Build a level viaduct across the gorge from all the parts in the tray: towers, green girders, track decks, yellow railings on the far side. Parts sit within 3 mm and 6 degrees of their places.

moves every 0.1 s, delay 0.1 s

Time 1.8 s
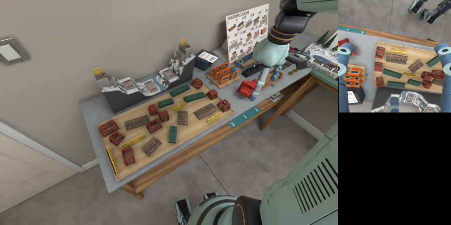C555 R573592347500600499402500478142t500418647i571541647m429541647e552508265

hold
R500496501
R500488501e500489500
R500479501501500500500e501478500
R499475503e501472500
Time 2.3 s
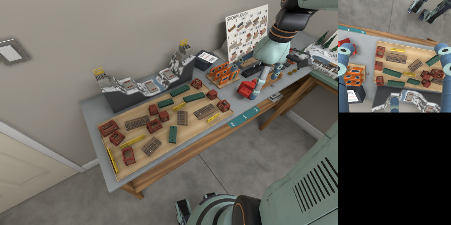C555 R573590348500600499402500478142t500418647i571541647m429541647e552508266

R499480502e501474501
R500486499e502477502
R501495497499500500500e502486502
hold
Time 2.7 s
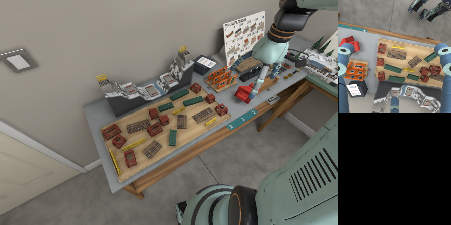C555 R573591349500600500402500478142t500418647i571541647m429541647e552507266

hold
hold
R500498499
hold
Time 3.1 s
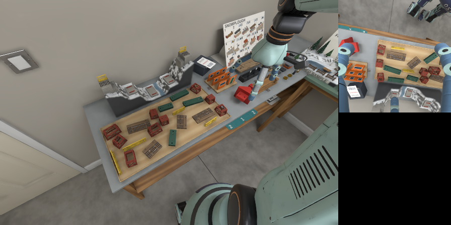C555 R573592349500600499402500478142t500418647i571541647m429541647e552507267

B504498506
B512494520
B522490537
B532486552
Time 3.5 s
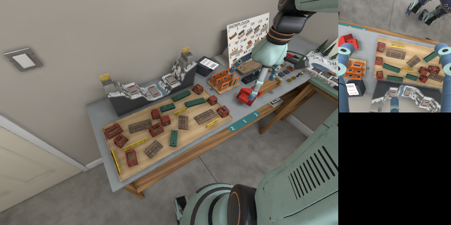C555 R573592349500600500402500478142t500418647i571541647m429541647e553507267

B538484561
B540483565
B539483564
B535485557
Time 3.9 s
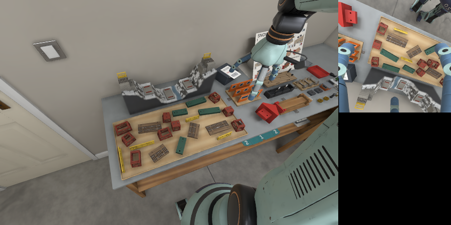C555 R573592349500600499402500478142t500418647i571541647m429541647e552507264

B527488545
B517492529
B507497513
hold
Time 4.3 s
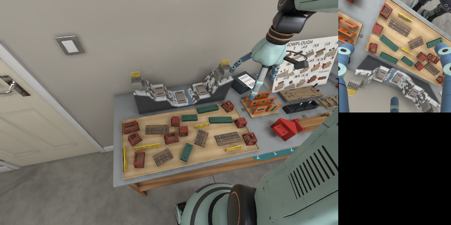C555 R573593348500600499402500478142t500418647i571541647m429541647e552507266

hold
hold
hold
hold
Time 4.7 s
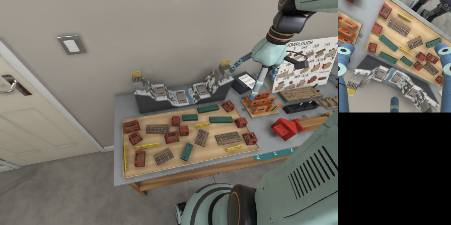C555 R573592349500600499402500478142t500418647i571541647m429541647e552507267

hold
hold
R501505503500501500500t500512500i490494500m510494500
R503512507500502500500
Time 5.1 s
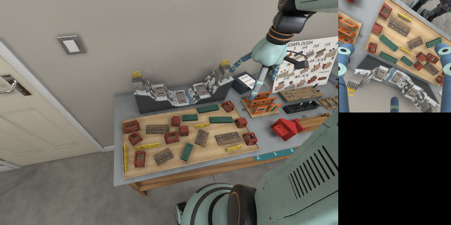C555 R573592349500600499402500478142t500418647i571541647m429541647e552507267

R504520512500506500500t500511500i491495500m509495500
R505524514500511500500t500507499i491495499m509495499
R506528516500515500500t500506500i491495500m509495500
R507530517501517500500t500505500i491495500m509495500
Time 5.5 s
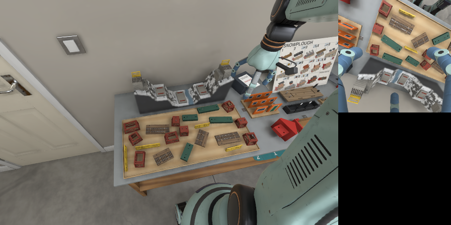C555 R574600353500600499401500487121t500432647i559534647m441534647e554509273

R507531517501519500500t500506500i490494500m510494500
R507530517500519500500t500507500i490494500m510494500
R506530517500519500500t500508500i490494500m510494500
R506530517501518500500t500508500i490494500m510494500
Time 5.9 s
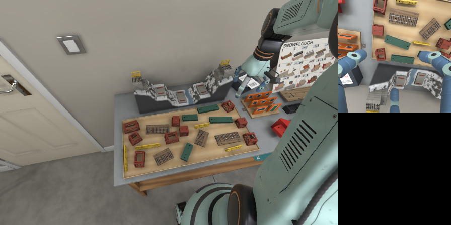C555 R577613360499600499401500514098t500439647i547527647m453527647e557513284

R506530516501518500500t500508500i496498500m504498500
R506530516501519500500t500508500i496498500m504498500
R507530517500519500500t500508500i497498500m504498500
R507531516500519500500t500501500i499499500m501499500
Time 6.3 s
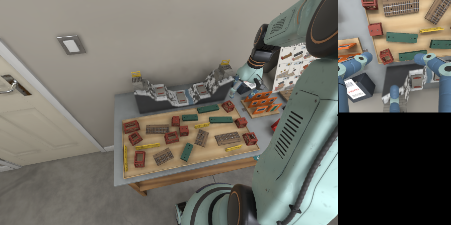C555 R580628368499600500411499545078t500450647i539523647m461523647e560519295

R506531516501518499500t500509499i486492497m514492497
R506530516501518499500t500505500i498499500m501499500
R506530516500519500500
R506530515500519500500t500501500i505503501m495503501
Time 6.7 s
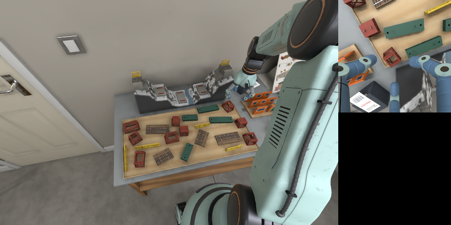C555 R583642375500600500426500568062t500458646i532518646m468518646e563527306

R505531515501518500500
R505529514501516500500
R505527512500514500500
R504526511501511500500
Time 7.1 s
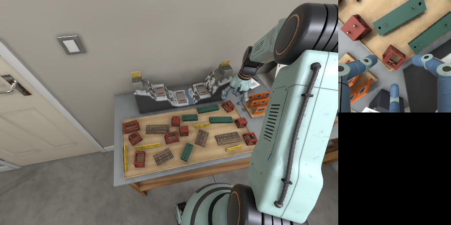C555 R585655381500600499446500584068t500458646i536521647m464521647e566536315

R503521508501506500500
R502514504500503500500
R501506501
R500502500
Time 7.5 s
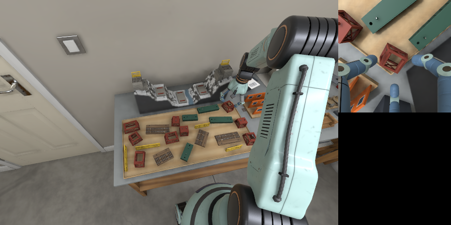C555 R586663384500600499454500589068t500458646i536521647m464521647e568543320

hold
hold
R498499496
R497499492
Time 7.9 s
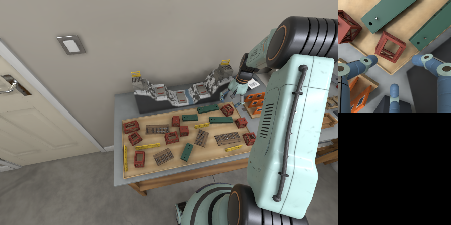C555 R586663384500600500454500589068t500458646i536521647m464521647e568543320

R495499488
R494499485
R495501487
R497503492
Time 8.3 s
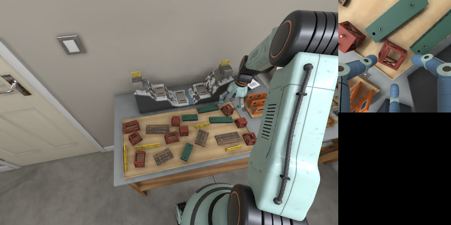C555 R584662379500600500454500589068t500458646i536521647m464521647e567540318

hold
hold
hold
R500503499
R500506500
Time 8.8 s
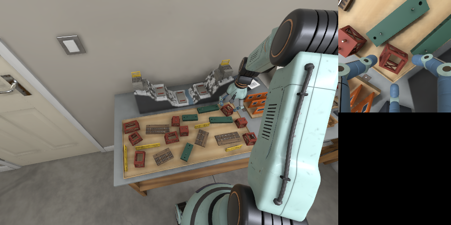C555 R583663377500600500454500589068t500458646i536521647m464521647e567539318

R500511500
R500513500
R499513500
R499511500
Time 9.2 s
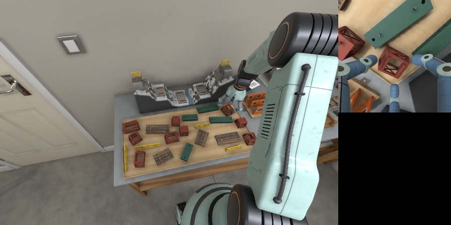C555 R583667377500600500454500589068t500458646i536521647m464521647e567541319

R500508500
R501505500
hold
hold
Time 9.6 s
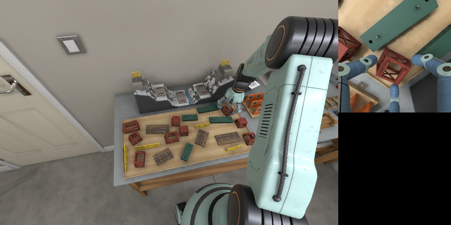C555 R583671377500600500454500589068t500458646i536521647m464521647e568543321

hold
Rt500505500i495498500m505498500
hold
Ri496497500m505497500
Rt500505500i496497500m504497500
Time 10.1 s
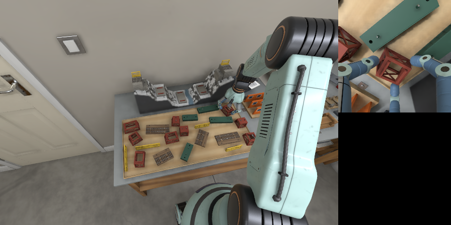C555 R583671377500600500454500589060t500462646i533519647m467519647e568543321

Rt500505500i496497500m504497500
Rt500505500i495497500m505497500
Rt500505500i495497500m505497500
Rt500502500i498499500m501500500
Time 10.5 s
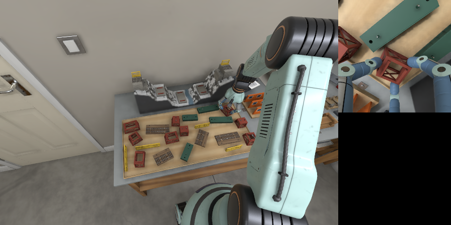C555 R583671377500600500454500589051t500467647i529516647m471517647e568543321

Rt500503499i495498498m505498498
Rt500504499i494497498m507497498
Rm507496498
Rt500503499
Ri494498498
Rm506497498
hold
R500497500
R499491500
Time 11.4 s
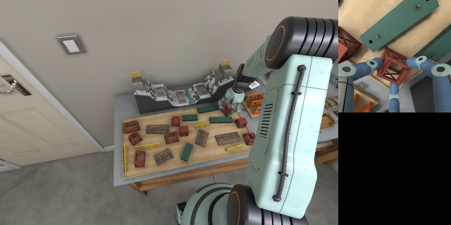C555 R583671377500600500454500589048t500469646i528516646m472515647e568543321

R494483500
R485477500
R473473501500502500500
R461474501500503500500
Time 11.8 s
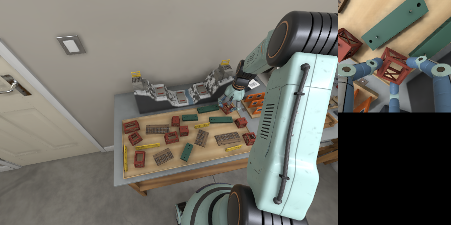C555 R580665377500600500454500589048t500469646i528516646m472515647e565539318

R453476501500504500500
R450479501500504500500m506499498
R450482502500504500500
R448483503500504501500
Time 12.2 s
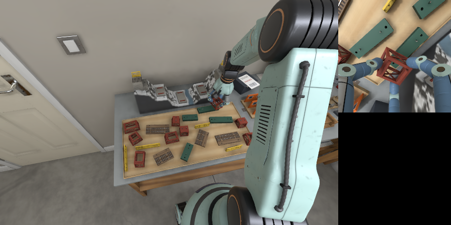C555 R562654378500600500459500591048t500469646i528516646m472515647e555532313

R447484504500504501500
R449486504500504501500
R448487505500504501500
R448487506500504501500
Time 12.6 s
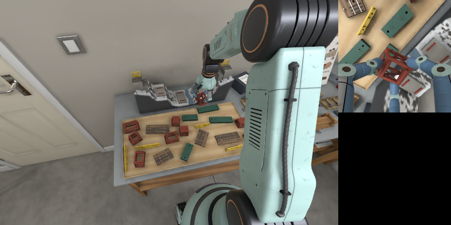C555 R539648379500600500465500594048t500469646i528516646m472516646e545530311

R447489507500504500500
R446490508499504500500
R447491509499504501500
R448492511500504501500
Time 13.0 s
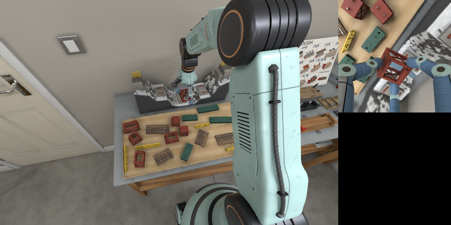C555 R519643381501600500470500595048t500469646i528516646m472516646e534532311

R450494514500503501500
R452496517500503501500
R459499520501503501500
R470502520501502500500i493499498
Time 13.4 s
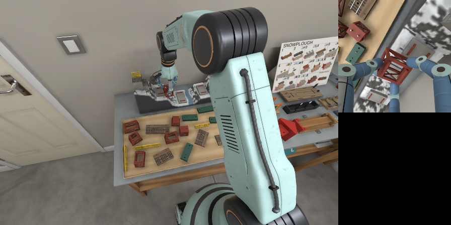C555 R494640387500600499476501597048t500469646i528516646m472516646e524539315

R480503518
R490503514
R497502509
hold
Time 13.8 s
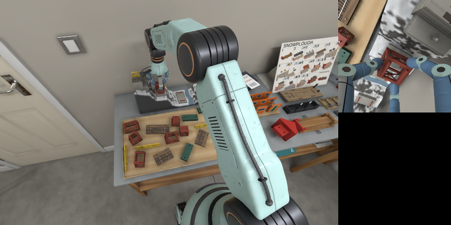C555 R485641394501600500478500597048t500469646i528516646m472516646e519548320

R500500500
hold
R500500500
R501501500500501501500
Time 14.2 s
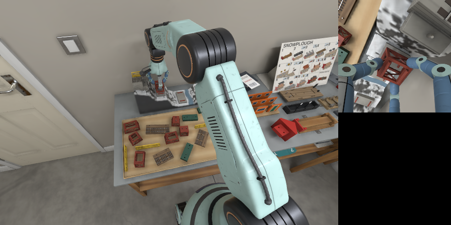C555 R484642395500600500478500597048t500469646i528516646m472516646e519549320

R501502500
R502504500499501500500
R502506500499501500500
R501507501499501500500
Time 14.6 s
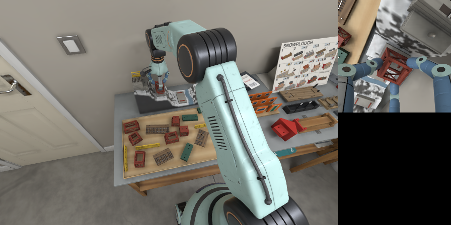C555 R485643395500600500479500598048t500469646i528516646m472516646e519549321

R500507500m507498499
R500506500
R500505500
R500503500
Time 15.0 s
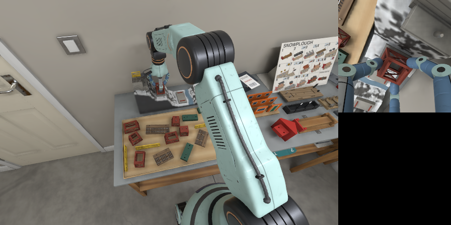C555 R485646395500600499480501598048t500469646i528516646m472516647e519551322

R500502500
hold
Ri494498499
hold
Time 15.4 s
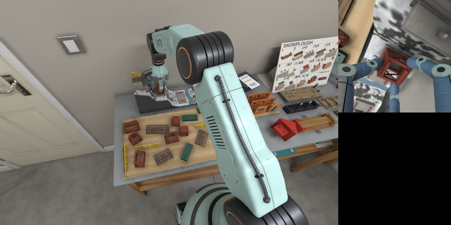C555 R485647395500600499480501598048t500469646i528516646m472516647e519552322

hold
Rt500501500i497499499m503499499
Rt500499500i500500499m499500500
R500501500t500498500i502501500m498501500
Rt500496500i503502500m496502500
Rt500492500i507504500m493505500
Rm494504500
Rt500495500
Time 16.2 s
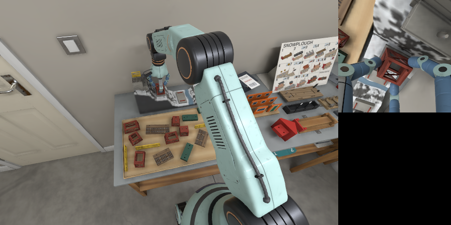C555 R485647395500600499480501598056t500465646i531518646m468518647e519552322

Ri502501500m499501500
Rt500499500
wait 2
R500494500t500498500m499500500
R500488498
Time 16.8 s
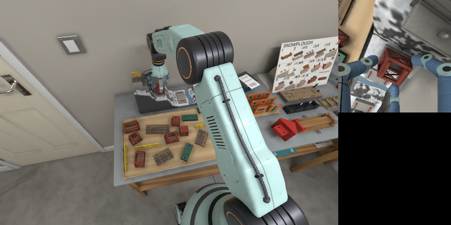C555 R485647395500600499480501598066t500460646i536521646m464521647e519552322

R501482491500501500500
R502478482500502500500
R502477469500504500500
R500480457500506500500
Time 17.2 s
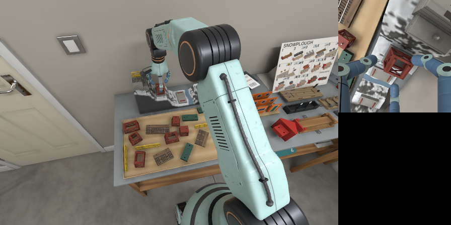C555 R485641393500600499481501598067t500458646i536521646m464521647e520545318

R493486451500507500500
R485493451500507500500
R477503455499508500500
R471511459499508500500
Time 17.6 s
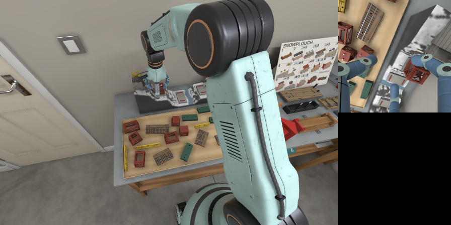C555 R484634375499600500489500599067t500458646i536521646m464521647e521530304

R467518465500508500500
R465523470500508500500
R463528474499508500500
R462531479499508500500
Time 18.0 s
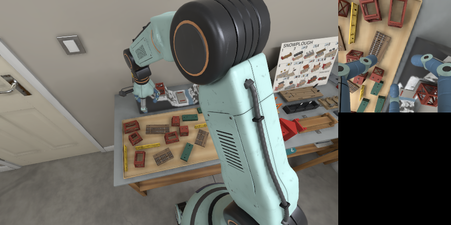C555 R470640356500600500503500600067t500458646i536521646m464521647e515529299

R464532485500508500500
R468532488500507501500
R474529491500505501500
R481525494500503501500
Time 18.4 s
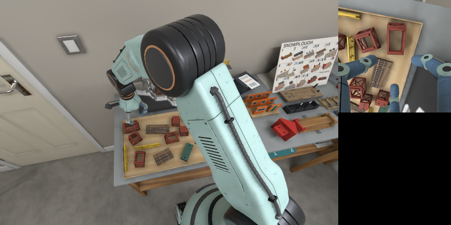C555 R455654348500600500514500599067t500458646i536521646m464521647e504537300

R488518497
R494512498
hold
R500502500
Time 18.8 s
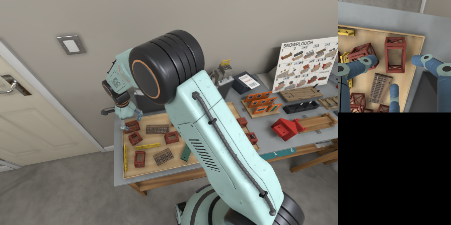C555 R449662346500600500517500599067t500458646i536521646m464521647e498543302

hold
hold
R501503501
R502506502
R502511502
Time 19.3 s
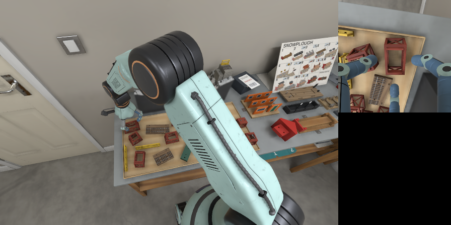C555 R449663346500600500517500599067t500458646i536521646m464521647e498543302

R502514502
R501514501
R500512500
R500508500
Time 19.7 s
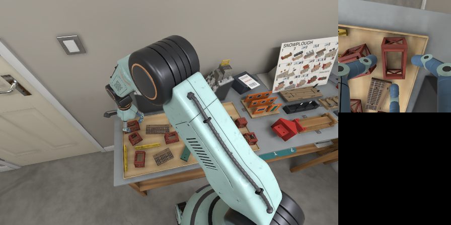C555 R450669347500600500517500599067t500458646i536521646m464521647e497546304

R500505500
hold
R500501500
hold
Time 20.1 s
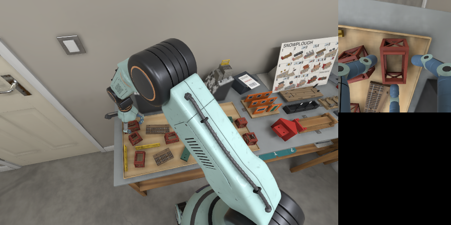C555 R450671347500600500517500599067t500458646i536521646m464521647e496548304

hold
Rt500504500i496498500m505498500
hold
Rt500505500i496498500m505497500
Rt500504500i496498500m505497500
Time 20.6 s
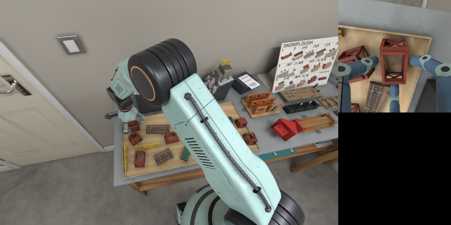C555 R450671347500600500517500599061t500461646i533519646m467519647e496548305

Rt500504500i496498500m505497500
Rt500504500i496498500m505497500
Rt500504500i496498500m502499499
Rt500504500i496498500m500500499
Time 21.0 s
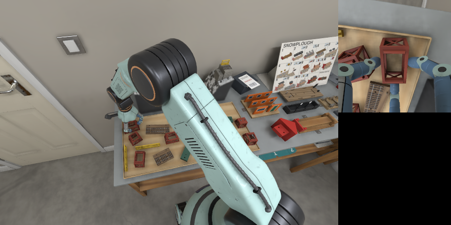C555 R450671347500600500517500599051t500466646i529517646m472516647e496548304

Rt500500501i500499500m502499499
Rt500503499i496497498m507496498
Ri495496498m508495498
Rt500505498i494496498
Rm504497500
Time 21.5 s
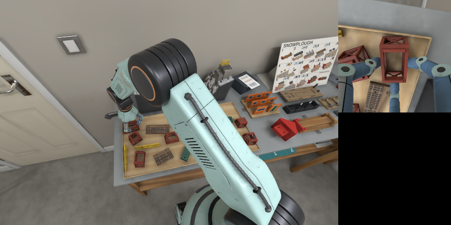C555 R450671347500600500517500599047t500467646i527516646m475515646e496548304

Rm503498500
hold
R500496500
R501490500500501500500
R507483501500503500500
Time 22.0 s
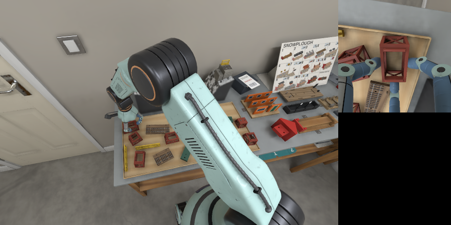C555 R450670347500600500517500599047t500467646i527516646m475514647e497547304

R517476503500505500500
R526472505500510500500i496495499
R531473507500515500500
R532476508500518499500
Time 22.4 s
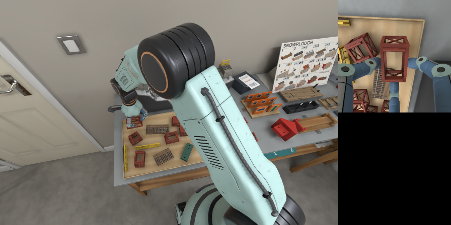C555 R458660349499600500529500596047t500467646i527516646m475514647e502540302

R532478508500519499500
R532479509500519500500
R533480510500519500500
R533482511499519500500
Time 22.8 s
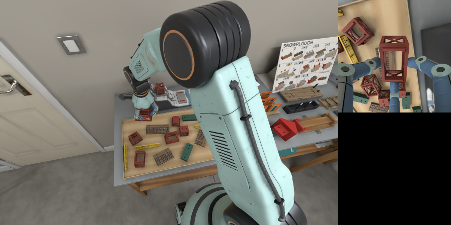C555 R472651353499600500554500584046t500467646i528516646m475514647e512532301

R532483511499519500500
R532484513500519499500
R534485514500519499500
R534487515500519500500
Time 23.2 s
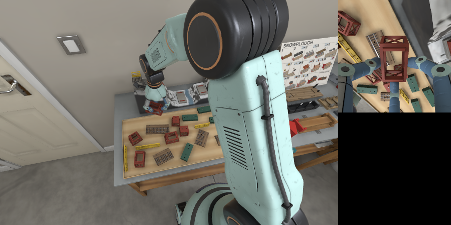C555 R486643358500600500576500565046t500467646i528516646m475514647e521527300

R533490517500518500500
R533492519500519499500
R533494521500519499500t500505499i495494498m502499499
R532498523500519500500
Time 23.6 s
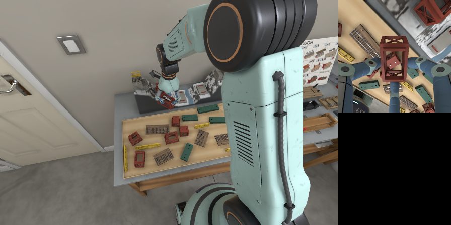C555 R500639366500600500591500542046t500467646i528516646m475514647e528525301

R530502525500519500500
R526507527500519500500
R522512528501519500500
R519517528501519500500
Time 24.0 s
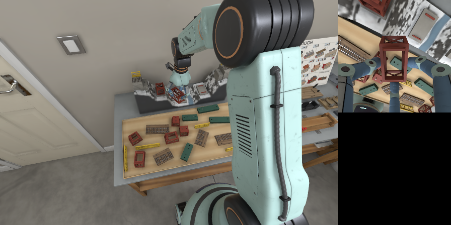C555 R512641377499600499599501514047t500467646i528515646m475514646e533529307

R515520529500519499500
R510523529500518499500
R505526528501518500500
R503526525501516500500
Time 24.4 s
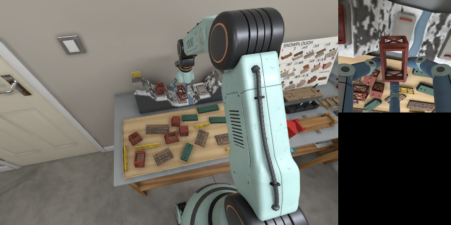C555 R517650390500600499599500487047t500467646i528515646m475514646e534538317

R501526523501511500500
R499522518501507500500
R498515512
R498507506501501500500
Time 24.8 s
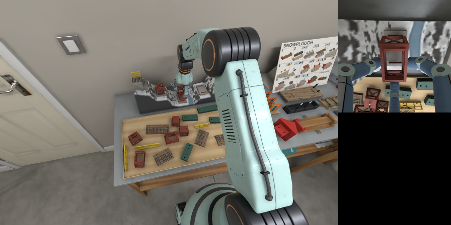C555 R518661398500600499596500471047t500467646i528515646m475514646e534551326

R499503502
hold
hold
R501501498501501500500
R502503497
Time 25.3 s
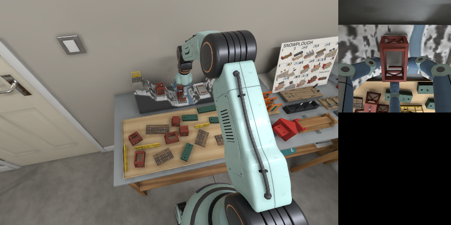C555 R517662400500600500596500471047t500467646i528515646m475514646e533553327

R502505498501501500500
R502506499
R501506499
R500505500
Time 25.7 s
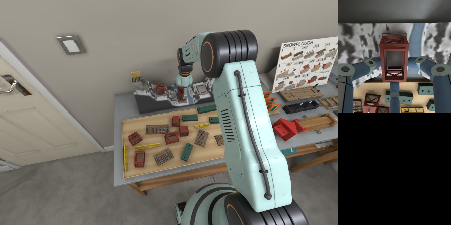C555 R518664399500600501595500469047t500467646i528515646m475514646e533553327

R500504500
hold
R500501500
hold
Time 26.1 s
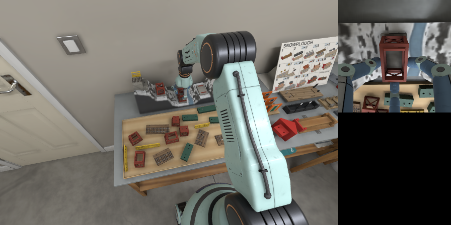C555 R518666399500600501595500469047t500467646i528515646m475514646e533553328

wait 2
R500500500t500502499i497498499m501499500
Rt500501500i499500500m501500500
Rt500498500i502501500m498501500
Rt500496500i504502500m496502500
Rt500491500i508504500m489506500
Ri507504500m491505500
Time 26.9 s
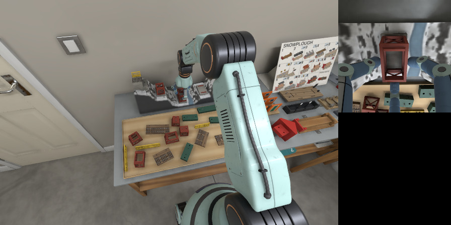C555 R518666399500600501595500469052t500464647i530517647m473516646e533554328

Rt500497500i504503500
hold
hold
hold
R500494500t500499500i501501500m499501500
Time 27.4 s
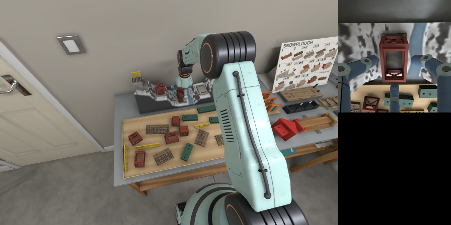C555 R518666399500600501595500469066t500459647i535520647m465520647e533554328

R499487498
R497480489500498500500
R494475477500495500500
R490477464500491500500
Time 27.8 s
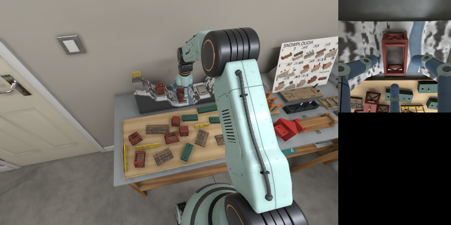C555 R517661397500600501596500471067t500458647i536521647m464521646e533549325

R487482453500488500500
R487488448499487500500
R486492446499486500500
R486496446499486500500
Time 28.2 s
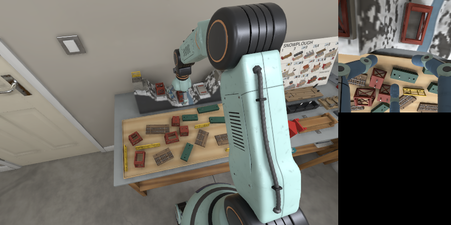C555 R513653378500600502599500486067t500458647i536521647m464521646e532534313

R486499445499487500500
R486502447498487500500
R485505446498486500500
R486509450499487500500
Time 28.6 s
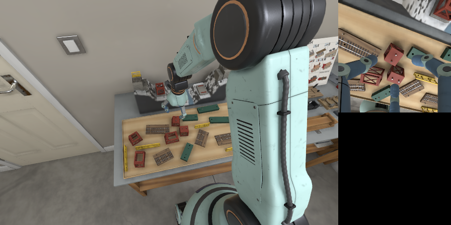C555 R507652355500600501600500507068t500458647i536521647m464521646e530524300

R487512453499488500500
R489516462499491500500
R492518471499494500500
R496516484499497500500
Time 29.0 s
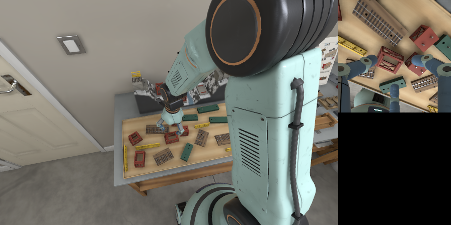C555 R502657335500600501597500524068t500458647i536521647m464521646e526521294

R498513493499498500500
R499507498
R500502499500500500500
hold
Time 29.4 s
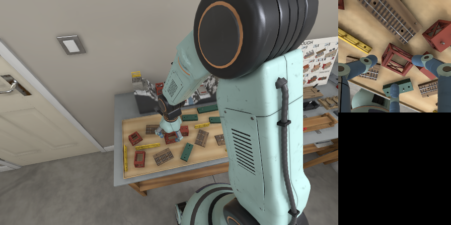C555 R501663330500600500596500528068t500458647i536521647m464521646e524523295

hold
R501503502
R502506503
R502510503
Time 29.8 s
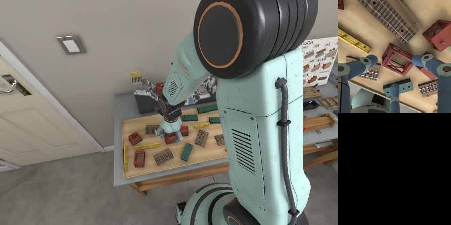C555 R501663330500600500596500527068t500458647i536521647m464521646e524523296

R501513502
R500514501
R500512500
R500508500
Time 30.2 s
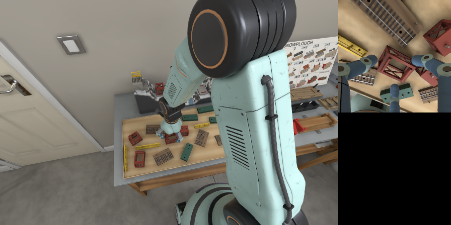C555 R501668331500600500596500527068t500458647i536521647m464521646e522526300

R500504500
R500502500
hold
hold
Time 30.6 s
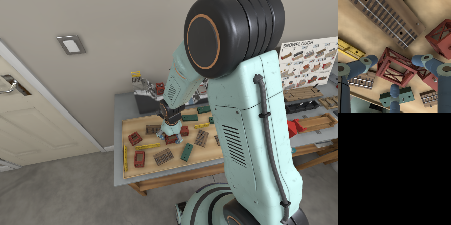C555 R502671331500600500596500527068t500458647i536521647m464521646e521528301

hold
Rt500505500i496497500m504497500
hold
Rt500505500i496497500
Rt500505500i496497500m504498500
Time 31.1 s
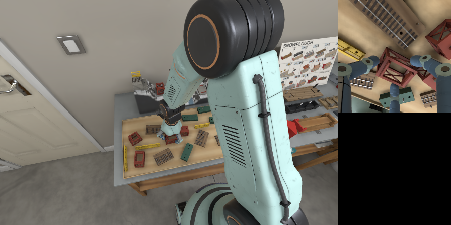C555 R502671331500600500596500527060t500462647i533519647m467519647e521528301

Rt500505500i496498500m504498500
Rt500505500i496498500m504498500
Rt500505500i496498500m504498500
Rt500505500i496498500m504498500
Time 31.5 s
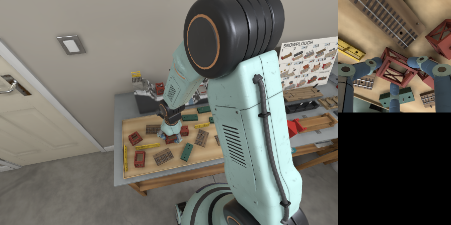C555 R502671331500600500596500527051t500467647i529517647m470517647e521528301

Rt500501500i498499500m501499500
Rt500503499i494497498m506497498
hold
Rt500505499i493496498m508496498
Rt500505499
Ri493497498m507497498
hold
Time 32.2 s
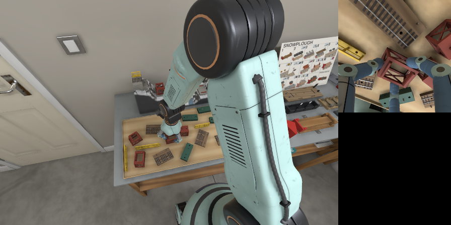C555 R502671331500600500596500527047t500470647i528515647m472516647e521528301

R500496500
R500490500
R501481501
R501471504500498500500
R503468512500494500500
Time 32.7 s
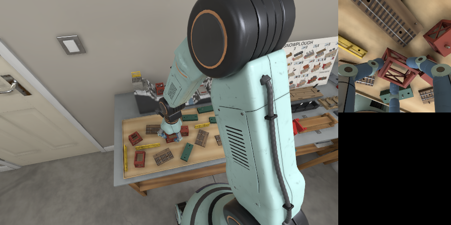C555 R502667331500600500596500527046t500471647i528515647m472516647e523525298

R505473521500487500500
R507481527500482500500t500503499i492498498m507498498
R507487528500481500500
R507490528500481499500
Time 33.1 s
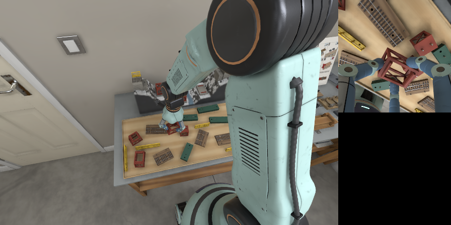C555 R503655339500600500590500543046t500471647i528515647m472516647e528521295

R507492528500482499500
R507492529500481500500
R507494528500481500500
R506495528501481500500
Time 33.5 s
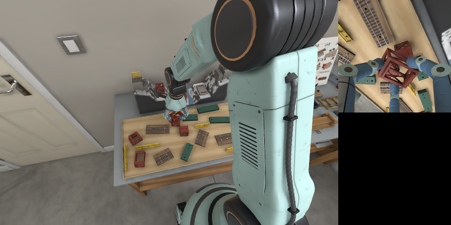C555 R506652350500600500577500564046t500471647i528516647m472516647e530523299

R506495529501482500500
R507495529500481499500
R507496529500481499500
R507497529501481500500
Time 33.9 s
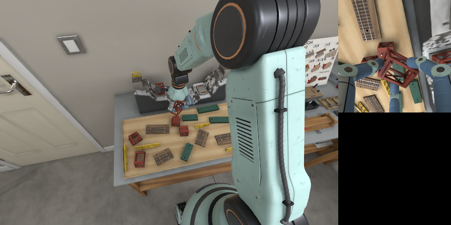C555 R509649364500600499553500585046t500471647i528516647m472516647e531527304

R507498528501482500500
R507498528501482500500
R506498529500481500500
R507499530500481500500
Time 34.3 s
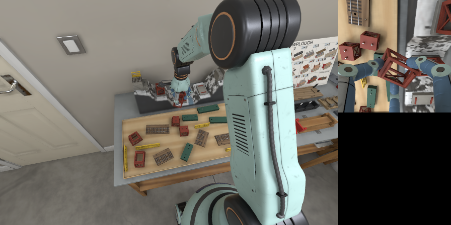C555 R512649376500600500527500596046t500471647i528516647m472516647e532532310

R507500529501482500500
R507501528501482500500
R507501527500482500500
R506503526500484500500
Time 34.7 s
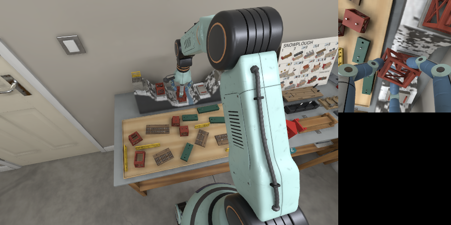C555 R514649389500600500499500600046t500471647i528516647m472516647e533539318

R506504526501487500500
R505506521501491500500
R503507514501495500500
R501506508
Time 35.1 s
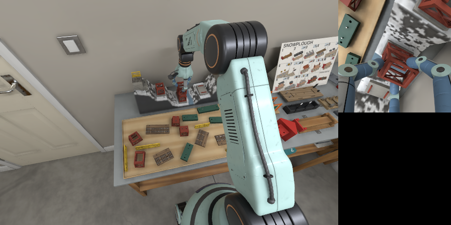C555 R517651399500600499480500598046t500471647i528516647m472516647e534547324

hold
hold
hold
hold
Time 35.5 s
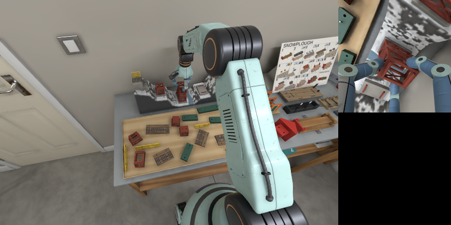C555 R517652402500600500478500598046t500471647i528516647m472516647e534549325

R501502498
R501504497499500501500
R501506498
R501507499
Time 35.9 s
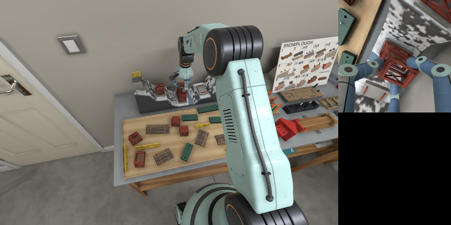C555 R517653401499600499478500598046t500471647i528516647m472516647e534549326

R501507499499500500500
R500506499
R500504500
R500502500
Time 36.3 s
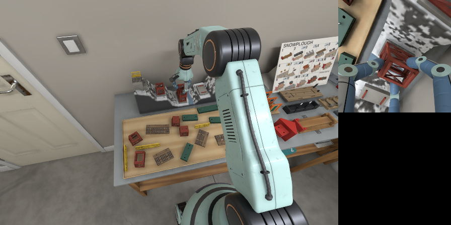C555 R517656400499600498478501598046t500471647i528516647m472516647e534551326

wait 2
Rt500501499i496499499m504499499
Rt500499500i500499500m500499500
Rt500498500i502501500m498501500
Rt500496500i504502500m496502500
Rt500489500i508505500m492505500
hold
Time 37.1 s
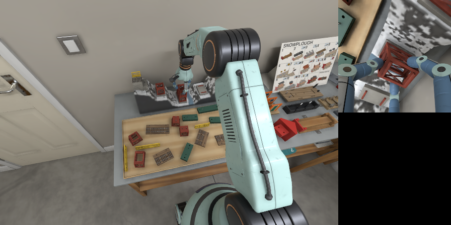C555 R517657400499600498478501598049t500469646i529516647m470516647e534551327

Rt500493500i504503500m496503500
Rm499501500
hold
hold
R500495499t500499500
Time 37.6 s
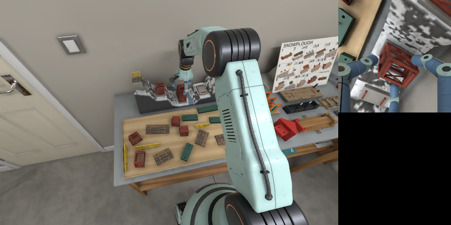C555 R517657400499600498478501598066t500459647i536520647m464521647e534551327

R500489497500501500500i501500500
R499482488500502500500
R497479478500505500500
R490478468500510500500
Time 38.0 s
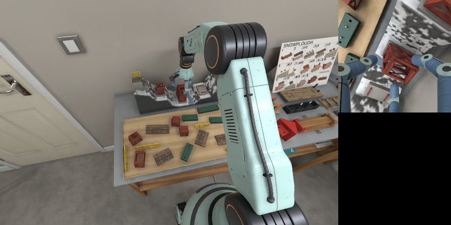C555 R517651397499600499480501598067t500458646i536520647m464521647e534547324

R482482461500514500500
R475488459500517500500
R471493459500518500500
R468498462499518500500
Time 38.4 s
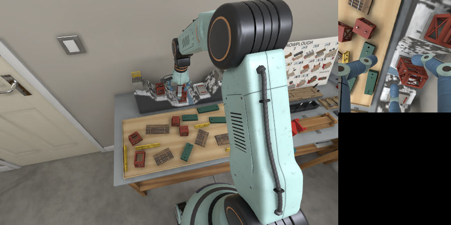C555 R509644381499600500502500600067t500458646i536520647m464521647e532534313

R466501463499518500500
R465504463499518500500
R464506464500518500500
R463509465500518500500
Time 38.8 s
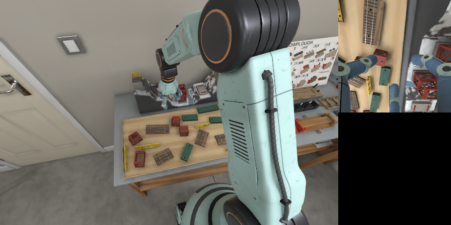C555 R497645366499600500525500597067t500458646i536520647m464521647e526528304

R464510467499518500500
R464511468499518501500
R463513468500518501500
R464514469500518500500
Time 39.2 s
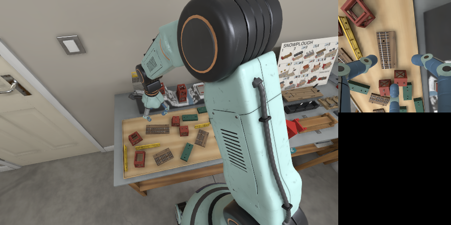C555 R481649351500600500550500586067t500458646i536520647m464521647e519527298

R463515469499518500500
R464516471499517501500
R467517474500515501500
R474516479500511500500
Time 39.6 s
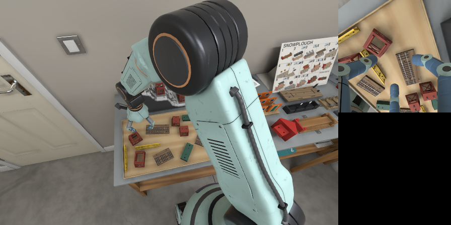C555 R466655338500600500571500570067t500458646i536520647m464521647e509529295

R479515484500507500500
R486513490
R493510494499501501500
R497505497
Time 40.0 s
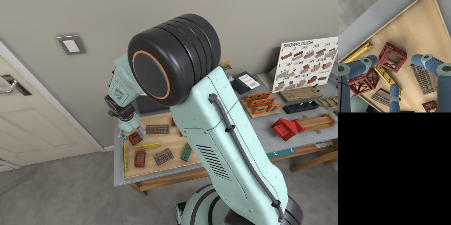C555 R456662330501600500579499561067t500458646i536520647m464521647e502534294

hold
hold
hold
R501503501
R501506501
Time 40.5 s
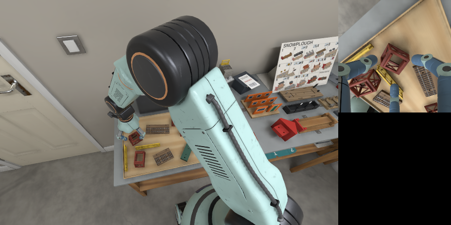C555 R456663329500600500579500561067t500458646i536520647m464521647e501534294

R500511501
R500513500
R500513500
R500511500
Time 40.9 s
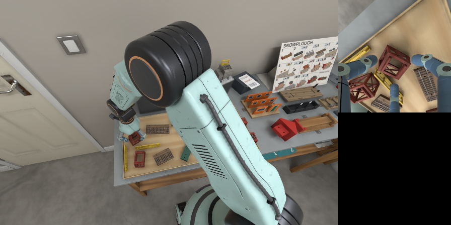C555 R456667330500600499579500561067t500458646i536520647m464521647e499537296

R500508500
R500505500
hold
hold
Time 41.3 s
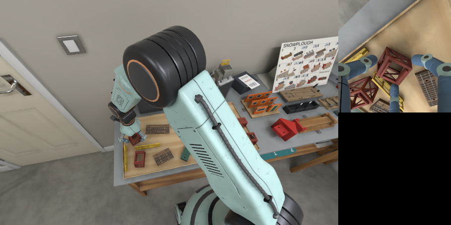C555 R456671330500600500579500561067t500458646i536520647m464521647e498539297

hold
Rt500505500i495498500m505498500
hold
Rt500505500m505498500
Rt500505500i495497500m504497500
Rt500505500i495497500m504497500
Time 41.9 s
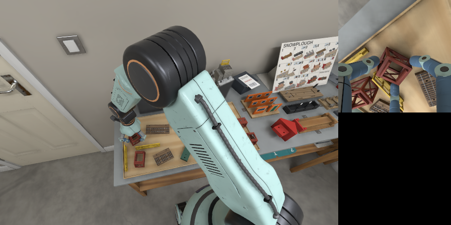C555 R456671330500600500579500561059t500463647i532519647m468519647e498539297

Rt500505500m504497500
Rt500505500i495497500m505497500
Rt500501500i499499500m501500500
Rt500503499i495497498m505498498
Rt500503499i493497498m507497498
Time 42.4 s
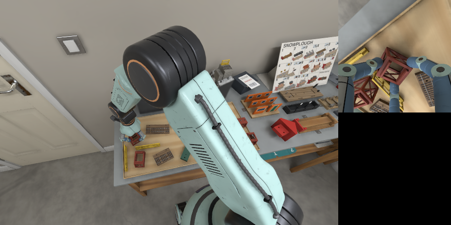C555 R456671330500600500579500561049t500468647i529516647m471516647e498539297

Rt500505499i492496498m508496498
hold
Ri493497498
hold
Rm507497498
R500497500i493498498
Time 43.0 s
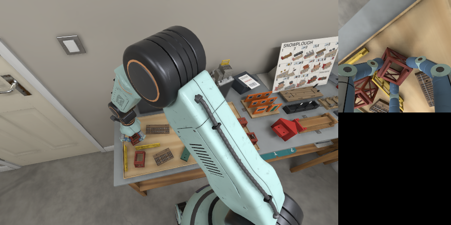C555 R456671330500600500579500561047t500470646i528515647m472515647e498539297

R500492500
R505485504500499500500
R514480510500497500500
R523477518500493500500
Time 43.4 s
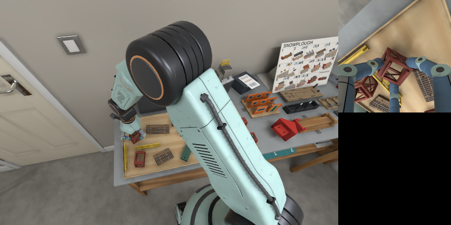C555 R457667331500600500578500562047t500470646i528516647m472515647e500537296

R530477524500488499500
R534477529500484499500m508499498
R535478531501482500500
R535479531501482500500
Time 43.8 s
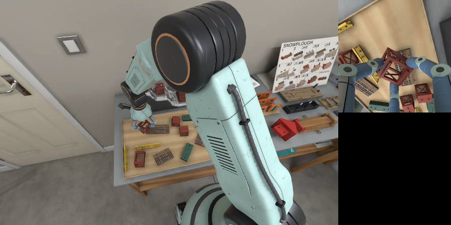C555 R470657342500600500565500576046t500470646i528516647m472516647e510531297

R536480531500482499500
R536481533500482499500
R535483533500482499500
R535483534500482499500
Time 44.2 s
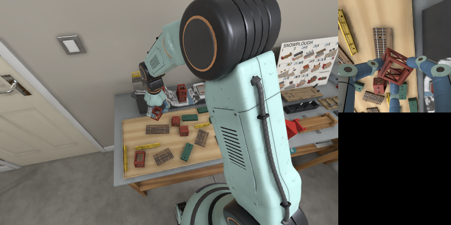C555 R485648356500600500542500591046t500470646i528516647m472516647e519528300

R535484535501482499500
R534486535501482500500
R533488536500482500500t500502499i492498498
R532489538500482499500
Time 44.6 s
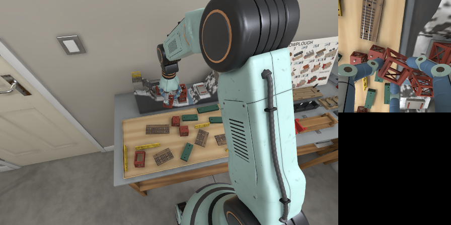C555 R498643369499600500520500598046t500470646i528516647m472516647e527528305

R531491540501482499500
R529494540501482499500
R526498540500483500500
R519502537500487500500i492499498
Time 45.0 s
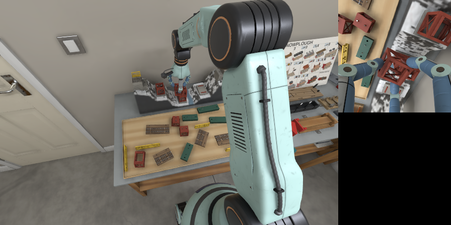C555 R512639389500600500490500599047t500470646i528516647m472516647e532534313

R511506531501492500500
R506508524501495499500
R502507516t500501500i492498498
R499505509501499500500
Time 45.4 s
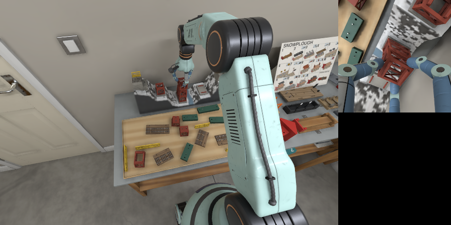C555 R517642401500600499478501598047t500470646i528516647m472516647e534544322

hold
hold
hold
hold
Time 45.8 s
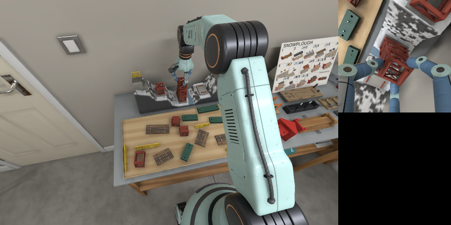C555 R517642403500600500478500598047t500470646i528516647m472516647e534546323

R501502500497500500500
R501504499495500499500
R501506500496500499500
R501507500497500500500
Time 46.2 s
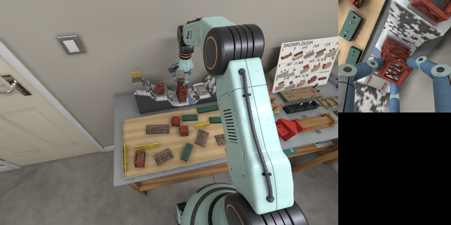C555 R517644402501600496478504597047t500470646i528516647m472516647e534548325

R501507500
R500505500
R500503499
R500502499
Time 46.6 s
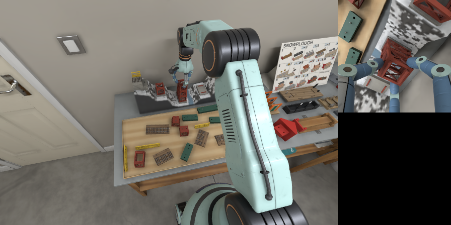C555 R517646402500600494478506597047t500470646i528516647m472516647e534551326

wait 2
Rt500501500i496499499m504499499
Rt500499500i499500500m500500501
Rt500498500i502501500m498501500
Rt500495500i504502500m496502500
Rt500490500i508505500m492505499
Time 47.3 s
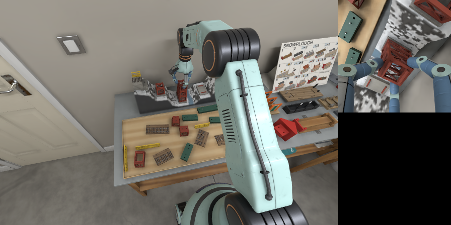C555 R517647402500600494478506597050t500469647i529517647m471516647e534551326

Rm493504499
Ri504502500m496503500
Rm499501500
hold
hold
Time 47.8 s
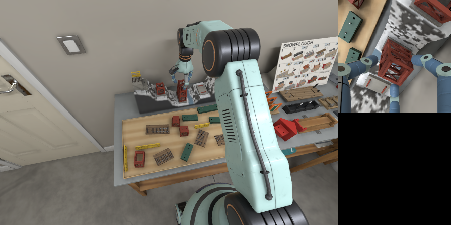C555 R517647402500600494478506597066t500459647i536521647m464521647e534551326

R500495500t500502499i497498499m503498499
R500488500t500505499i493496498m506496498
R499480495500501500500t500502500i497498499m502499500
R497476488500502500500t500504500i495497499m505497499
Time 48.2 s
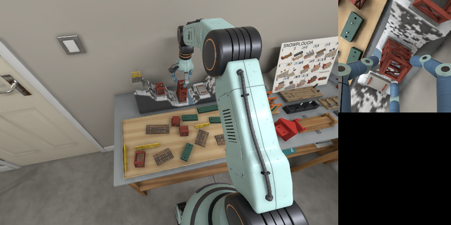C555 R517643402500600494478506597059t500462646i532518646m468518646e534550326

R494486473501503500500t500499501i502501501m499501501
R491501458501505500500
R489513451502506500500
R489520452502507500500
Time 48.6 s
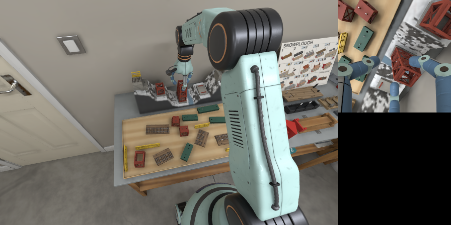C555 R515639391500600495483505598058t500462647i532518646m468518646e534539317

R490524455501506500500
R491527457501506500500
R491528459501506500500
R492528464501506500500
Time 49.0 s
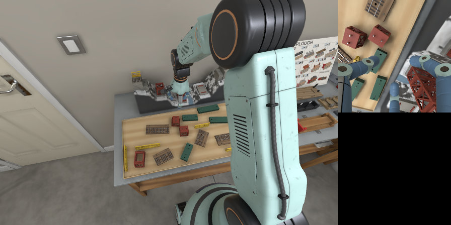C555 R510651369500600499494501600060t500462647i533519647m467519646e532530308

R494525472500505500500
R495522479500503500500
R497517487
R499511493
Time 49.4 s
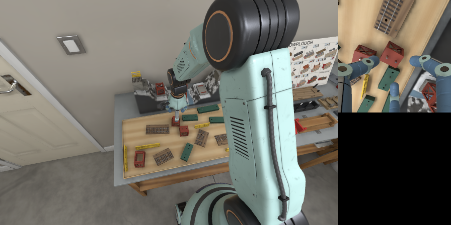C555 R508661357500600500500500600060t500462647i533519647m467519646e529529307

R500506498
R500502500
hold
hold
R500503499
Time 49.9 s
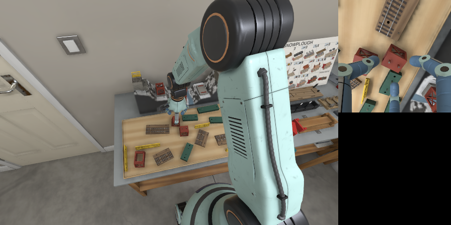C555 R508663356500600500500500600060t500462647i533519647m467519646e528530307

R499507499
R499511499
R500513500
R500513500
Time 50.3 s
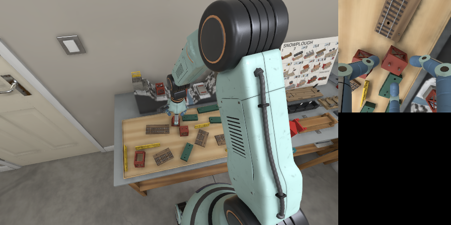C555 R508665356500600500500500600060t500462647i533519647m467519646e527532309

R500512500
R500508500
R500505500
hold
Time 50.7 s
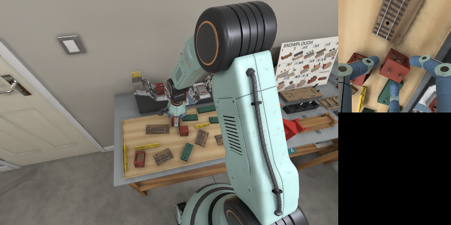C555 R508671356500600500500500600060t500462647i533519647m467519646e526535311

hold
hold
Rt500505500i496498500m504498500
hold
Rt500505500i496498500m504498500
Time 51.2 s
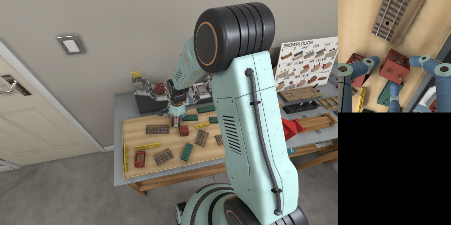C555 R508671356500600500500500600059t500462647i533519647m468519646e526535312

Rt500505500i496497500m504498500
Rt500505500i496497500m504498500
Rt500505500i496498500m504498500
Rt500505500i496498500m504498500
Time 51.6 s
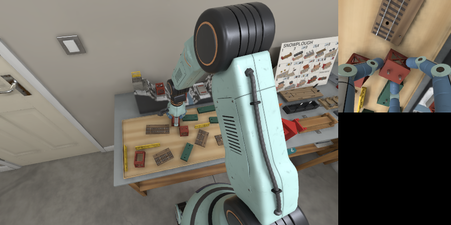C555 R508671356500600500500500600045t500470647i527515647m473516646e526535312

Rt500505500i496498500m504497500
Rt500501500i496498500m501499500
Rt500502499i497498499m503498499
Rt500504498i494497498m506497498
hold
Rt500505499i494497498m507497498
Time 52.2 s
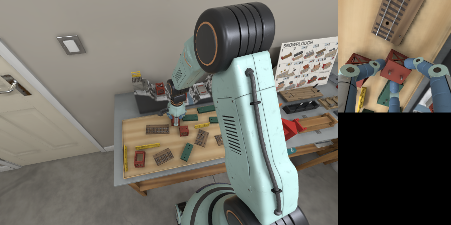C555 R508671356500600500500500600039t500474647i524513647m475514647e526535312

hold
R500500500
Ri493497498
hold
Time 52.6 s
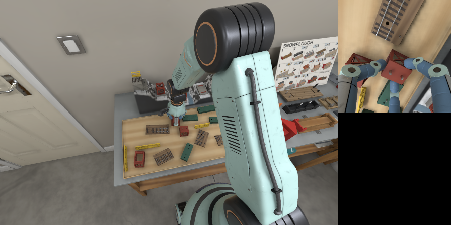C555 R508671356500600500500500600037t500475647i524513647m476514647e526535312

R500497500500501500500
R500491500
R501484501500502500500
R502477503500506500500
R503473506500511500500
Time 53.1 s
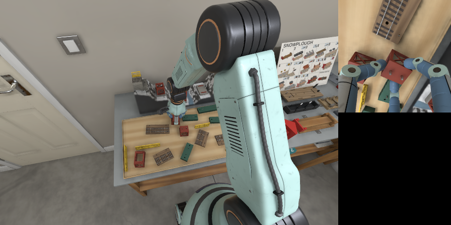C555 R508669356500600500501500600037t500475647i524513647m476514647e527533310

R505473509500515500500i493498498m507498498
R506476512500517500500
R506478513500517500500
R506478514500517500500
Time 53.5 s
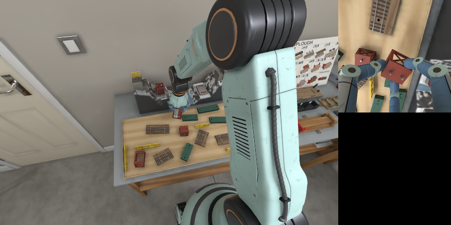C555 R509658359500600500518500598037t500475647i524513647m476514647e530528306

R506478515500518500500
R507479517500518500500
R507481517500517500500
R506481518500518500500
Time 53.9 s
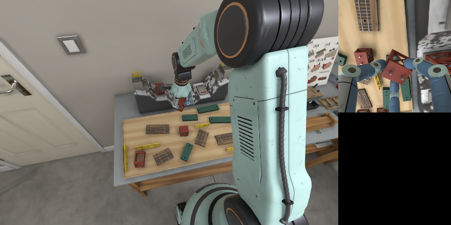C555 R512647367500600500547500589037t500475647i524513647m476514647e533526304

R506482519500518500500
R507483520500518500500
R506484521500518500500
R505485522500518500500
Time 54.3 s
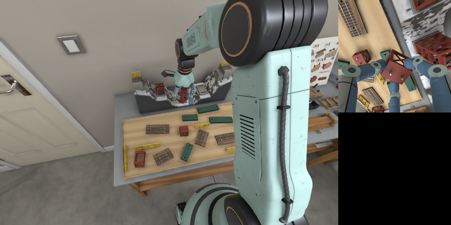C555 R515639375500600500568500573037t500476647i524513647m476514647e535527306

R505487523501517500500
R505489524501517500500t500502499i493499497m507499498
R504490524500517500500
R503492525500517500500
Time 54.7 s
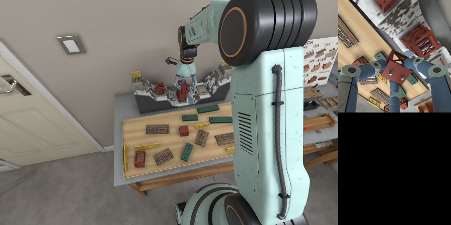C555 R517634383500600500583500555037t500476647i524513647m476514647e536530309

R501495525500517500500
R500498523500515500500
R499500522501511500500
R498502519501507500500
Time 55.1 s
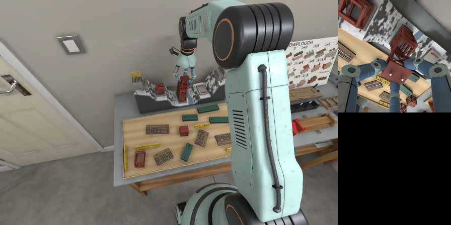C555 R518631395500600499596500530037t500476646i524514646m476514647e535537316

R498503514500504500500
R499502509500502500500
hold
R500499501501500500500
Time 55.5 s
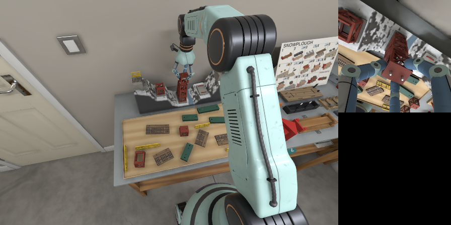C555 R517632402500600499597500522037t500476646i524514646m476515647e535543321

hold
hold
R498502500499501500500
R497504500497501499500
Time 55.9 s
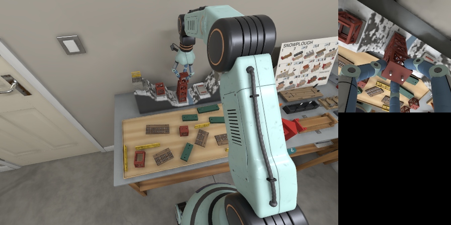C555 R517632402500600500598500522037t500476646i524514646m476515647e535543321

R497506500497501499500
R498508501
R500507501
R500506500
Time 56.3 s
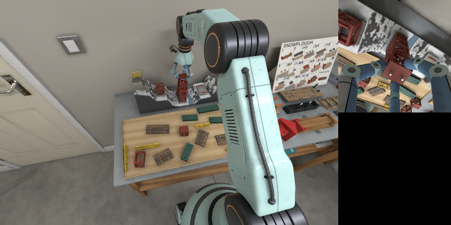C555 R516635402501600497598500521037t500476646i524514646m476515647e534546323

R500504499
hold
R500500500
Rt500501500
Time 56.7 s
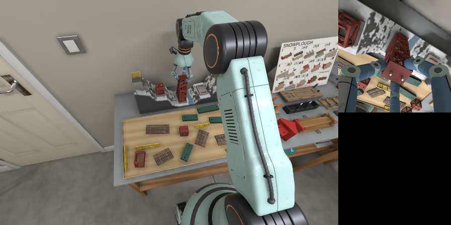C555 R516637402501600497598500521037t500476646i524514646m476515647e534546323

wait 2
R500500500i496499500m504499499
Rt500500499i499500500m501500500
Rt500498500i502501500m498501500
Rt500495500i503502500m496502500
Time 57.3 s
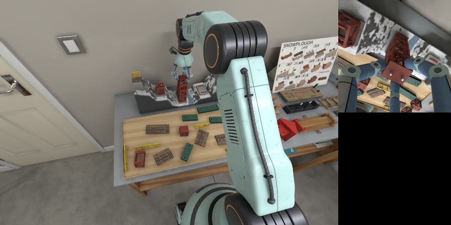C555 R516637402501600497598500521038t500475646i524514647m476515647e534546323

Rt500489500i509505499m491505499
Rt500490500i509505500m492504500
Ri505503500m496502500
Rt500497500
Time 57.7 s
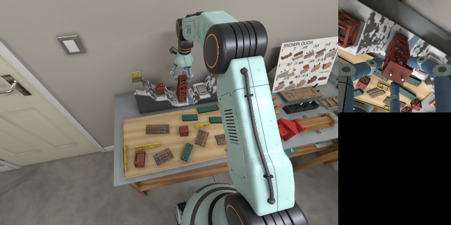C555 R516637402501600497598500521051t500468646i529517646m470518646e534546323

hold
hold
R500494500t500499500m499500500
R500487499
R500479491500501500500
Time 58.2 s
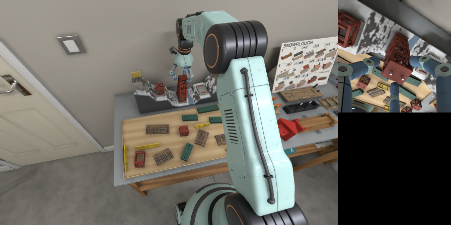C555 R516637402501600497598500521058t500463646i533519646m468519647e534546323

R501476481
R501486465500502500500
R502502452500502500500
R502515448500502500500
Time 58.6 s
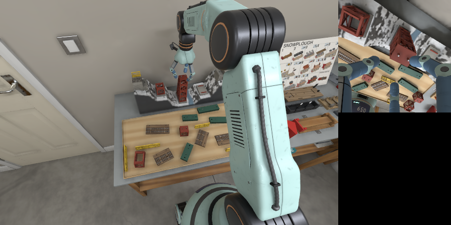C555 R516628394501600497598500519059t500462646i533519646m467519647e535536315

R502522449500502500500
R501527451500503500500
R501529452500503500500
R502531455500502500500
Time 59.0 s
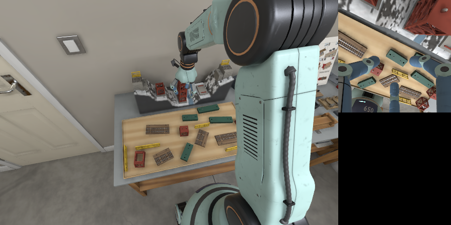C555 R517637372501600499599499515059t500462646i533519646m467519647e536525303

R502533455501502501500
R501534458501503501500
R501533461
R501529469500501500500
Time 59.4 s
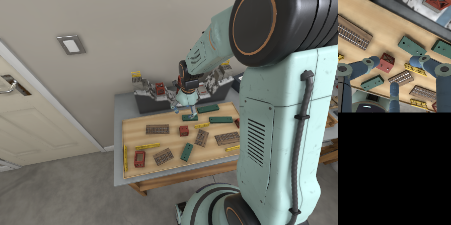C555 R518651353500600500599500512059t500462646i532519646m467519647e535521298

R501525477500501500500
R500518486
R500513493
R500507497
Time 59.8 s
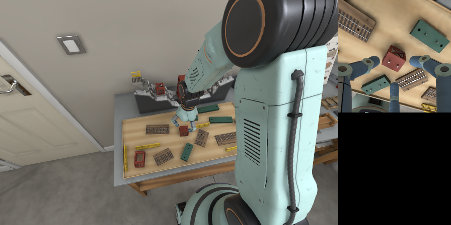C555 R519661342500600500599500510059t500462646i532519646m467519647e534523300

hold
hold
hold
R500503501
R501506501
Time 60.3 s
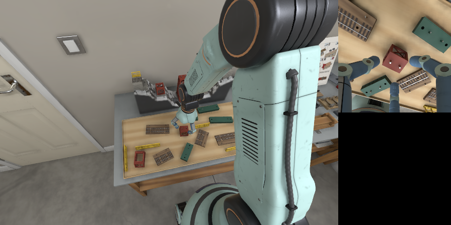C555 R519663341500600500599500510059t500462646i532519646m467519647e533524301

R501510501
R500514501
R500514501
R500511500
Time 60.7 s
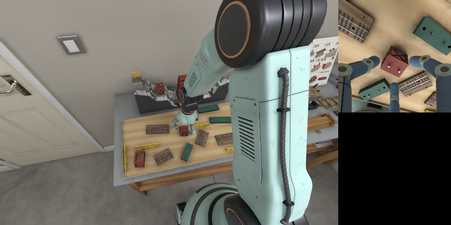C555 R519667342500600500599500510059t500462646i532519646m467519647e532526304

R500507500
R500505500
hold
hold
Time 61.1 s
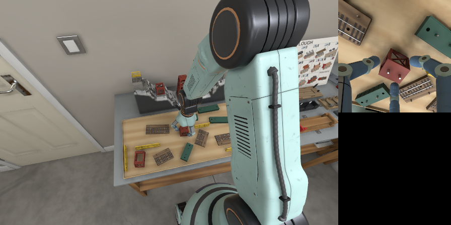C555 R519671342500600500599500510059t500462646i532519646m467519647e531529307

hold
Rt500505500i496498500m505498500
hold
Ri496497500
Rt500505500i496497500m504497500
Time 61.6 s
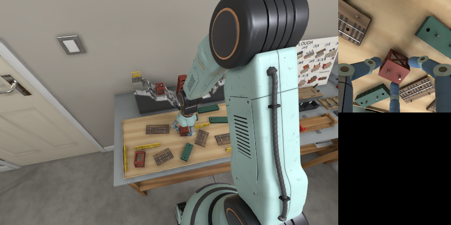C555 R519671342500600500599500510052t500467646i530517646m471517647e531529307

Ri496497500m504497500
Rt500504500i496498500m504497500
Rt500504500i496498500m505498500
Rt500505500i496498500m505498500
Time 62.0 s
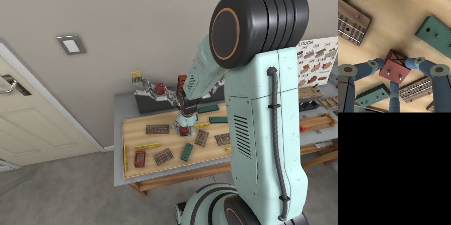C555 R519671342500600500599500510043t500471646i525515646m474514647e531529307

Rt500501500i499500500m501500500
Rt500502499i495498498m505497498
Rt500503498i494497497m506496497
Rt500505498i493496497m507496497
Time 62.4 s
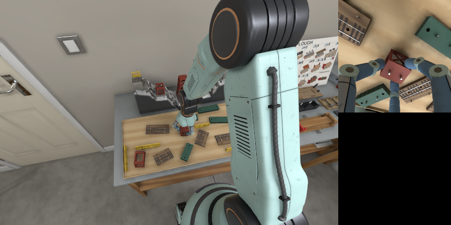C555 R519671342500600500599500510040t500473646i524514646m476514647e531529307

Rt500504499i494497498
hold
hold
R500494500m507498498
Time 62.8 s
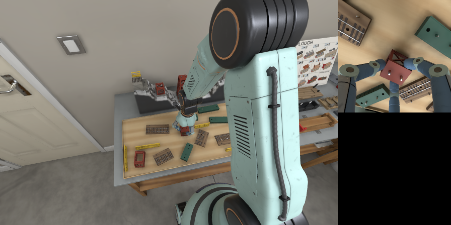C555 R519671342500600500599500510038t500474646i524513646m476513646e531529307

R499486501
R494478509
R489472518500499500500
R483467527499498500500
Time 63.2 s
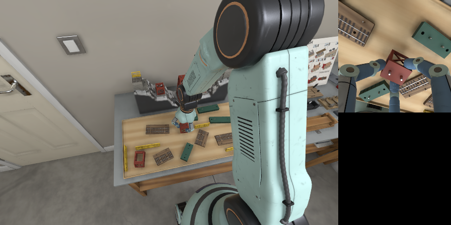C555 R517664345500600500599500511037t500474646i524513646m476513646e532526304

R479466533499497500500
R477465538500497500500
R477467538500497500500i493499498
R477469538500497500500
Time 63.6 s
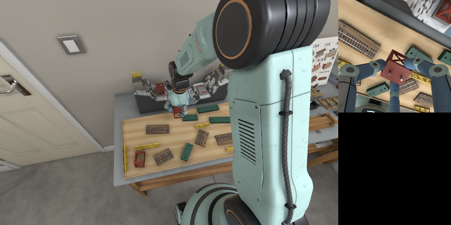C555 R508649359500600500599500515037t500474646i524513646m477513646e531525301

R476470539
R475471540501498500500
R475473541501497500500
R476477541500497500500
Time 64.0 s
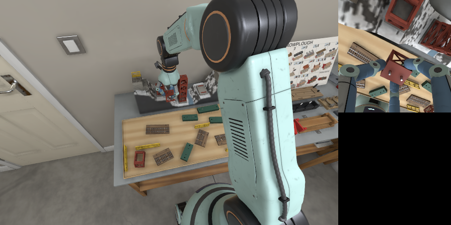C555 R497637376500600500598500518037t500474646i524514646m476513646e527529306

R476480541500497501500
R478488535
R483497528501499500500m507498498
R489504517501499500500
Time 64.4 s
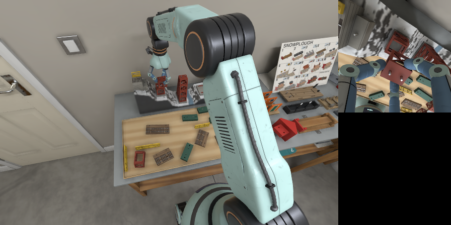C555 R487630392500600499598500522037t500474646i524514646m476513646e522540315

R495508508
R499505503
hold
hold
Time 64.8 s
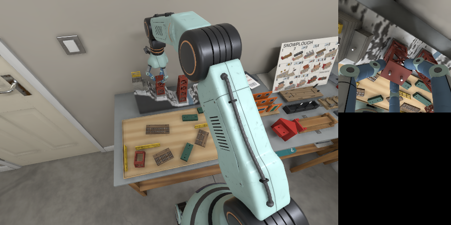C555 R485632395500600500597500522037t500474646i524514646m476513646e520546319

R500500500
hold
R500503499499501502500
R499505499499501503500
R499507500499501503500
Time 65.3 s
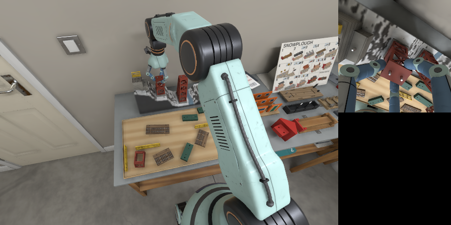C555 R485633395498600499598502521037t500474646i524514646m476513646e520546319

R500508500
R500507500
R499505500i493499499
R500504499
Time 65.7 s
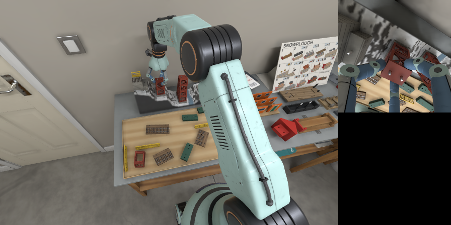C555 R485636395496600499598504521037t500474646i524514646m476513646e521547320

hold
R500501500
Rm507499498
Rt500502500
hold
Rt500501500i495499499m506499499
Ri498500500m502500500
Rt500499500i501501500m499500500
Rt500496500i503502500m497502500
Rt500494500i504503500m496503500
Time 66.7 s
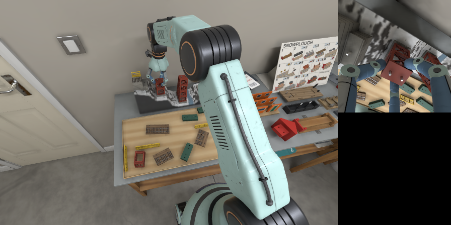C555 R485637395496600499598504521038t500474646i524514647m476514647e520547320

Rt500490500i509505500m492505500
Ri507503500m494504500
Ri504502500
Rt500498500
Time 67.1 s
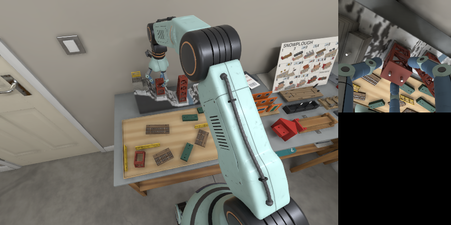C555 R485637395496600499598504521055t500465646i531518647m469518647e520547320

hold
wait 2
R500494500t500488500i510506500m490506500
R500487498t500486500i512507500m488507500
R498479491500501501500
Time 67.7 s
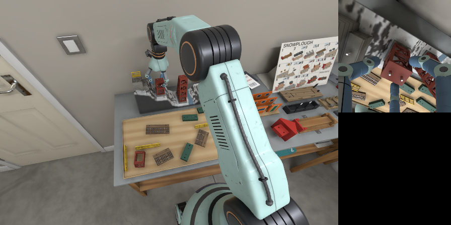C555 R485637395496600499598504521058t500463646i532519647m468519647e520547320

R495476482t500494500
R491481467499501501500
R487490455499502502500
R485499449499503503500
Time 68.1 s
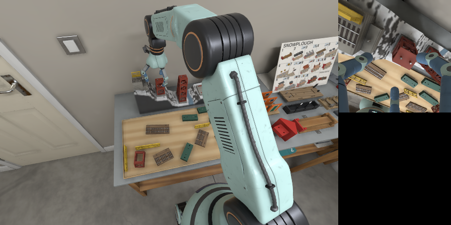C555 R483629390495600499598505520085t500450647i543525647m457525647e521538313

R486505448499503503500
R486510450499502502500
R485513450499502503500
R485516450499503503500
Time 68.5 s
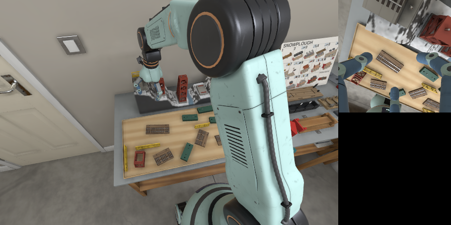C555 R476629365491600498598509516085t500449647i544525647m456526647e522526300

R486517450499503503500
R487518451500502503500
R486520452500502503500
R486521452499503503500
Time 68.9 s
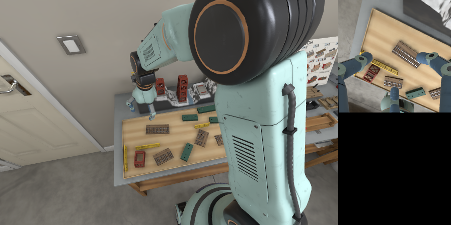C555 R471637343487599499598513512085t500449647i544525647m456526647e522520290

R487522454499503502500
R487525453499503503500
R487526455499502503500
R488527458499502503500
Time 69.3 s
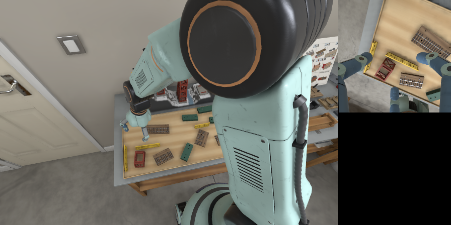C555 R466645326484599499598516508085t500449647i544525647m456526647e518519284

R489528462499502502500
R491526469500502502500
R493523477
R496517487
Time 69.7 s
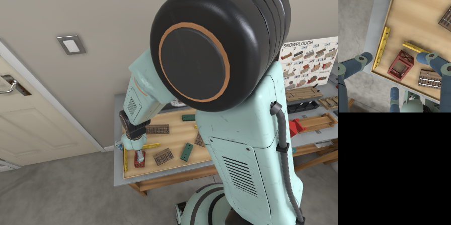C555 R461658307480598499598520504086t500449647i544525647m456526647e511521282

R499513494
hold
R500502500
hold
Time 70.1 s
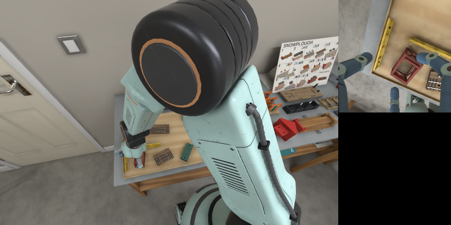C555 R460664303480598499598520504086t500449647i544525647m456526647e507524283

hold
R500503500
R500506500
R501511500
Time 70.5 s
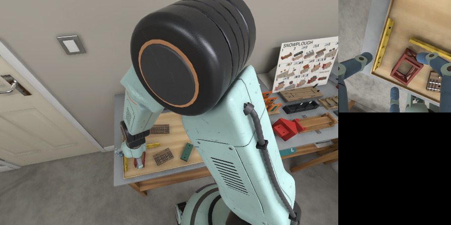C555 R460665303480598499598520504086t500449647i544525647m456526647e506524284

R501513500
R500513500
R500511501
R500508500
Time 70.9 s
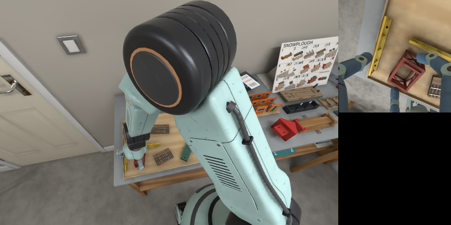C555 R460670303480598499598520504086t500449647i544525647m456526647e503528286

R500505500
hold
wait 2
Ri494496500m506496500
Ri498498501m502498501
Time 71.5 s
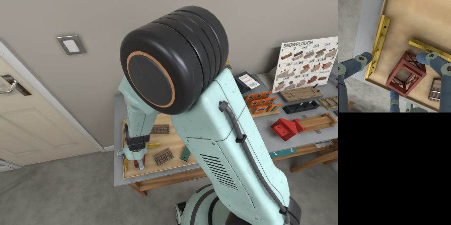C555 R460672303480598499598520504086t500449647i544525647m456526647e502529287

Ri493496499m507496499
Ri493496499m507496499
hold
Ri493496499m507496499
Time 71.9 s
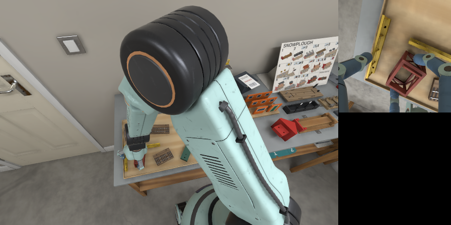C555 R460672303480598499598520504076t500449647i538522647m462522646e502529287

Ri493496499m507497499
Ri494497499
Ri495499499m505499499
Rm504499499
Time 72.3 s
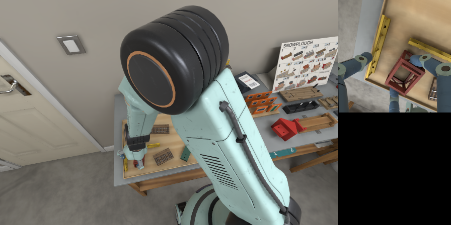C555 R460672303480598499598520504070t500449647i534518646m465519646e502529287

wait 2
R499494500
R500487500
R504479503
R510474509
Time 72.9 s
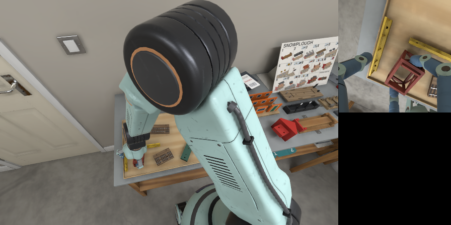C555 R460668303479598499598521504070t500449647i534519646m465519646e504527286

R521477520
R532483531500499500500
R537488536500498500500
R538491537500498500500
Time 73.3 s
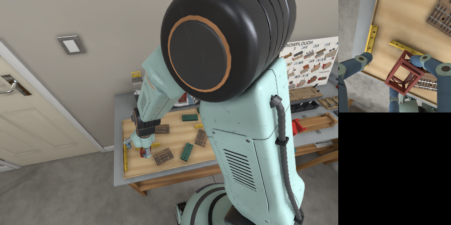C555 R468660311479598499598521505070t500449647i534519646m465519646e514521286

R537492538500498499500
R537493538500497499500
R538494538
R537494538501498499500
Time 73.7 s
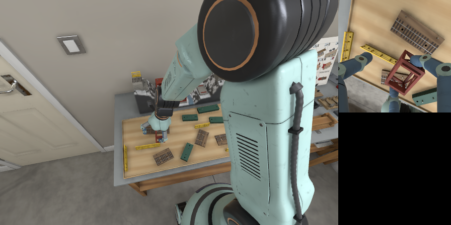C555 R486656330479598498597521509070t500449647i534519646m465519646e524520291

R537494539501497499500
R537495538
R537496539500498499500
R536495539500498499500
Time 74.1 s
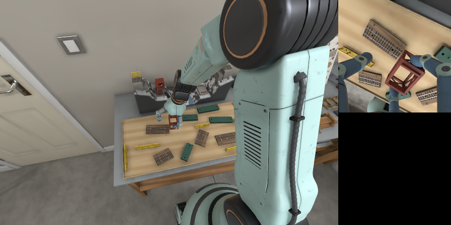C555 R500654345479598497597521512070t500449647i534519646m465519646e532522298

R536496540500498500500
R535496540501498500500
R536497541501497499500
R534497540
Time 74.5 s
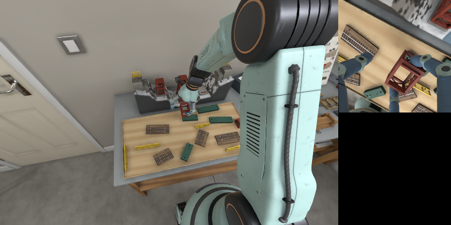C555 R517652364479598496596521515070t500449647i534519646m465519646e540526306

R534497541500498500500
R533498542500498500500
R532499542501498499500
R530500544501498499500
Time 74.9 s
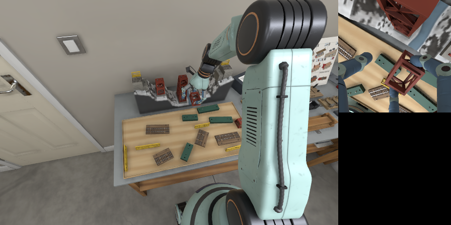C555 R530651380479598495596522518070t500449647i534519646m465519646e546534315

R527501543501498500500
R524502541501498500500
R518503537
R511504530
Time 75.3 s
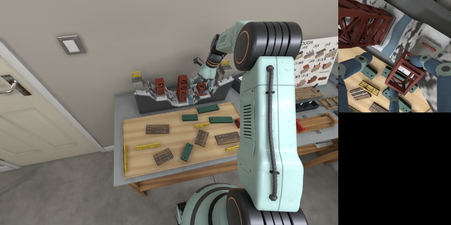C555 R542652401479598495595521522070t500449647i534519646m465519646e552547325

R504504521
R500503513
R499501507
hold
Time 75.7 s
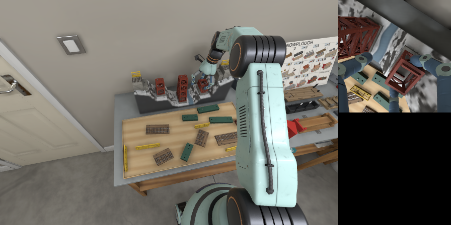C555 R544653409480598495595521521070t500449647i534519646m465519646e553557331

hold
hold
R501501499500499500500
R501503498
R501506498
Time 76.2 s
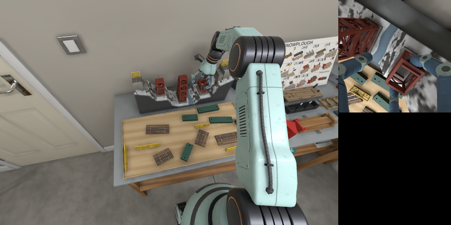C555 R544653409480598496595521522070t500449647i534519646m465519646e554557332

R500507499499500500500
R500506500
R500505500
hold
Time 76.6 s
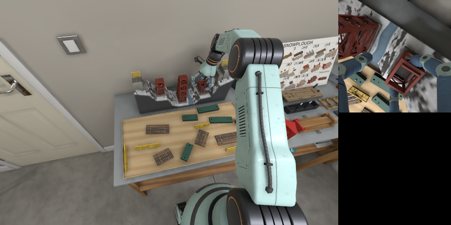C555 R544656408479598494595521522070t500449647i534519646m465519646e554559332

R500502500
hold
R500500500
hold
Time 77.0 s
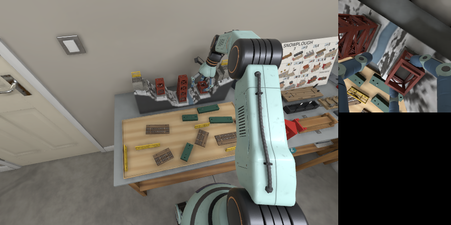C555 R544657408479598494595521522070t500449647i534519646m465519646e554559332

hold
Ri507504501m493504501
hold
hold
Ri507504500m494504500
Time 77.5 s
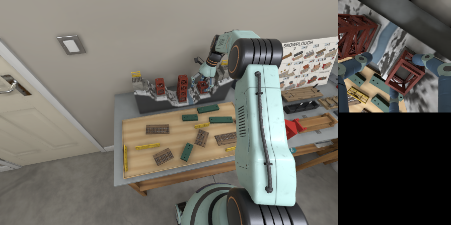C555 R544657408480598495595521522078t500449647i539522647m460522647e554559332

Ri507504500m494505500
Ri506504500m494505500
Ri506504500m495504500
hold
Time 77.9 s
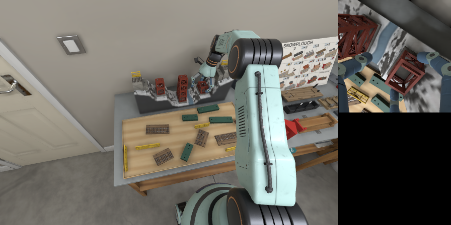C555 R544657408480598495595521522089t500449647i546526647m454526647e554559332

hold
Ri501501500
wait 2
R500495500t500505500i490494500m510494500
R500488499
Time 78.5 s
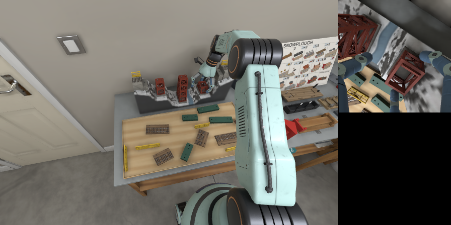C555 R544657408480598494595521522092t500449647i549528647m452528647e554559332

R502480493i490494500m510494500
R506474484500499500500t500505500i496498500m504498500
R513473472501497499500t500501500
R519477462501495497500t500505499i495497499m505497499
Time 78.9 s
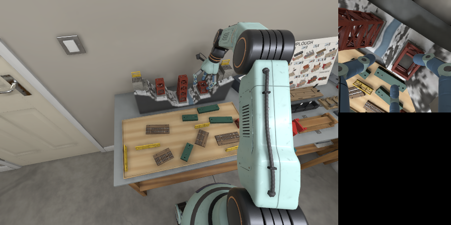C555 R546648404480598495595521523073t500455647i539522647m462522647e554552329

R524484457500494497500t500502500i498499500m502499500
R527491456500493497500t500504499i495497499m505497499
R529497456500493496500t500501500i501500500m499500500
R530501457500493496500i501500500
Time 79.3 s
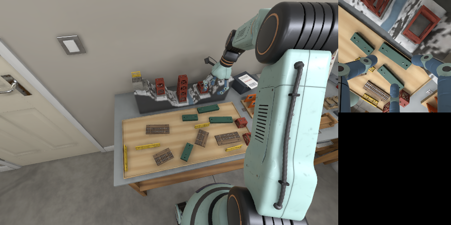C555 R556642388484599495593517531067t500458646i536521647m464520646e557535316

R532504457501493496500t500499501
R532506459501493496500
R532509459501493496500
R533511459501493496500
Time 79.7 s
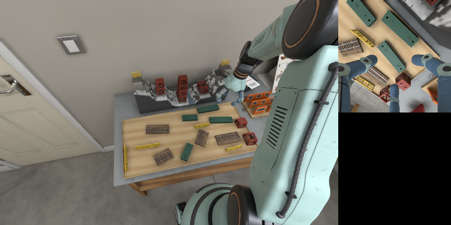C555 R569643370489599496590511541068t500458647i536521647m464520646e561526306

R532512460501493497500
R533514460501493497500
R532516462501493496500
R532518462501493496500
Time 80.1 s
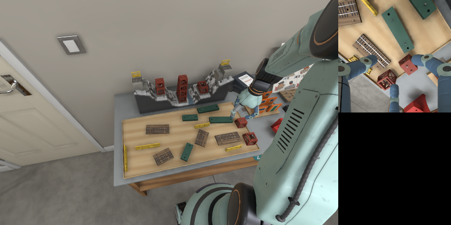C555 R586649350495600498585506552068t500458647i536521647m464521646e566522299

R531518464501493497500
R529519466501494497500
R524519472501496497500
R518517479500498498500
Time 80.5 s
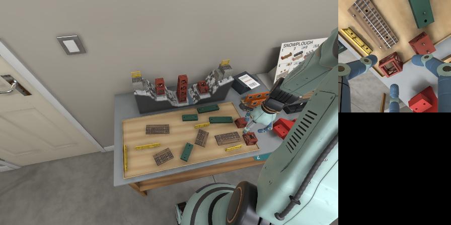C555 R599657336499600500580501560068t500458647i536521647m464521646e572521295

R511513487
R506509494500499499500
R503505498
hold
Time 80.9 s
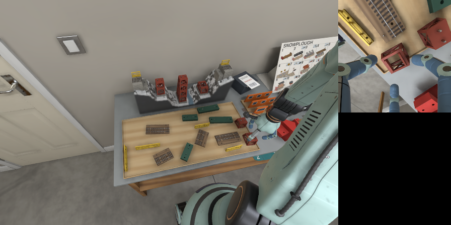C555 R603662331500600500579500561068t500458647i536521647m464520646e577523296

hold
R499503501
R500507501
R500511501
R500514502
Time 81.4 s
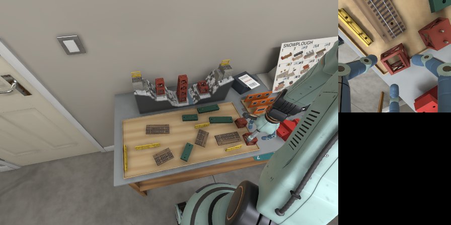C555 R603664331500600500579500561068t500458647i536521647m464520646e578525297

R500514501
R500511500
R500507500
R500504500
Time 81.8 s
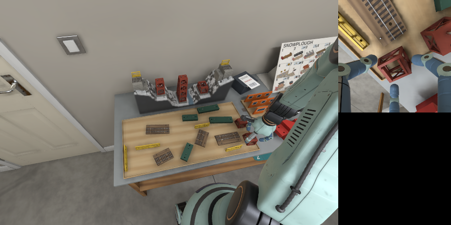C555 R603670331500600500579500561068t500458647i536521647m464520646e580528301

R500502500
R500501500
hold
hold
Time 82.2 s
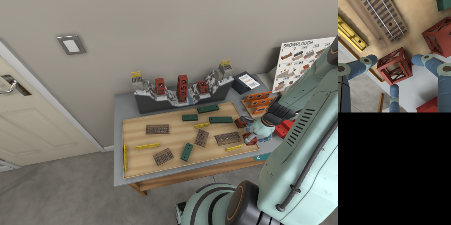C555 R603671331500600500579500561068t500458647i536521647m464520646e581529302

Rt500506500i496498500m504498500
hold
Ri496498500
Rt500506500i496498500m504498500
Rt500506500i496498500m504498500
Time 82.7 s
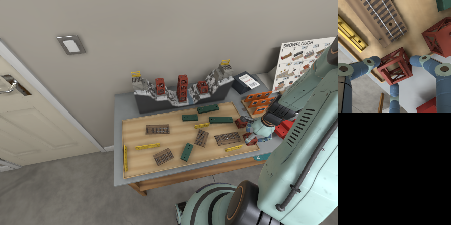C555 R603671331500600500579500561060t500463647i533519647m467519646e581529302

Rt500506500i496498500m504498500
Rt500506499i496498500m504498500
Rt500501499i496498500m499500500
Ri496498500m499500500
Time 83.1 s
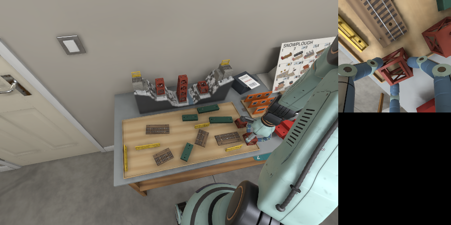C555 R603671331500600500579500561050t500469647i528516647m470518647e581529302

Rt500502500i499499500m501499500
Rt500506499i496498499m507496499
Rm508495498
Rt500506498i496497498
Ri496497498
hold
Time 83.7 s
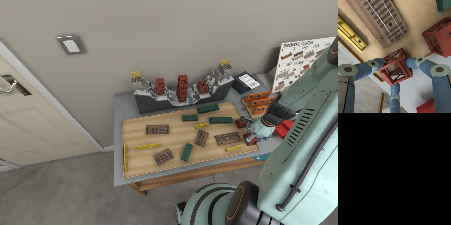C555 R603671331500600500579500561047t500470647i527515646m471518647e581529302

Ri496498499
hold
R500497500
R500491500
R497484504
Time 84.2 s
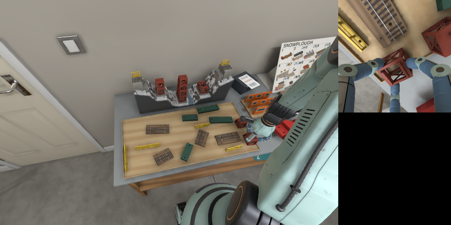C555 R603670331500600500579500561047t500470646i527515646m471518647e581529302

R490479512t500505499m505494498
R483475521
R477472528500499501500
R473471532500498501500
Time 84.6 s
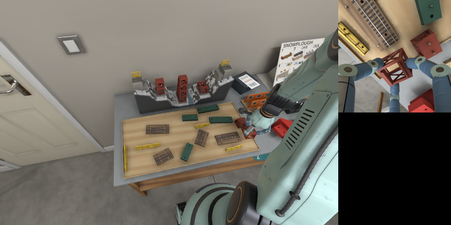C555 R598661338500600500579500561047t500470647i526515646m471517646e575524298

R472473535
R471475536500499500500
R471476538500498500500
R470477538
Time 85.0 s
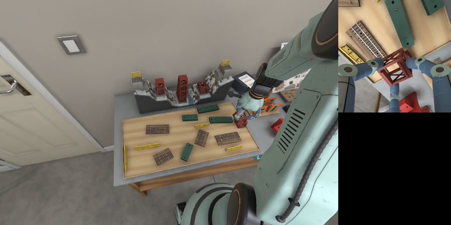C555 R586649353500600500578500563047t500470647i526515646m470517646e566521298

R471478539500499501500
R471480539500498501500
R471483539
R471485540501499500500
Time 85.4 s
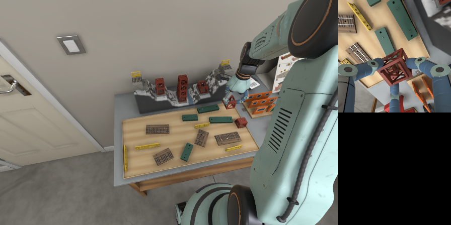C555 R574641367500600499576500565047t500470647i526515646m470517646e559523301

R471486542501499500500
R471490543501498501500
R473495543
R474500544500499500500
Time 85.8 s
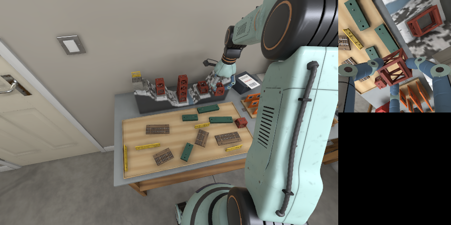C555 R560635387500600500575500567047t500470647i526515646m470517646e554529310

R477505542500499500500i498498499
R481510537501498500500
R487514529
R492514520
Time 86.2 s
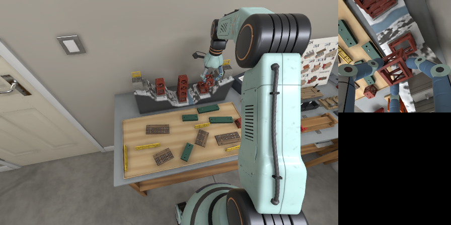C555 R551637403500600499574500568047t500470647i526515646m470517646e550542322

R496511512
R499506507
hold
R500500500
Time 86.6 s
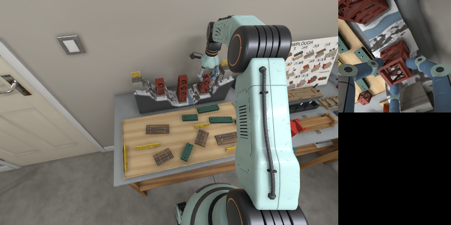C555 R549642409500600500573500568047t500470647i526515646m471517646e549549327

hold
hold
R500502500500501501500
R500504501
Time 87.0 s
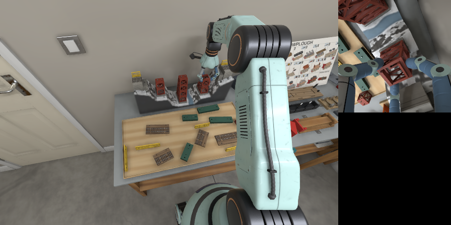C555 R548642409500600500573500568047t500470647i526515646m471517646e549549327

R500506501
R499507500
R499507500
R500505500
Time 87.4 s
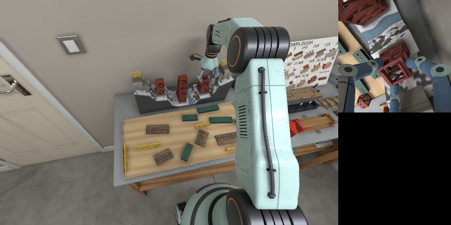C555 R548645409499600500574500567047t500470647i526515646m471517646e549550328

R500503500i498499499
R500502500
R500501500
hold
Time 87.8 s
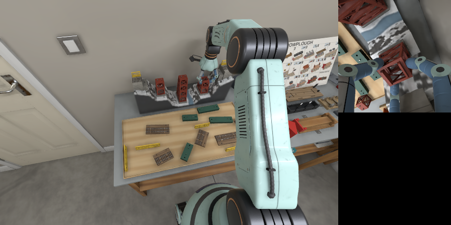C555 R548647409499600500574501567047t500470647i526515646m471517646e549551328

hold
Rt500503499i499500500m503497499
Rt500501500i500500501m501500500
Rt500498500i502501500m498501500
Rt500496500i504502500m496502500
Rt500489500i508505500m492504500
Ri507504500m492504500
Rm497501500
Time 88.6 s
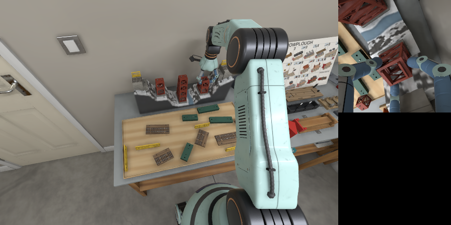C555 R548647409499600500574500567056t500465647i530517646m467519647e549551328

Rt500498499
Rm502499500
hold
hold
R500494500t500501500i498499500m502499500
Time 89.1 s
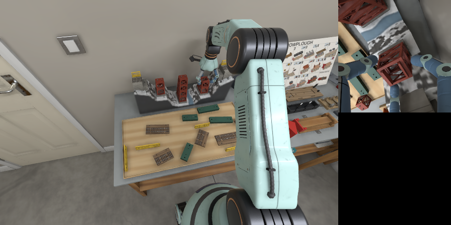C555 R548647409499600500574500567066t500459646i535520646m464521647e549551328

R501488498t500504500i494497499m506497499
R503482491499501500500t500501500i499499500m502499500
R507479481499502500500t500505500i494497499m506496499
R516482469500505500500t500502500i499499500m502499500
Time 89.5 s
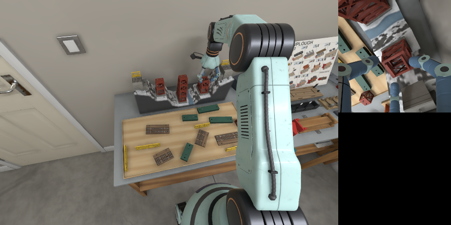C555 R549641407499600499574501567060t500461646i532518646m468519646e550548326

R524487459500508500500t500501500i501501500m499500500
R530495457500510500500i503502501
R533502458500511500500
R535507461499511500500
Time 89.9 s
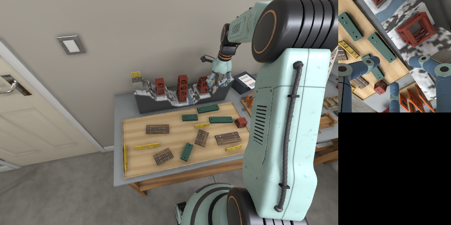C555 R560637390499600501582500557059t500462646i532519646m468518646e554533315

R537511462499511500500
R538515463499511499500
R538518464499510499500
R537520467500510499500
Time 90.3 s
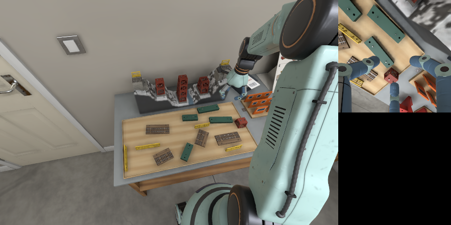C555 R576642374499600500590500543060t500462646i533519647m467519646e560527306

R536524469500511500500
R534527471499510500500
R531528475499509499500
R524527481500507499500
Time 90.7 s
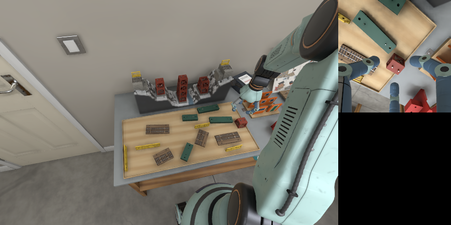C555 R592653361499600500596501529060t500462646i533519647m467519646e568526304

R516525487500505499500
R509520493
R504513497500501500500
R501506499
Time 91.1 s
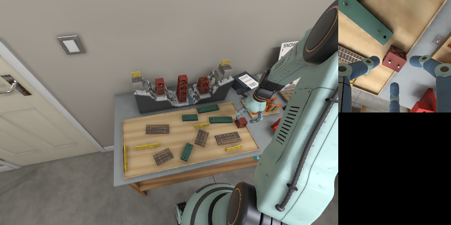C555 R598662356500600500597500523060t500462646i533519647m467519646e574530307

hold
hold
R499500500
hold
hold
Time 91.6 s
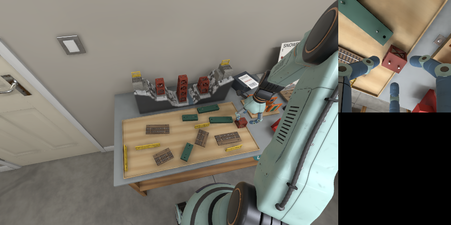C555 R598663356500600500597500522060t500462646i533519647m467519646e574531308

R500503500
R500506500
R500511500
R500514500
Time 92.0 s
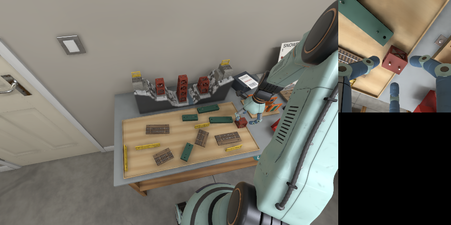C555 R598664356500600500597500523060t500462646i533519647m467519646e575532308

R500513500
R500511500
R500508500
R500505500
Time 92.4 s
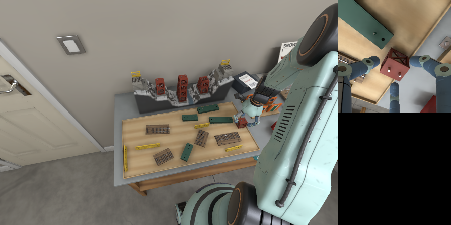C555 R598670356500600500597500523060t500462646i533519647m467519646e576535311

hold
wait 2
Rt500504500i496497500m504498500
hold
Rt500504500i496497500
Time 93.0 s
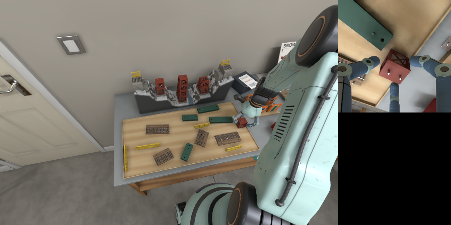C555 R598671356500600500597500523059t500463646i532519647m468519646e576536312

Rt500504500i495498500m504498500
Rt500504500i495498500
Rt500504500i495498500m504498500
Rt500504500i496497500m503498500
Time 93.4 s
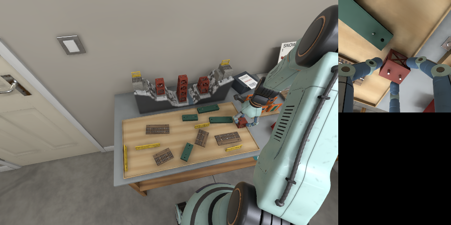C555 R598671356500600500597500523047t500468646i527516647m472516646e576536312

Rt500504500i496497500m503498500
Rt500504500i500499500m499500500
Rt500501500i497498499m503499500
Rt500503499i494497497m506497498
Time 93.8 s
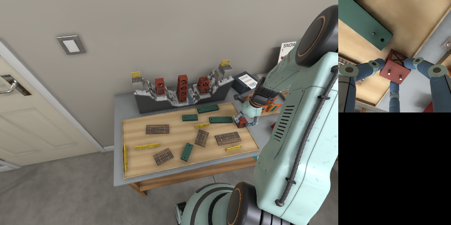C555 R598671356500600500597500523041t500473646i524513647m474515646e576536312

Rt500502499m507497498
Rt500504499i493497498m506497498
hold
hold
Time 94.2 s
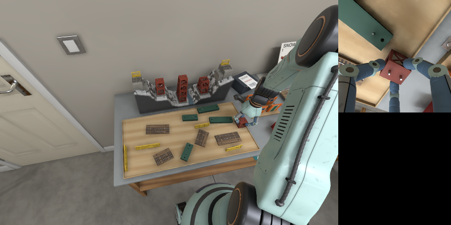C555 R598671356500600500597500523039t500473646i523512646m475514646e576536312

R500494500
R499487501
R492478506
R484472512
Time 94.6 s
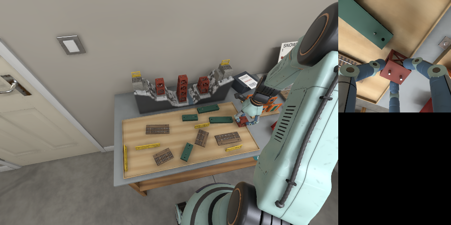C555 R598668356500600500597500522038t500474646i523512647m475514646e575534311

R477467519
R472465524
R469465526
R467467528
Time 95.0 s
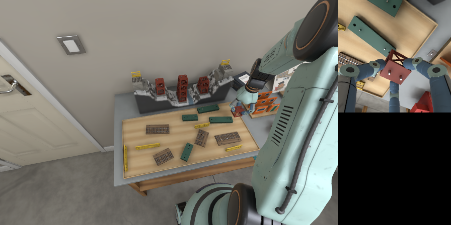C555 R587653365500600500597500523038t500474646i523512647m475514646e568529307

R467469530
R467470532
R466471533
R466474534
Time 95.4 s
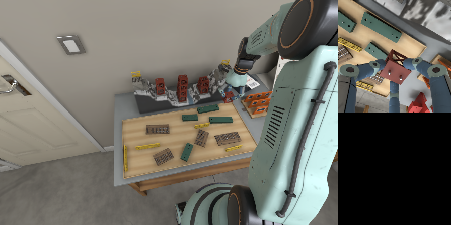C555 R574641376500600500597500523038t500474646i523512647m475514646e560527307

R466477536
R467481538
R469486539
R472493538
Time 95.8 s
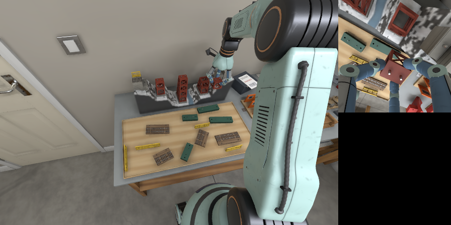C555 R558630394500600500597500523038t500474646i523512647m475514646e554531313

R479500534
R486505529
R492507520
R496506511
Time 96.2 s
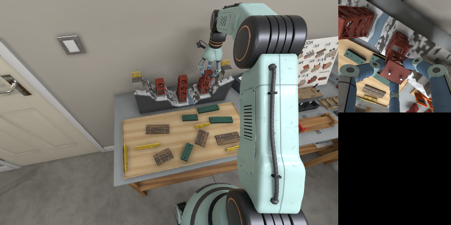C555 R550631406500600499597500522038t500474646i523512647m475514646e550543323

R499503505
hold
hold
hold
R500502501
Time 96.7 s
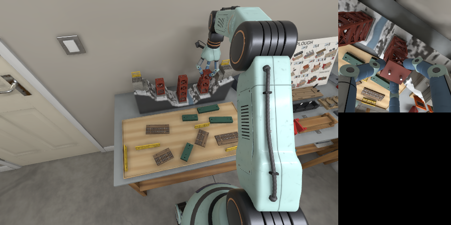C555 R548632409500600500597500523038t500474646i523512647m475514646e549546325

R499504501500500501500
R499506501
R500507500
R500507500
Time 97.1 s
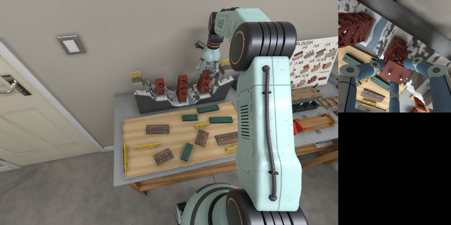C555 R548634410499600500597501523038t500474646i523512647m475514646e549547326

R500505500m507498499
R500504500
hold
hold
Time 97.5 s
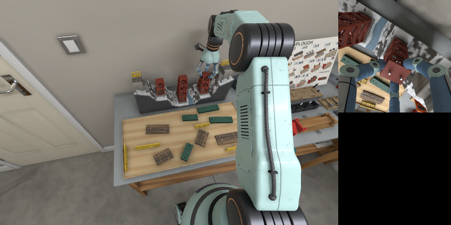C555 R548636410499600500597501523038t500474646i523512647m475514647e549548326

hold
Rt500501499i496499499m503499499
Rt500499500i499500500m500499500
Rt500498500i502501500m498501500
Rt500496500i504502500m496502500
R500501500t500491500i509506499m492505499
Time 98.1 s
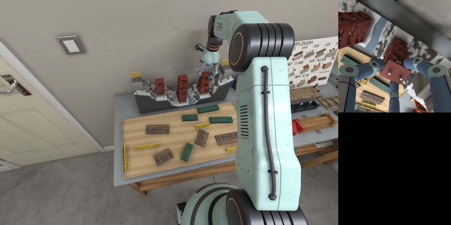C555 R548637410499600500597501523040t500472646i524513647m474514647e549548326

Rm494505499
Ri506504500m497503500
Ri502502500
hold
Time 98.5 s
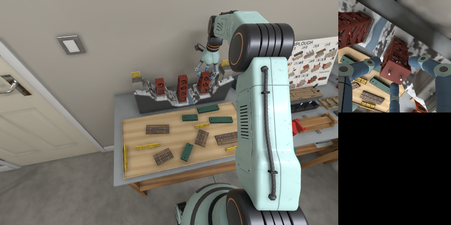C555 R548637410499600500597501523057t500464646i532518646m468519646e549548326

hold
R500494500t500502500i497498500m503498499
R499486499t500504499i494497499m506496498
R497477494500501501500t500501500i498499500m503498499
R493472486499501502500t500499500i501501500m499501500
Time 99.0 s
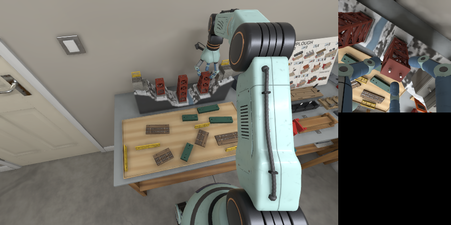C555 R548634410499600500597501522054t500465646i530517646m470517646e549547325

R486480472499502503500t500498501m497502501
R479494460499503504500
R477509454499503505500
R477519455499503506500
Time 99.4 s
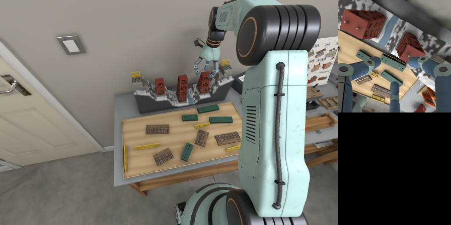C555 R542627399495600499598505519055t500464647i530518646m469518646e548535316

R479527459498503505500
R481532462498503505500
R481537464499503505500
R483539467499504506500
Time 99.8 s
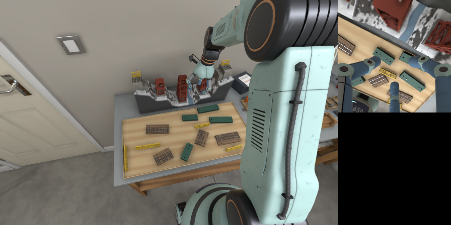C555 R533637380488599498598513515056t500464647i531518646m469518646e546527308

R486540472499504505500
R489541477499503505500
R492538484500502504500
R495532490500501503500
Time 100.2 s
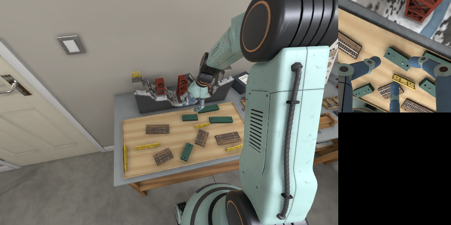C555 R527652368481598498598519510056t500464647i531518646m469518646e544529309

R497522495
R499515498
R500507500
hold
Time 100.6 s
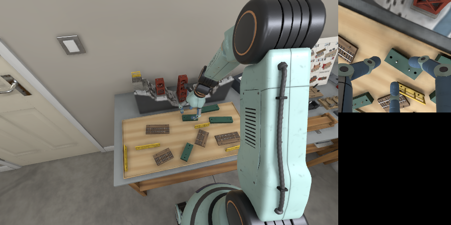C555 R525665364478597498597523508056t500464647i531518646m469518646e544533314

hold
R500502500
R500506500500501500500
R500511500
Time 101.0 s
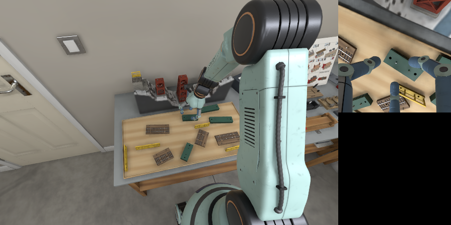C555 R525666364477597498597523508056t500464647i531518646m469518646e544534315

R500514500
R500514500
R500511500
R500508500
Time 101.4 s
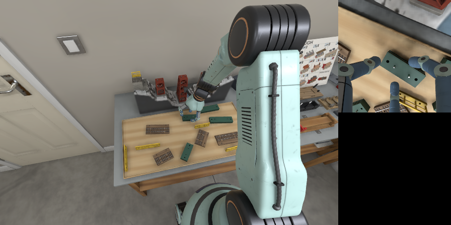C555 R525672364477597498597523508056t500464647i531518646m469518646e544537317

R500505500
hold
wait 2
Ri496497502m504497502
Ri492495498m509495498
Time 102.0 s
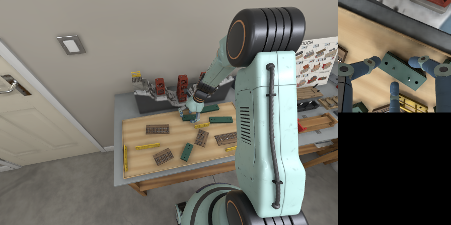C555 R525674364477597498597523508056t500464647i531518646m469518646e544538319

Ri490494497m510494497
Ri490494497m510494497
Ri491494496m509494496
Ri491495496m509495496
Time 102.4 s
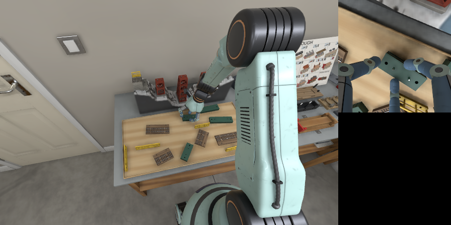C555 R525674364477597498597523508041t500464647i522513644m478513645e544538319

Ri490495496m510495496
Ri490497496m510497496
hold
Ri490499497m510499497
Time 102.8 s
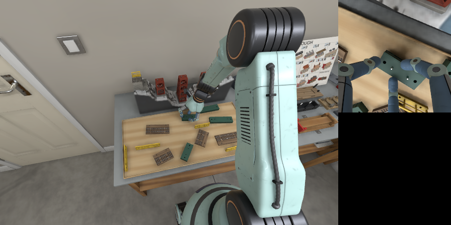C555 R525674364477597498597523508038t500464647i521509644m479508644e544538319

hold
hold
R500495500
R501488500
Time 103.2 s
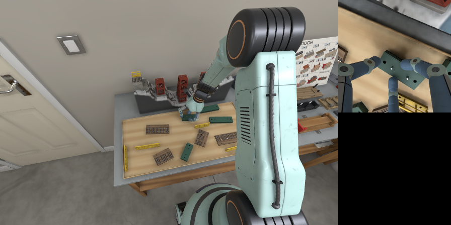C555 R525674364477597498597523508038t500464647i520509644m479508644e544538319

R502478502
R504470505500499500500
R508463512500498500500
R513458518500497500500
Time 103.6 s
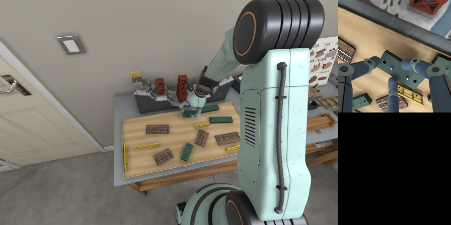C555 R527663366477597498597523509038t500464647i520509644m479508644e544534314

R517458524499497500500
R518461526499497500500
R520463529500497500500
R521465531500497500500
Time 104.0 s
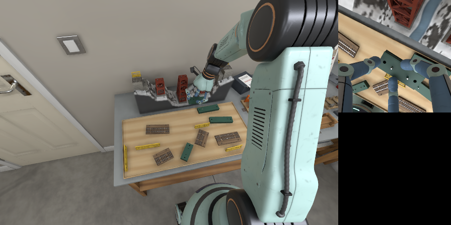C555 R533648375477597497597523512038t500464647i520509644m479508644e548529310

R523467533500497500500
R523470533500497500500
R524471535500497499500
R524473535500497499500
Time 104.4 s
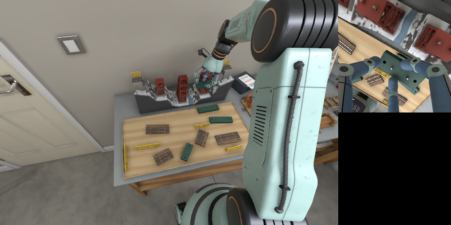C555 R543631391477597496596523517038t500464647i520509644m479508644e552532313

R523476535500497500500
R522479533
R520485529501498500500
R516491524
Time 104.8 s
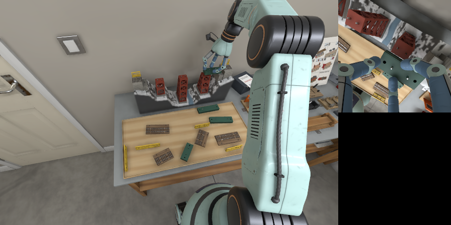C555 R552622404478597494595523520038t500464647i520509644m479508644e557543322

R510498516
R506503509
hold
hold
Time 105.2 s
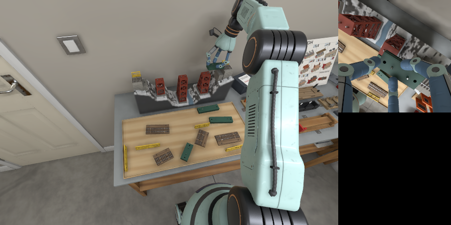C555 R557621411478597495595523522038t500464647i520509644m479508644e560552328

hold
R500502500
R500505501500500499500
R500508500501499498500
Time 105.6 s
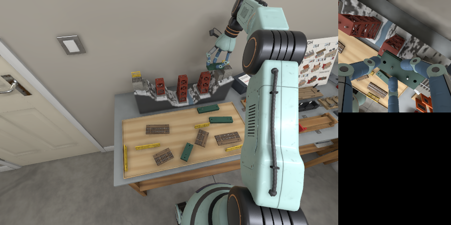C555 R557621412478597495595522522038t500464647i520509644m479508644e560552328

R500510500501499498500
R500511500
R500511500500500499500
R500510500
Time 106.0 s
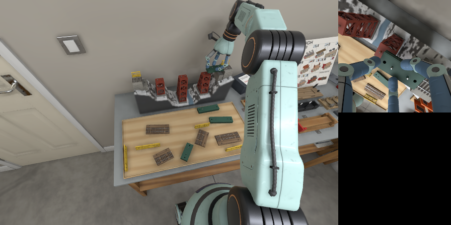C555 R557626412480598496595520523038t500464647i520509644m479508644e559552328

R500508500
R500506500
R500505500
hold
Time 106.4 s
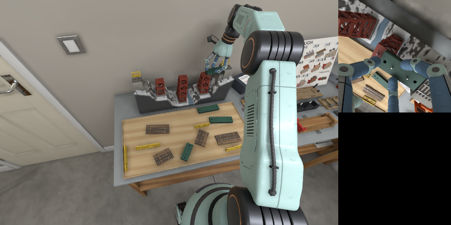C555 R557629412481598496595520523038t500464647i520509644m479508644e559553329

R500502500
hold
hold
Ri505503499m495503499
Ri504502499m496502499
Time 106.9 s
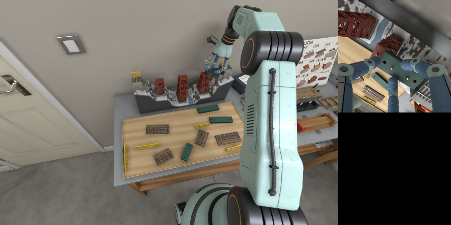C555 R557630412481598496595520523038t500464647i520509644m479508644e559553329

Rm496502499
Ri506504501m494504501
Ri508507502m492507502
Ri509507503m491508503
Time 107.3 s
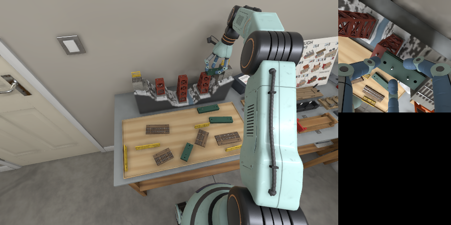C555 R557630412481598496595520523046t500464647i525512644m474512644e559553329

Ri508506502m493507502
hold
Ri502502501
hold
hold
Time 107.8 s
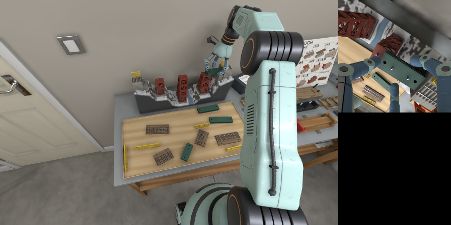C555 R557630412481598496595520523060t500464647i534519647m466520646e559553329

R500495499t500494500i502501500m498501501
R501488497500499500500
R503483488501496499500t500495500m498501500
R505481479501492499500
R506485472500487498500
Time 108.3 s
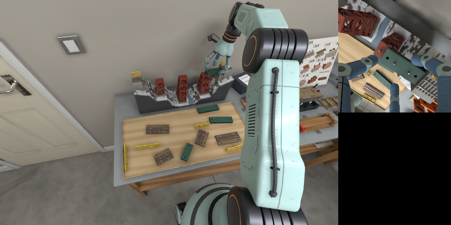C555 R558626409482598496595519525066t500459647i536520647m465521647e559549326

R507493471500483498500
R507501471500482498500
R507508472501482497500
R507513473501482497500
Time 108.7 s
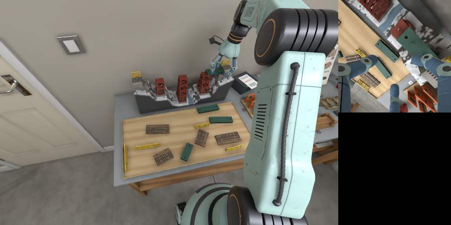C555 R561622397485599493587516546067t500458647i536520647m464521646e559538318

R506517475501482498500
R507520476501482498500
R506521478501482498500
R506522479502482498500
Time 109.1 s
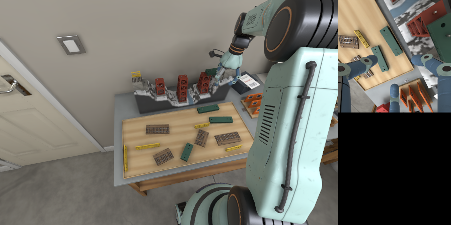C555 R564629386491599492572512568067t500458647i536520647m464521646e558531312

R506524480502482498500
R505525481502482498500
R505525483502482498500
R505526483502482498500
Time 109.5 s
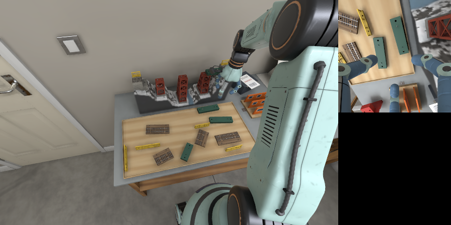C555 R567639377495600493551508586067t500458647i536520647m464521646e558529309

R505526484502482499500
R504527484502482499500
R504527485503482499500
R504526486503482499500
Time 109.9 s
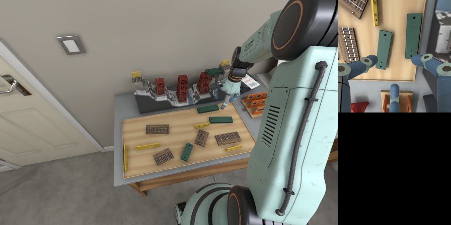C555 R569649371498600495529505596067t500458647i536520647m464521646e559529309

R504526488502484499500
R504526490502487499500
R503524491501490500500
R502519493501494500500
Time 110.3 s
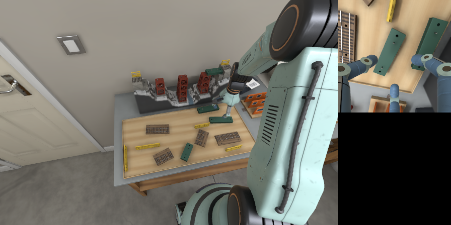C555 R571662365500600499502501600067t500458647i536520647m464521646e560531312

R501513496501497500500
R500506499500499500500
R500502500
hold
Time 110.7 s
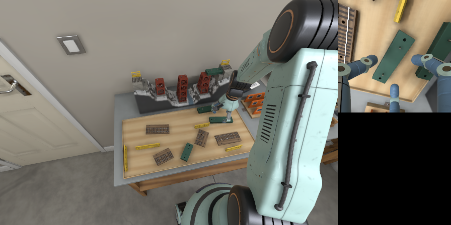C555 R572668363500600500496500600067t500458647i536520647m464521646e561534314

hold
R501503500
R501506500
R501511500
R501514500
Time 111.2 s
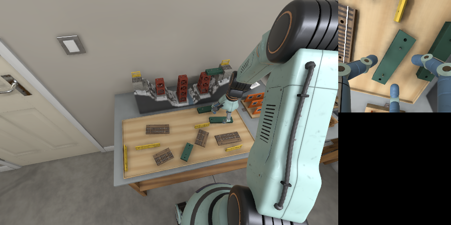C555 R572669363500600500496500600067t500458647i536520647m464521646e561534315

R501514501
R500512500
R499508500
R500505500
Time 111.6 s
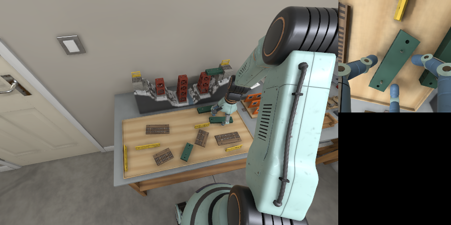C555 R572675363500600500496500600067t500458647i536520647m464521646e562538318

R500502500
hold
hold
Rt500505500i495498500m504498500
hold
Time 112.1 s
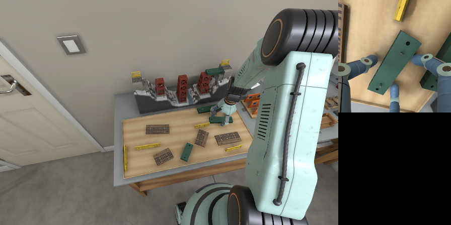C555 R572676363500600500496500600067t500458647i536520647m464521646e562539319

Rt500505500m504498500
Rt500506500i496497500m504498500
Rt500506500i496497500m504497500
Rt500506500i496497500m504497500
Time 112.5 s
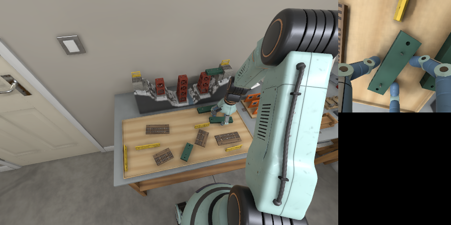C555 R572676363500600500496500600057t500464647i532518647m468519646e562539318

Rt500506500i495498500m504498500
Rt500506500i495498500m504498500
Rt500500499i499500500m504498500
Rt500499499i501500500m504497500
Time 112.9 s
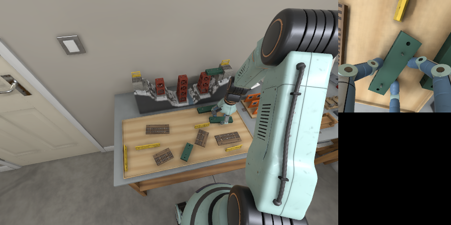C555 R572676363500600500496500600048t500470647i528516647m472517646e562539319

Rm504497500
Rt500504499i497497499m501498499
Rt500506499i494496498m502498499
hold
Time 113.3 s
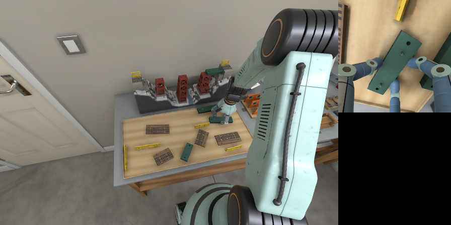C555 R572676363500600500496500600046t500468647i528517647m475515647e562539318

Ri497497499
Rm502497499
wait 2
R500495500
R499488500i499496499
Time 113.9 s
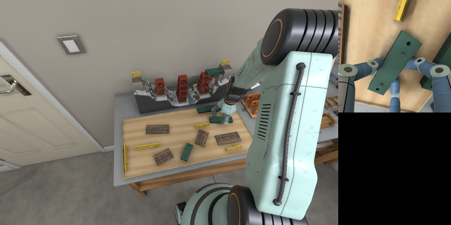C555 R572676363500600500496500600043t500470647i525516646m475516646e562539318

R495479504
R490471508500499500500
R483463513500497500500i497497499
R478458517500496500500
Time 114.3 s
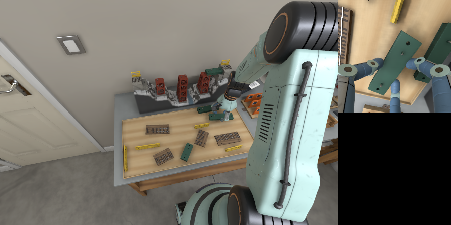C555 R570668365500600500496500600043t500470647i525515646m475515646e560534315

R476459520500497500500
R475460522500497500500
R474460523500496500500
R474461524500496500500
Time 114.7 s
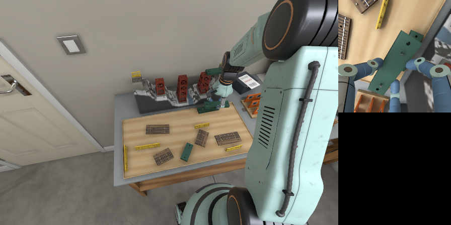C555 R560650373500600500490500600043t500470647i524515646m475515646e554528309

R473462527500496501500
R472464528500496501500
R473468530500496500500
R473471533500497500500
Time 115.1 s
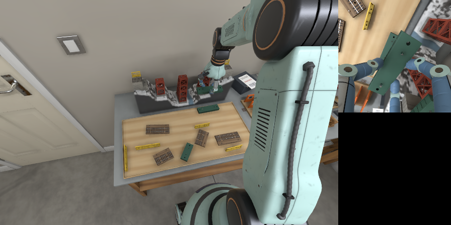C555 R549636383500600500485500599043t500470647i524515646m475515646e549527308

R473478536500497500500
R476486536500497500500
R482495533500497501500
R487502527
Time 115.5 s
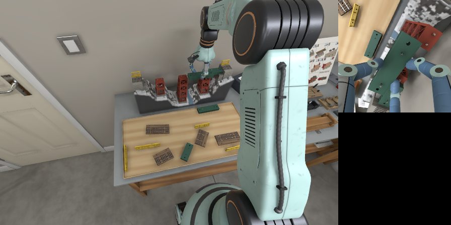C555 R536624399501600500480501598043t500470647i524515646m475515646e544535316

R493506519501499500500
R496506512
R499503505
R500501501
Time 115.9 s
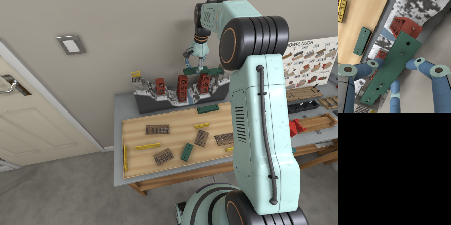C555 R532625408500600500478500598043t500470647i524515646m475515646e542544323

hold
hold
R500502500499500500500
R500505500497500500500
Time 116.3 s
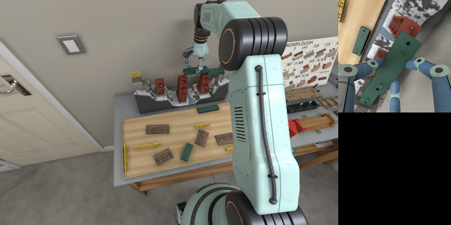C555 R532626408500600500478500598043t500470647i524515646m475515646e542544323

R500508501497500499500
R500509501498500499500
R500509500
R500508500
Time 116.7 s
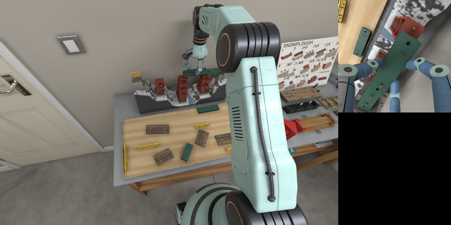C555 R532629408501600496478504597043t500470647i524515646m475515646e542547325

R500506500
R500505500
R500504500
hold
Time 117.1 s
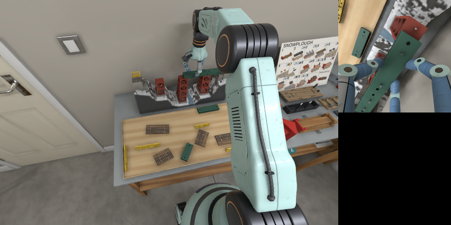C555 R532632408501600496478504597043t500470647i524515646m475515646e541548326

R500501500
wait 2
Rt500502500i499498500m501499500
Rt500500501i501500500m500500501
Rt500498500i502501500m498501500
Rt500496500i504502500m496502500
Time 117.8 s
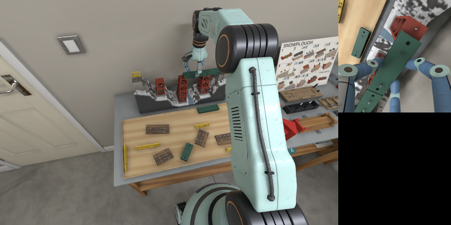C555 R532632408501600496478504597043t500469647i524515646m475516646e541548326

Rt500490499i509505500m490505500
Ri509504500m491504500
Rt500495499
hold
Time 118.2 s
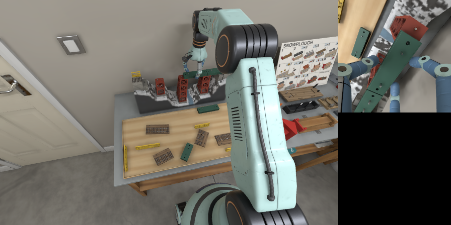C555 R532632408501600496478504597062t500460647i532520646m467520647e541548326

Rm499500500
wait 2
R500495499t500499500i501501500m499501500
R501489498
R503482490
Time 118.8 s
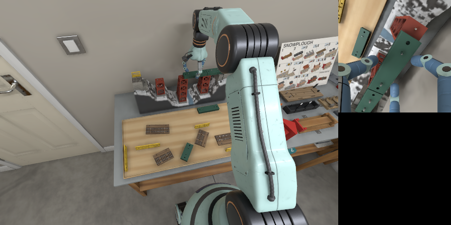C555 R532631408501600496478504597065t500459646i535520646m465520647e541548326

R507479480m499500500
R514481469502499501500
R521490463503499501500
R526507464503500501500
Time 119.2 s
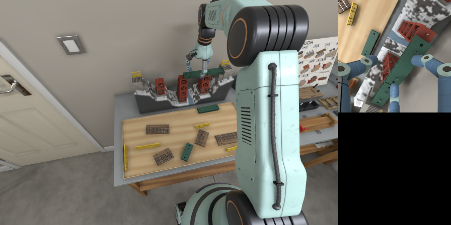C555 R537623398500600499477501597066t500459646i535521646m464521646e544537318

R527525470503500500500
R526538478503500500500
R523543484503500501500
R519547488503499501500
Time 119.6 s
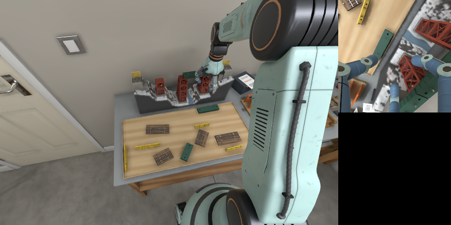C555 R547632387499600503477497597066t500459646i535521646m464520646e549528309

R516547491503499500500
R513548493503500500500
R509544496503500501500
R506536498
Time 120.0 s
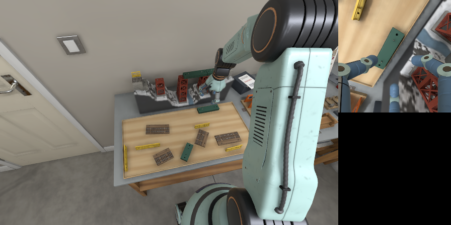C555 R555655383498600508477492597066t500459646i535521646m464520646e552532313

R504529498502500500500
R502521499
R500513500
R500506500
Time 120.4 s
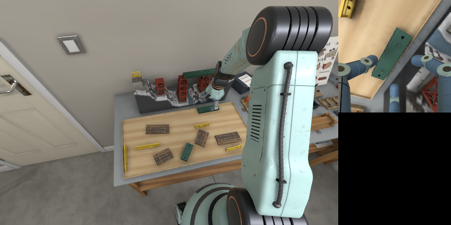C555 R556667382497599510476490597066t500459646i535521646m464520646e554538318

hold
hold
hold
R500503500
R500506500
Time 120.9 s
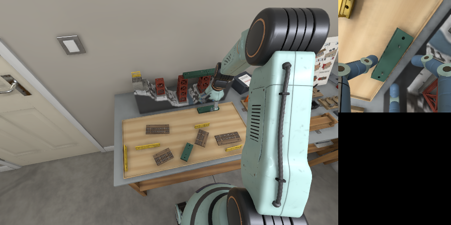C555 R556668382497599510476489597066t500459646i535521646m464520646e554539319

R500511500
R500514500
R500513500
R500511500
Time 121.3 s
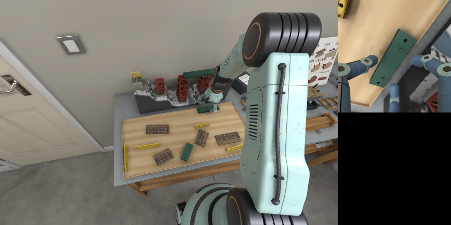C555 R556672382497599510476489597066t500459646i535521646m464520646e554541321

R500508500
R500505500
hold
hold
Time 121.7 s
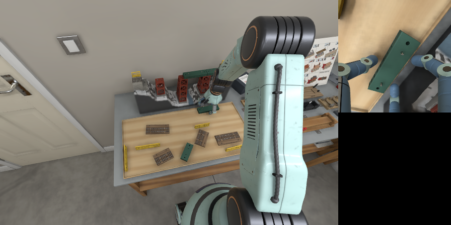C555 R556676382497599510476489597066t500459646i535521646m464520646e554543323

hold
Rt500505500i497497500m504498500
hold
Ri497497500m504498500
Rt500505500i496498500m504498500
Ri496498500m504498500
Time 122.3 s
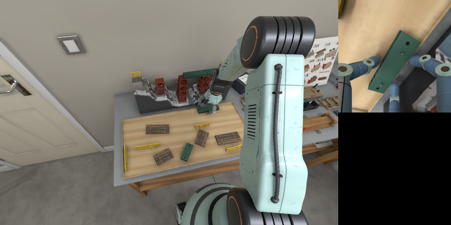C555 R556676382497599510476489597059t500463646i533519646m467519647e554543323

Rt500504500m504498500
Rt500504500i496498500m504498500
Rt500504500m504497500
Rt500504500i496498500m504497500
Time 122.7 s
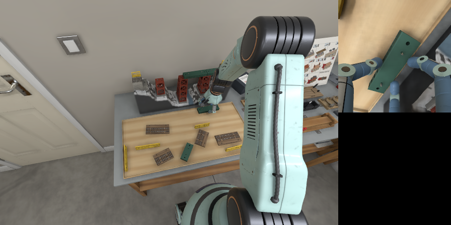C555 R556676382497599510476489597049t500468646i529517646m472517646e554543323

Rt500499500m504497500
Ri496498500m504497500
Ri496497500m505497500
Rm505497500
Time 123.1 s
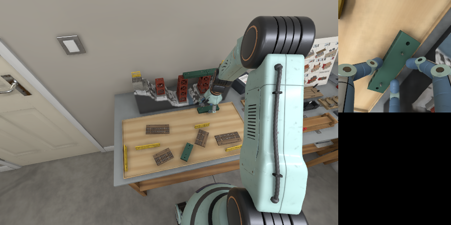C555 R556676382497599510476489597045t500469647i526516646m475515647e554543323

Ri496497500m500499500
Ri496497500
Ri496497500
Ri496497500
Rt500501500i495496500
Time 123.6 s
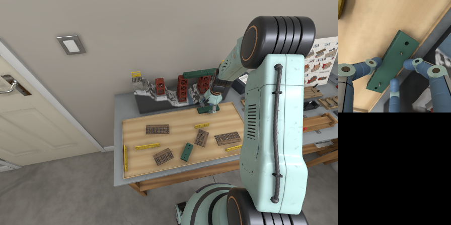C555 R556676382497599510476489597041t500467647i522514647m477514647e554543323

hold
Ri495496500
Ri494495499
Ri496496499
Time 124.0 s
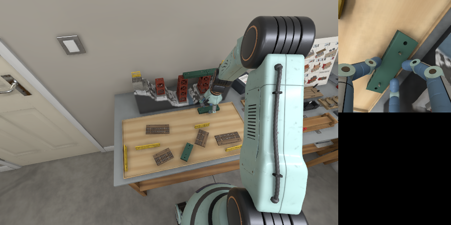C555 R556676382497599510476489597040t500466647i518512648m476513647e554543323

Rt500505499i495495497m505497498
Rt500506498m506497498
hold
Rt500505499m502499500
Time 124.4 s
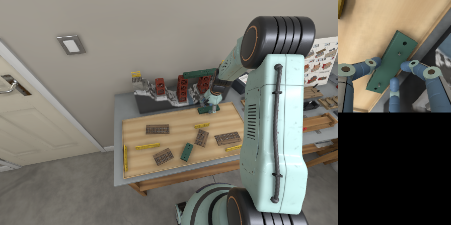C555 R556676382497599510476489597036t500466647i516511647m479512646e554543323

Rm500498500
hold
Ri498495498
R500498500i496496498m502499499
R500492500
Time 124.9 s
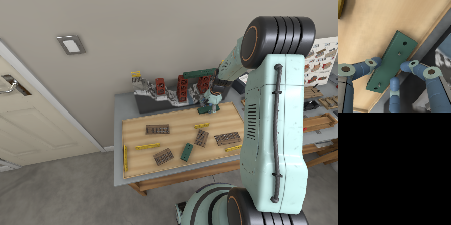C555 R556676382497599510476489597035t500466647i516511647m480512646e554543323

R496484500
R490475500t500504499i497496499m502498500
R481468501
R473463501
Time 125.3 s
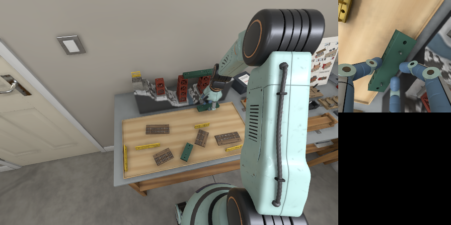C555 R553667382497599510476489597032t500468647i514510646m481512646e553539320

R467459502m501498499
R466460502
R465461504
R465462505
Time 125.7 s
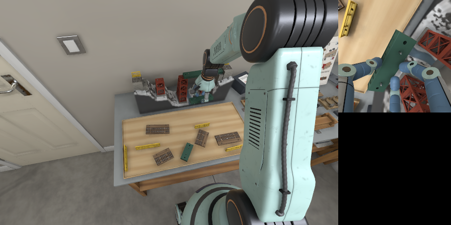C555 R539650383498599511476489597031t500468647i513510647m482511646e546531312

R462462506
R461463507
R461465510500501500500
R461468512
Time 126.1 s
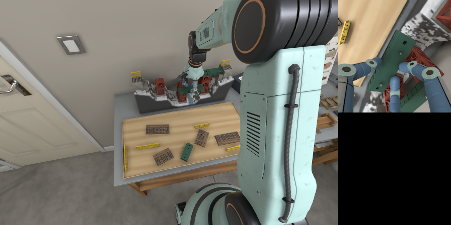C555 R525636385498599511476489597031t500468647i513510647m482511646e540526306

R461473516
R462478520
R467487523500500501500
R476497524
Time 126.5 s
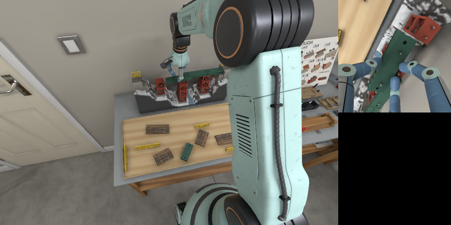C555 R506623393498599510477490597031t500468647i513510647m482511646e533529307

R486504520
R493506514
R497505508
hold
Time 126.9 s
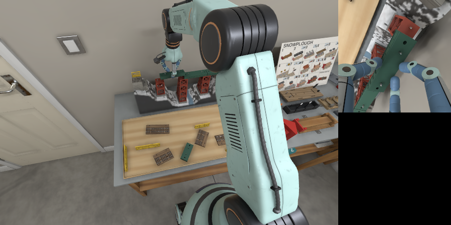C555 R501624400498599510478490597031t500468647i513510647m482511646e529536314

hold
Ri498496498m500497500
hold
R500501500501501501500
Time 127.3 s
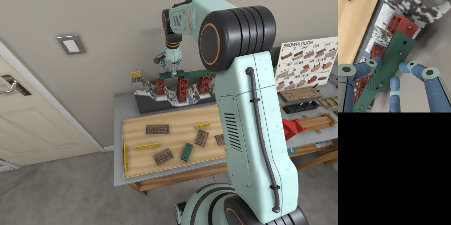C555 R500625401497599510477489597031t500467647i513510646m482511646e529537315

R500502500504501502500m501499499
R500503499507501502500
R500505498510502503500
R500507499509502503500
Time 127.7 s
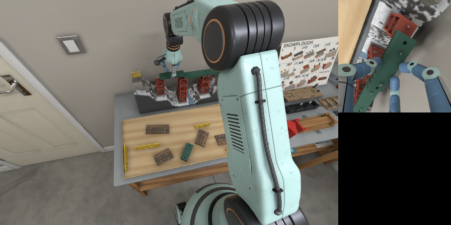C555 R500626401495598518479482596031t500467647i513510646m482511646e530535312

R500508499
R500508500
R500506501
R500505500
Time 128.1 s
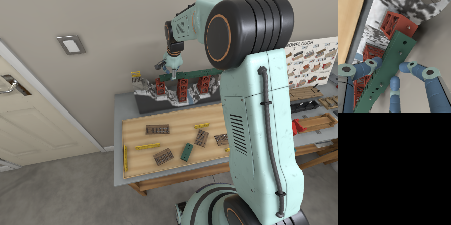C555 R500629401493597524481475595031t500467647i513510646m482511645e530532310

hold
R500502500
R500501500
hold
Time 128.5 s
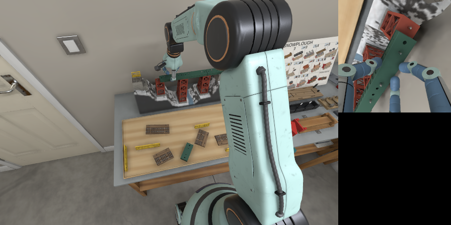C555 R500630401493597524481475595031t500467647i513510646m482511645e530532311

hold
Rt500502499i499498499m500499500
Rt500501500i501500500m500501500
Rt500498500i502501500m498501500
Rt500496500i504502500m496502500
Rt500489500i516508500m488506501
Rt500489500i519510500m486507501
Rt500496500m488506501
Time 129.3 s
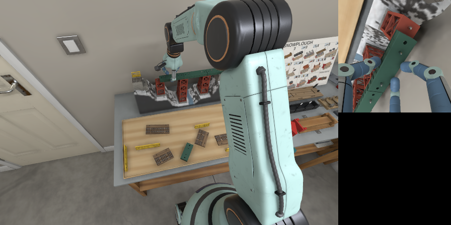C555 R500630401493597524481476595040t500463647i518512646m478514646e530533311

Rt500502499i510504500
Rm496502500
Rt500502500
hold
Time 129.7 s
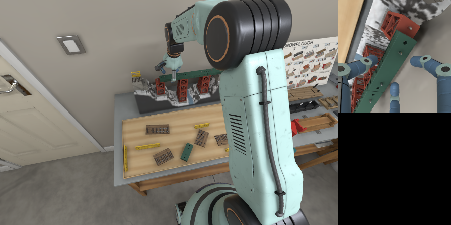C555 R500630401493597524481476595063t500459647i533520646m467519647e530533311

hold
R500494500t500502500i498499500m502498500
R501489498500501500500t500504499i496497499m505497499
R503486488t500502500i499499500m502499500
R505487476498502500500t500504499i496498499m504498499
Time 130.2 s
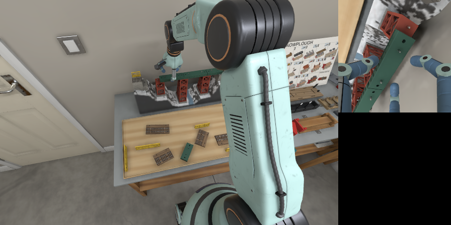C555 R500629400493597524481476595062t500461647i534520646m466519646e531532310

R507494464496505500500t500501500i499499500m501499500
R509503455494508499500t500503500i496498500m504498500
R510510451492509499500t500501500i499499500m501499500
R510513451491510499500t500500501i501501501m499501501
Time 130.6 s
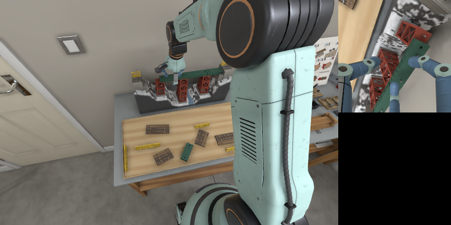C555 R504626386495598520488480597054t500464646i530517646m470517646e533524301

R510516452491510499500i502501501
R509517453492509499500
R510518452492510500500
R510519454492510500500
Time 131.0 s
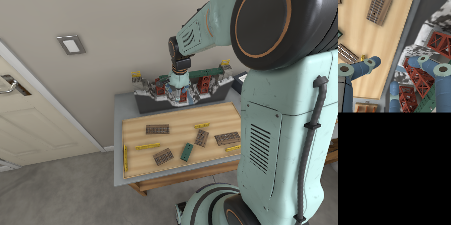C555 R508631367498600510501490600055t500464647i531518646m470518647e535518293

R510521453491510501500
R509521455491509501500
R510522455492509501500
R510524455492510501500
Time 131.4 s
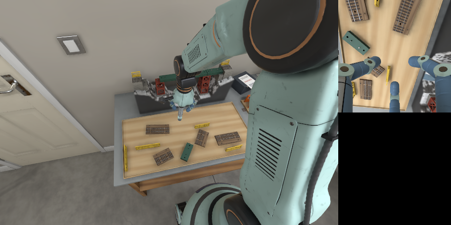C555 R513641344498600497517503599056t500464647i531518647m469518647e536516288

R510526455492510502500
R509527457492509502500
R509527461492509502500
R508527465493508502500
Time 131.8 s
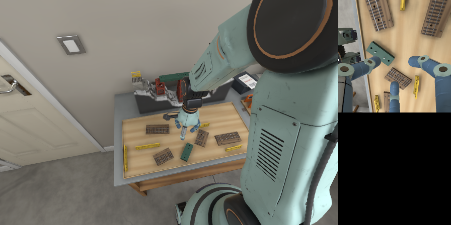C555 R517651325495599486530515594056t500464647i531518647m469518647e537516289

R506525473496506502500
R505523479497503501500
R503518488
R501512495499501500500
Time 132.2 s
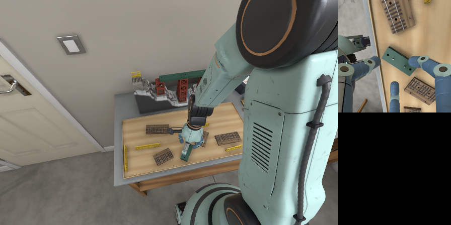C555 R520661313491598480538522590056t500464647i531518647m469518647e536519295

R500506498
hold
hold
R500503500
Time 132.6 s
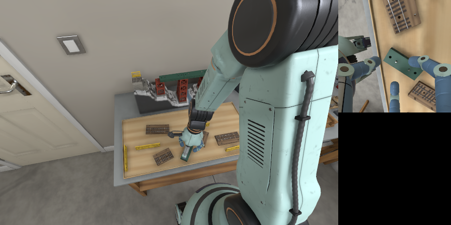C555 R521665311491597479539523589056t500464647i531518647m469518647e535521298

R500507500
R500511500
R500513500
R500513500
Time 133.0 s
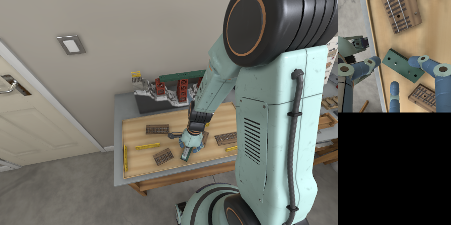C555 R521669311491597479539523589056t500464647i531518647m469518647e534523300

R500511500
R500508500
R500505500
hold
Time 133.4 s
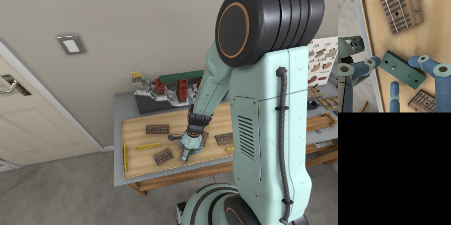C555 R521673310491597479539523589056t500464647i531518647m469518647e533527305

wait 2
Ri496498502m504497502
Ri492495498m510494497
Ri490494497m510494497
Ri490494497m510494497
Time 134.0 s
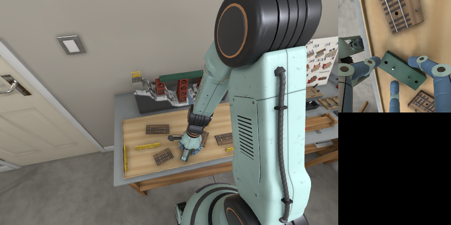C555 R521673311491597479539523589051t500464647i529516648m472516648e533527305

Ri490495496m509495496
Ri491495496m509495496
Ri490495496m510495496
Ri490497496m510497496
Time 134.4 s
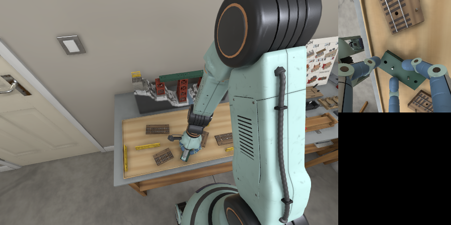C555 R521673311491597479539523589038t500464647i521510644m480510644e533527305

hold
Rm509500497
hold
hold
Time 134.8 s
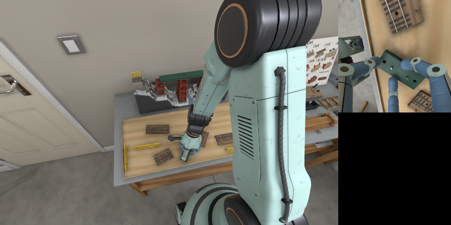C555 R521673311491597479539523589038t500464647i521509644m480508644e533527305

R500494500
R499487501500499500500
R496479507500496500500
R493474514500492500500
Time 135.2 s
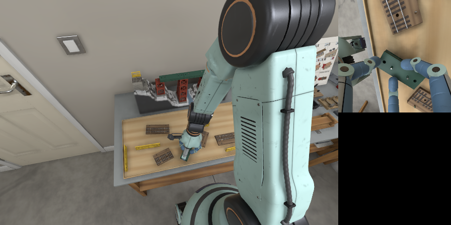C555 R520671311491597479539523589038t500464647i521509644m480509644e534525303

R490475518500487500500
R489478520500484500500
R489481522500482500500
R489483521500481500500
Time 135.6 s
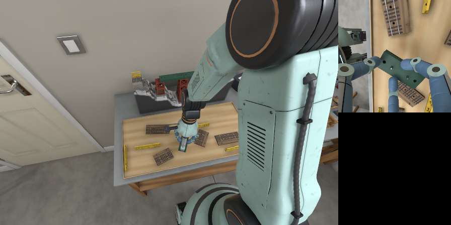C555 R516659319495597478519523595038t500464647i521509644m480509644e534520296

R489484520500482500500
R489484520500482500500
R488485521500481500500
R489486521500482500500
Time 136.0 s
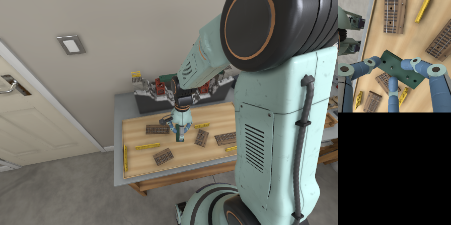C555 R511652328502597477492523597038t500464647i521509644m480509644e532520295

R489486521500482500500
R489486521500482500500
R488487521500482500500
R488487521501482500500
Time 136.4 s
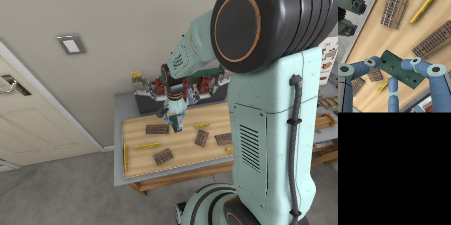C555 R506646337508597478466523591038t500464647i521509644m480509644e529522296

R488486522501482500500
R489487522500482500500
R488488521500482500500
R488487522500481500500
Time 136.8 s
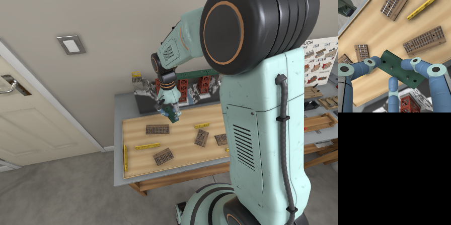C555 R502641345512597481445523581038t500464647i521509644m480509644e526524298

R489488521500482500500
R489488522501482500500
R488488522501482500500
R488488522500482500500
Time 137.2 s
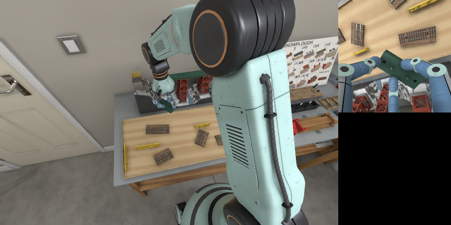C555 R496635356517597486423522560038t500464647i521509644m480509644e523527300

R488488522500482500500
R488489522500482500500
R488488522501481500500
R488489522501482500500
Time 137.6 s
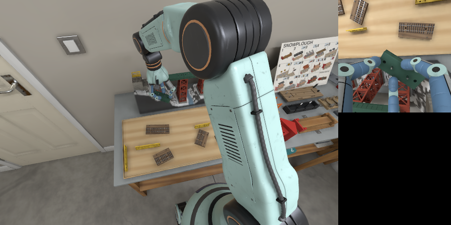C555 R492630365520597490411523540038t500464647i521509644m480509644e519531304

R488489522501482500500
R489490522500482500500
R488490523500481500500
R488491523501482500500
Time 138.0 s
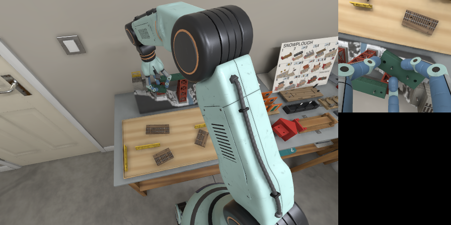C555 R486625376522597497403522510038t500464647i521509644m480509644e516535307

R488490523501483500500
R488491523500484500500
R488493524500486500500
R488494524501490500500
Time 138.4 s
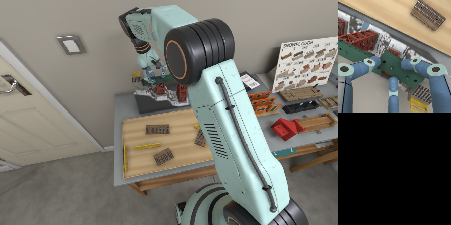C555 R480621386522597502404522486038t500464647i521509644m480509644e513541311

R491498518501494500500
R494502511
R497502505500499500500
hold
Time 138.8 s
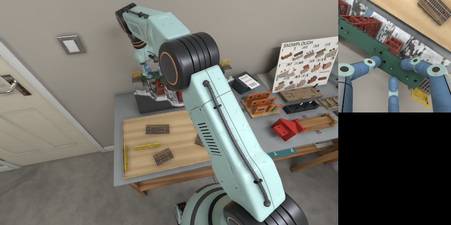C555 R477621392522597505405522478038t500464647i521509644m480509644e510550316

hold
R500502501
R500505501500500501500
R500508502499500502500
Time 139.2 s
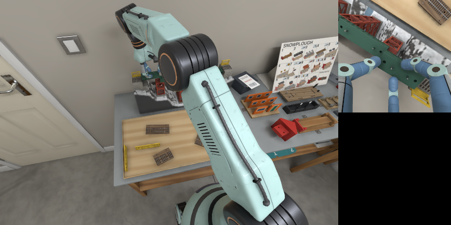C555 R476621393522597505405522478038t500464647i521509644m480509644e509551317

R500510502
R500512501
R500511500500500501500
R500509500
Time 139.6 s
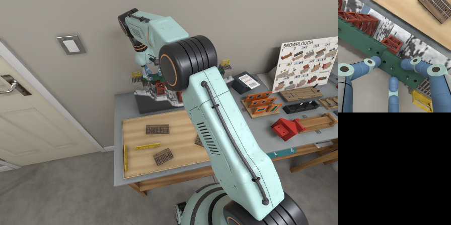C555 R476625394520598504405520478038t500464647i521509644m480509644e509552317

R500507501
R500506500
R500505500
R500504500
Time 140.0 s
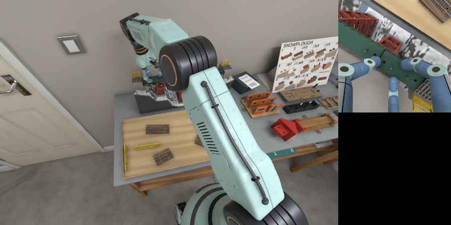C555 R476629394519598504405520478038t500464647i521509644m480509644e509553318

hold
R500501500
hold
hold
Ri504502499m496502499
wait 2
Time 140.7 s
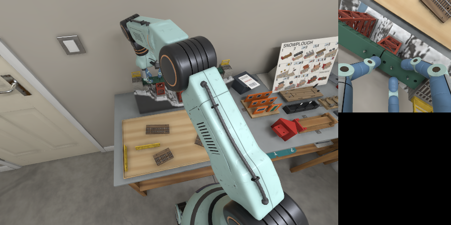C555 R476630394519598504405520478038t500464647i521509644m480509644e509553318

Ri506504500m494504500
Ri508507502m492506502
Ri509508503m491507503
Rm493506502
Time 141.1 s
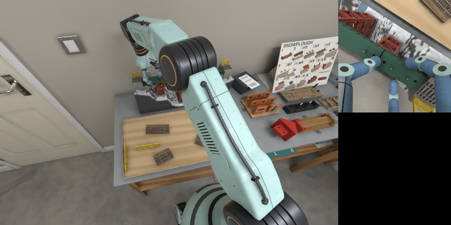C555 R476630394519598504405520478050t500464647i529514644m472514644e509553318

Ri504504502m495505502
hold
hold
R500494500t500493499i503502500m497502500
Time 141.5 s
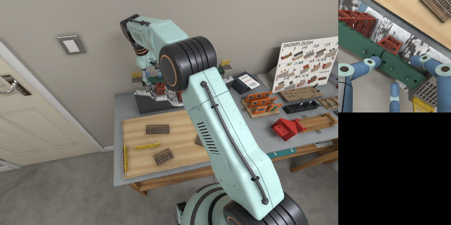C555 R476630394519598504405520478060t500464647i534519647m466520647e509553318

R501487498t500490500i506503500m494503500
R503480489500499500500
R505479477t500495500m496502500
R509489463500497501500i502501500
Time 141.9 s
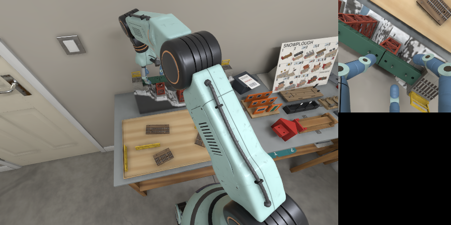C555 R477624390519598504405520477073t500455647i539522647m461522647e510549316

R511503452500496501500
R512513447499495501500
R512519448499495501500
R512524450499495501500
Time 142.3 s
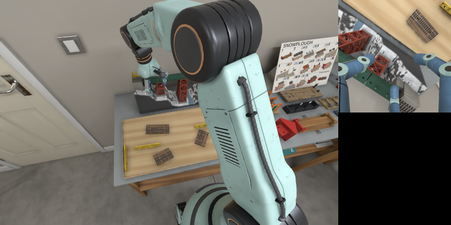C555 R482626371517598505406518471076t500454647i540523647m460523647e516531303

R512525451499495501500
R512528451499495500500
R511528453499496500500
R511529453499496501500
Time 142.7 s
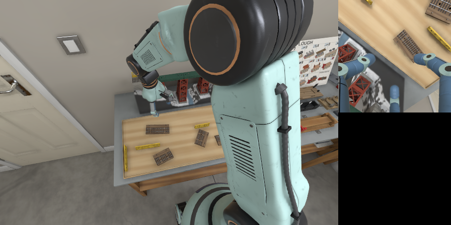C555 R487637349516599507408517464076t500454647i540523647m460523647e520522292

R511529454499495501500
R511531454499495501500
R510532455499495501500
R510532458499495501500
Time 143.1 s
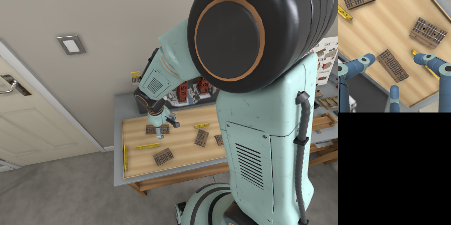C555 R493650329514599507411515458076t500454647i540523647m460523647e521519286

R509531461499496501500
R507528468499497501500
R506524475
R504518484499499500500
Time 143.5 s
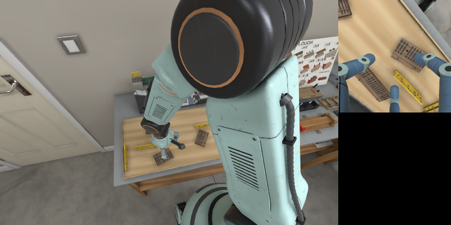C555 R496663314512599507413514452076t500454647i540523647m460523647e517520286

R502512491
R501506497
hold
R500500500
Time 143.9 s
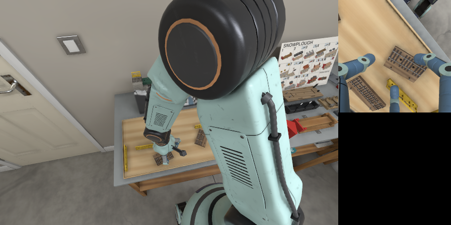C555 R497667310512599506414514452076t500454647i540523647m460523647e513523288

hold
R500501500
R500503500
R500506500
R500509499
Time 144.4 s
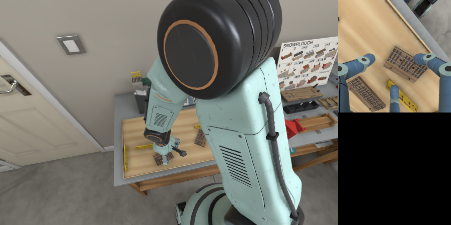C555 R497668310512599506413514452076t500454647i540523647m460523647e513523288

R500513499
R500513500
R500510500
R500507500
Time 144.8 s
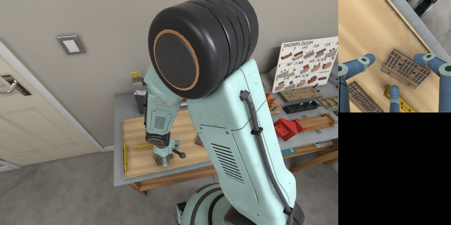C555 R497673310512599506413514452076t500454647i540523647m460523647e510527291

R500504500
R500502500
hold
hold
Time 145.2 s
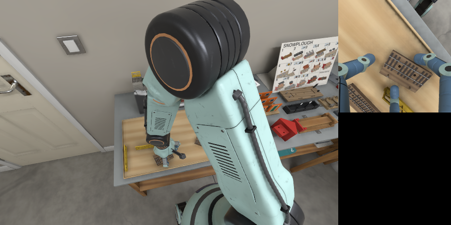C555 R497675310512599506413514452076t500454647i540523647m460523647e508528292

Ri491495500m509495500
Ri495497502m505497502
Ri489494498m511494498
Ri488493497m512493497
Ri488493497m512493497
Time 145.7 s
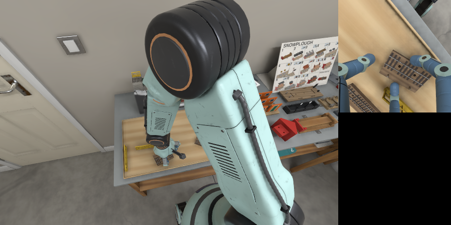C555 R497675310512599506413514452064t500454647i532518647m468518647e508528292

Ri488494496m512494496
Ri487497496m513497496
hold
Ri488499497
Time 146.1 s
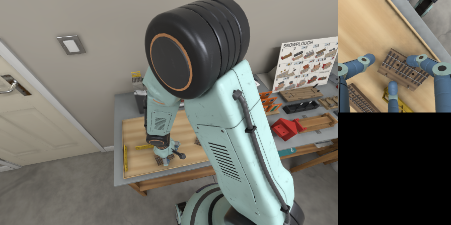C555 R497675310512599506413514452060t500454647i531514646m469514646e508528292

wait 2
R500494500
R499488502
R498480510
R496474519500501500500
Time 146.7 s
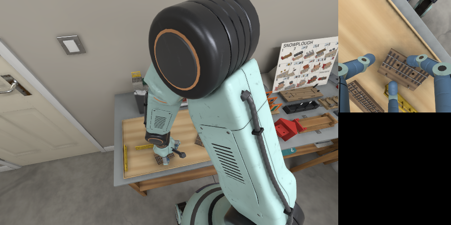C555 R497671311512599506414514452060t500454647i531514646m469514646e510526291

R495470528500503500500
R493467536500504500500
R492466541500504500500
R491466542500504500500
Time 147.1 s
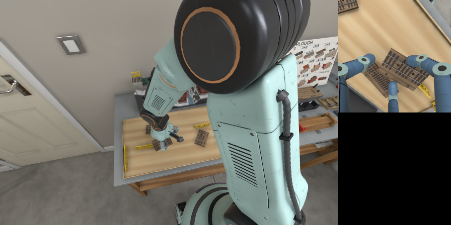C555 R494658324512599506411513456060t500454647i531514646m469514646e517521288

R491467542500505500500
R491468541501505500500
R491468543501504500500
R492470543500504499500
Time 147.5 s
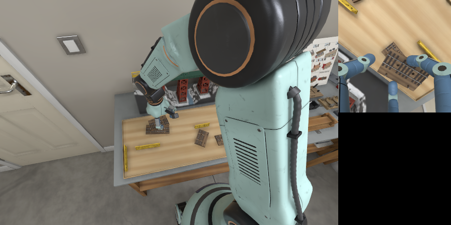C555 R490644342512599505409513462060t500454647i531514646m469514646e521520289

R492470544500505499500
R491470544500505500500
R491471544501504500500
R491473543501504500500
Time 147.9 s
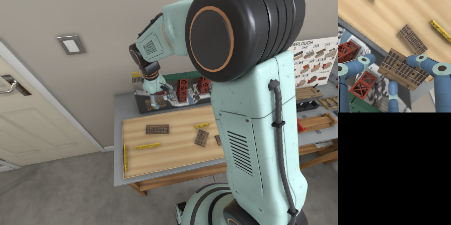C555 R486631361513599504406514468060t500454647i531514646m469514646e521524295

R491474544501505500500
R490474546500505500500
R491477544500504500500
R491481542501503500500
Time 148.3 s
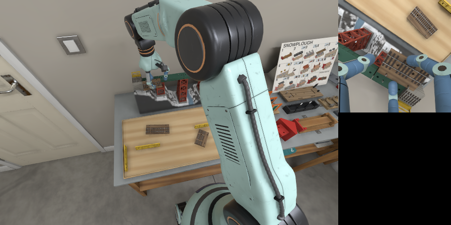C555 R482619380514599502404514474060t500454647i531514646m469514646e518532305

R492487537501502500500
R493495530501502500500
R496502520
R498506511
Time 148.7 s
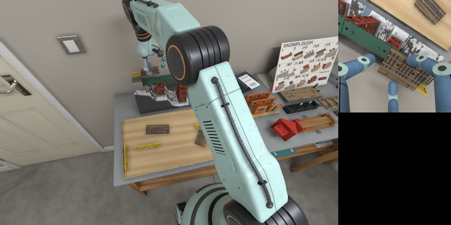C555 R479615394514599502403514478060t500454647i531514646m469514646e513546316

R499505503
hold
hold
hold
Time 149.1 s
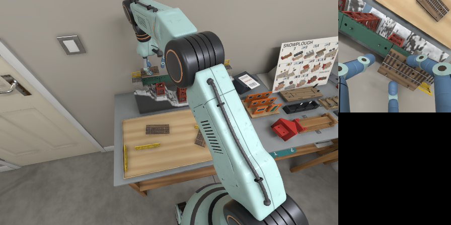C555 R478617396514599503403514478060t500454647i531514646m469514646e512550318

R500503501500500501500
R500506501500499502500
R500509501500499502500
R500511501499500502500
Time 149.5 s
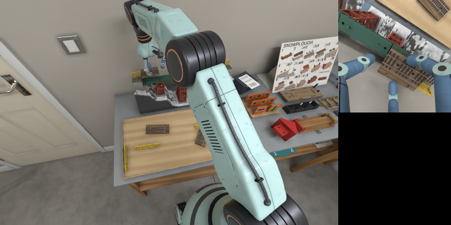C555 R478618396512599503403512477060t500454647i531514646m469514646e513550318

R500513501
R500513501500499501500
R500511500
R500509499
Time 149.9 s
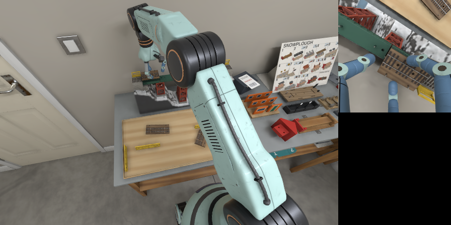C555 R478623396510599502403511477060t500454647i531514646m469514646e513550319

R500508500
R500506500
R500504500
R500502500
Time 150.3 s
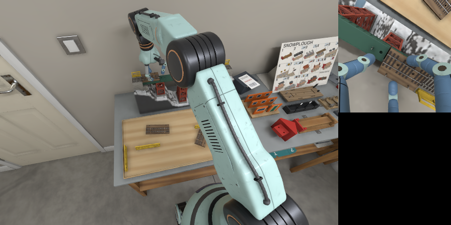C555 R478627396510599502403510477060t500454647i531514646m469514646e513551319

hold
R500501500
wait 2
Ri510506501m490506501
Ri511506501m489506501
Ri512506502m488506502
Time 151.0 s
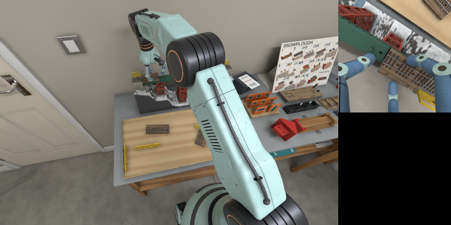C555 R478627396510599502403510477060t500454647i531514646m469514646e513551319

Ri510507500m490507500
Ri506506499m494506499
Ri502505499m497505499
Rm500502500
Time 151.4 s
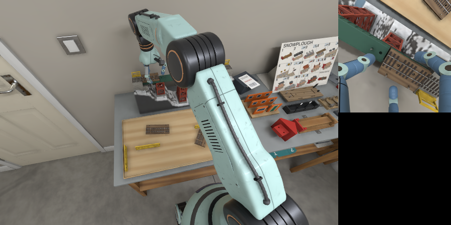C555 R478627396510599502403510477081t500454647i544523647m456523647e513551319

Rm501501500
hold
hold
R500494499t500502500i497499500m503499500
R501488496t500508499i489494499m510494499
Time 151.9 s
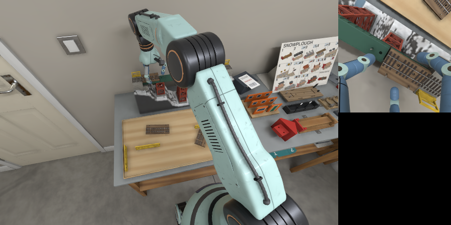C555 R478627396510599502403510477082t500454647i544525647m456525646e513551319

R503482486500501500500t500503500i496498500m504498500
R506481473500502500500t500498500
R508490460500503500500
R509503452499504499500
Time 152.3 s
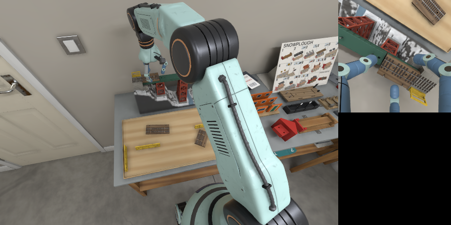C555 R480620388510599503403510478073t500457646i539523646m461522646e515542313

R509518452499504499500
R508530455500504499500
R507539459500504499500
R506542464499504499500
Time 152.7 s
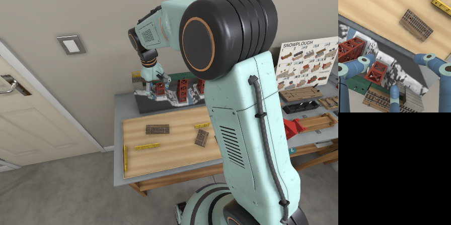C555 R483627370511599502402511484075t500455646i540523647m461523646e519529301

R505546467499504499500
R505546470500504499500
R505547473500504499500
R503545476499504499500
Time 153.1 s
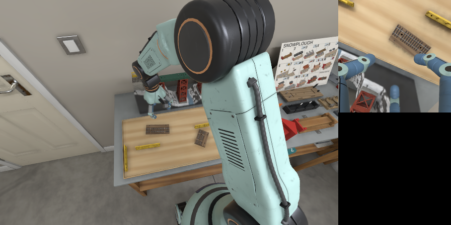C555 R487649354513599502401513490075t500454646i540523647m461523646e518528299

R502539482499503500500
R502532487500502500500
R502523492
R501515495
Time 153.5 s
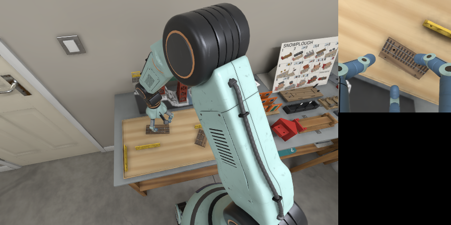C555 R488663347514599501401514494075t500454646i540523647m461523646e513533303

R500507498
hold
hold
hold
R501502500
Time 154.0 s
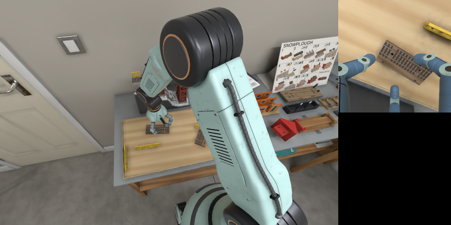C555 R488667346514599501401514494075t500454646i540523647m461523646e512535304

R501506499
R501511499
R501513499
R501513500
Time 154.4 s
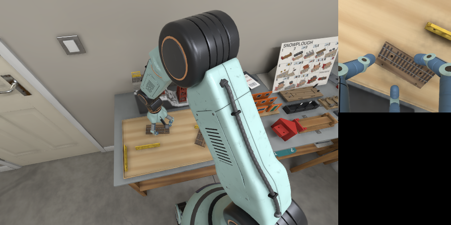C555 R488670346514599501401514494075t500454646i540523647m461523646e511536305

R500511500
R500508500
R500505500
R500502500
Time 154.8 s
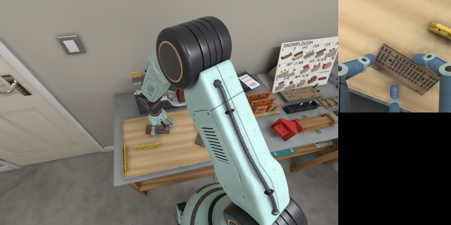C555 R489675345514599501401514494075t500454646i540523647m461523646e510539307

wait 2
Ri493496501m507496501
Ri495497502m505497502
Ri488493498m512493498
Ri488493497m512493497
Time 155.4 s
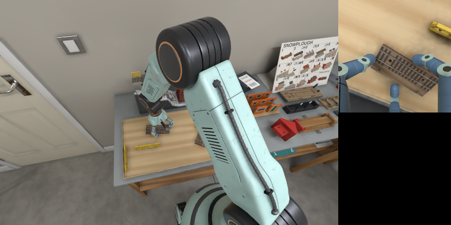C555 R488675345514599501401514494070t500454646i536521647m464521647e510539307

Ri488493497m512493497
Ri488494496m512494496
Rm512496496
Ri488498496m512498496
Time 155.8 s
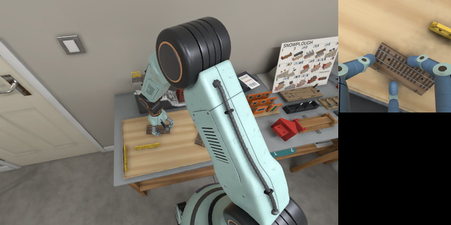C555 R489675345514599501401514494060t500454646i531515646m469514646e510539307

Ri488499497m512499497
hold
hold
R500494500
R501487501
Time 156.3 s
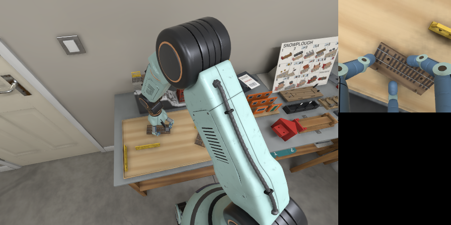C555 R489675345514599501401514494060t500454646i531514646m469514646e510539307

R502477504
R505469508500499500500
R509461514500498500500
R512456520500497500500
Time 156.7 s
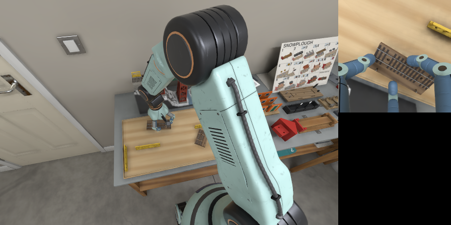C555 R490664348514599501401514493060t500454646i531514646m469514646e513534304

R513454526500497500500
R514457528500497500500
R514458531500496499500
R514460532500496499500
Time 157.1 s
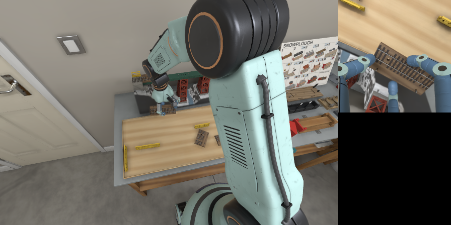C555 R495645359513599502402513488060t500454646i531514646m469514646e521527300

R515461535500497500500
R515464536500497500500
R514468539500497499500
R513470543500497499500
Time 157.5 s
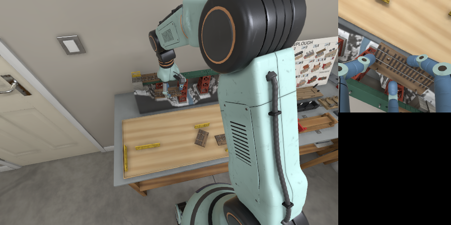C555 R501628375513599502402513483060t500454646i531514646m469514646e526526302

R511478544500497500500
R508486544500497500500
R504496538501498500500
R501503531501498500500
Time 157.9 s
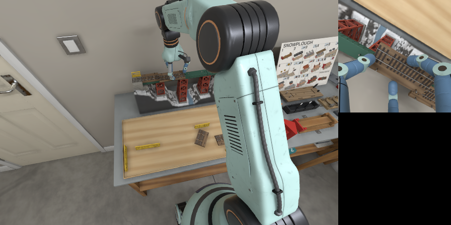C555 R505620394513599502403513479060t500454646i531514646m469514646e527534311

R499506521
R498506513
R499504506
hold
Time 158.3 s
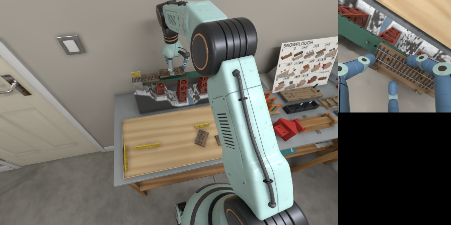C555 R505622401513599502403513478060t500454646i531514646m469514646e526543319

hold
hold
R500502500500499502500
R499505500500499503500
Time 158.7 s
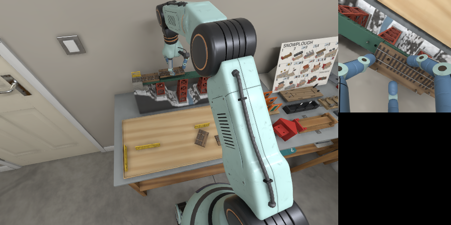C555 R505622402513599503403513478060t500454646i531514646m469514646e526544319

R500507500
R500508500500500501500
R500507500
R500506500
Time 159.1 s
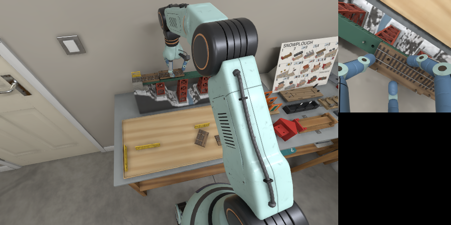C555 R505625402510599503403510477060t500454646i531514646m469514646e527544319

R501504500
R501502500
hold
hold
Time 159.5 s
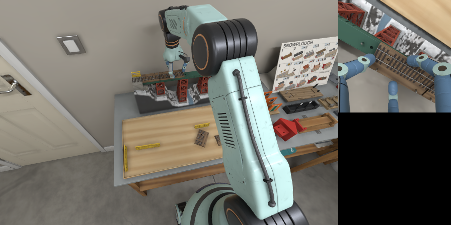C555 R505627402510599503403510477060t500454646i531514646m469514646e527544320

Ri509505500m491505500
Ri511506501m489506501
Ri512506502m488506502
Ri510507501m490507501
Ri506506500m494506500
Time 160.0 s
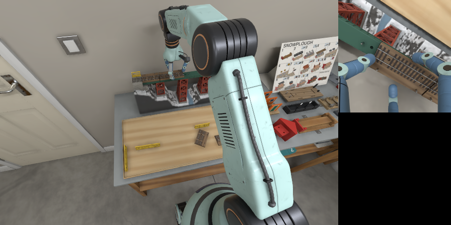C555 R505627402510599503403510477073t500454646i540519647m461519647e527544320

Ri502504499m497505499
Rm499503499
hold
Rm501501500
Ri500501500
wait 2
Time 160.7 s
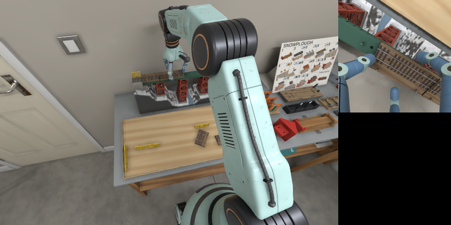C555 R505627402510599503403510477082t500454646i544525647m456526647e527544320

R500495498t500502500i497499500m502498500
R501489495500501500500t500507499i490494499m509494499
R504487484500505500500t500502500i497498500m503498500
R508489474499509500500t500498500i499499500m502499500
R510493470500514500500
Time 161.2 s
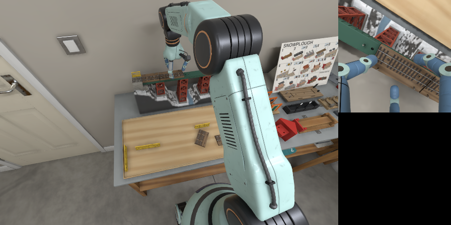C555 R506623399510599503403510480070t500459646i538522646m462522646e528540317

R511498472500518500500
R510501475499519500500
R510504476499519500500t500499500
R511506476499519500500
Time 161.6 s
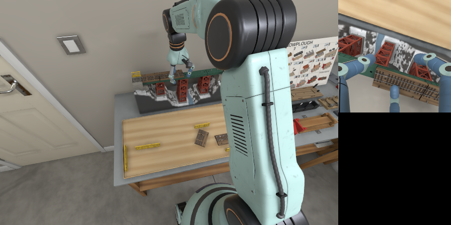C555 R510622387510599500401510504075t500455646i540523646m461523646e531531309

R511507477499519499500
R510508477499518499500
R510509477500518500500
R511509478500519500500
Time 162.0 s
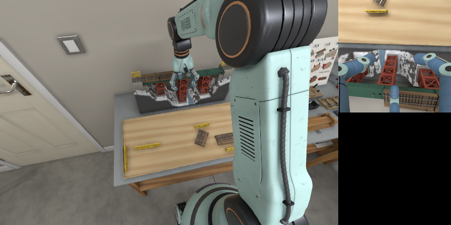C555 R515624378511599497405511529075t500454646i540523646m461523646e533525303

R511510479499519500500
R510511479499519500500
R511512478499519500500
R511512479499519500500
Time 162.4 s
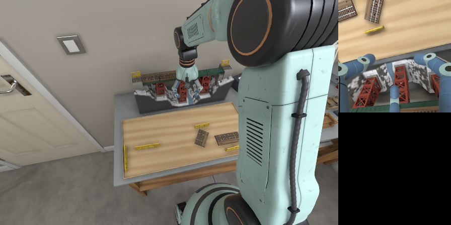C555 R519629368509599494417511554075t500454646i540523646m461523646e536522299

R510513480499519500500
R510514480500518500500
R511514480500518500500
R511514480499519500500
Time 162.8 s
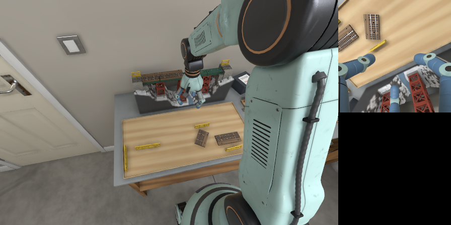C555 R525635358507599491438512578075t500454646i540523646m461523646e538520296

R510514481499519500500
R510515481499518499500
R510516481499519500500
R510516482500519500500
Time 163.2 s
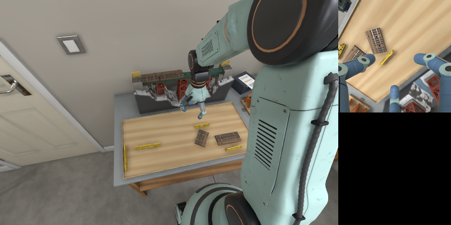C555 R529640350505599489459512591075t500454646i540523646m461523646e540519295

R510516482500518500500
R510517481499519500500
R510517482499519500500
R510518483500519500500
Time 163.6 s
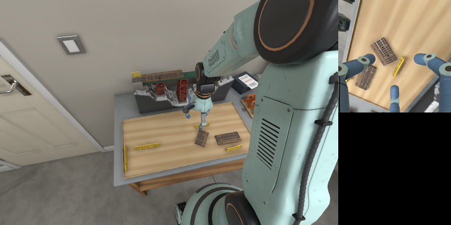C555 R534648341501599487490513599075t500454646i540523646m461523646e542518295

R510519483500519500500
R509519484499518500500
R508520485499517500500
R508522487500514500500
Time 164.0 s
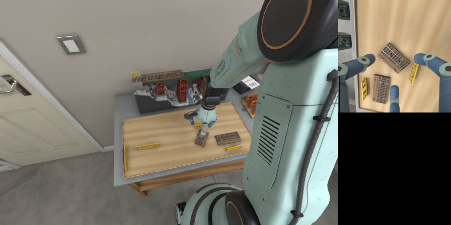C555 R538656334497599486518514597075t500454646i540523646m461523646e544520297

R507522489500511500500
R505519492500507500500
R503514495500503500500
R501507498500501500500
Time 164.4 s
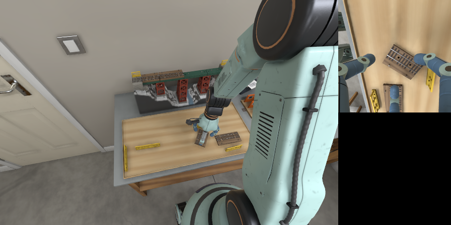C555 R541666329495599487535514593075t500454646i540523646m461523646e546523302

hold
hold
hold
R499503500
R499506500
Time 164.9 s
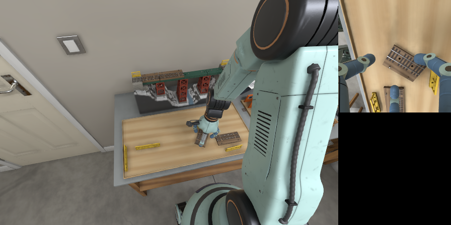C555 R541667329495599487536514592075t500454646i540523646m461523646e546524304

R499510500
R499513500
R500513500
R500511500
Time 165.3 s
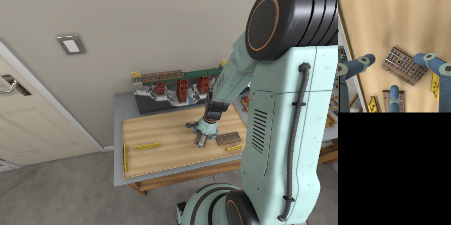C555 R540671328495599487536514592075t500454646i540523646m461523646e545527307

R500508500
R500505500
hold
hold
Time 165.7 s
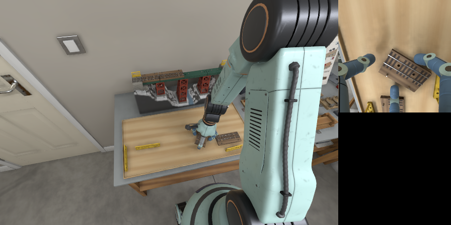C555 R541675328495599487535514592075t500454646i540523646m461523646e545529310

hold
Ri493496501m507496501
Ri495497502m505497502
Ri488493498m512493498
Ri488493497m512493497
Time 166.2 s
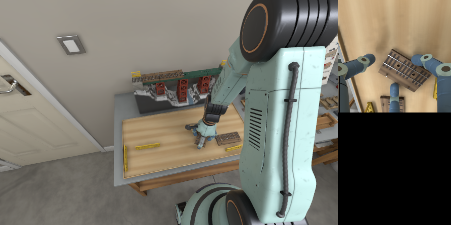C555 R541675328495599487535514592070t500454646i536521647m464520647e545529310

Ri488493497m512493497
Ri488494496m512494496
Ri487496496m512496496
Ri488498496m512498496
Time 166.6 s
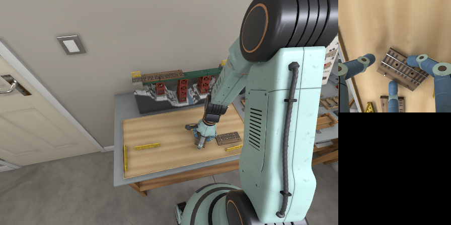C555 R541675328495599487535514592060t500454646i531514646m469514646e545529310

Ri488499497m512499497
hold
hold
R500493500
R500485501500499500500
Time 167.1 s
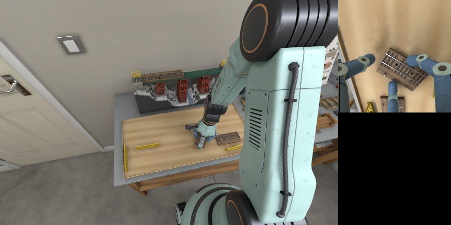C555 R541675328495599487535514592060t500454646i531514646m469514646e545529310

R502476505500495500500
R503470510500491500500
R504469515500487500500
R505473519500483500500
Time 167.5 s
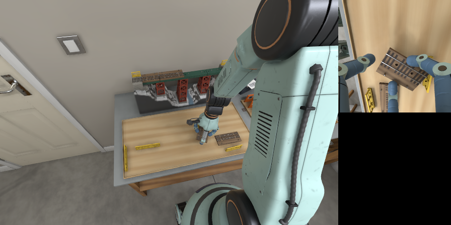C555 R541665331496599487529514595060t500454646i531514646m469514646e546524303

R506476521500481500500
R505478521500481499500
R505480521500481499500
R506481522500480500500
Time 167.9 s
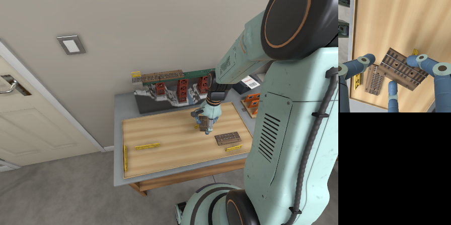C555 R544654340500599486499514599060t500454646i531514646m469514646e546520298

R507482523500481500500
R506482523500482500500
R506483524500481500500
R506483524500480499500
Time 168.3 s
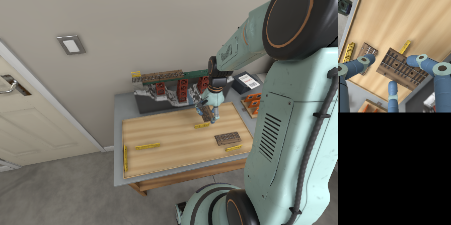C555 R546646350503599487472514595060t500454646i531514646m469514646e547520298

R507484525500481499500
R507484524500481500500
R507485525500481500500
R507485525501481500500
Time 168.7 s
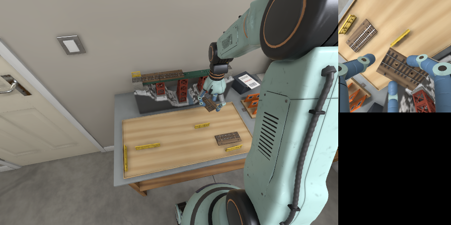C555 R549639361507599488445514582060t500454646i531514646m469514646e547521300

R507485525501481500500
R507486525500481500500
R507486525500481499500
R507486526500481499500
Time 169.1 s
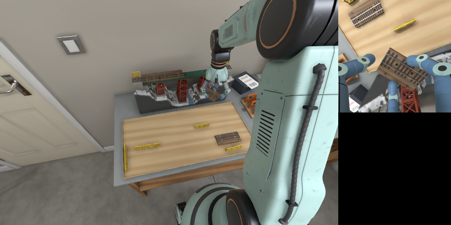C555 R552632372510599491424514564060t500454646i531514646m469514646e548524303

R507487525500481500500
R507487526501481500500
R507487526501481500500
R507488526500481500500
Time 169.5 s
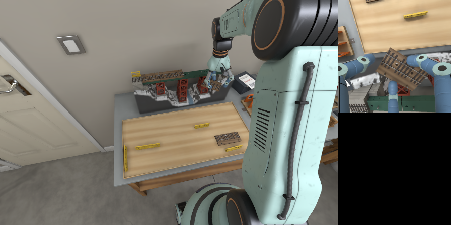C555 R555626384512599494409514539060t500454646i531514646m469514646e548527307

R507488526500482500500
R508488527501481500500
R508489526501481500500
R507489527501481499500
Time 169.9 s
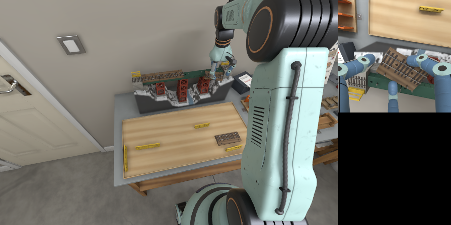C555 R558621395513599498402513512060t500454646i531514646m469514646e550531312

R507490527500482499500
R508491527500483500500
R508493527501486500500
R508494527501489500500
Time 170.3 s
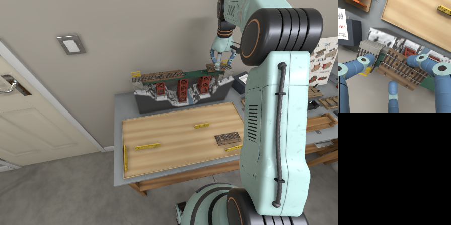C555 R561618406514599501402514489060t500454646i531514646m469514646e551539319

R506498521500494500500
R504502514500497500500
R502503506
hold
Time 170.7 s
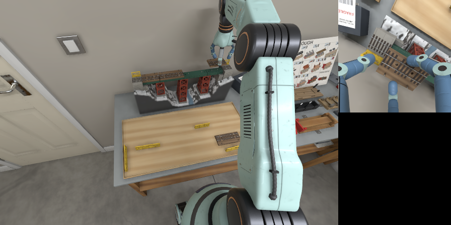C555 R563617415513599502403513478060t500454646i531514646m469514646e553548326

R500500500
hold
hold
R499502500
R499505500500500501500
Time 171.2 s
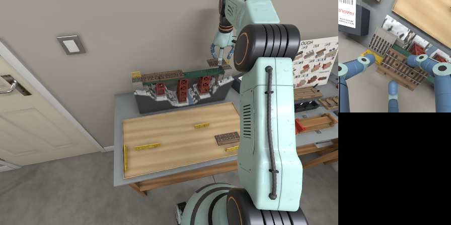C555 R564617415513599503403513478060t500454646i531514646m469514646e553548326

R498509500500499502500
R498512500
R499513500499500501500
R499512500499500501500
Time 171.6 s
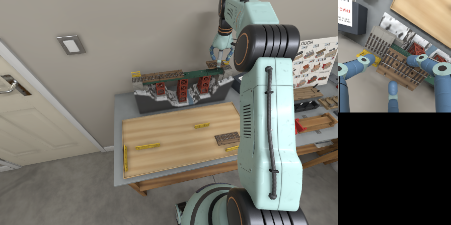C555 R563621415512599503403512477060t500454646i531514646m469514646e553549327

R500510500
R500509500
R500508500
R500507500
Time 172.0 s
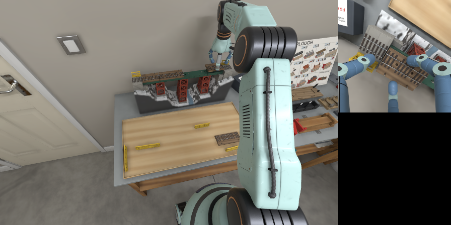C555 R563625415511599502403511477060t500454646i531514646m469514646e553550328

R500504500
R500502500
R500501500
hold
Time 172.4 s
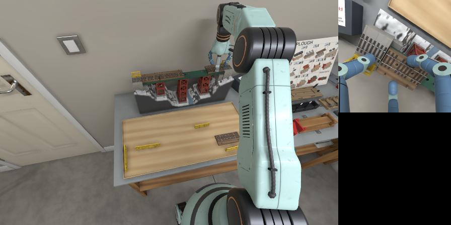C555 R563627415511599502403511477060t500454646i531514646m469514646e553551328

hold
hold
Ri510506501m490506501
Ri511506501m489506501
Ri512506502m488506502
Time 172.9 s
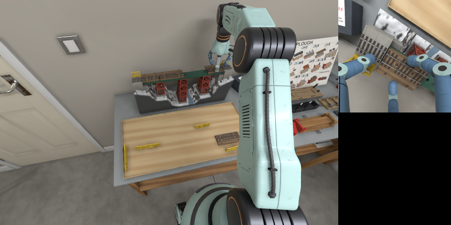C555 R563627415511599502403511477060t500454646i531515646m469514646e553551328

Ri510507500m490507500
Ri506506499m494506499
Ri502505499m497505499
Rm500503500
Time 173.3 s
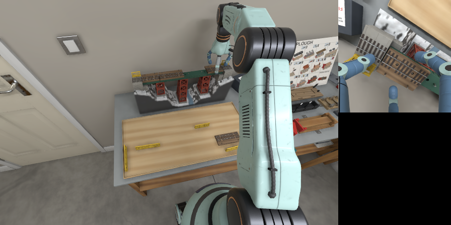C555 R563627415511599502403511477079t500454646i543522647m457521647e553551328

Ri499501500
hold
hold
R500495499t500512500i490494500m510494500
R501489496
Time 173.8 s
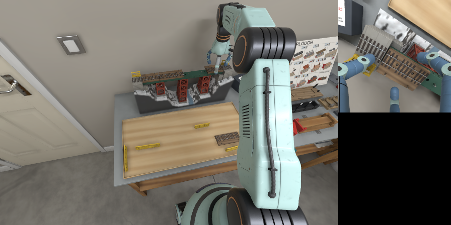C555 R563627415511599502403511477082t500454646i544525647m456525647e553551328

R503487484t500512500i490494500m510494500
R505489470500500501500t500512500i489494500m511494500
R507494457t500512500i490494500m511494500
R508502450500500502500t500511500i489494500m511494500
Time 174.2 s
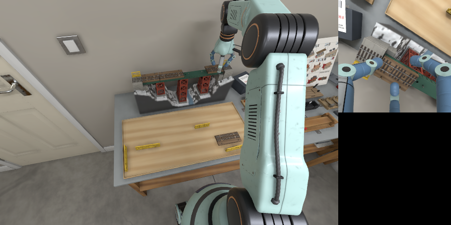C555 R564622406510599502403510477052t500470647i531518647m469518647e553542322

R508510448499500502500t500505500i489494500m511494500
R507516448499500502500t500502499i497498499m504498498
R507521450499501502500t500509497i490494496m511494495
R506524451t500502500i497498499m503498499
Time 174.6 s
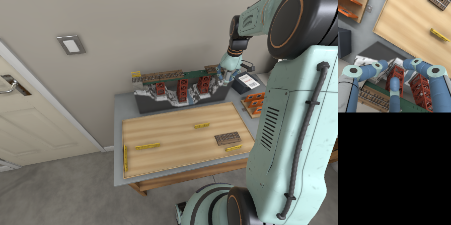C555 R568627384507600502403507477031t500478646i522512646m479512646e555526306

R506527451498500502500t500507497i489494496m511493496
R506528454t500496502i500500502m498501503
R505530456499500502500t500503499i496498499m503498499
R505531456t500495502i504502503m495503503
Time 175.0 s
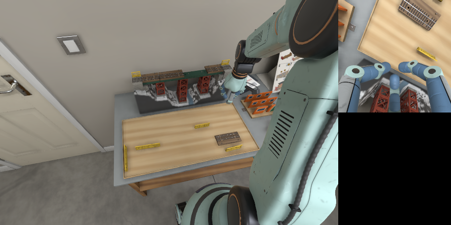C555 R571639363504600501403505477018t500482645i515509645m486508645e556520298

R505533458499500502500t500497501
R505535459
R504536463499501502500
R504536467
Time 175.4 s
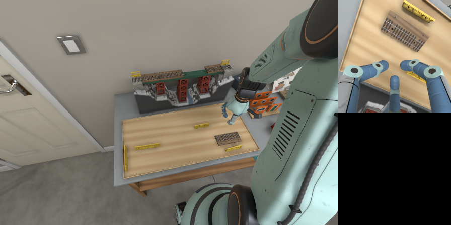C555 R573652347502600501403502477025t500479646i518510647m482510647e559519296

R503533475499500501500
R502527482
R501521490
R500514496
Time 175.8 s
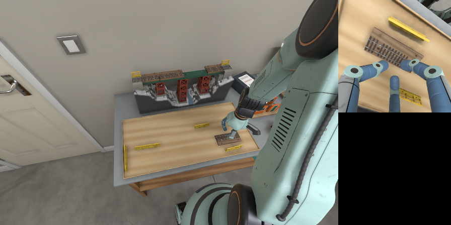C555 R574667335500600500402500478026t500479646i518510647m482510647e563523301

R500507498
hold
R500500500
hold
hold
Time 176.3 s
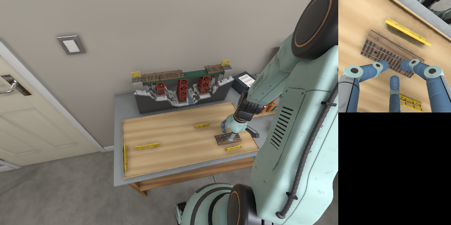C555 R574669334500600500402500478026t500479646i518510647m482510647e564525304

R500502501
R500506501
R500509500
R500510500
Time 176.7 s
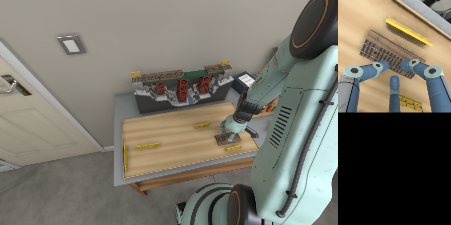C555 R574671335500600500402500478026t500479646i518510647m482510647e564526305

R500508500
R500507500
R500505500
R500503501
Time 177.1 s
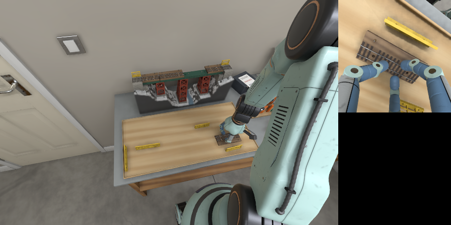C555 R574674334500600499402500478026t500479646i518510647m482510647e565529308

hold
R500500502
R499500505
R498500507
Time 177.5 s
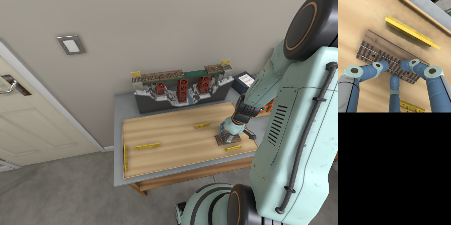C555 R574675335500600500402500478026t500479646i518510647m482510647e565529309

R498500508
R499500507
R499500505
R499500503
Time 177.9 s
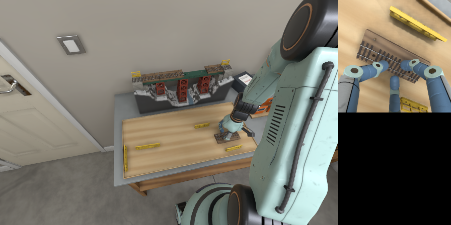C555 R574675338500600499402500478026t500479646i518510647m482510647e564530310

R500498502
R500495501
R500493500
R500493499
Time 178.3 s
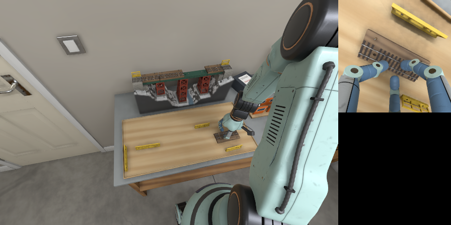C555 R573674339500600500402500478026t500479646i518510647m482510647e564530309

R500495500
hold
R500500500
hold
Rt500494500i505503500m495503500
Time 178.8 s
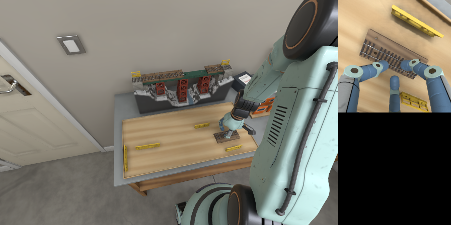C555 R573672339500600500402500478026t500479646i518510647m482510647e563528308

R502498499t500482500i516509500m484509500
R505496499501500498500t500476500i521513500m479512500
R509493498501500495500
R511491497501500493500
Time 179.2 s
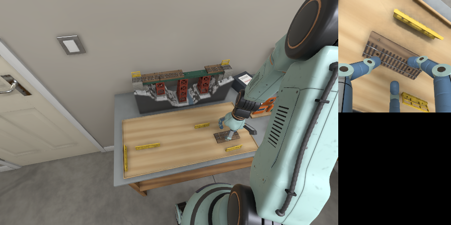C555 R575671339502600500403502478061t500460647i533519647m467519647e563527307

R512491497502500493500
R511494497502500494500
R509497498501500495500i501500500
R505499499
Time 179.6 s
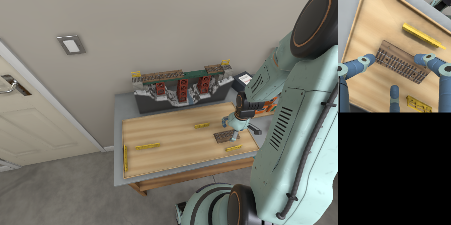C555 R580668338511599503403512478075t500454646i539523647m461523647e562525304

R502500500
hold
hold
R500503500500499499500
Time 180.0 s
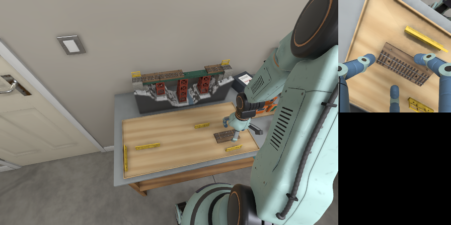C555 R581668337513599503403513478076t500454646i540523647m460523647e563525303

R499506501
R499510502500498500500
R500512502
R500512500500499500500
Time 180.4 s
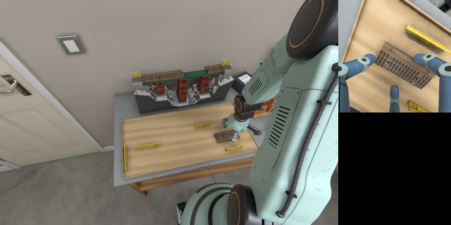C555 R581670338513599503404514476076t500454646i540523647m460523647e563526306

R500510500
R500508500
R500505500
hold
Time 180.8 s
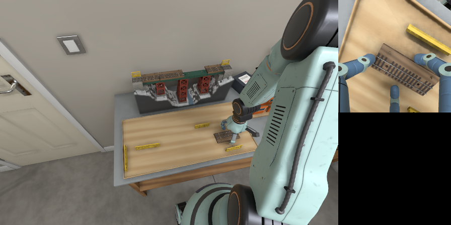C555 R581675338513599503404514475076t500454646i540523647m460523647e564529309

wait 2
Ri492496501m508496501
Ri495497502m505497502
Ri488493498m512493498
Ri488493497m512493497
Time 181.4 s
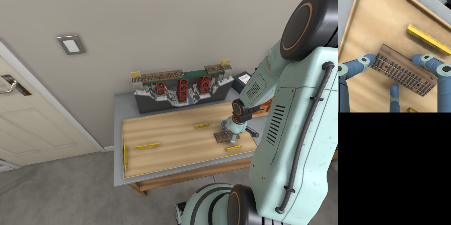C555 R581675338513599503404514475069t500454646i536521648m465521648e564530309

Ri488493497m512493497
Ri488494496m512494496
Ri488496496
Rm512498496
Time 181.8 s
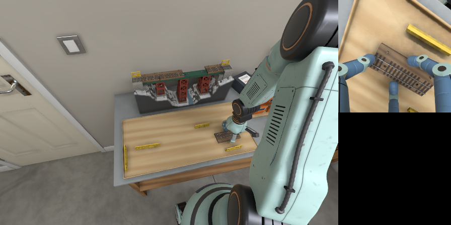C555 R581675338513599503404514475060t500454646i531515647m469515647e564530309

Ri488499497m512499497
hold
hold
R500493500
R499486502500502500500
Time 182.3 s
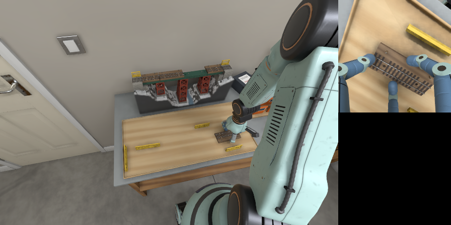C555 R581675338513599503404514475060t500454646i531514646m469514646e564530309

R494479506500506500500
R490476510500510500500
R488477512500514500500
R488480513500517501500
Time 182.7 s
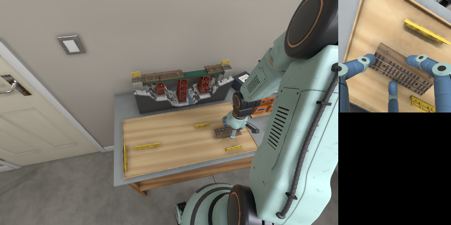C555 R579667340514599502402514483060t500454646i531514646m469514646e561525304

R490483512500518501500
R491484511500519500500
R491485511500519500500
R490486511500519500500
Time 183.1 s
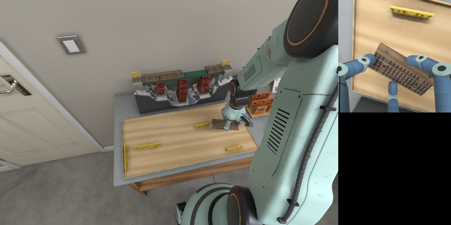C555 R574660345514599499401514506060t500454646i531514646m469514646e557522301

R491486511500519501500
R491486511500519501500
R491486511500519500500
R491486511500518500500
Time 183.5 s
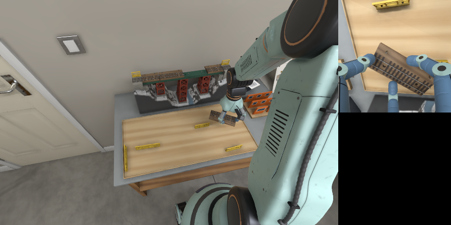C555 R570654349513599495407514534060t500454646i531514646m469514646e555521300

R490486511500518501500
R490487511499518501500
R490487512499519500500
R491487512500519500500
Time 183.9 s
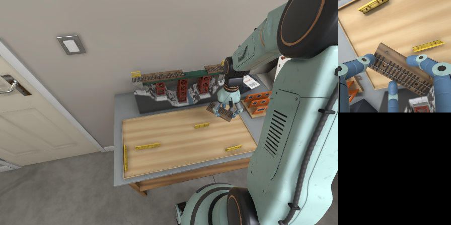C555 R565647354510599491422514561060t500454646i531514646m469514646e553521300

R491487512501518500500
R490487512500519500500
R490487512500519500500
R490487512500519501500
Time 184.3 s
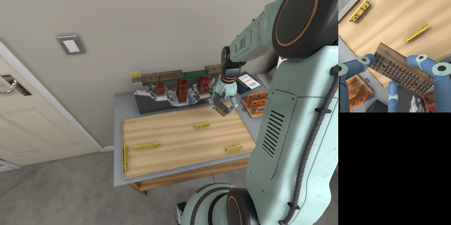C555 R561641360508599488443514581060t500454646i531514646m469514646e552522301

R490487512500518501500
R490488513500519500500
R491488513500519500500
R490488513500519500500
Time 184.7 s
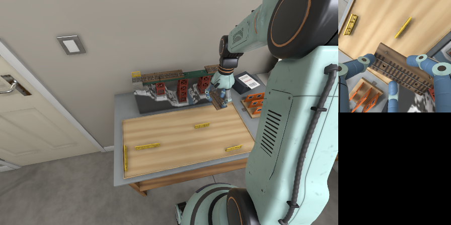C555 R557636365505599487467514593060t500454646i531514646m469514646e551523302

R490488512500518500500
R490488513500519500500
R490489513500519501500
R490489513500519501500
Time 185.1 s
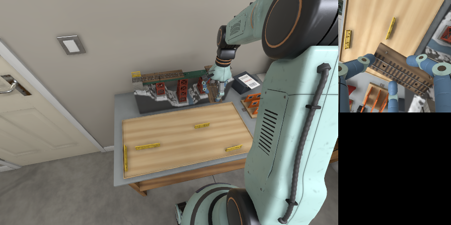C555 R552630370501599486495514599060t500454646i531514646m469514646e550524304

R490490513500518500500
R490489513501518500500
R490490513501518500500
R490490514500519500500
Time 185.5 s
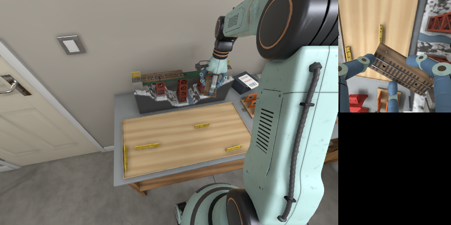C555 R548626376497599486523514596060t500454646i531514646m469514646e549525306

R490491514500519501500
R490491515500519501500
R490491515500519500500
R489492514500518500500
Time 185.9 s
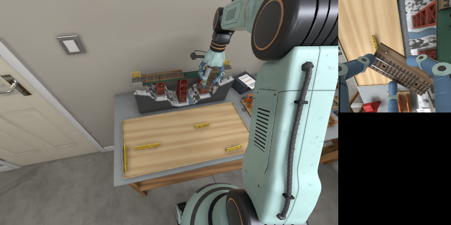C555 R543622382493599488549514586060t500454646i531514646m469514646e549528308

R489492515500518500500
R490493515500518500500
R490495516500519500500
R490496516501519500500
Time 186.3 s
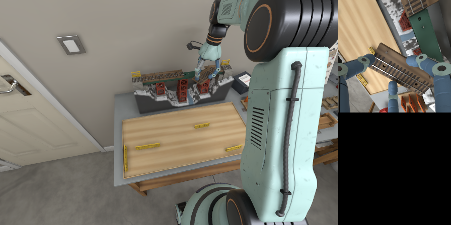C555 R538618388490599490571514569060t500454646i531514646m469514646e547530311

R490497516501518501500
R490498517500519501500
R490500519500518500500
R490503519500517500500
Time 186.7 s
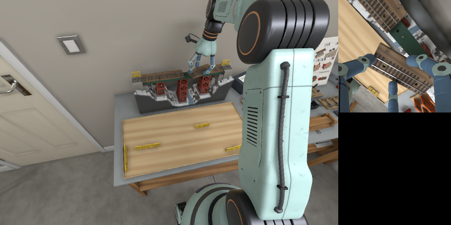C555 R534617396487599493588514546060t500454646i531514646m469514646e546534315

R490507520500515500500
R492510519500511500500
R495511515501507500500
R497510510501504500500
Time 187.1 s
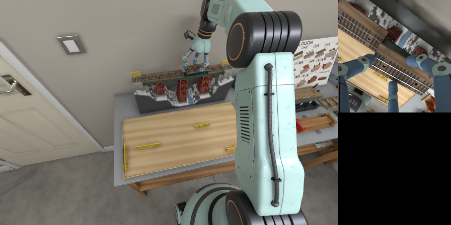C555 R530619403487599495595514527060t500454646i531514646m469514646e545541321

R499505505501502500500
hold
hold
R500500500
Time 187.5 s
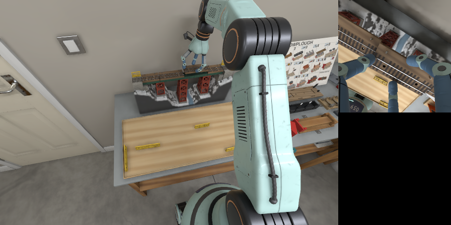C555 R529622407487599497597514522060t500454646i531514646m469514646e544544323

hold
R499501500
R499503500499500499500
R499506501
R499508501499500499500
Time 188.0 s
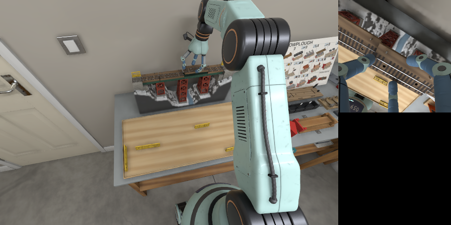C555 R528623407487599496597513522060t500454646i531514646m469514646e544545324

R500508500
R500507500
R500505500
R500504500
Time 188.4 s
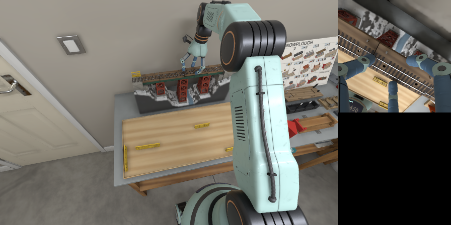C555 R528626407488599496597513522060t500454646i531514646m469514646e543546325

hold
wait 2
Ri510506501m490506501
Ri511506501m489506501
Ri512506502m488506502
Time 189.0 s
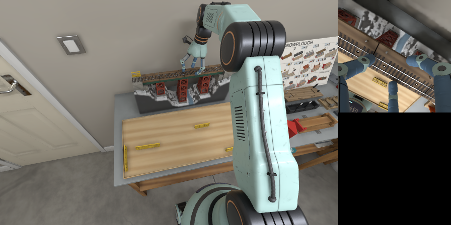C555 R528627407488599496597513522060t500454646i531514646m469514646e543546325

Ri510506500m490506500
Ri506506499m494506499
Ri503505499m497505499
Ri500503499m500503499
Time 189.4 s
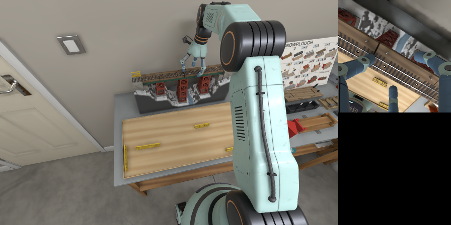C555 R528627407488599496597513522079t500454646i543521648m457521648e543546325

hold
hold
R500495499t500512500i490495500m510495500
R499489495i489494500m511494500
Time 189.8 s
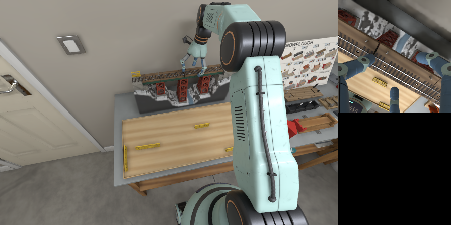C555 R528627407488599496597513522082t500454646i544525646m456525646e543546325

R496487482t500512500i489494500m511494500
R492490469t500512500i490494500m510494500
R484495459500500499500t500512500i490494500m510494500
R476501455t500510500i490494500m510494500
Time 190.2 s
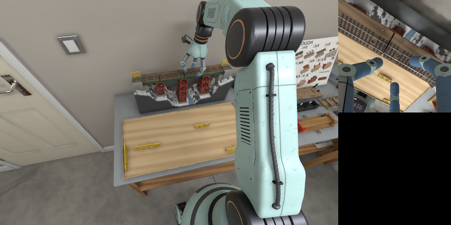C555 R526622398488599496597513522051t500470647i531518647m469518647e543538318

R470506455500500499500t500505500i490494500m510494500
R467510455500500498500t500503499i497498499m504498499
R466513456t500510497i490494496m511494496
R466514459500500499500t500502499i497499499m503499499
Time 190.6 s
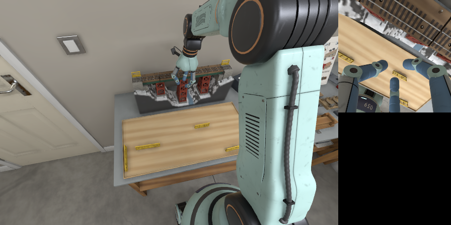C555 R513626378491600497597510522032t500478646i522512646m479512646e538526305

R466515461500500499500t500507497i489494496m510494496
R465516461500500499500t500495502i501501502m499501502
R464517462500500499500t500502499i498499499m503498499
R463519461500500499500t500495502i504502503m496502503
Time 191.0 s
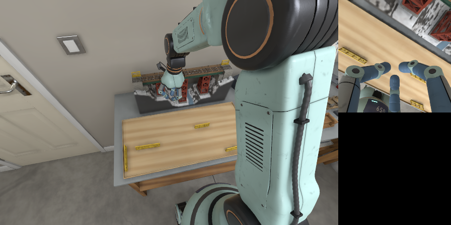C555 R498632360493600498597508522019t500482645i515509644m485509644e532521296

R464519462500500499500
R463519462500500499500
R464520464500500499500t500498501
R463521463500500498500
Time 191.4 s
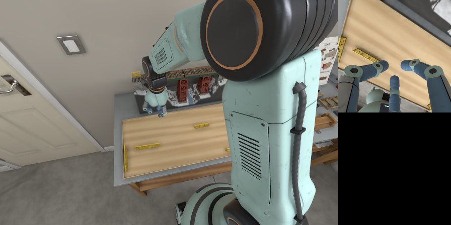C555 R483641344495600498597505522026t500479646i518510647m482510647e525520291

R464521464
R463522464500500499500
R463523465
R463523466500500499500
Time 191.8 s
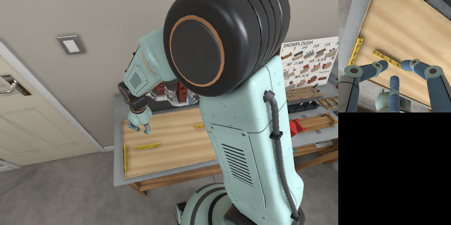C555 R467650328498600499598502522027t500478647i518511647m482510647e515523289

R464524467500500499500
R466524469
R473521474500500500500
R479517480
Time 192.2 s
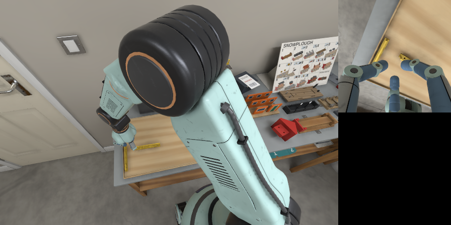C555 R453660314500600499598500522027t500478647i518511647m482510647e502529286

R486514487500500500500
R492511493
R496506498
R499502499
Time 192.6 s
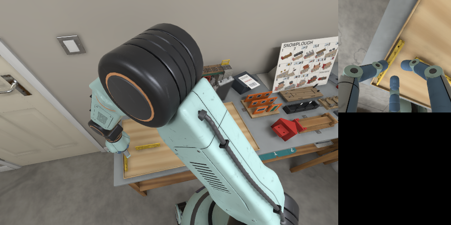C555 R448666309500600500598500522027t500478647i518511647m482510647e495533285

hold
hold
R500503500
R500506500
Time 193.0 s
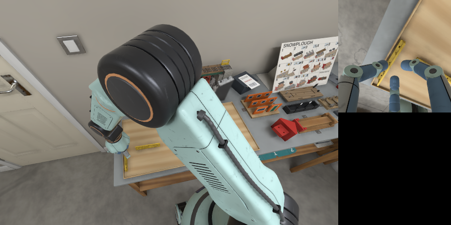C555 R447666309500600500598500522027t500478647i518511647m482510647e495533285

R499510500
R499513500
R500513500
R500511500
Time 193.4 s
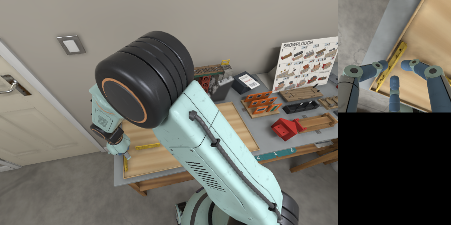C555 R447670308500600500598500522027t500478647i518511647m482510647e493536286

R500507500
R500504500
R500502500
hold
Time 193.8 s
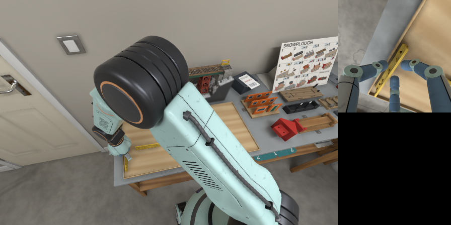C555 R447674309500600500598500522027t500478647i518511647m482510647e491538287

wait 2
Rt500505500i496498500m504497500
hold
Rt500505500i495497500m505497500
Rt500505500i495497500m505498500
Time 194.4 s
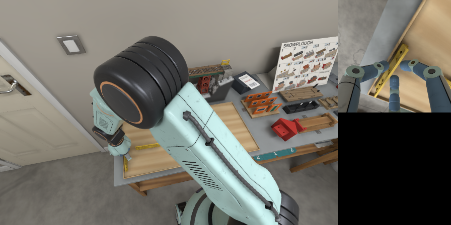C555 R447674308500600500598500522021t500482647i516509647m484509647e491538287

Rt500505500i495497500m505498500
Rt500505500i495497500m505497500
Rt500505500i495497500m505497500
Rt500505500i495497500m505497500
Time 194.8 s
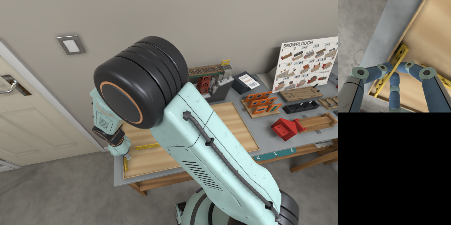C555 R447674308500600500598500522011t500487647i512507647m489507647e491538287

Rt500500499i495497499m505497499
Rt500502499i498498499m502498499
Rt500505497i495496496m505496496
Rt500506498i496497497
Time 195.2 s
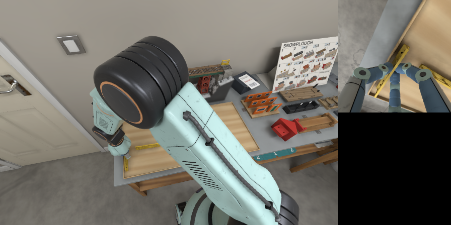C555 R447674308500600500598500522004t500488647i507505647m493505647e491538287

Rm504497497
hold
hold
R500494500
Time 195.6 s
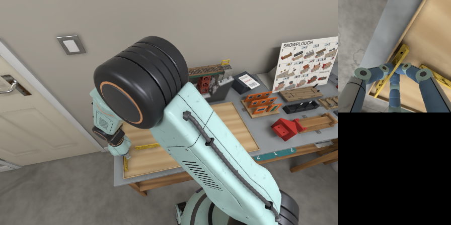C555 R447674308500600500598500522001t500490647i507504646m493504646e491538287

R501487502500499500500
R505479508500497500500
R509473516500495500500
R513470525500490500500
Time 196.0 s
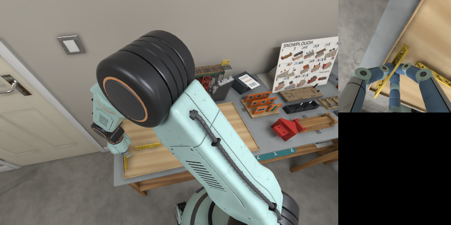C555 R448669310500600500597500524001t500490647i507504646m493504646e494535286

R516470531500485500500
R517472533500483500500
R518474533500482499500
R518476534501482499500
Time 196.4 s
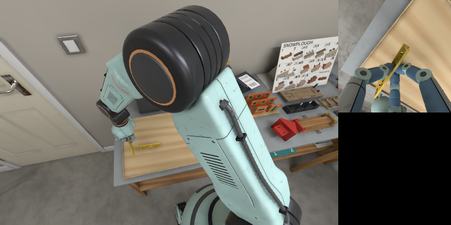C555 R453657321499600499592501539001t500490647i507504646m493504646e503529288

R518477534501482500500
R517478534500482500500
R518477536500481499500
R518479535501482499500
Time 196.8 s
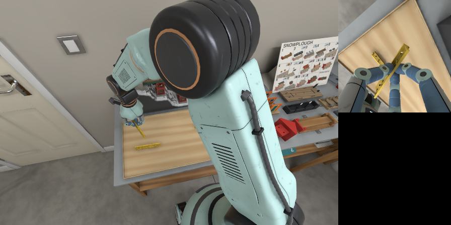C555 R462645337499600499576501565001t500490647i507504646m493504646e511526292

R519479536501482500500
R519479536500481500500
R519480536500481499500
R518481536501482499500
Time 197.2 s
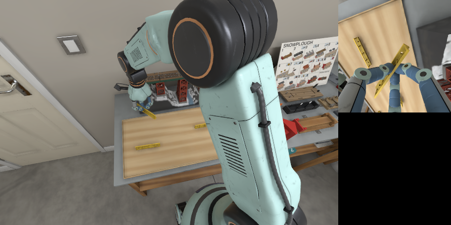C555 R469636353499600499555501584001t500490647i507504646m493504646e516526296

R518481537501482500500
R519481537500482500500
R520483536500482500500
R520483538501481500500
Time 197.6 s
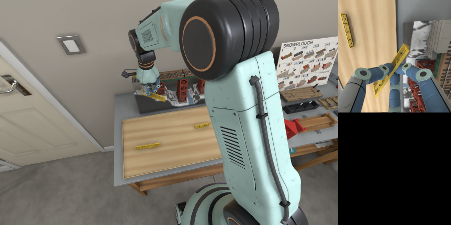C555 R477628369499600499531501595001t500490647i507504646m493504646e520529302

R519483538501481499500
R519485537500482499500
R519486538500482500500
R520488539501483500500
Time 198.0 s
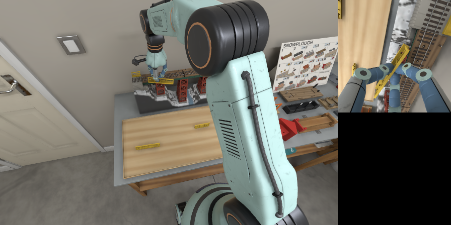C555 R484622383500600500507500600001t500490647i507504646m493504646e522535310

R519491537501485500500
R516495532500489500500
R514500528500493500500
R509505518501496499500
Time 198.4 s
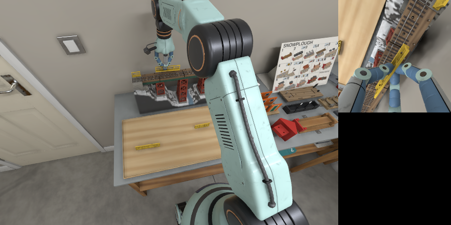C555 R493617401499600499481501598001t500490647i507504646m493504646e524546320

R504508509
R501505503
hold
hold
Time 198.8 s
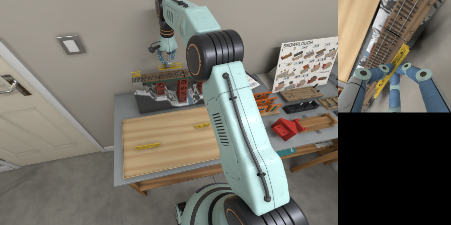C555 R496619406500600500478500597001t500490647i507504646m493504646e525551324

R500502500498500499500
R500504499497500499500
R499506500497500499500
R500506500
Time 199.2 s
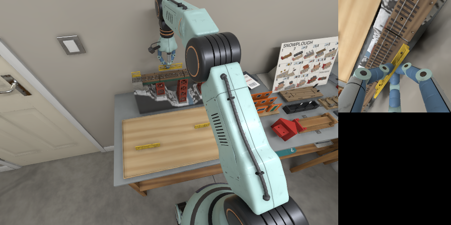C555 R496620406501600498478503597001t500490647i507504646m493504646e524554325

R500507500
R500504500
R500503500
R500502500
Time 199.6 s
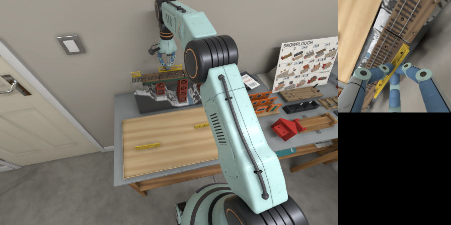C555 R496622406502600496478504597001t500490647i507504646m493504646e524555326

hold
hold
hold
R500501500
R500502500
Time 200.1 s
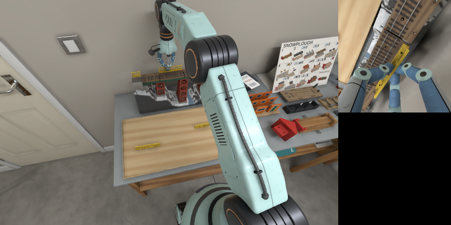C555 R496623406502600496478504597001t500490647i507504646m493504646e524555326

R500502500
R500502500
R500502500
R500502500
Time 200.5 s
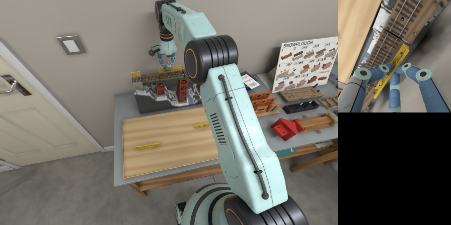C555 R496623406502600496478504597001t500490647i507504646m493504646e524555326

hold
hold
hold
Rt500499499i501500499m499500499
Rt500491500i510505500m490505500
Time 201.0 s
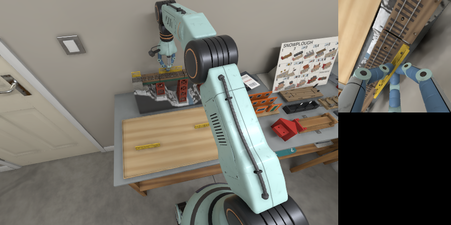C555 R496624406502600496478504597001t500490647i507504646m493504646e524555326

Rt500485500i515508501m485508501
Rt500486500i515508501m485508501
hold
Rt500497500i504503500m496503500
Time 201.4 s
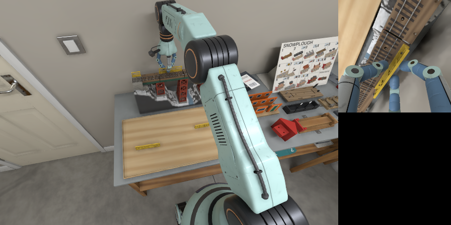C555 R496624406502600496478504597022t500479647i516509646m484509646e524555326

hold
hold
hold
R500495500t500502499i498498499m502498499
R501488499t500504499i495497498m505497498
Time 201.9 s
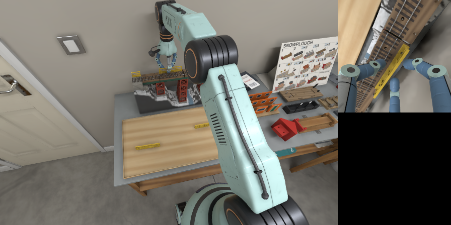C555 R496624406502600496478504597036t500474647i522513647m478513647e524555326

R505481493501500500500t500501499i498499499m502499499
R512480486t500502499i497498499m503498499
R521490476t500502501i499499501m501499501
R529506468t500502500i498499500m502499500
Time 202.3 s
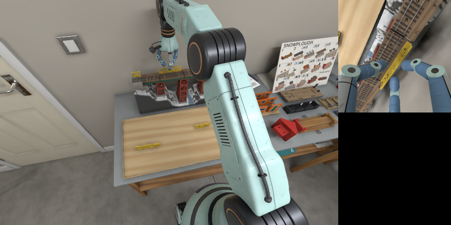C555 R498617403501600497478503597030t500476646i519511645m481511645e526548322

R532517464500500500500m502499500
R531523464m501500500
R530528465500500500500t500502499i497498499m503498499
R528530467t500500501i499499500m500499500
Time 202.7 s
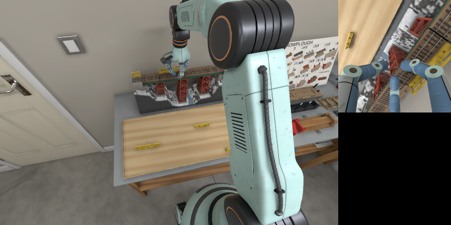C555 R509622391501600498478502597026t500478646i518510646m482510646e533532311

R528531468500500500500t500501500i498499499m502499499
R528532468t500501500m502499500
R527532469500500500500t500500501i502501501m498502501
R526533470
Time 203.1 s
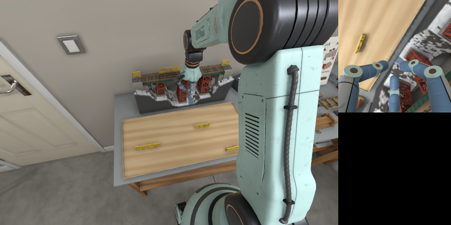C555 R522635377501600499478501597023t500479646i516509645m484509645e539525304

R526534470500500500500t500499501
R526535471
R524535473501499500500
R522533476
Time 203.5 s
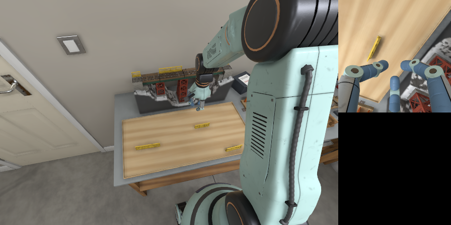C555 R534649364500600499478501597026t500479647i518510646m482511646e543524304

R518528480500500500500
R513523485
R508517491
R504511495
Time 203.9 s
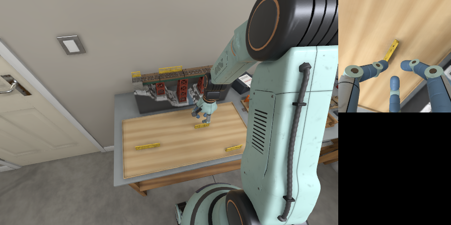C555 R543664353500600500477500597026t500479647i518510646m482511646e546527307

R501506498
hold
R500500500
hold
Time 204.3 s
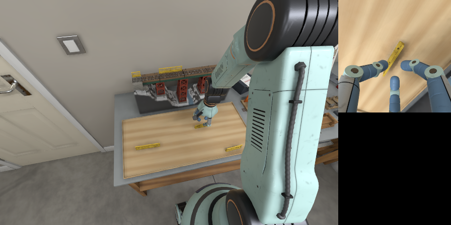C555 R544667352500600500477500597026t500479647i518510646m482511646e546528309

hold
R500503500
R499506499
R499510499
R500513499
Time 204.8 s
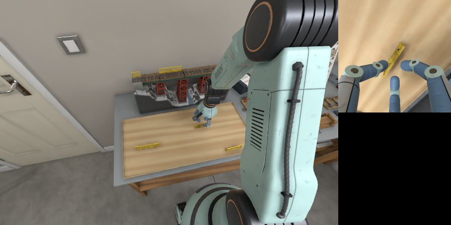C555 R544668352500600500477500597026t500479647i518510646m482511646e546529309

R500513500
R500510500
R500507500
R500505500
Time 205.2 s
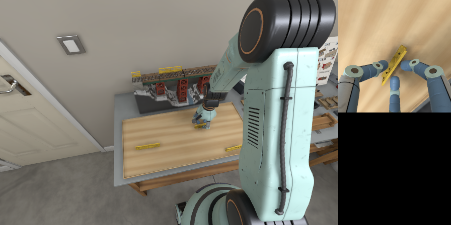C555 R544673352500600500477500597026t500479647i518510646m482511646e546532313

hold
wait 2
Rt500506500i497498501m503498501
hold
Rt500506500i496498500m504497500
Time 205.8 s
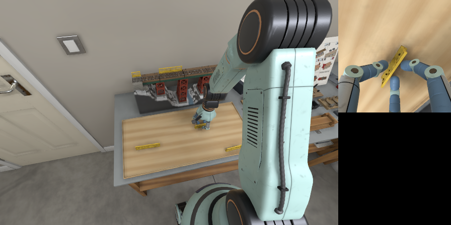C555 R544674352500600500477500597025t500480647i518510646m482511646e546533314

Rt500506500i495497500m505497500
Rt500506500i495497500m505497500
Rt500506500i495497500m505497500
Rt500506500i495497500m505497500
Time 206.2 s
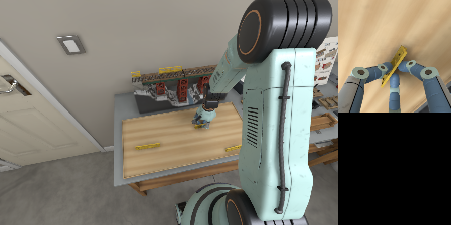C555 R544674352500600500477500597012t500488647i513507647m487508647e546533314

Rt500501499i494497499m505497499
Rt500500499i494496499m506496499
Ri494496499m505496499
Rt500504499i498498499m502498499
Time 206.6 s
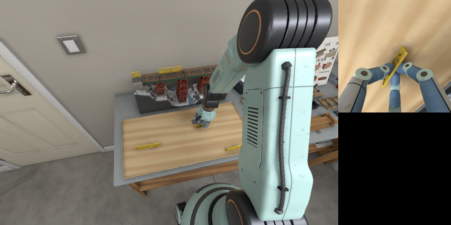C555 R544674352500600500477500597003t500489647i507505647m492505647e546533314

Rt500506498i496497497m504497497
hold
Rt500506498i496497497
hold
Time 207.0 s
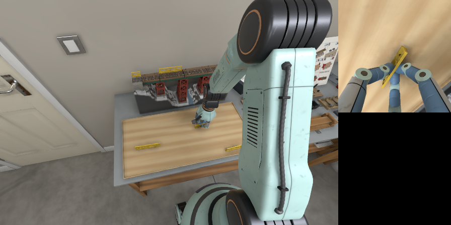C555 R544674352500600500477500597001t500490647i506504647m493504647e546533314

hold
R500494500
R499488501
R492480505
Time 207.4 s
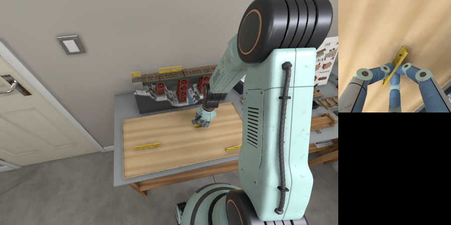C555 R544673352500600500477500597001t500491647i506505647m493505647e546532313

R484474511
R476470517
R470467521
R468466523
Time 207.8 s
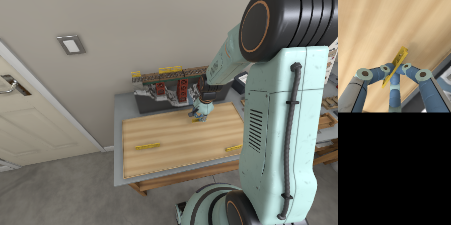C555 R538663356500600500477500597001t500491647i506505647m493505647e543527308

R467466524
R467468523
R465468524
R465469525
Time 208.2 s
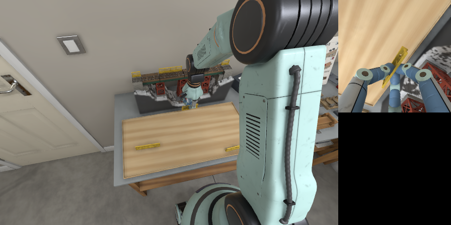C555 R523648366500600500477500597001t500491647i506505647m493505647e538525304

R465469525
R465470525
R464470525
R464471525
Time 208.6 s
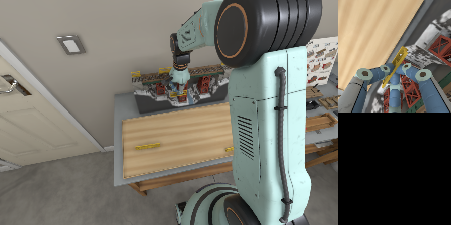C555 R508635377500600500477501597001t500491647i506505647m493505647e532527305

R463471526500501501500
R463473526
R463474527
R464477526
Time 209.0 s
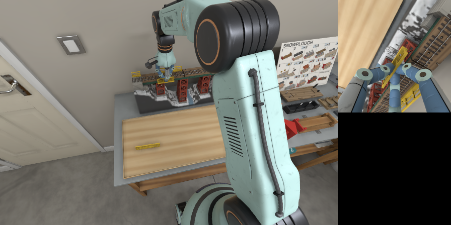C555 R494624386500600499478501598001t500491647i506505647m493505647e525535311

R465481525
R469487522
R475495518
R485503512
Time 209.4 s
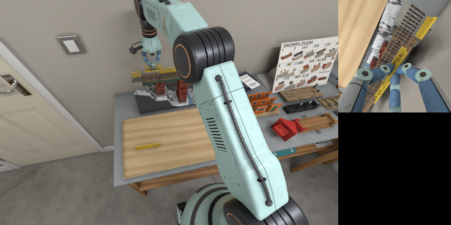C555 R477614397500600499478501598001t500491647i506505647m493505647e516550320

R493507506
R498505502
hold
hold
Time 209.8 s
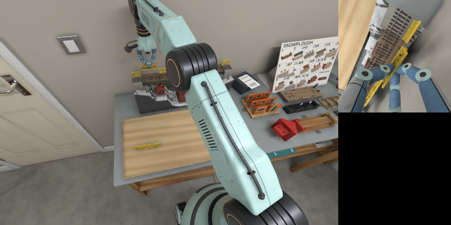C555 R473615400500600499478501598001t500491647i506505647m493505647e513559324

hold
R500502501
R499504501499500499500
R499507501498500499500
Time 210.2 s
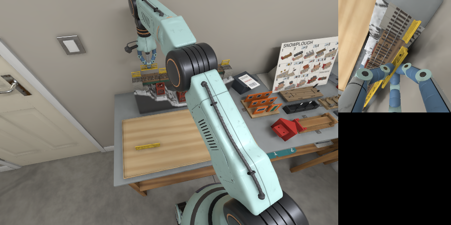C555 R473616401500600499478501598001t500491647i506505647m493505647e513559324

R499510501498499499500
R499510501498499500500
R500509500499500500500
R500507500
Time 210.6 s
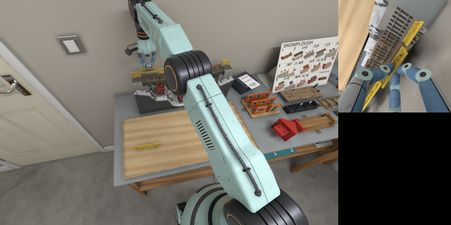C555 R472619401501600497477503597001t500491647i506505647m493505647e511566326

R500506500
R500505500
R500504500
R500502500
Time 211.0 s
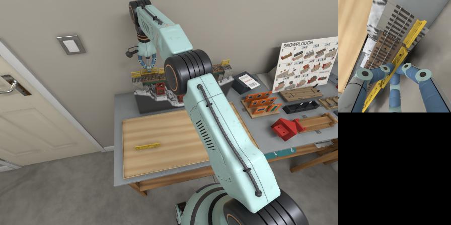C555 R472622401501600497477503597001t500491647i506505647m493505647e511565326

R500502500
hold
hold
hold
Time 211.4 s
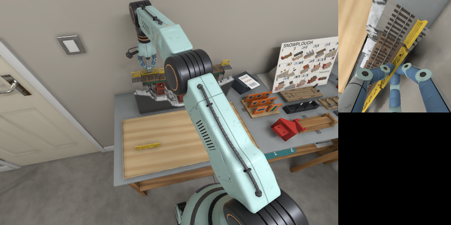C555 R472623401501600497477503597001t500491647i506505647m493505647e512565326

R500501500
hold
R500502500
R500503500
hold
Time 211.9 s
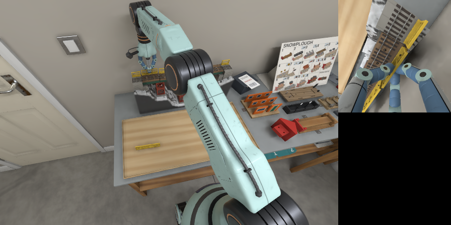C555 R472623401501600497477503597001t500491647i506505647m493505647e512564326

R500502499499500501500
hold
R500500500500500500500
R500500500
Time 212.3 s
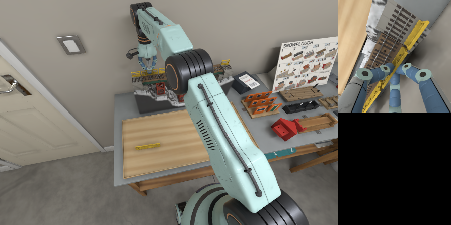C555 R472624401500600496477504597001t500491647i506505647m493505647e512564326

hold
hold
R499499503497500500500
R500499501495500499500e493553516
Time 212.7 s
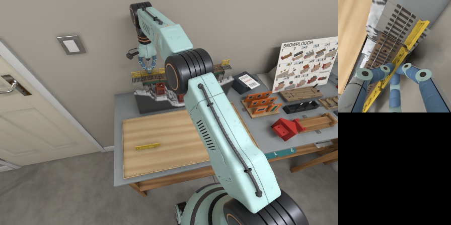C555 R472624401500600496477504597001t500491647i506505647m493505647e512564326

Re496535509
R501500499
hold
hold
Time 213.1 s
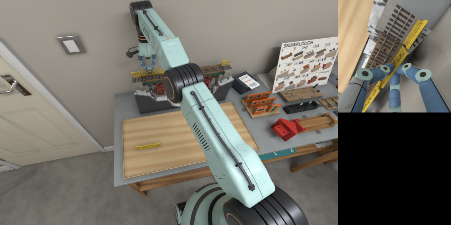C555 R472624401501600492478508597001t500491647i506505647m493505647e510578330

hold
hold
Rt500501498i499498498m501499498
Rt500492499i508503500m493503500
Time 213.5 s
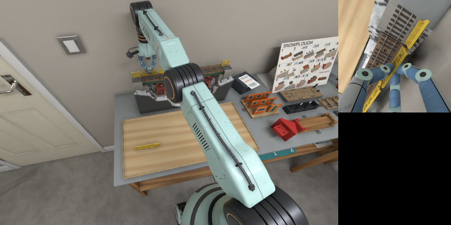C555 R472624401501600492478508597001t500491647i506505647m493505647e510578330

Rt500485499i515507500m486507500
Rt500484500i515508501m485508501
Rt500489500i511506500
Rt500496500
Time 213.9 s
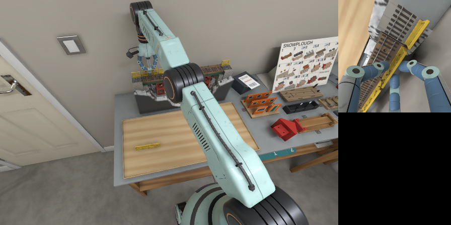C555 R472624401501600492478508597025t500478647i517510647m483510646e510578330

Rm498501500
hold
hold
R499496501502500500500t500501500i499500500m502499499e503477493
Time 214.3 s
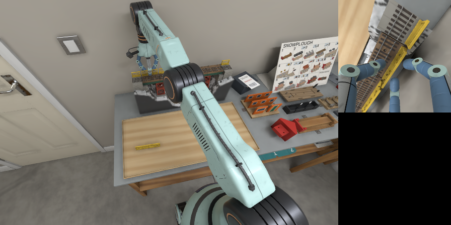C555 R472624401501600492478508597036t500474647i522513646m478513647e510578330

R500492500505500501500t500504499i496498499m505497498e506451486
R501484497508500502500t500504500i496498500m503498500e509439479
R501481493509500502500t500502499i498499499m503498499e510440474
R499486481507500501500t500502499i497498499m503498499e509444471
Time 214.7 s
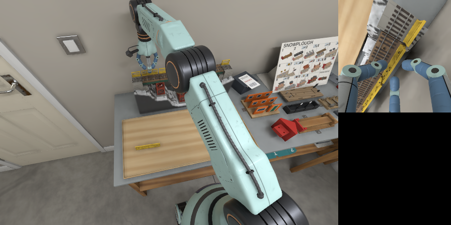C555 R472620401500600500478500597029t500477646i519511646m481511646e512561325

R498498468t500501500i499499500m501499500
R498512458500501500500t500502500i497498500m502499500
R498521454t500502500i498499500m502499500
R498528453t500498501i501501501m499501501
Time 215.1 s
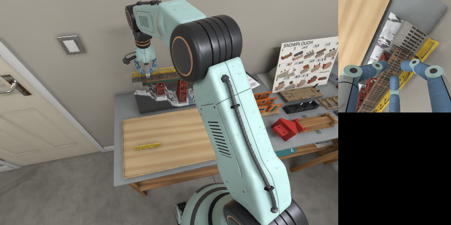C555 R472620387499600505478495597025t500479646i517510646m483510646e516540312

R498529454t500499501i502501501
R498530455499501500500
R498531454
R498530456
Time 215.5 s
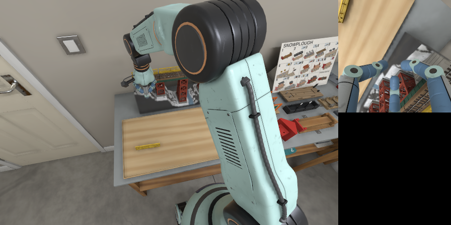C555 R471633367499600505479495598027t500478647i518511646m482511646e517530301

R498530456
R497532456499501500500
R497531458
R498532458
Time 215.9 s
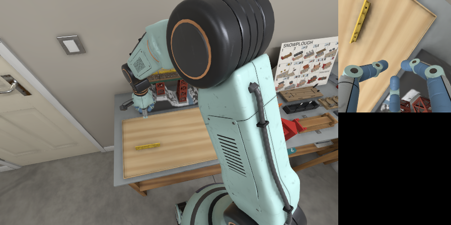C555 R470646347499600504480496598027t500478647i519511646m482511647e515526295

R498532459
R497533460500501500500
R497530465
R498527470
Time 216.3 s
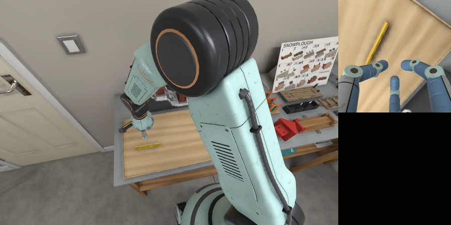C555 R470660330499600505481495598027t500478647i519511646m482511647e510527292

R499523477
R499517486
R500512493
R500506497
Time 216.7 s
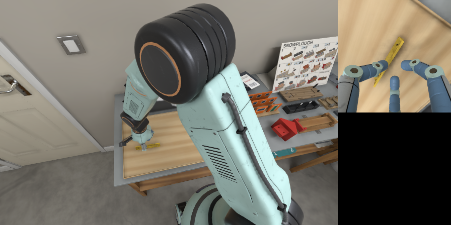C555 R469668322499600505481495598027t500478647i519511646m482511647e505530292

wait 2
R500500500
hold
R499503500
R498506501
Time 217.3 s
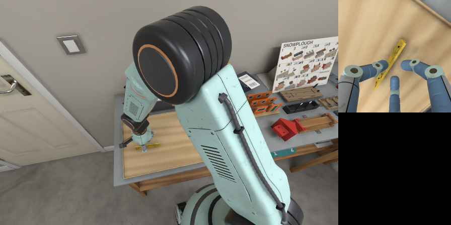C555 R469670321499600504481496598027t500478647i519511646m482511647e504531292

R498510501
R498513501
R499512501
R500510500
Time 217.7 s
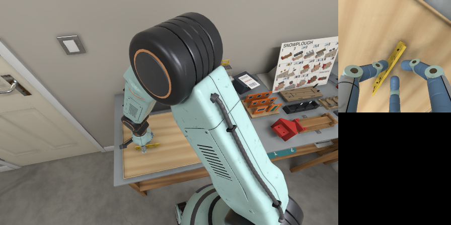C555 R469673321499600504481496598027t500478647i519511646m482511647e502534294

R500507500
R499504500
R500502500
hold
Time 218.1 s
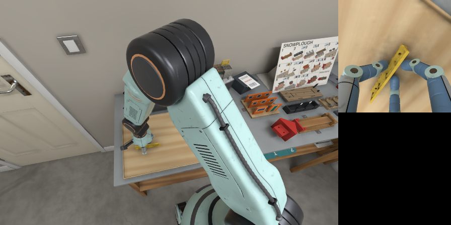C555 R468677321499600504481496598027t500479646i519511646m482511647e500536296

hold
Rt500504500i496498500m504497500
hold
Rt500505500i496498500m504497500
R500501501t500504500i496498500m505497500
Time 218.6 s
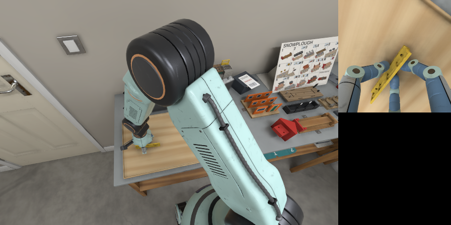C555 R469677321499600504481496598020t500482646i516509647m485509647e500536296

Rt500504500i496498500
Rt500500501i496497500m505498500
Rt500499500i495497500m505497500
Ri495497500m505497500
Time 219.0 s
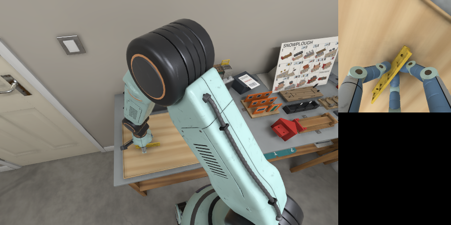C555 R468677321499600504481496598014t500484647i512508647m489507647e500536296

Ri495496499m505496499
Ri495496499m506496499
Ri495496499
Ri497497499m503498499
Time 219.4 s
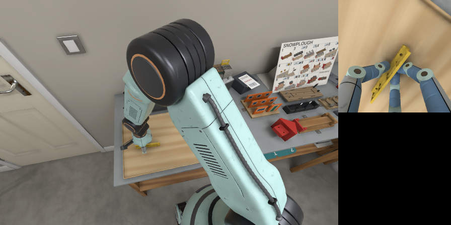C555 R468677321499600504481496598009t500482647i508506647m492505648e500536296

Rt500504498i496497497m505496496
hold
Rt500505498i495497497m505496496
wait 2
R500495500i496497498
R502488502
R508480510
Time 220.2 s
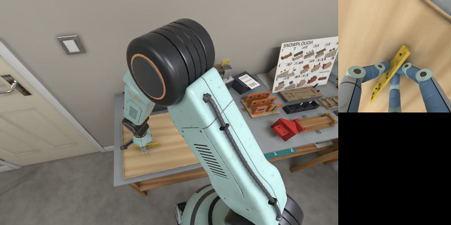C555 R469676321499600504481496598004t500484646i507504646m494503646e501535295

R514473520m505498498
R520470529
R524468535
R526468537
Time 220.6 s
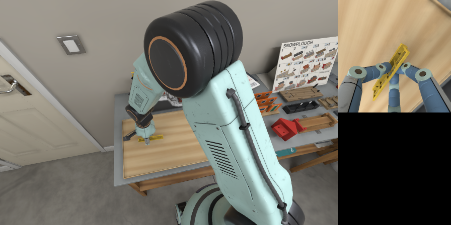C555 R474666329499600504481496598003t500485645i507503646m494502646e509529295

R526469538
R526469539500499500500
R526469540
R526471539
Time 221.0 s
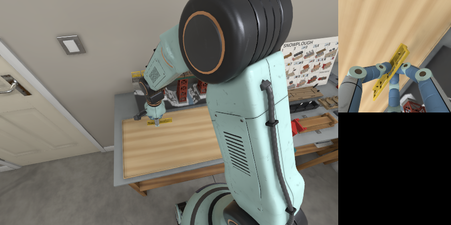C555 R485652346498600504480496598003t500485645i507503646m494502646e520524296

R527471540
R527471540
R527472540
R527472541501499499500
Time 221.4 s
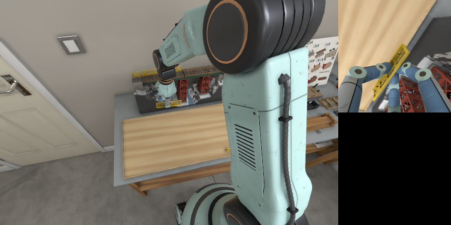C555 R494641361498600504480496598003t500485645i507503646m494502646e528523298

R527473541
R527474541
R527475541
R528475542
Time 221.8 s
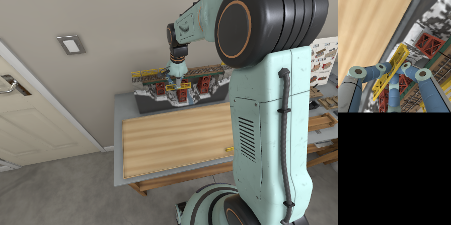C555 R507627381498600504479496598003t500485645i507503646m494502646e533526304

R528476542500499499500
R527479542
R526483540
R524489536
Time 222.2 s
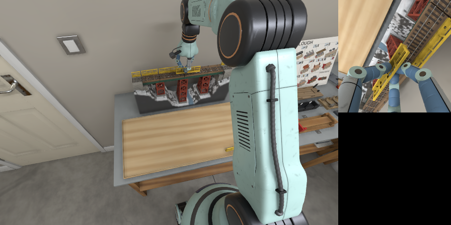C555 R517618397499600504478496598003t500485645i507503646m494502646e537534314

R519495529
R511502519
R505506510
R502505504
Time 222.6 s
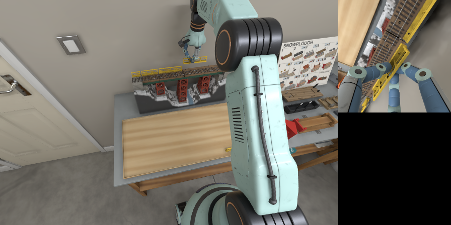C555 R527615412499600503478496598003t500485645i507503646m494502646e540545323

hold
hold
hold
R500502500503500500500
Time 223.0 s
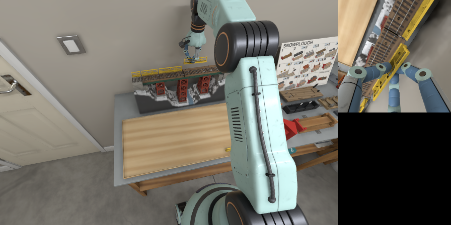C555 R527616413499600504478496598003t500485645i507503646m494502646e540546324

R500505501505500500500
R499508501507500500500
R499510501508500500500
R499510500507500500500
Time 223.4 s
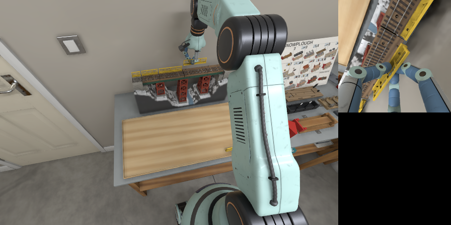C555 R527619414499599512478488597003t500485645i507503646m494502646e540542322

R500509500505500500500
R500508500
R500508500
R500506501
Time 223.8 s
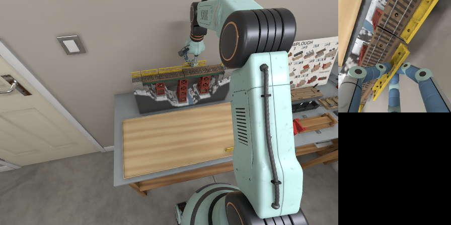C555 R527622414499598518478482596003t500485645i507503646m494502646e540539319

R500504501
R500503500
hold
R500501500
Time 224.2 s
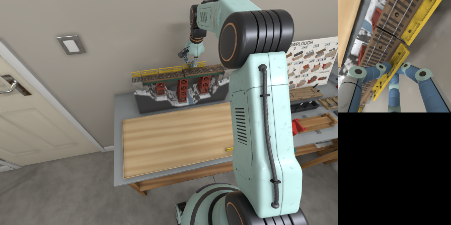C555 R527624414499598518478483596003t500485645i507503646m494502646e540540319

hold
hold
hold
hold
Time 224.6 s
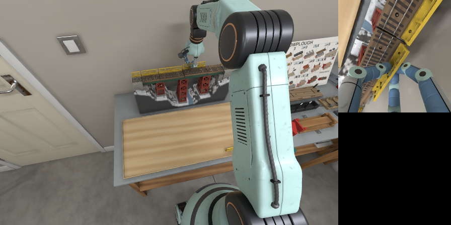C555 R527624414499598518478483596003t500485645i507503646m494502646e540540320

R500499500
R500498500
R500498500
R500498499
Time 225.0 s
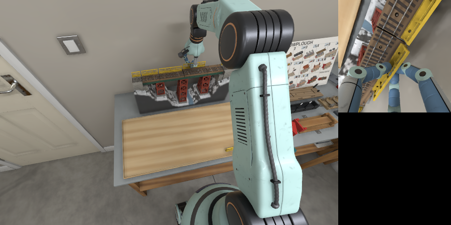C555 R527624414499598518478482596003t500485645i507503646m494502646e540540319

hold
R500499500
hold
hold
hold
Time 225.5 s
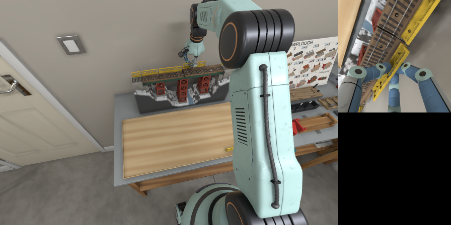C555 R527623414499598518478482596003t500485645i507503646m494502646e540539319

R500501499
R501501499500501500500
R501502499
R500502500
R500502500
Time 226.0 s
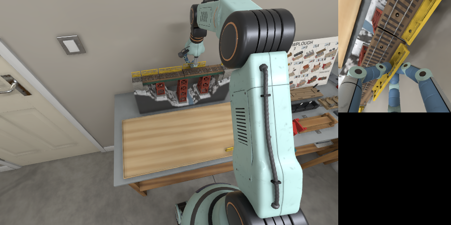C555 R527624414499598518479482596003t500485645i507503646m494502646e540539319

hold
hold
hold
R500501501
R500502501
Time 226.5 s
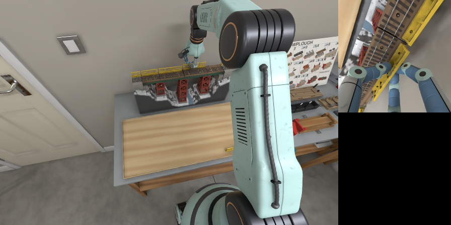C555 R527624414499598518479483596003t500485645i507503646m494502646e540539319

R500503500500500501500
R500503500
R500502500
R499502500
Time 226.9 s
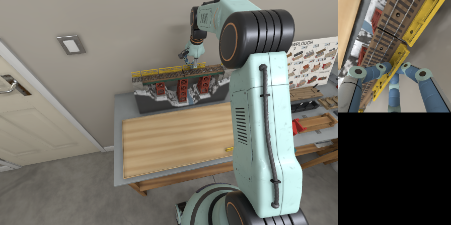C555 R527625414498598518479482596003t500485645i507503646m494502646e540540319

R499501500501500500500
hold
hold
hold
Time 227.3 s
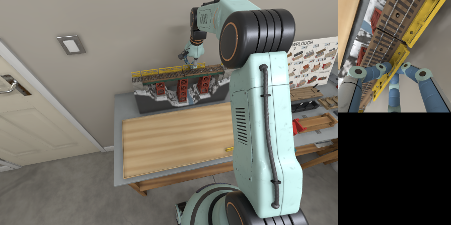C555 R527626414498598519479481596003t500485645i507503646m494502646e540539319

R500499501495500499500
R500499502491500498500
hold
R500500501498500500500
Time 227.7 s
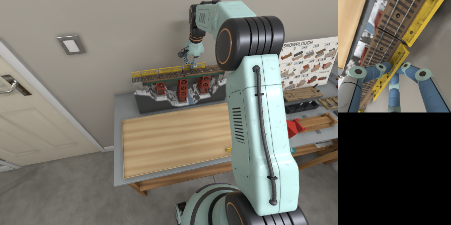C555 R527626414500599511479489597003t500485645i507503646m494502646e540543322

hold
hold
hold
hold
Rt500499500i501501499m499501499
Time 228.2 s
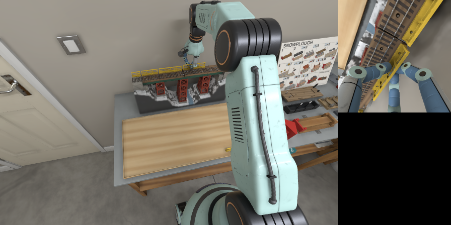C555 R527625414500599510479490597003t500485645i507503646m494502646e540545323

Rt500493501i509506500m490507500
Rt500489501i515510500m484510500
Ri514509501
Rm490506501
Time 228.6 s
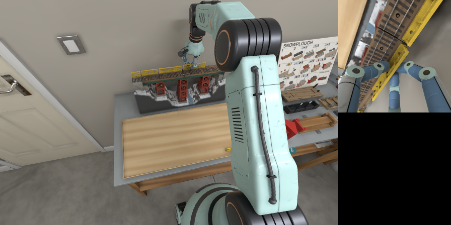C555 R527625414500599510479490597017t500480646i513507646m488507646e540545323

hold
hold
hold
hold
R502500499501500500500
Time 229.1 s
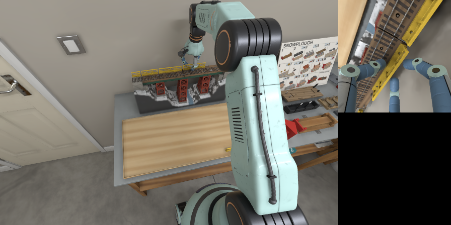C555 R527625414500599510479490597035t500474647i522513647m478513647e540545323

R505501498502500501500
R507501497502500502500
R508501497502500502500
R507501497503500501500
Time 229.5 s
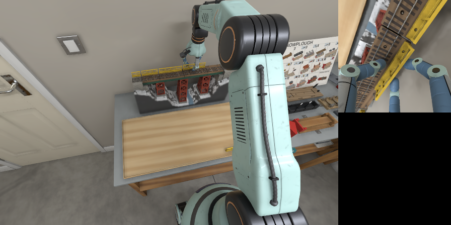C555 R529626413498599513479487597035t500474647i522513647m478513647e541542322

R506502497502500501500
R503502499499500501500
R501502500496500500500
R500503501496500499500
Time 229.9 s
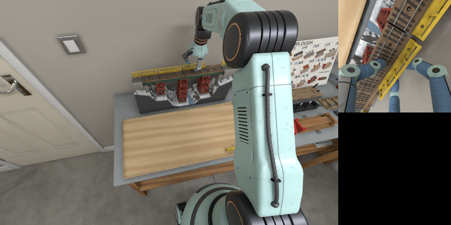C555 R531626413496599514479485597035t500475646i522513647m478513647e543540320

R500503501496499499500
Rt500499501
R500502500498500500500t500498501
hold
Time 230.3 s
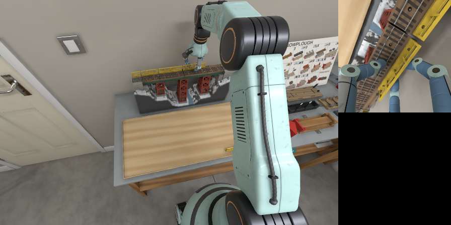C555 R531627413498600509478491597035t500475646i522513647m478513647e542544323

hold
R500496502498500499500t500502501i496498500m504498500
R500488502497500499500t500503499i495497498m505497498
R502477498498500499500m505497498
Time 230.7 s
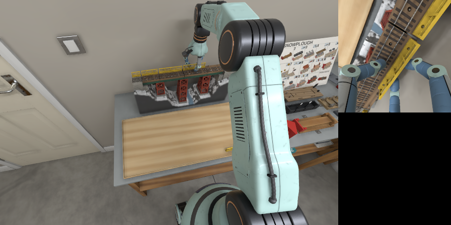C555 R531626413498600506479493597035t500475647i522513647m478513647e542545324

R506471489t500504498i496497498m504497498
R514480473499500500500t500501500i499500500m501499500
R521495458t500502500i498499500m502499500
R523508453500499500500t500501500
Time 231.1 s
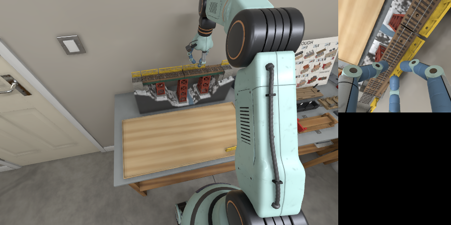C555 R536617405499600504479496598024t500479645i517510645m483510645e544539319

R524515452
R523520454499499500500t500498501i502501501m498501501
R523523455
R523525454499499500500t500499501
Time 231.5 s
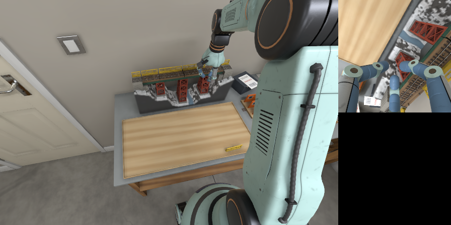C555 R545622388498600505477495597022t500480645i516509645m484509645e548524304

R523526454m498501501
R522527455499499499500
R522528457499499499500
R522528458i501500501
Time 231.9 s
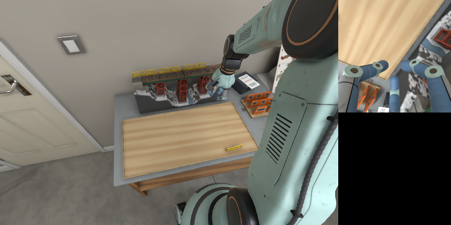C555 R556635366499600504476495597026t500479646i518510646m482511647e552518295

R521529458500499500500
R521530458
R521530459499499499500
R521531460499499499500
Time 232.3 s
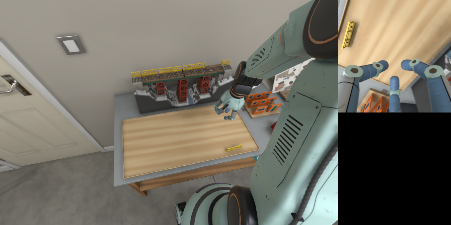C555 R565646350498600505475495597027t500479646i519511647m481511647e555516291

R521532460
R520532461500499500500
R519531463
R516527470
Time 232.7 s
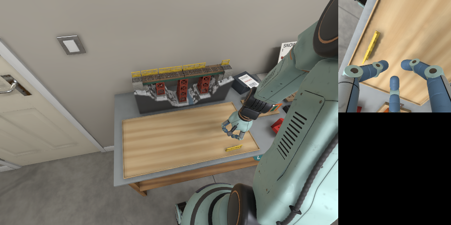C555 R575661330498600505473495596027t500479646i519511647m481511647e562518294

R512524476
R507519484
R504513492
R502507496
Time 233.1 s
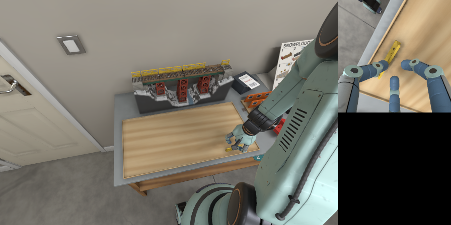C555 R579670322498600504473495596027t500479646i519510647m481511647e569523299

hold
hold
hold
R499503501
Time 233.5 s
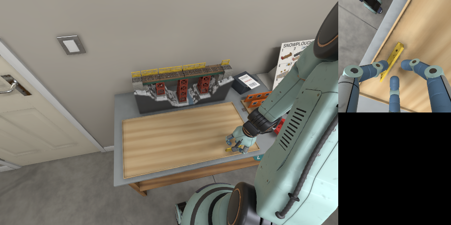C555 R580671321499600504473496596027t500479646i519510647m481511647e570524300

R500506501
R500510501
R500512501
R500512501
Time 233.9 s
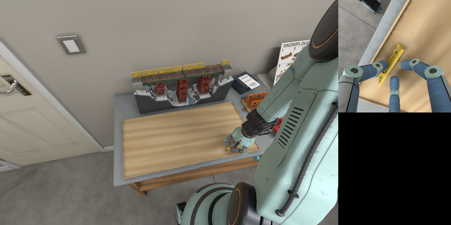C555 R580674321499600504473496596027t500479646i519510647m481511647e571526302

R500510501
R500507500
R500506501
Rt500497502i500499500
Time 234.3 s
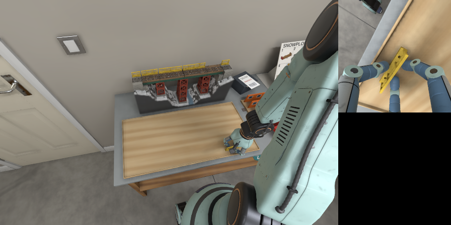C555 R580677321499600504473496596026t500481645i519512646m481511646e572529306

Rt500497502m501499500
Rt500500501i496496499m504497499
hold
hold
hold
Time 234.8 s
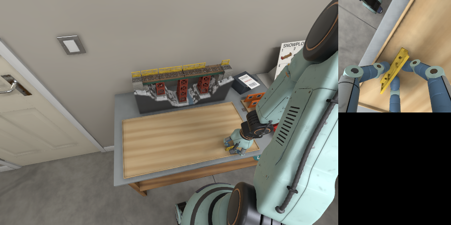C555 R580677321499600504473496596022t500483644i517511645m483511646e572529306

hold
hold
R499503504500500500500i500499500
R499501504t500496502i503501501m498500501
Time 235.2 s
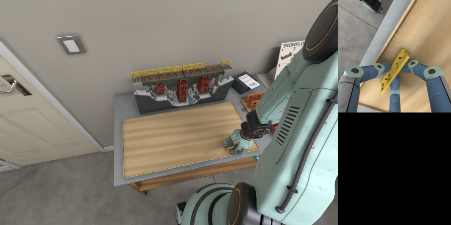C555 R580678321499600504473496596019t500484644i515509645m485510645e572529306

R499497504499500501500t500493503i505502502m495502502
R499494503498500501500t500492503i506503502
R500492501497500500500t500493502m496502501
R501492500497500499500m498501500
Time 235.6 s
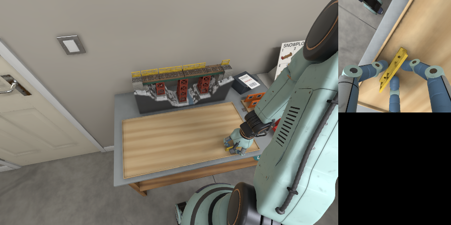C555 R579677321499600503472497596027t500478646i518511646m481511647e571528305

R501495500t500499500
R500497500
Rt500501500
hold
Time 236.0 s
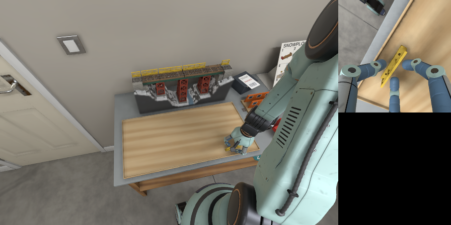C555 R579674321500600500472500596032t500475647i520512647m480512647e570526303

hold
R500500499t500505500i496497500m504498500
R500500499500501500500t500505500
Rt500505500i496497500m504498500
Rt500505500i495497500m504497500
Rt500505500i495498500m504497500
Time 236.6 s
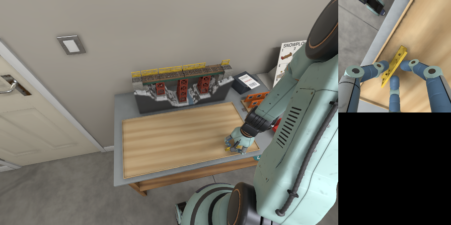C555 R579674320500600500473500596023t500481647i517510647m483510647e570526303

Rt500505500i495498500m504497500
Rt500505500i495497500m505498500
Rt500505500i495497500m505498500
Rt500505500i495497500m505498500
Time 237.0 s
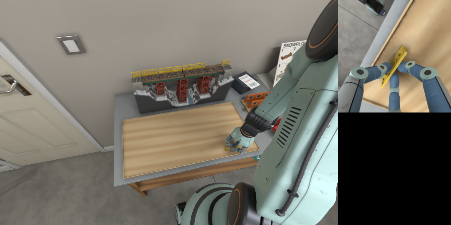C555 R579674320500600500473500596013t500486647i512508647m486507647e570526303

Rt500505500i495497500m505497500
R500499500t500500499i495497500m505497500
R499494500m505496499
R499488502t500504498i496497497m503497498
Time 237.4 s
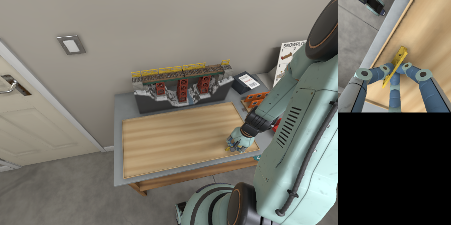C555 R579674320500600500473500596003t500490648i507505648m492506648e570526303

R498481510t500507498i495497496m504497497
R496476520
R494472531
R492470538m504497497
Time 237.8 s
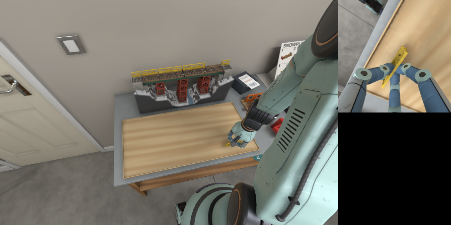C555 R578666325500600500473500596001t500490647i506505647m493505647e566521298

R491469541500501500500
R491470542
R492470543
R492471543500501500500
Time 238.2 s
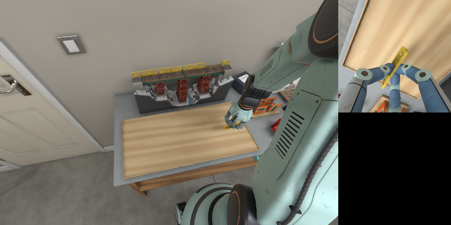C555 R575653342500600500474500597001t500491647i506505647m493505647e560518294

R491472544
R490472545
R491473545
R491474544500501501500
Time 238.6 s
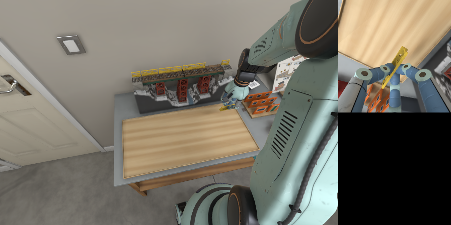C555 R570640361501600500475500597001t500491647i506505647m493505647e557520297

R491474545
R491474546501501500500
R491475545
R491475545
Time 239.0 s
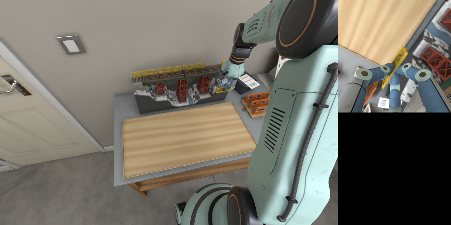C555 R566629381500600500476500597001t500491647i506505647m493505647e556525305

R491476547500501500500
R491478547
R491481546
R492485544
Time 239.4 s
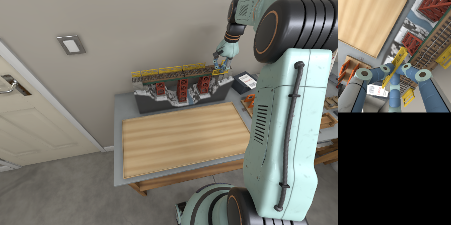C555 R562620399500600499477501597001t500491647i506505647m493505647e555536317

R493491538
R494497530501501500500
R496503520
R499507510
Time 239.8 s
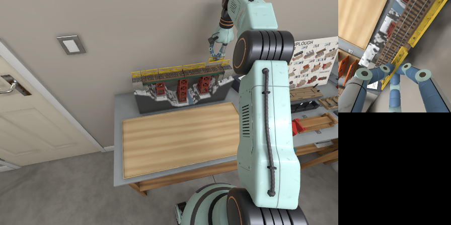C555 R558614417500600499478501598001t500491647i506505647m493505647e554555330

R500505504
hold
hold
R500503500500500501500
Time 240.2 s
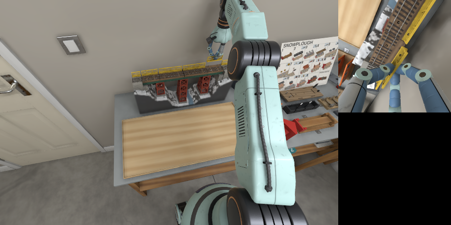C555 R558616420500600500478500598001t500491647i506505647m493505647e554561333

R500505501499500501500
R500507501499499501500
R500509501499499501500
R500508501499500501500
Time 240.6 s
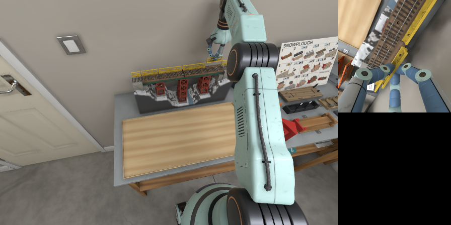C555 R558618420499600499478501597001t500491647i506505647m493505647e554563334

R500509500
R500508500
R500505500
R500505500
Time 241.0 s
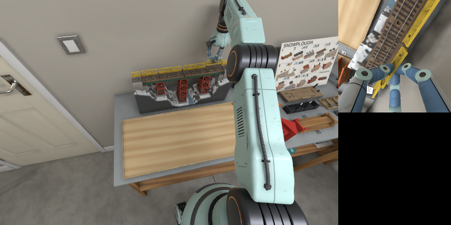C555 R558621420498600498478502597001t500491647i506505647m493505647e555564334

R500505500
hold
R500501500
R500501500
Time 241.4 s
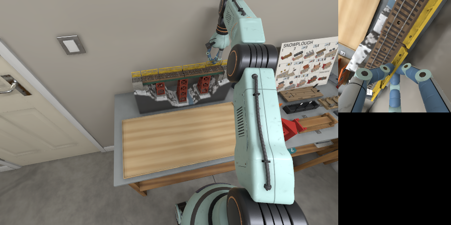C555 R558623420498600498478502597001t500491647i506505647m493505647e555564334

hold
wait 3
R500501500
R500502500
R500503500
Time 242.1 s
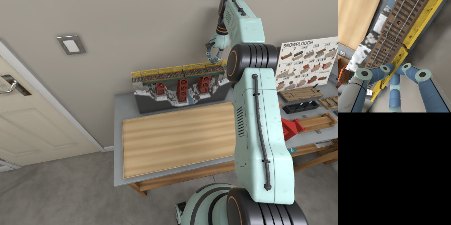C555 R558623420498600498478502597001t500491647i506505647m493505647e555564334

hold
R500501500
R500501500
hold
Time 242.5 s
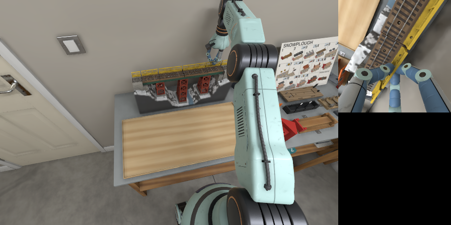C555 R558624420498600498478502597001t500491647i506505647m493505647e555564334

hold
R500499503498500500500
R500499501495500499500
R500501499
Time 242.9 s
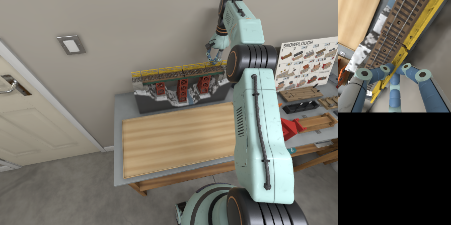C555 R558624421498600497478503597001t500491647i506505647m493505647e555567336

hold
hold
hold
hold
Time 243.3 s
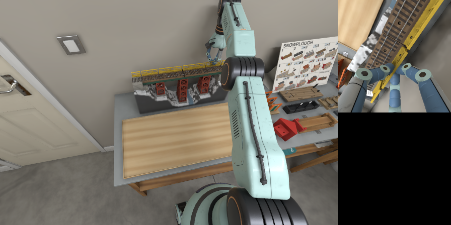C555 R558624420499600494478506597001t500491647i506505647m493505647e555577339

hold
Rt500499499i501499499m499500499
Rt500490500i510504500m491504500
Rt500484500i516508500m485507500
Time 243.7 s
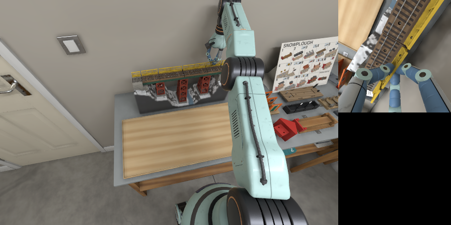C555 R558624420499600493478506597002t500491647i506505647m493505646e555577338

Rt500485500i515508500m486507501
hold
hold
Rt500499500
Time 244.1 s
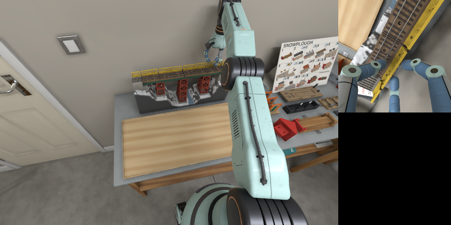C555 R558624420499600493478506597033t500475647i521512646m479512647e555577338

hold
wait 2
R500495501501500500500t500495500i505503501m495503500e500487497
R500489501503500500500t500486500i513507501m487508500e499470491
R500479499505500499500i512507500
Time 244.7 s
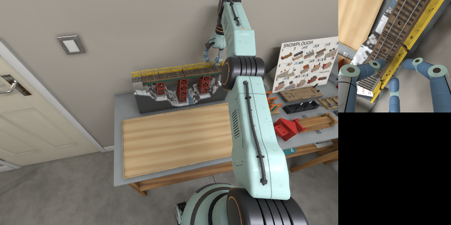C555 R558623420499600494478506597038t500473647i523514646m477513647e555575338

R500472496505500499500
R502463488
R504462479
R506461471
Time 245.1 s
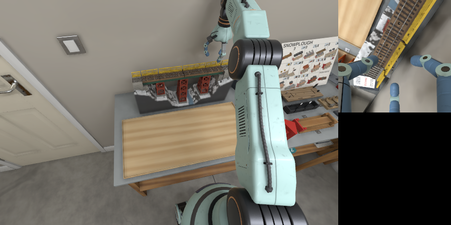C555 R558612418500600500478500597064t500460647i534520647m465520647e554558332

R507463467
R507464465
R507467464
R507470464
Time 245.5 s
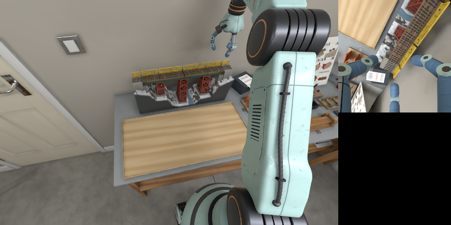C555 R561598407500600501478500597065t500460647i535520647m465520647e555537318

R507474466
R506481472
R505487477
R503496485
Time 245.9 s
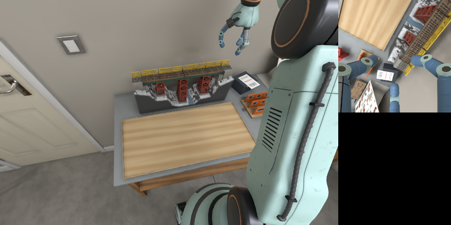C555 R564585392500600501478499597065t500460647i535520647m465520647e555524303

R502502491
hold
hold
hold
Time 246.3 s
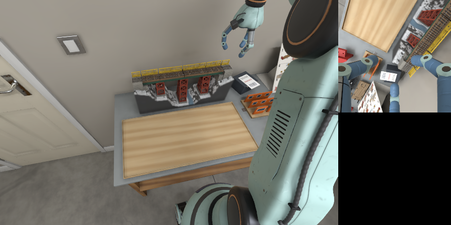C555 R565584386500600500478500597065t500460647i535520647m465520647e555521299

hold
hold
hold
hold
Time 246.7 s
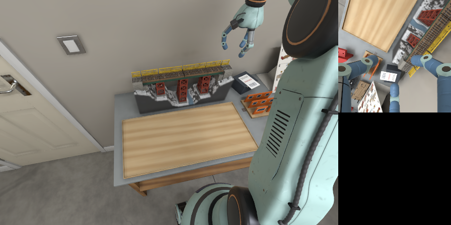C555 R565584386500600500478500597065t500460647i535520647m465520647e555521299

hold
hold
hold
hold
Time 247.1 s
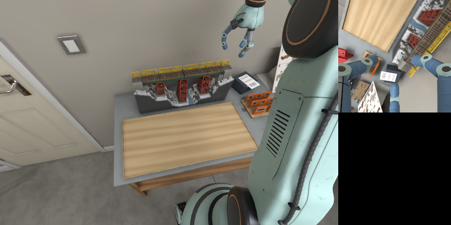C555 R565584386500600500478500597065t500460647i535520647m465520647e555521299

done
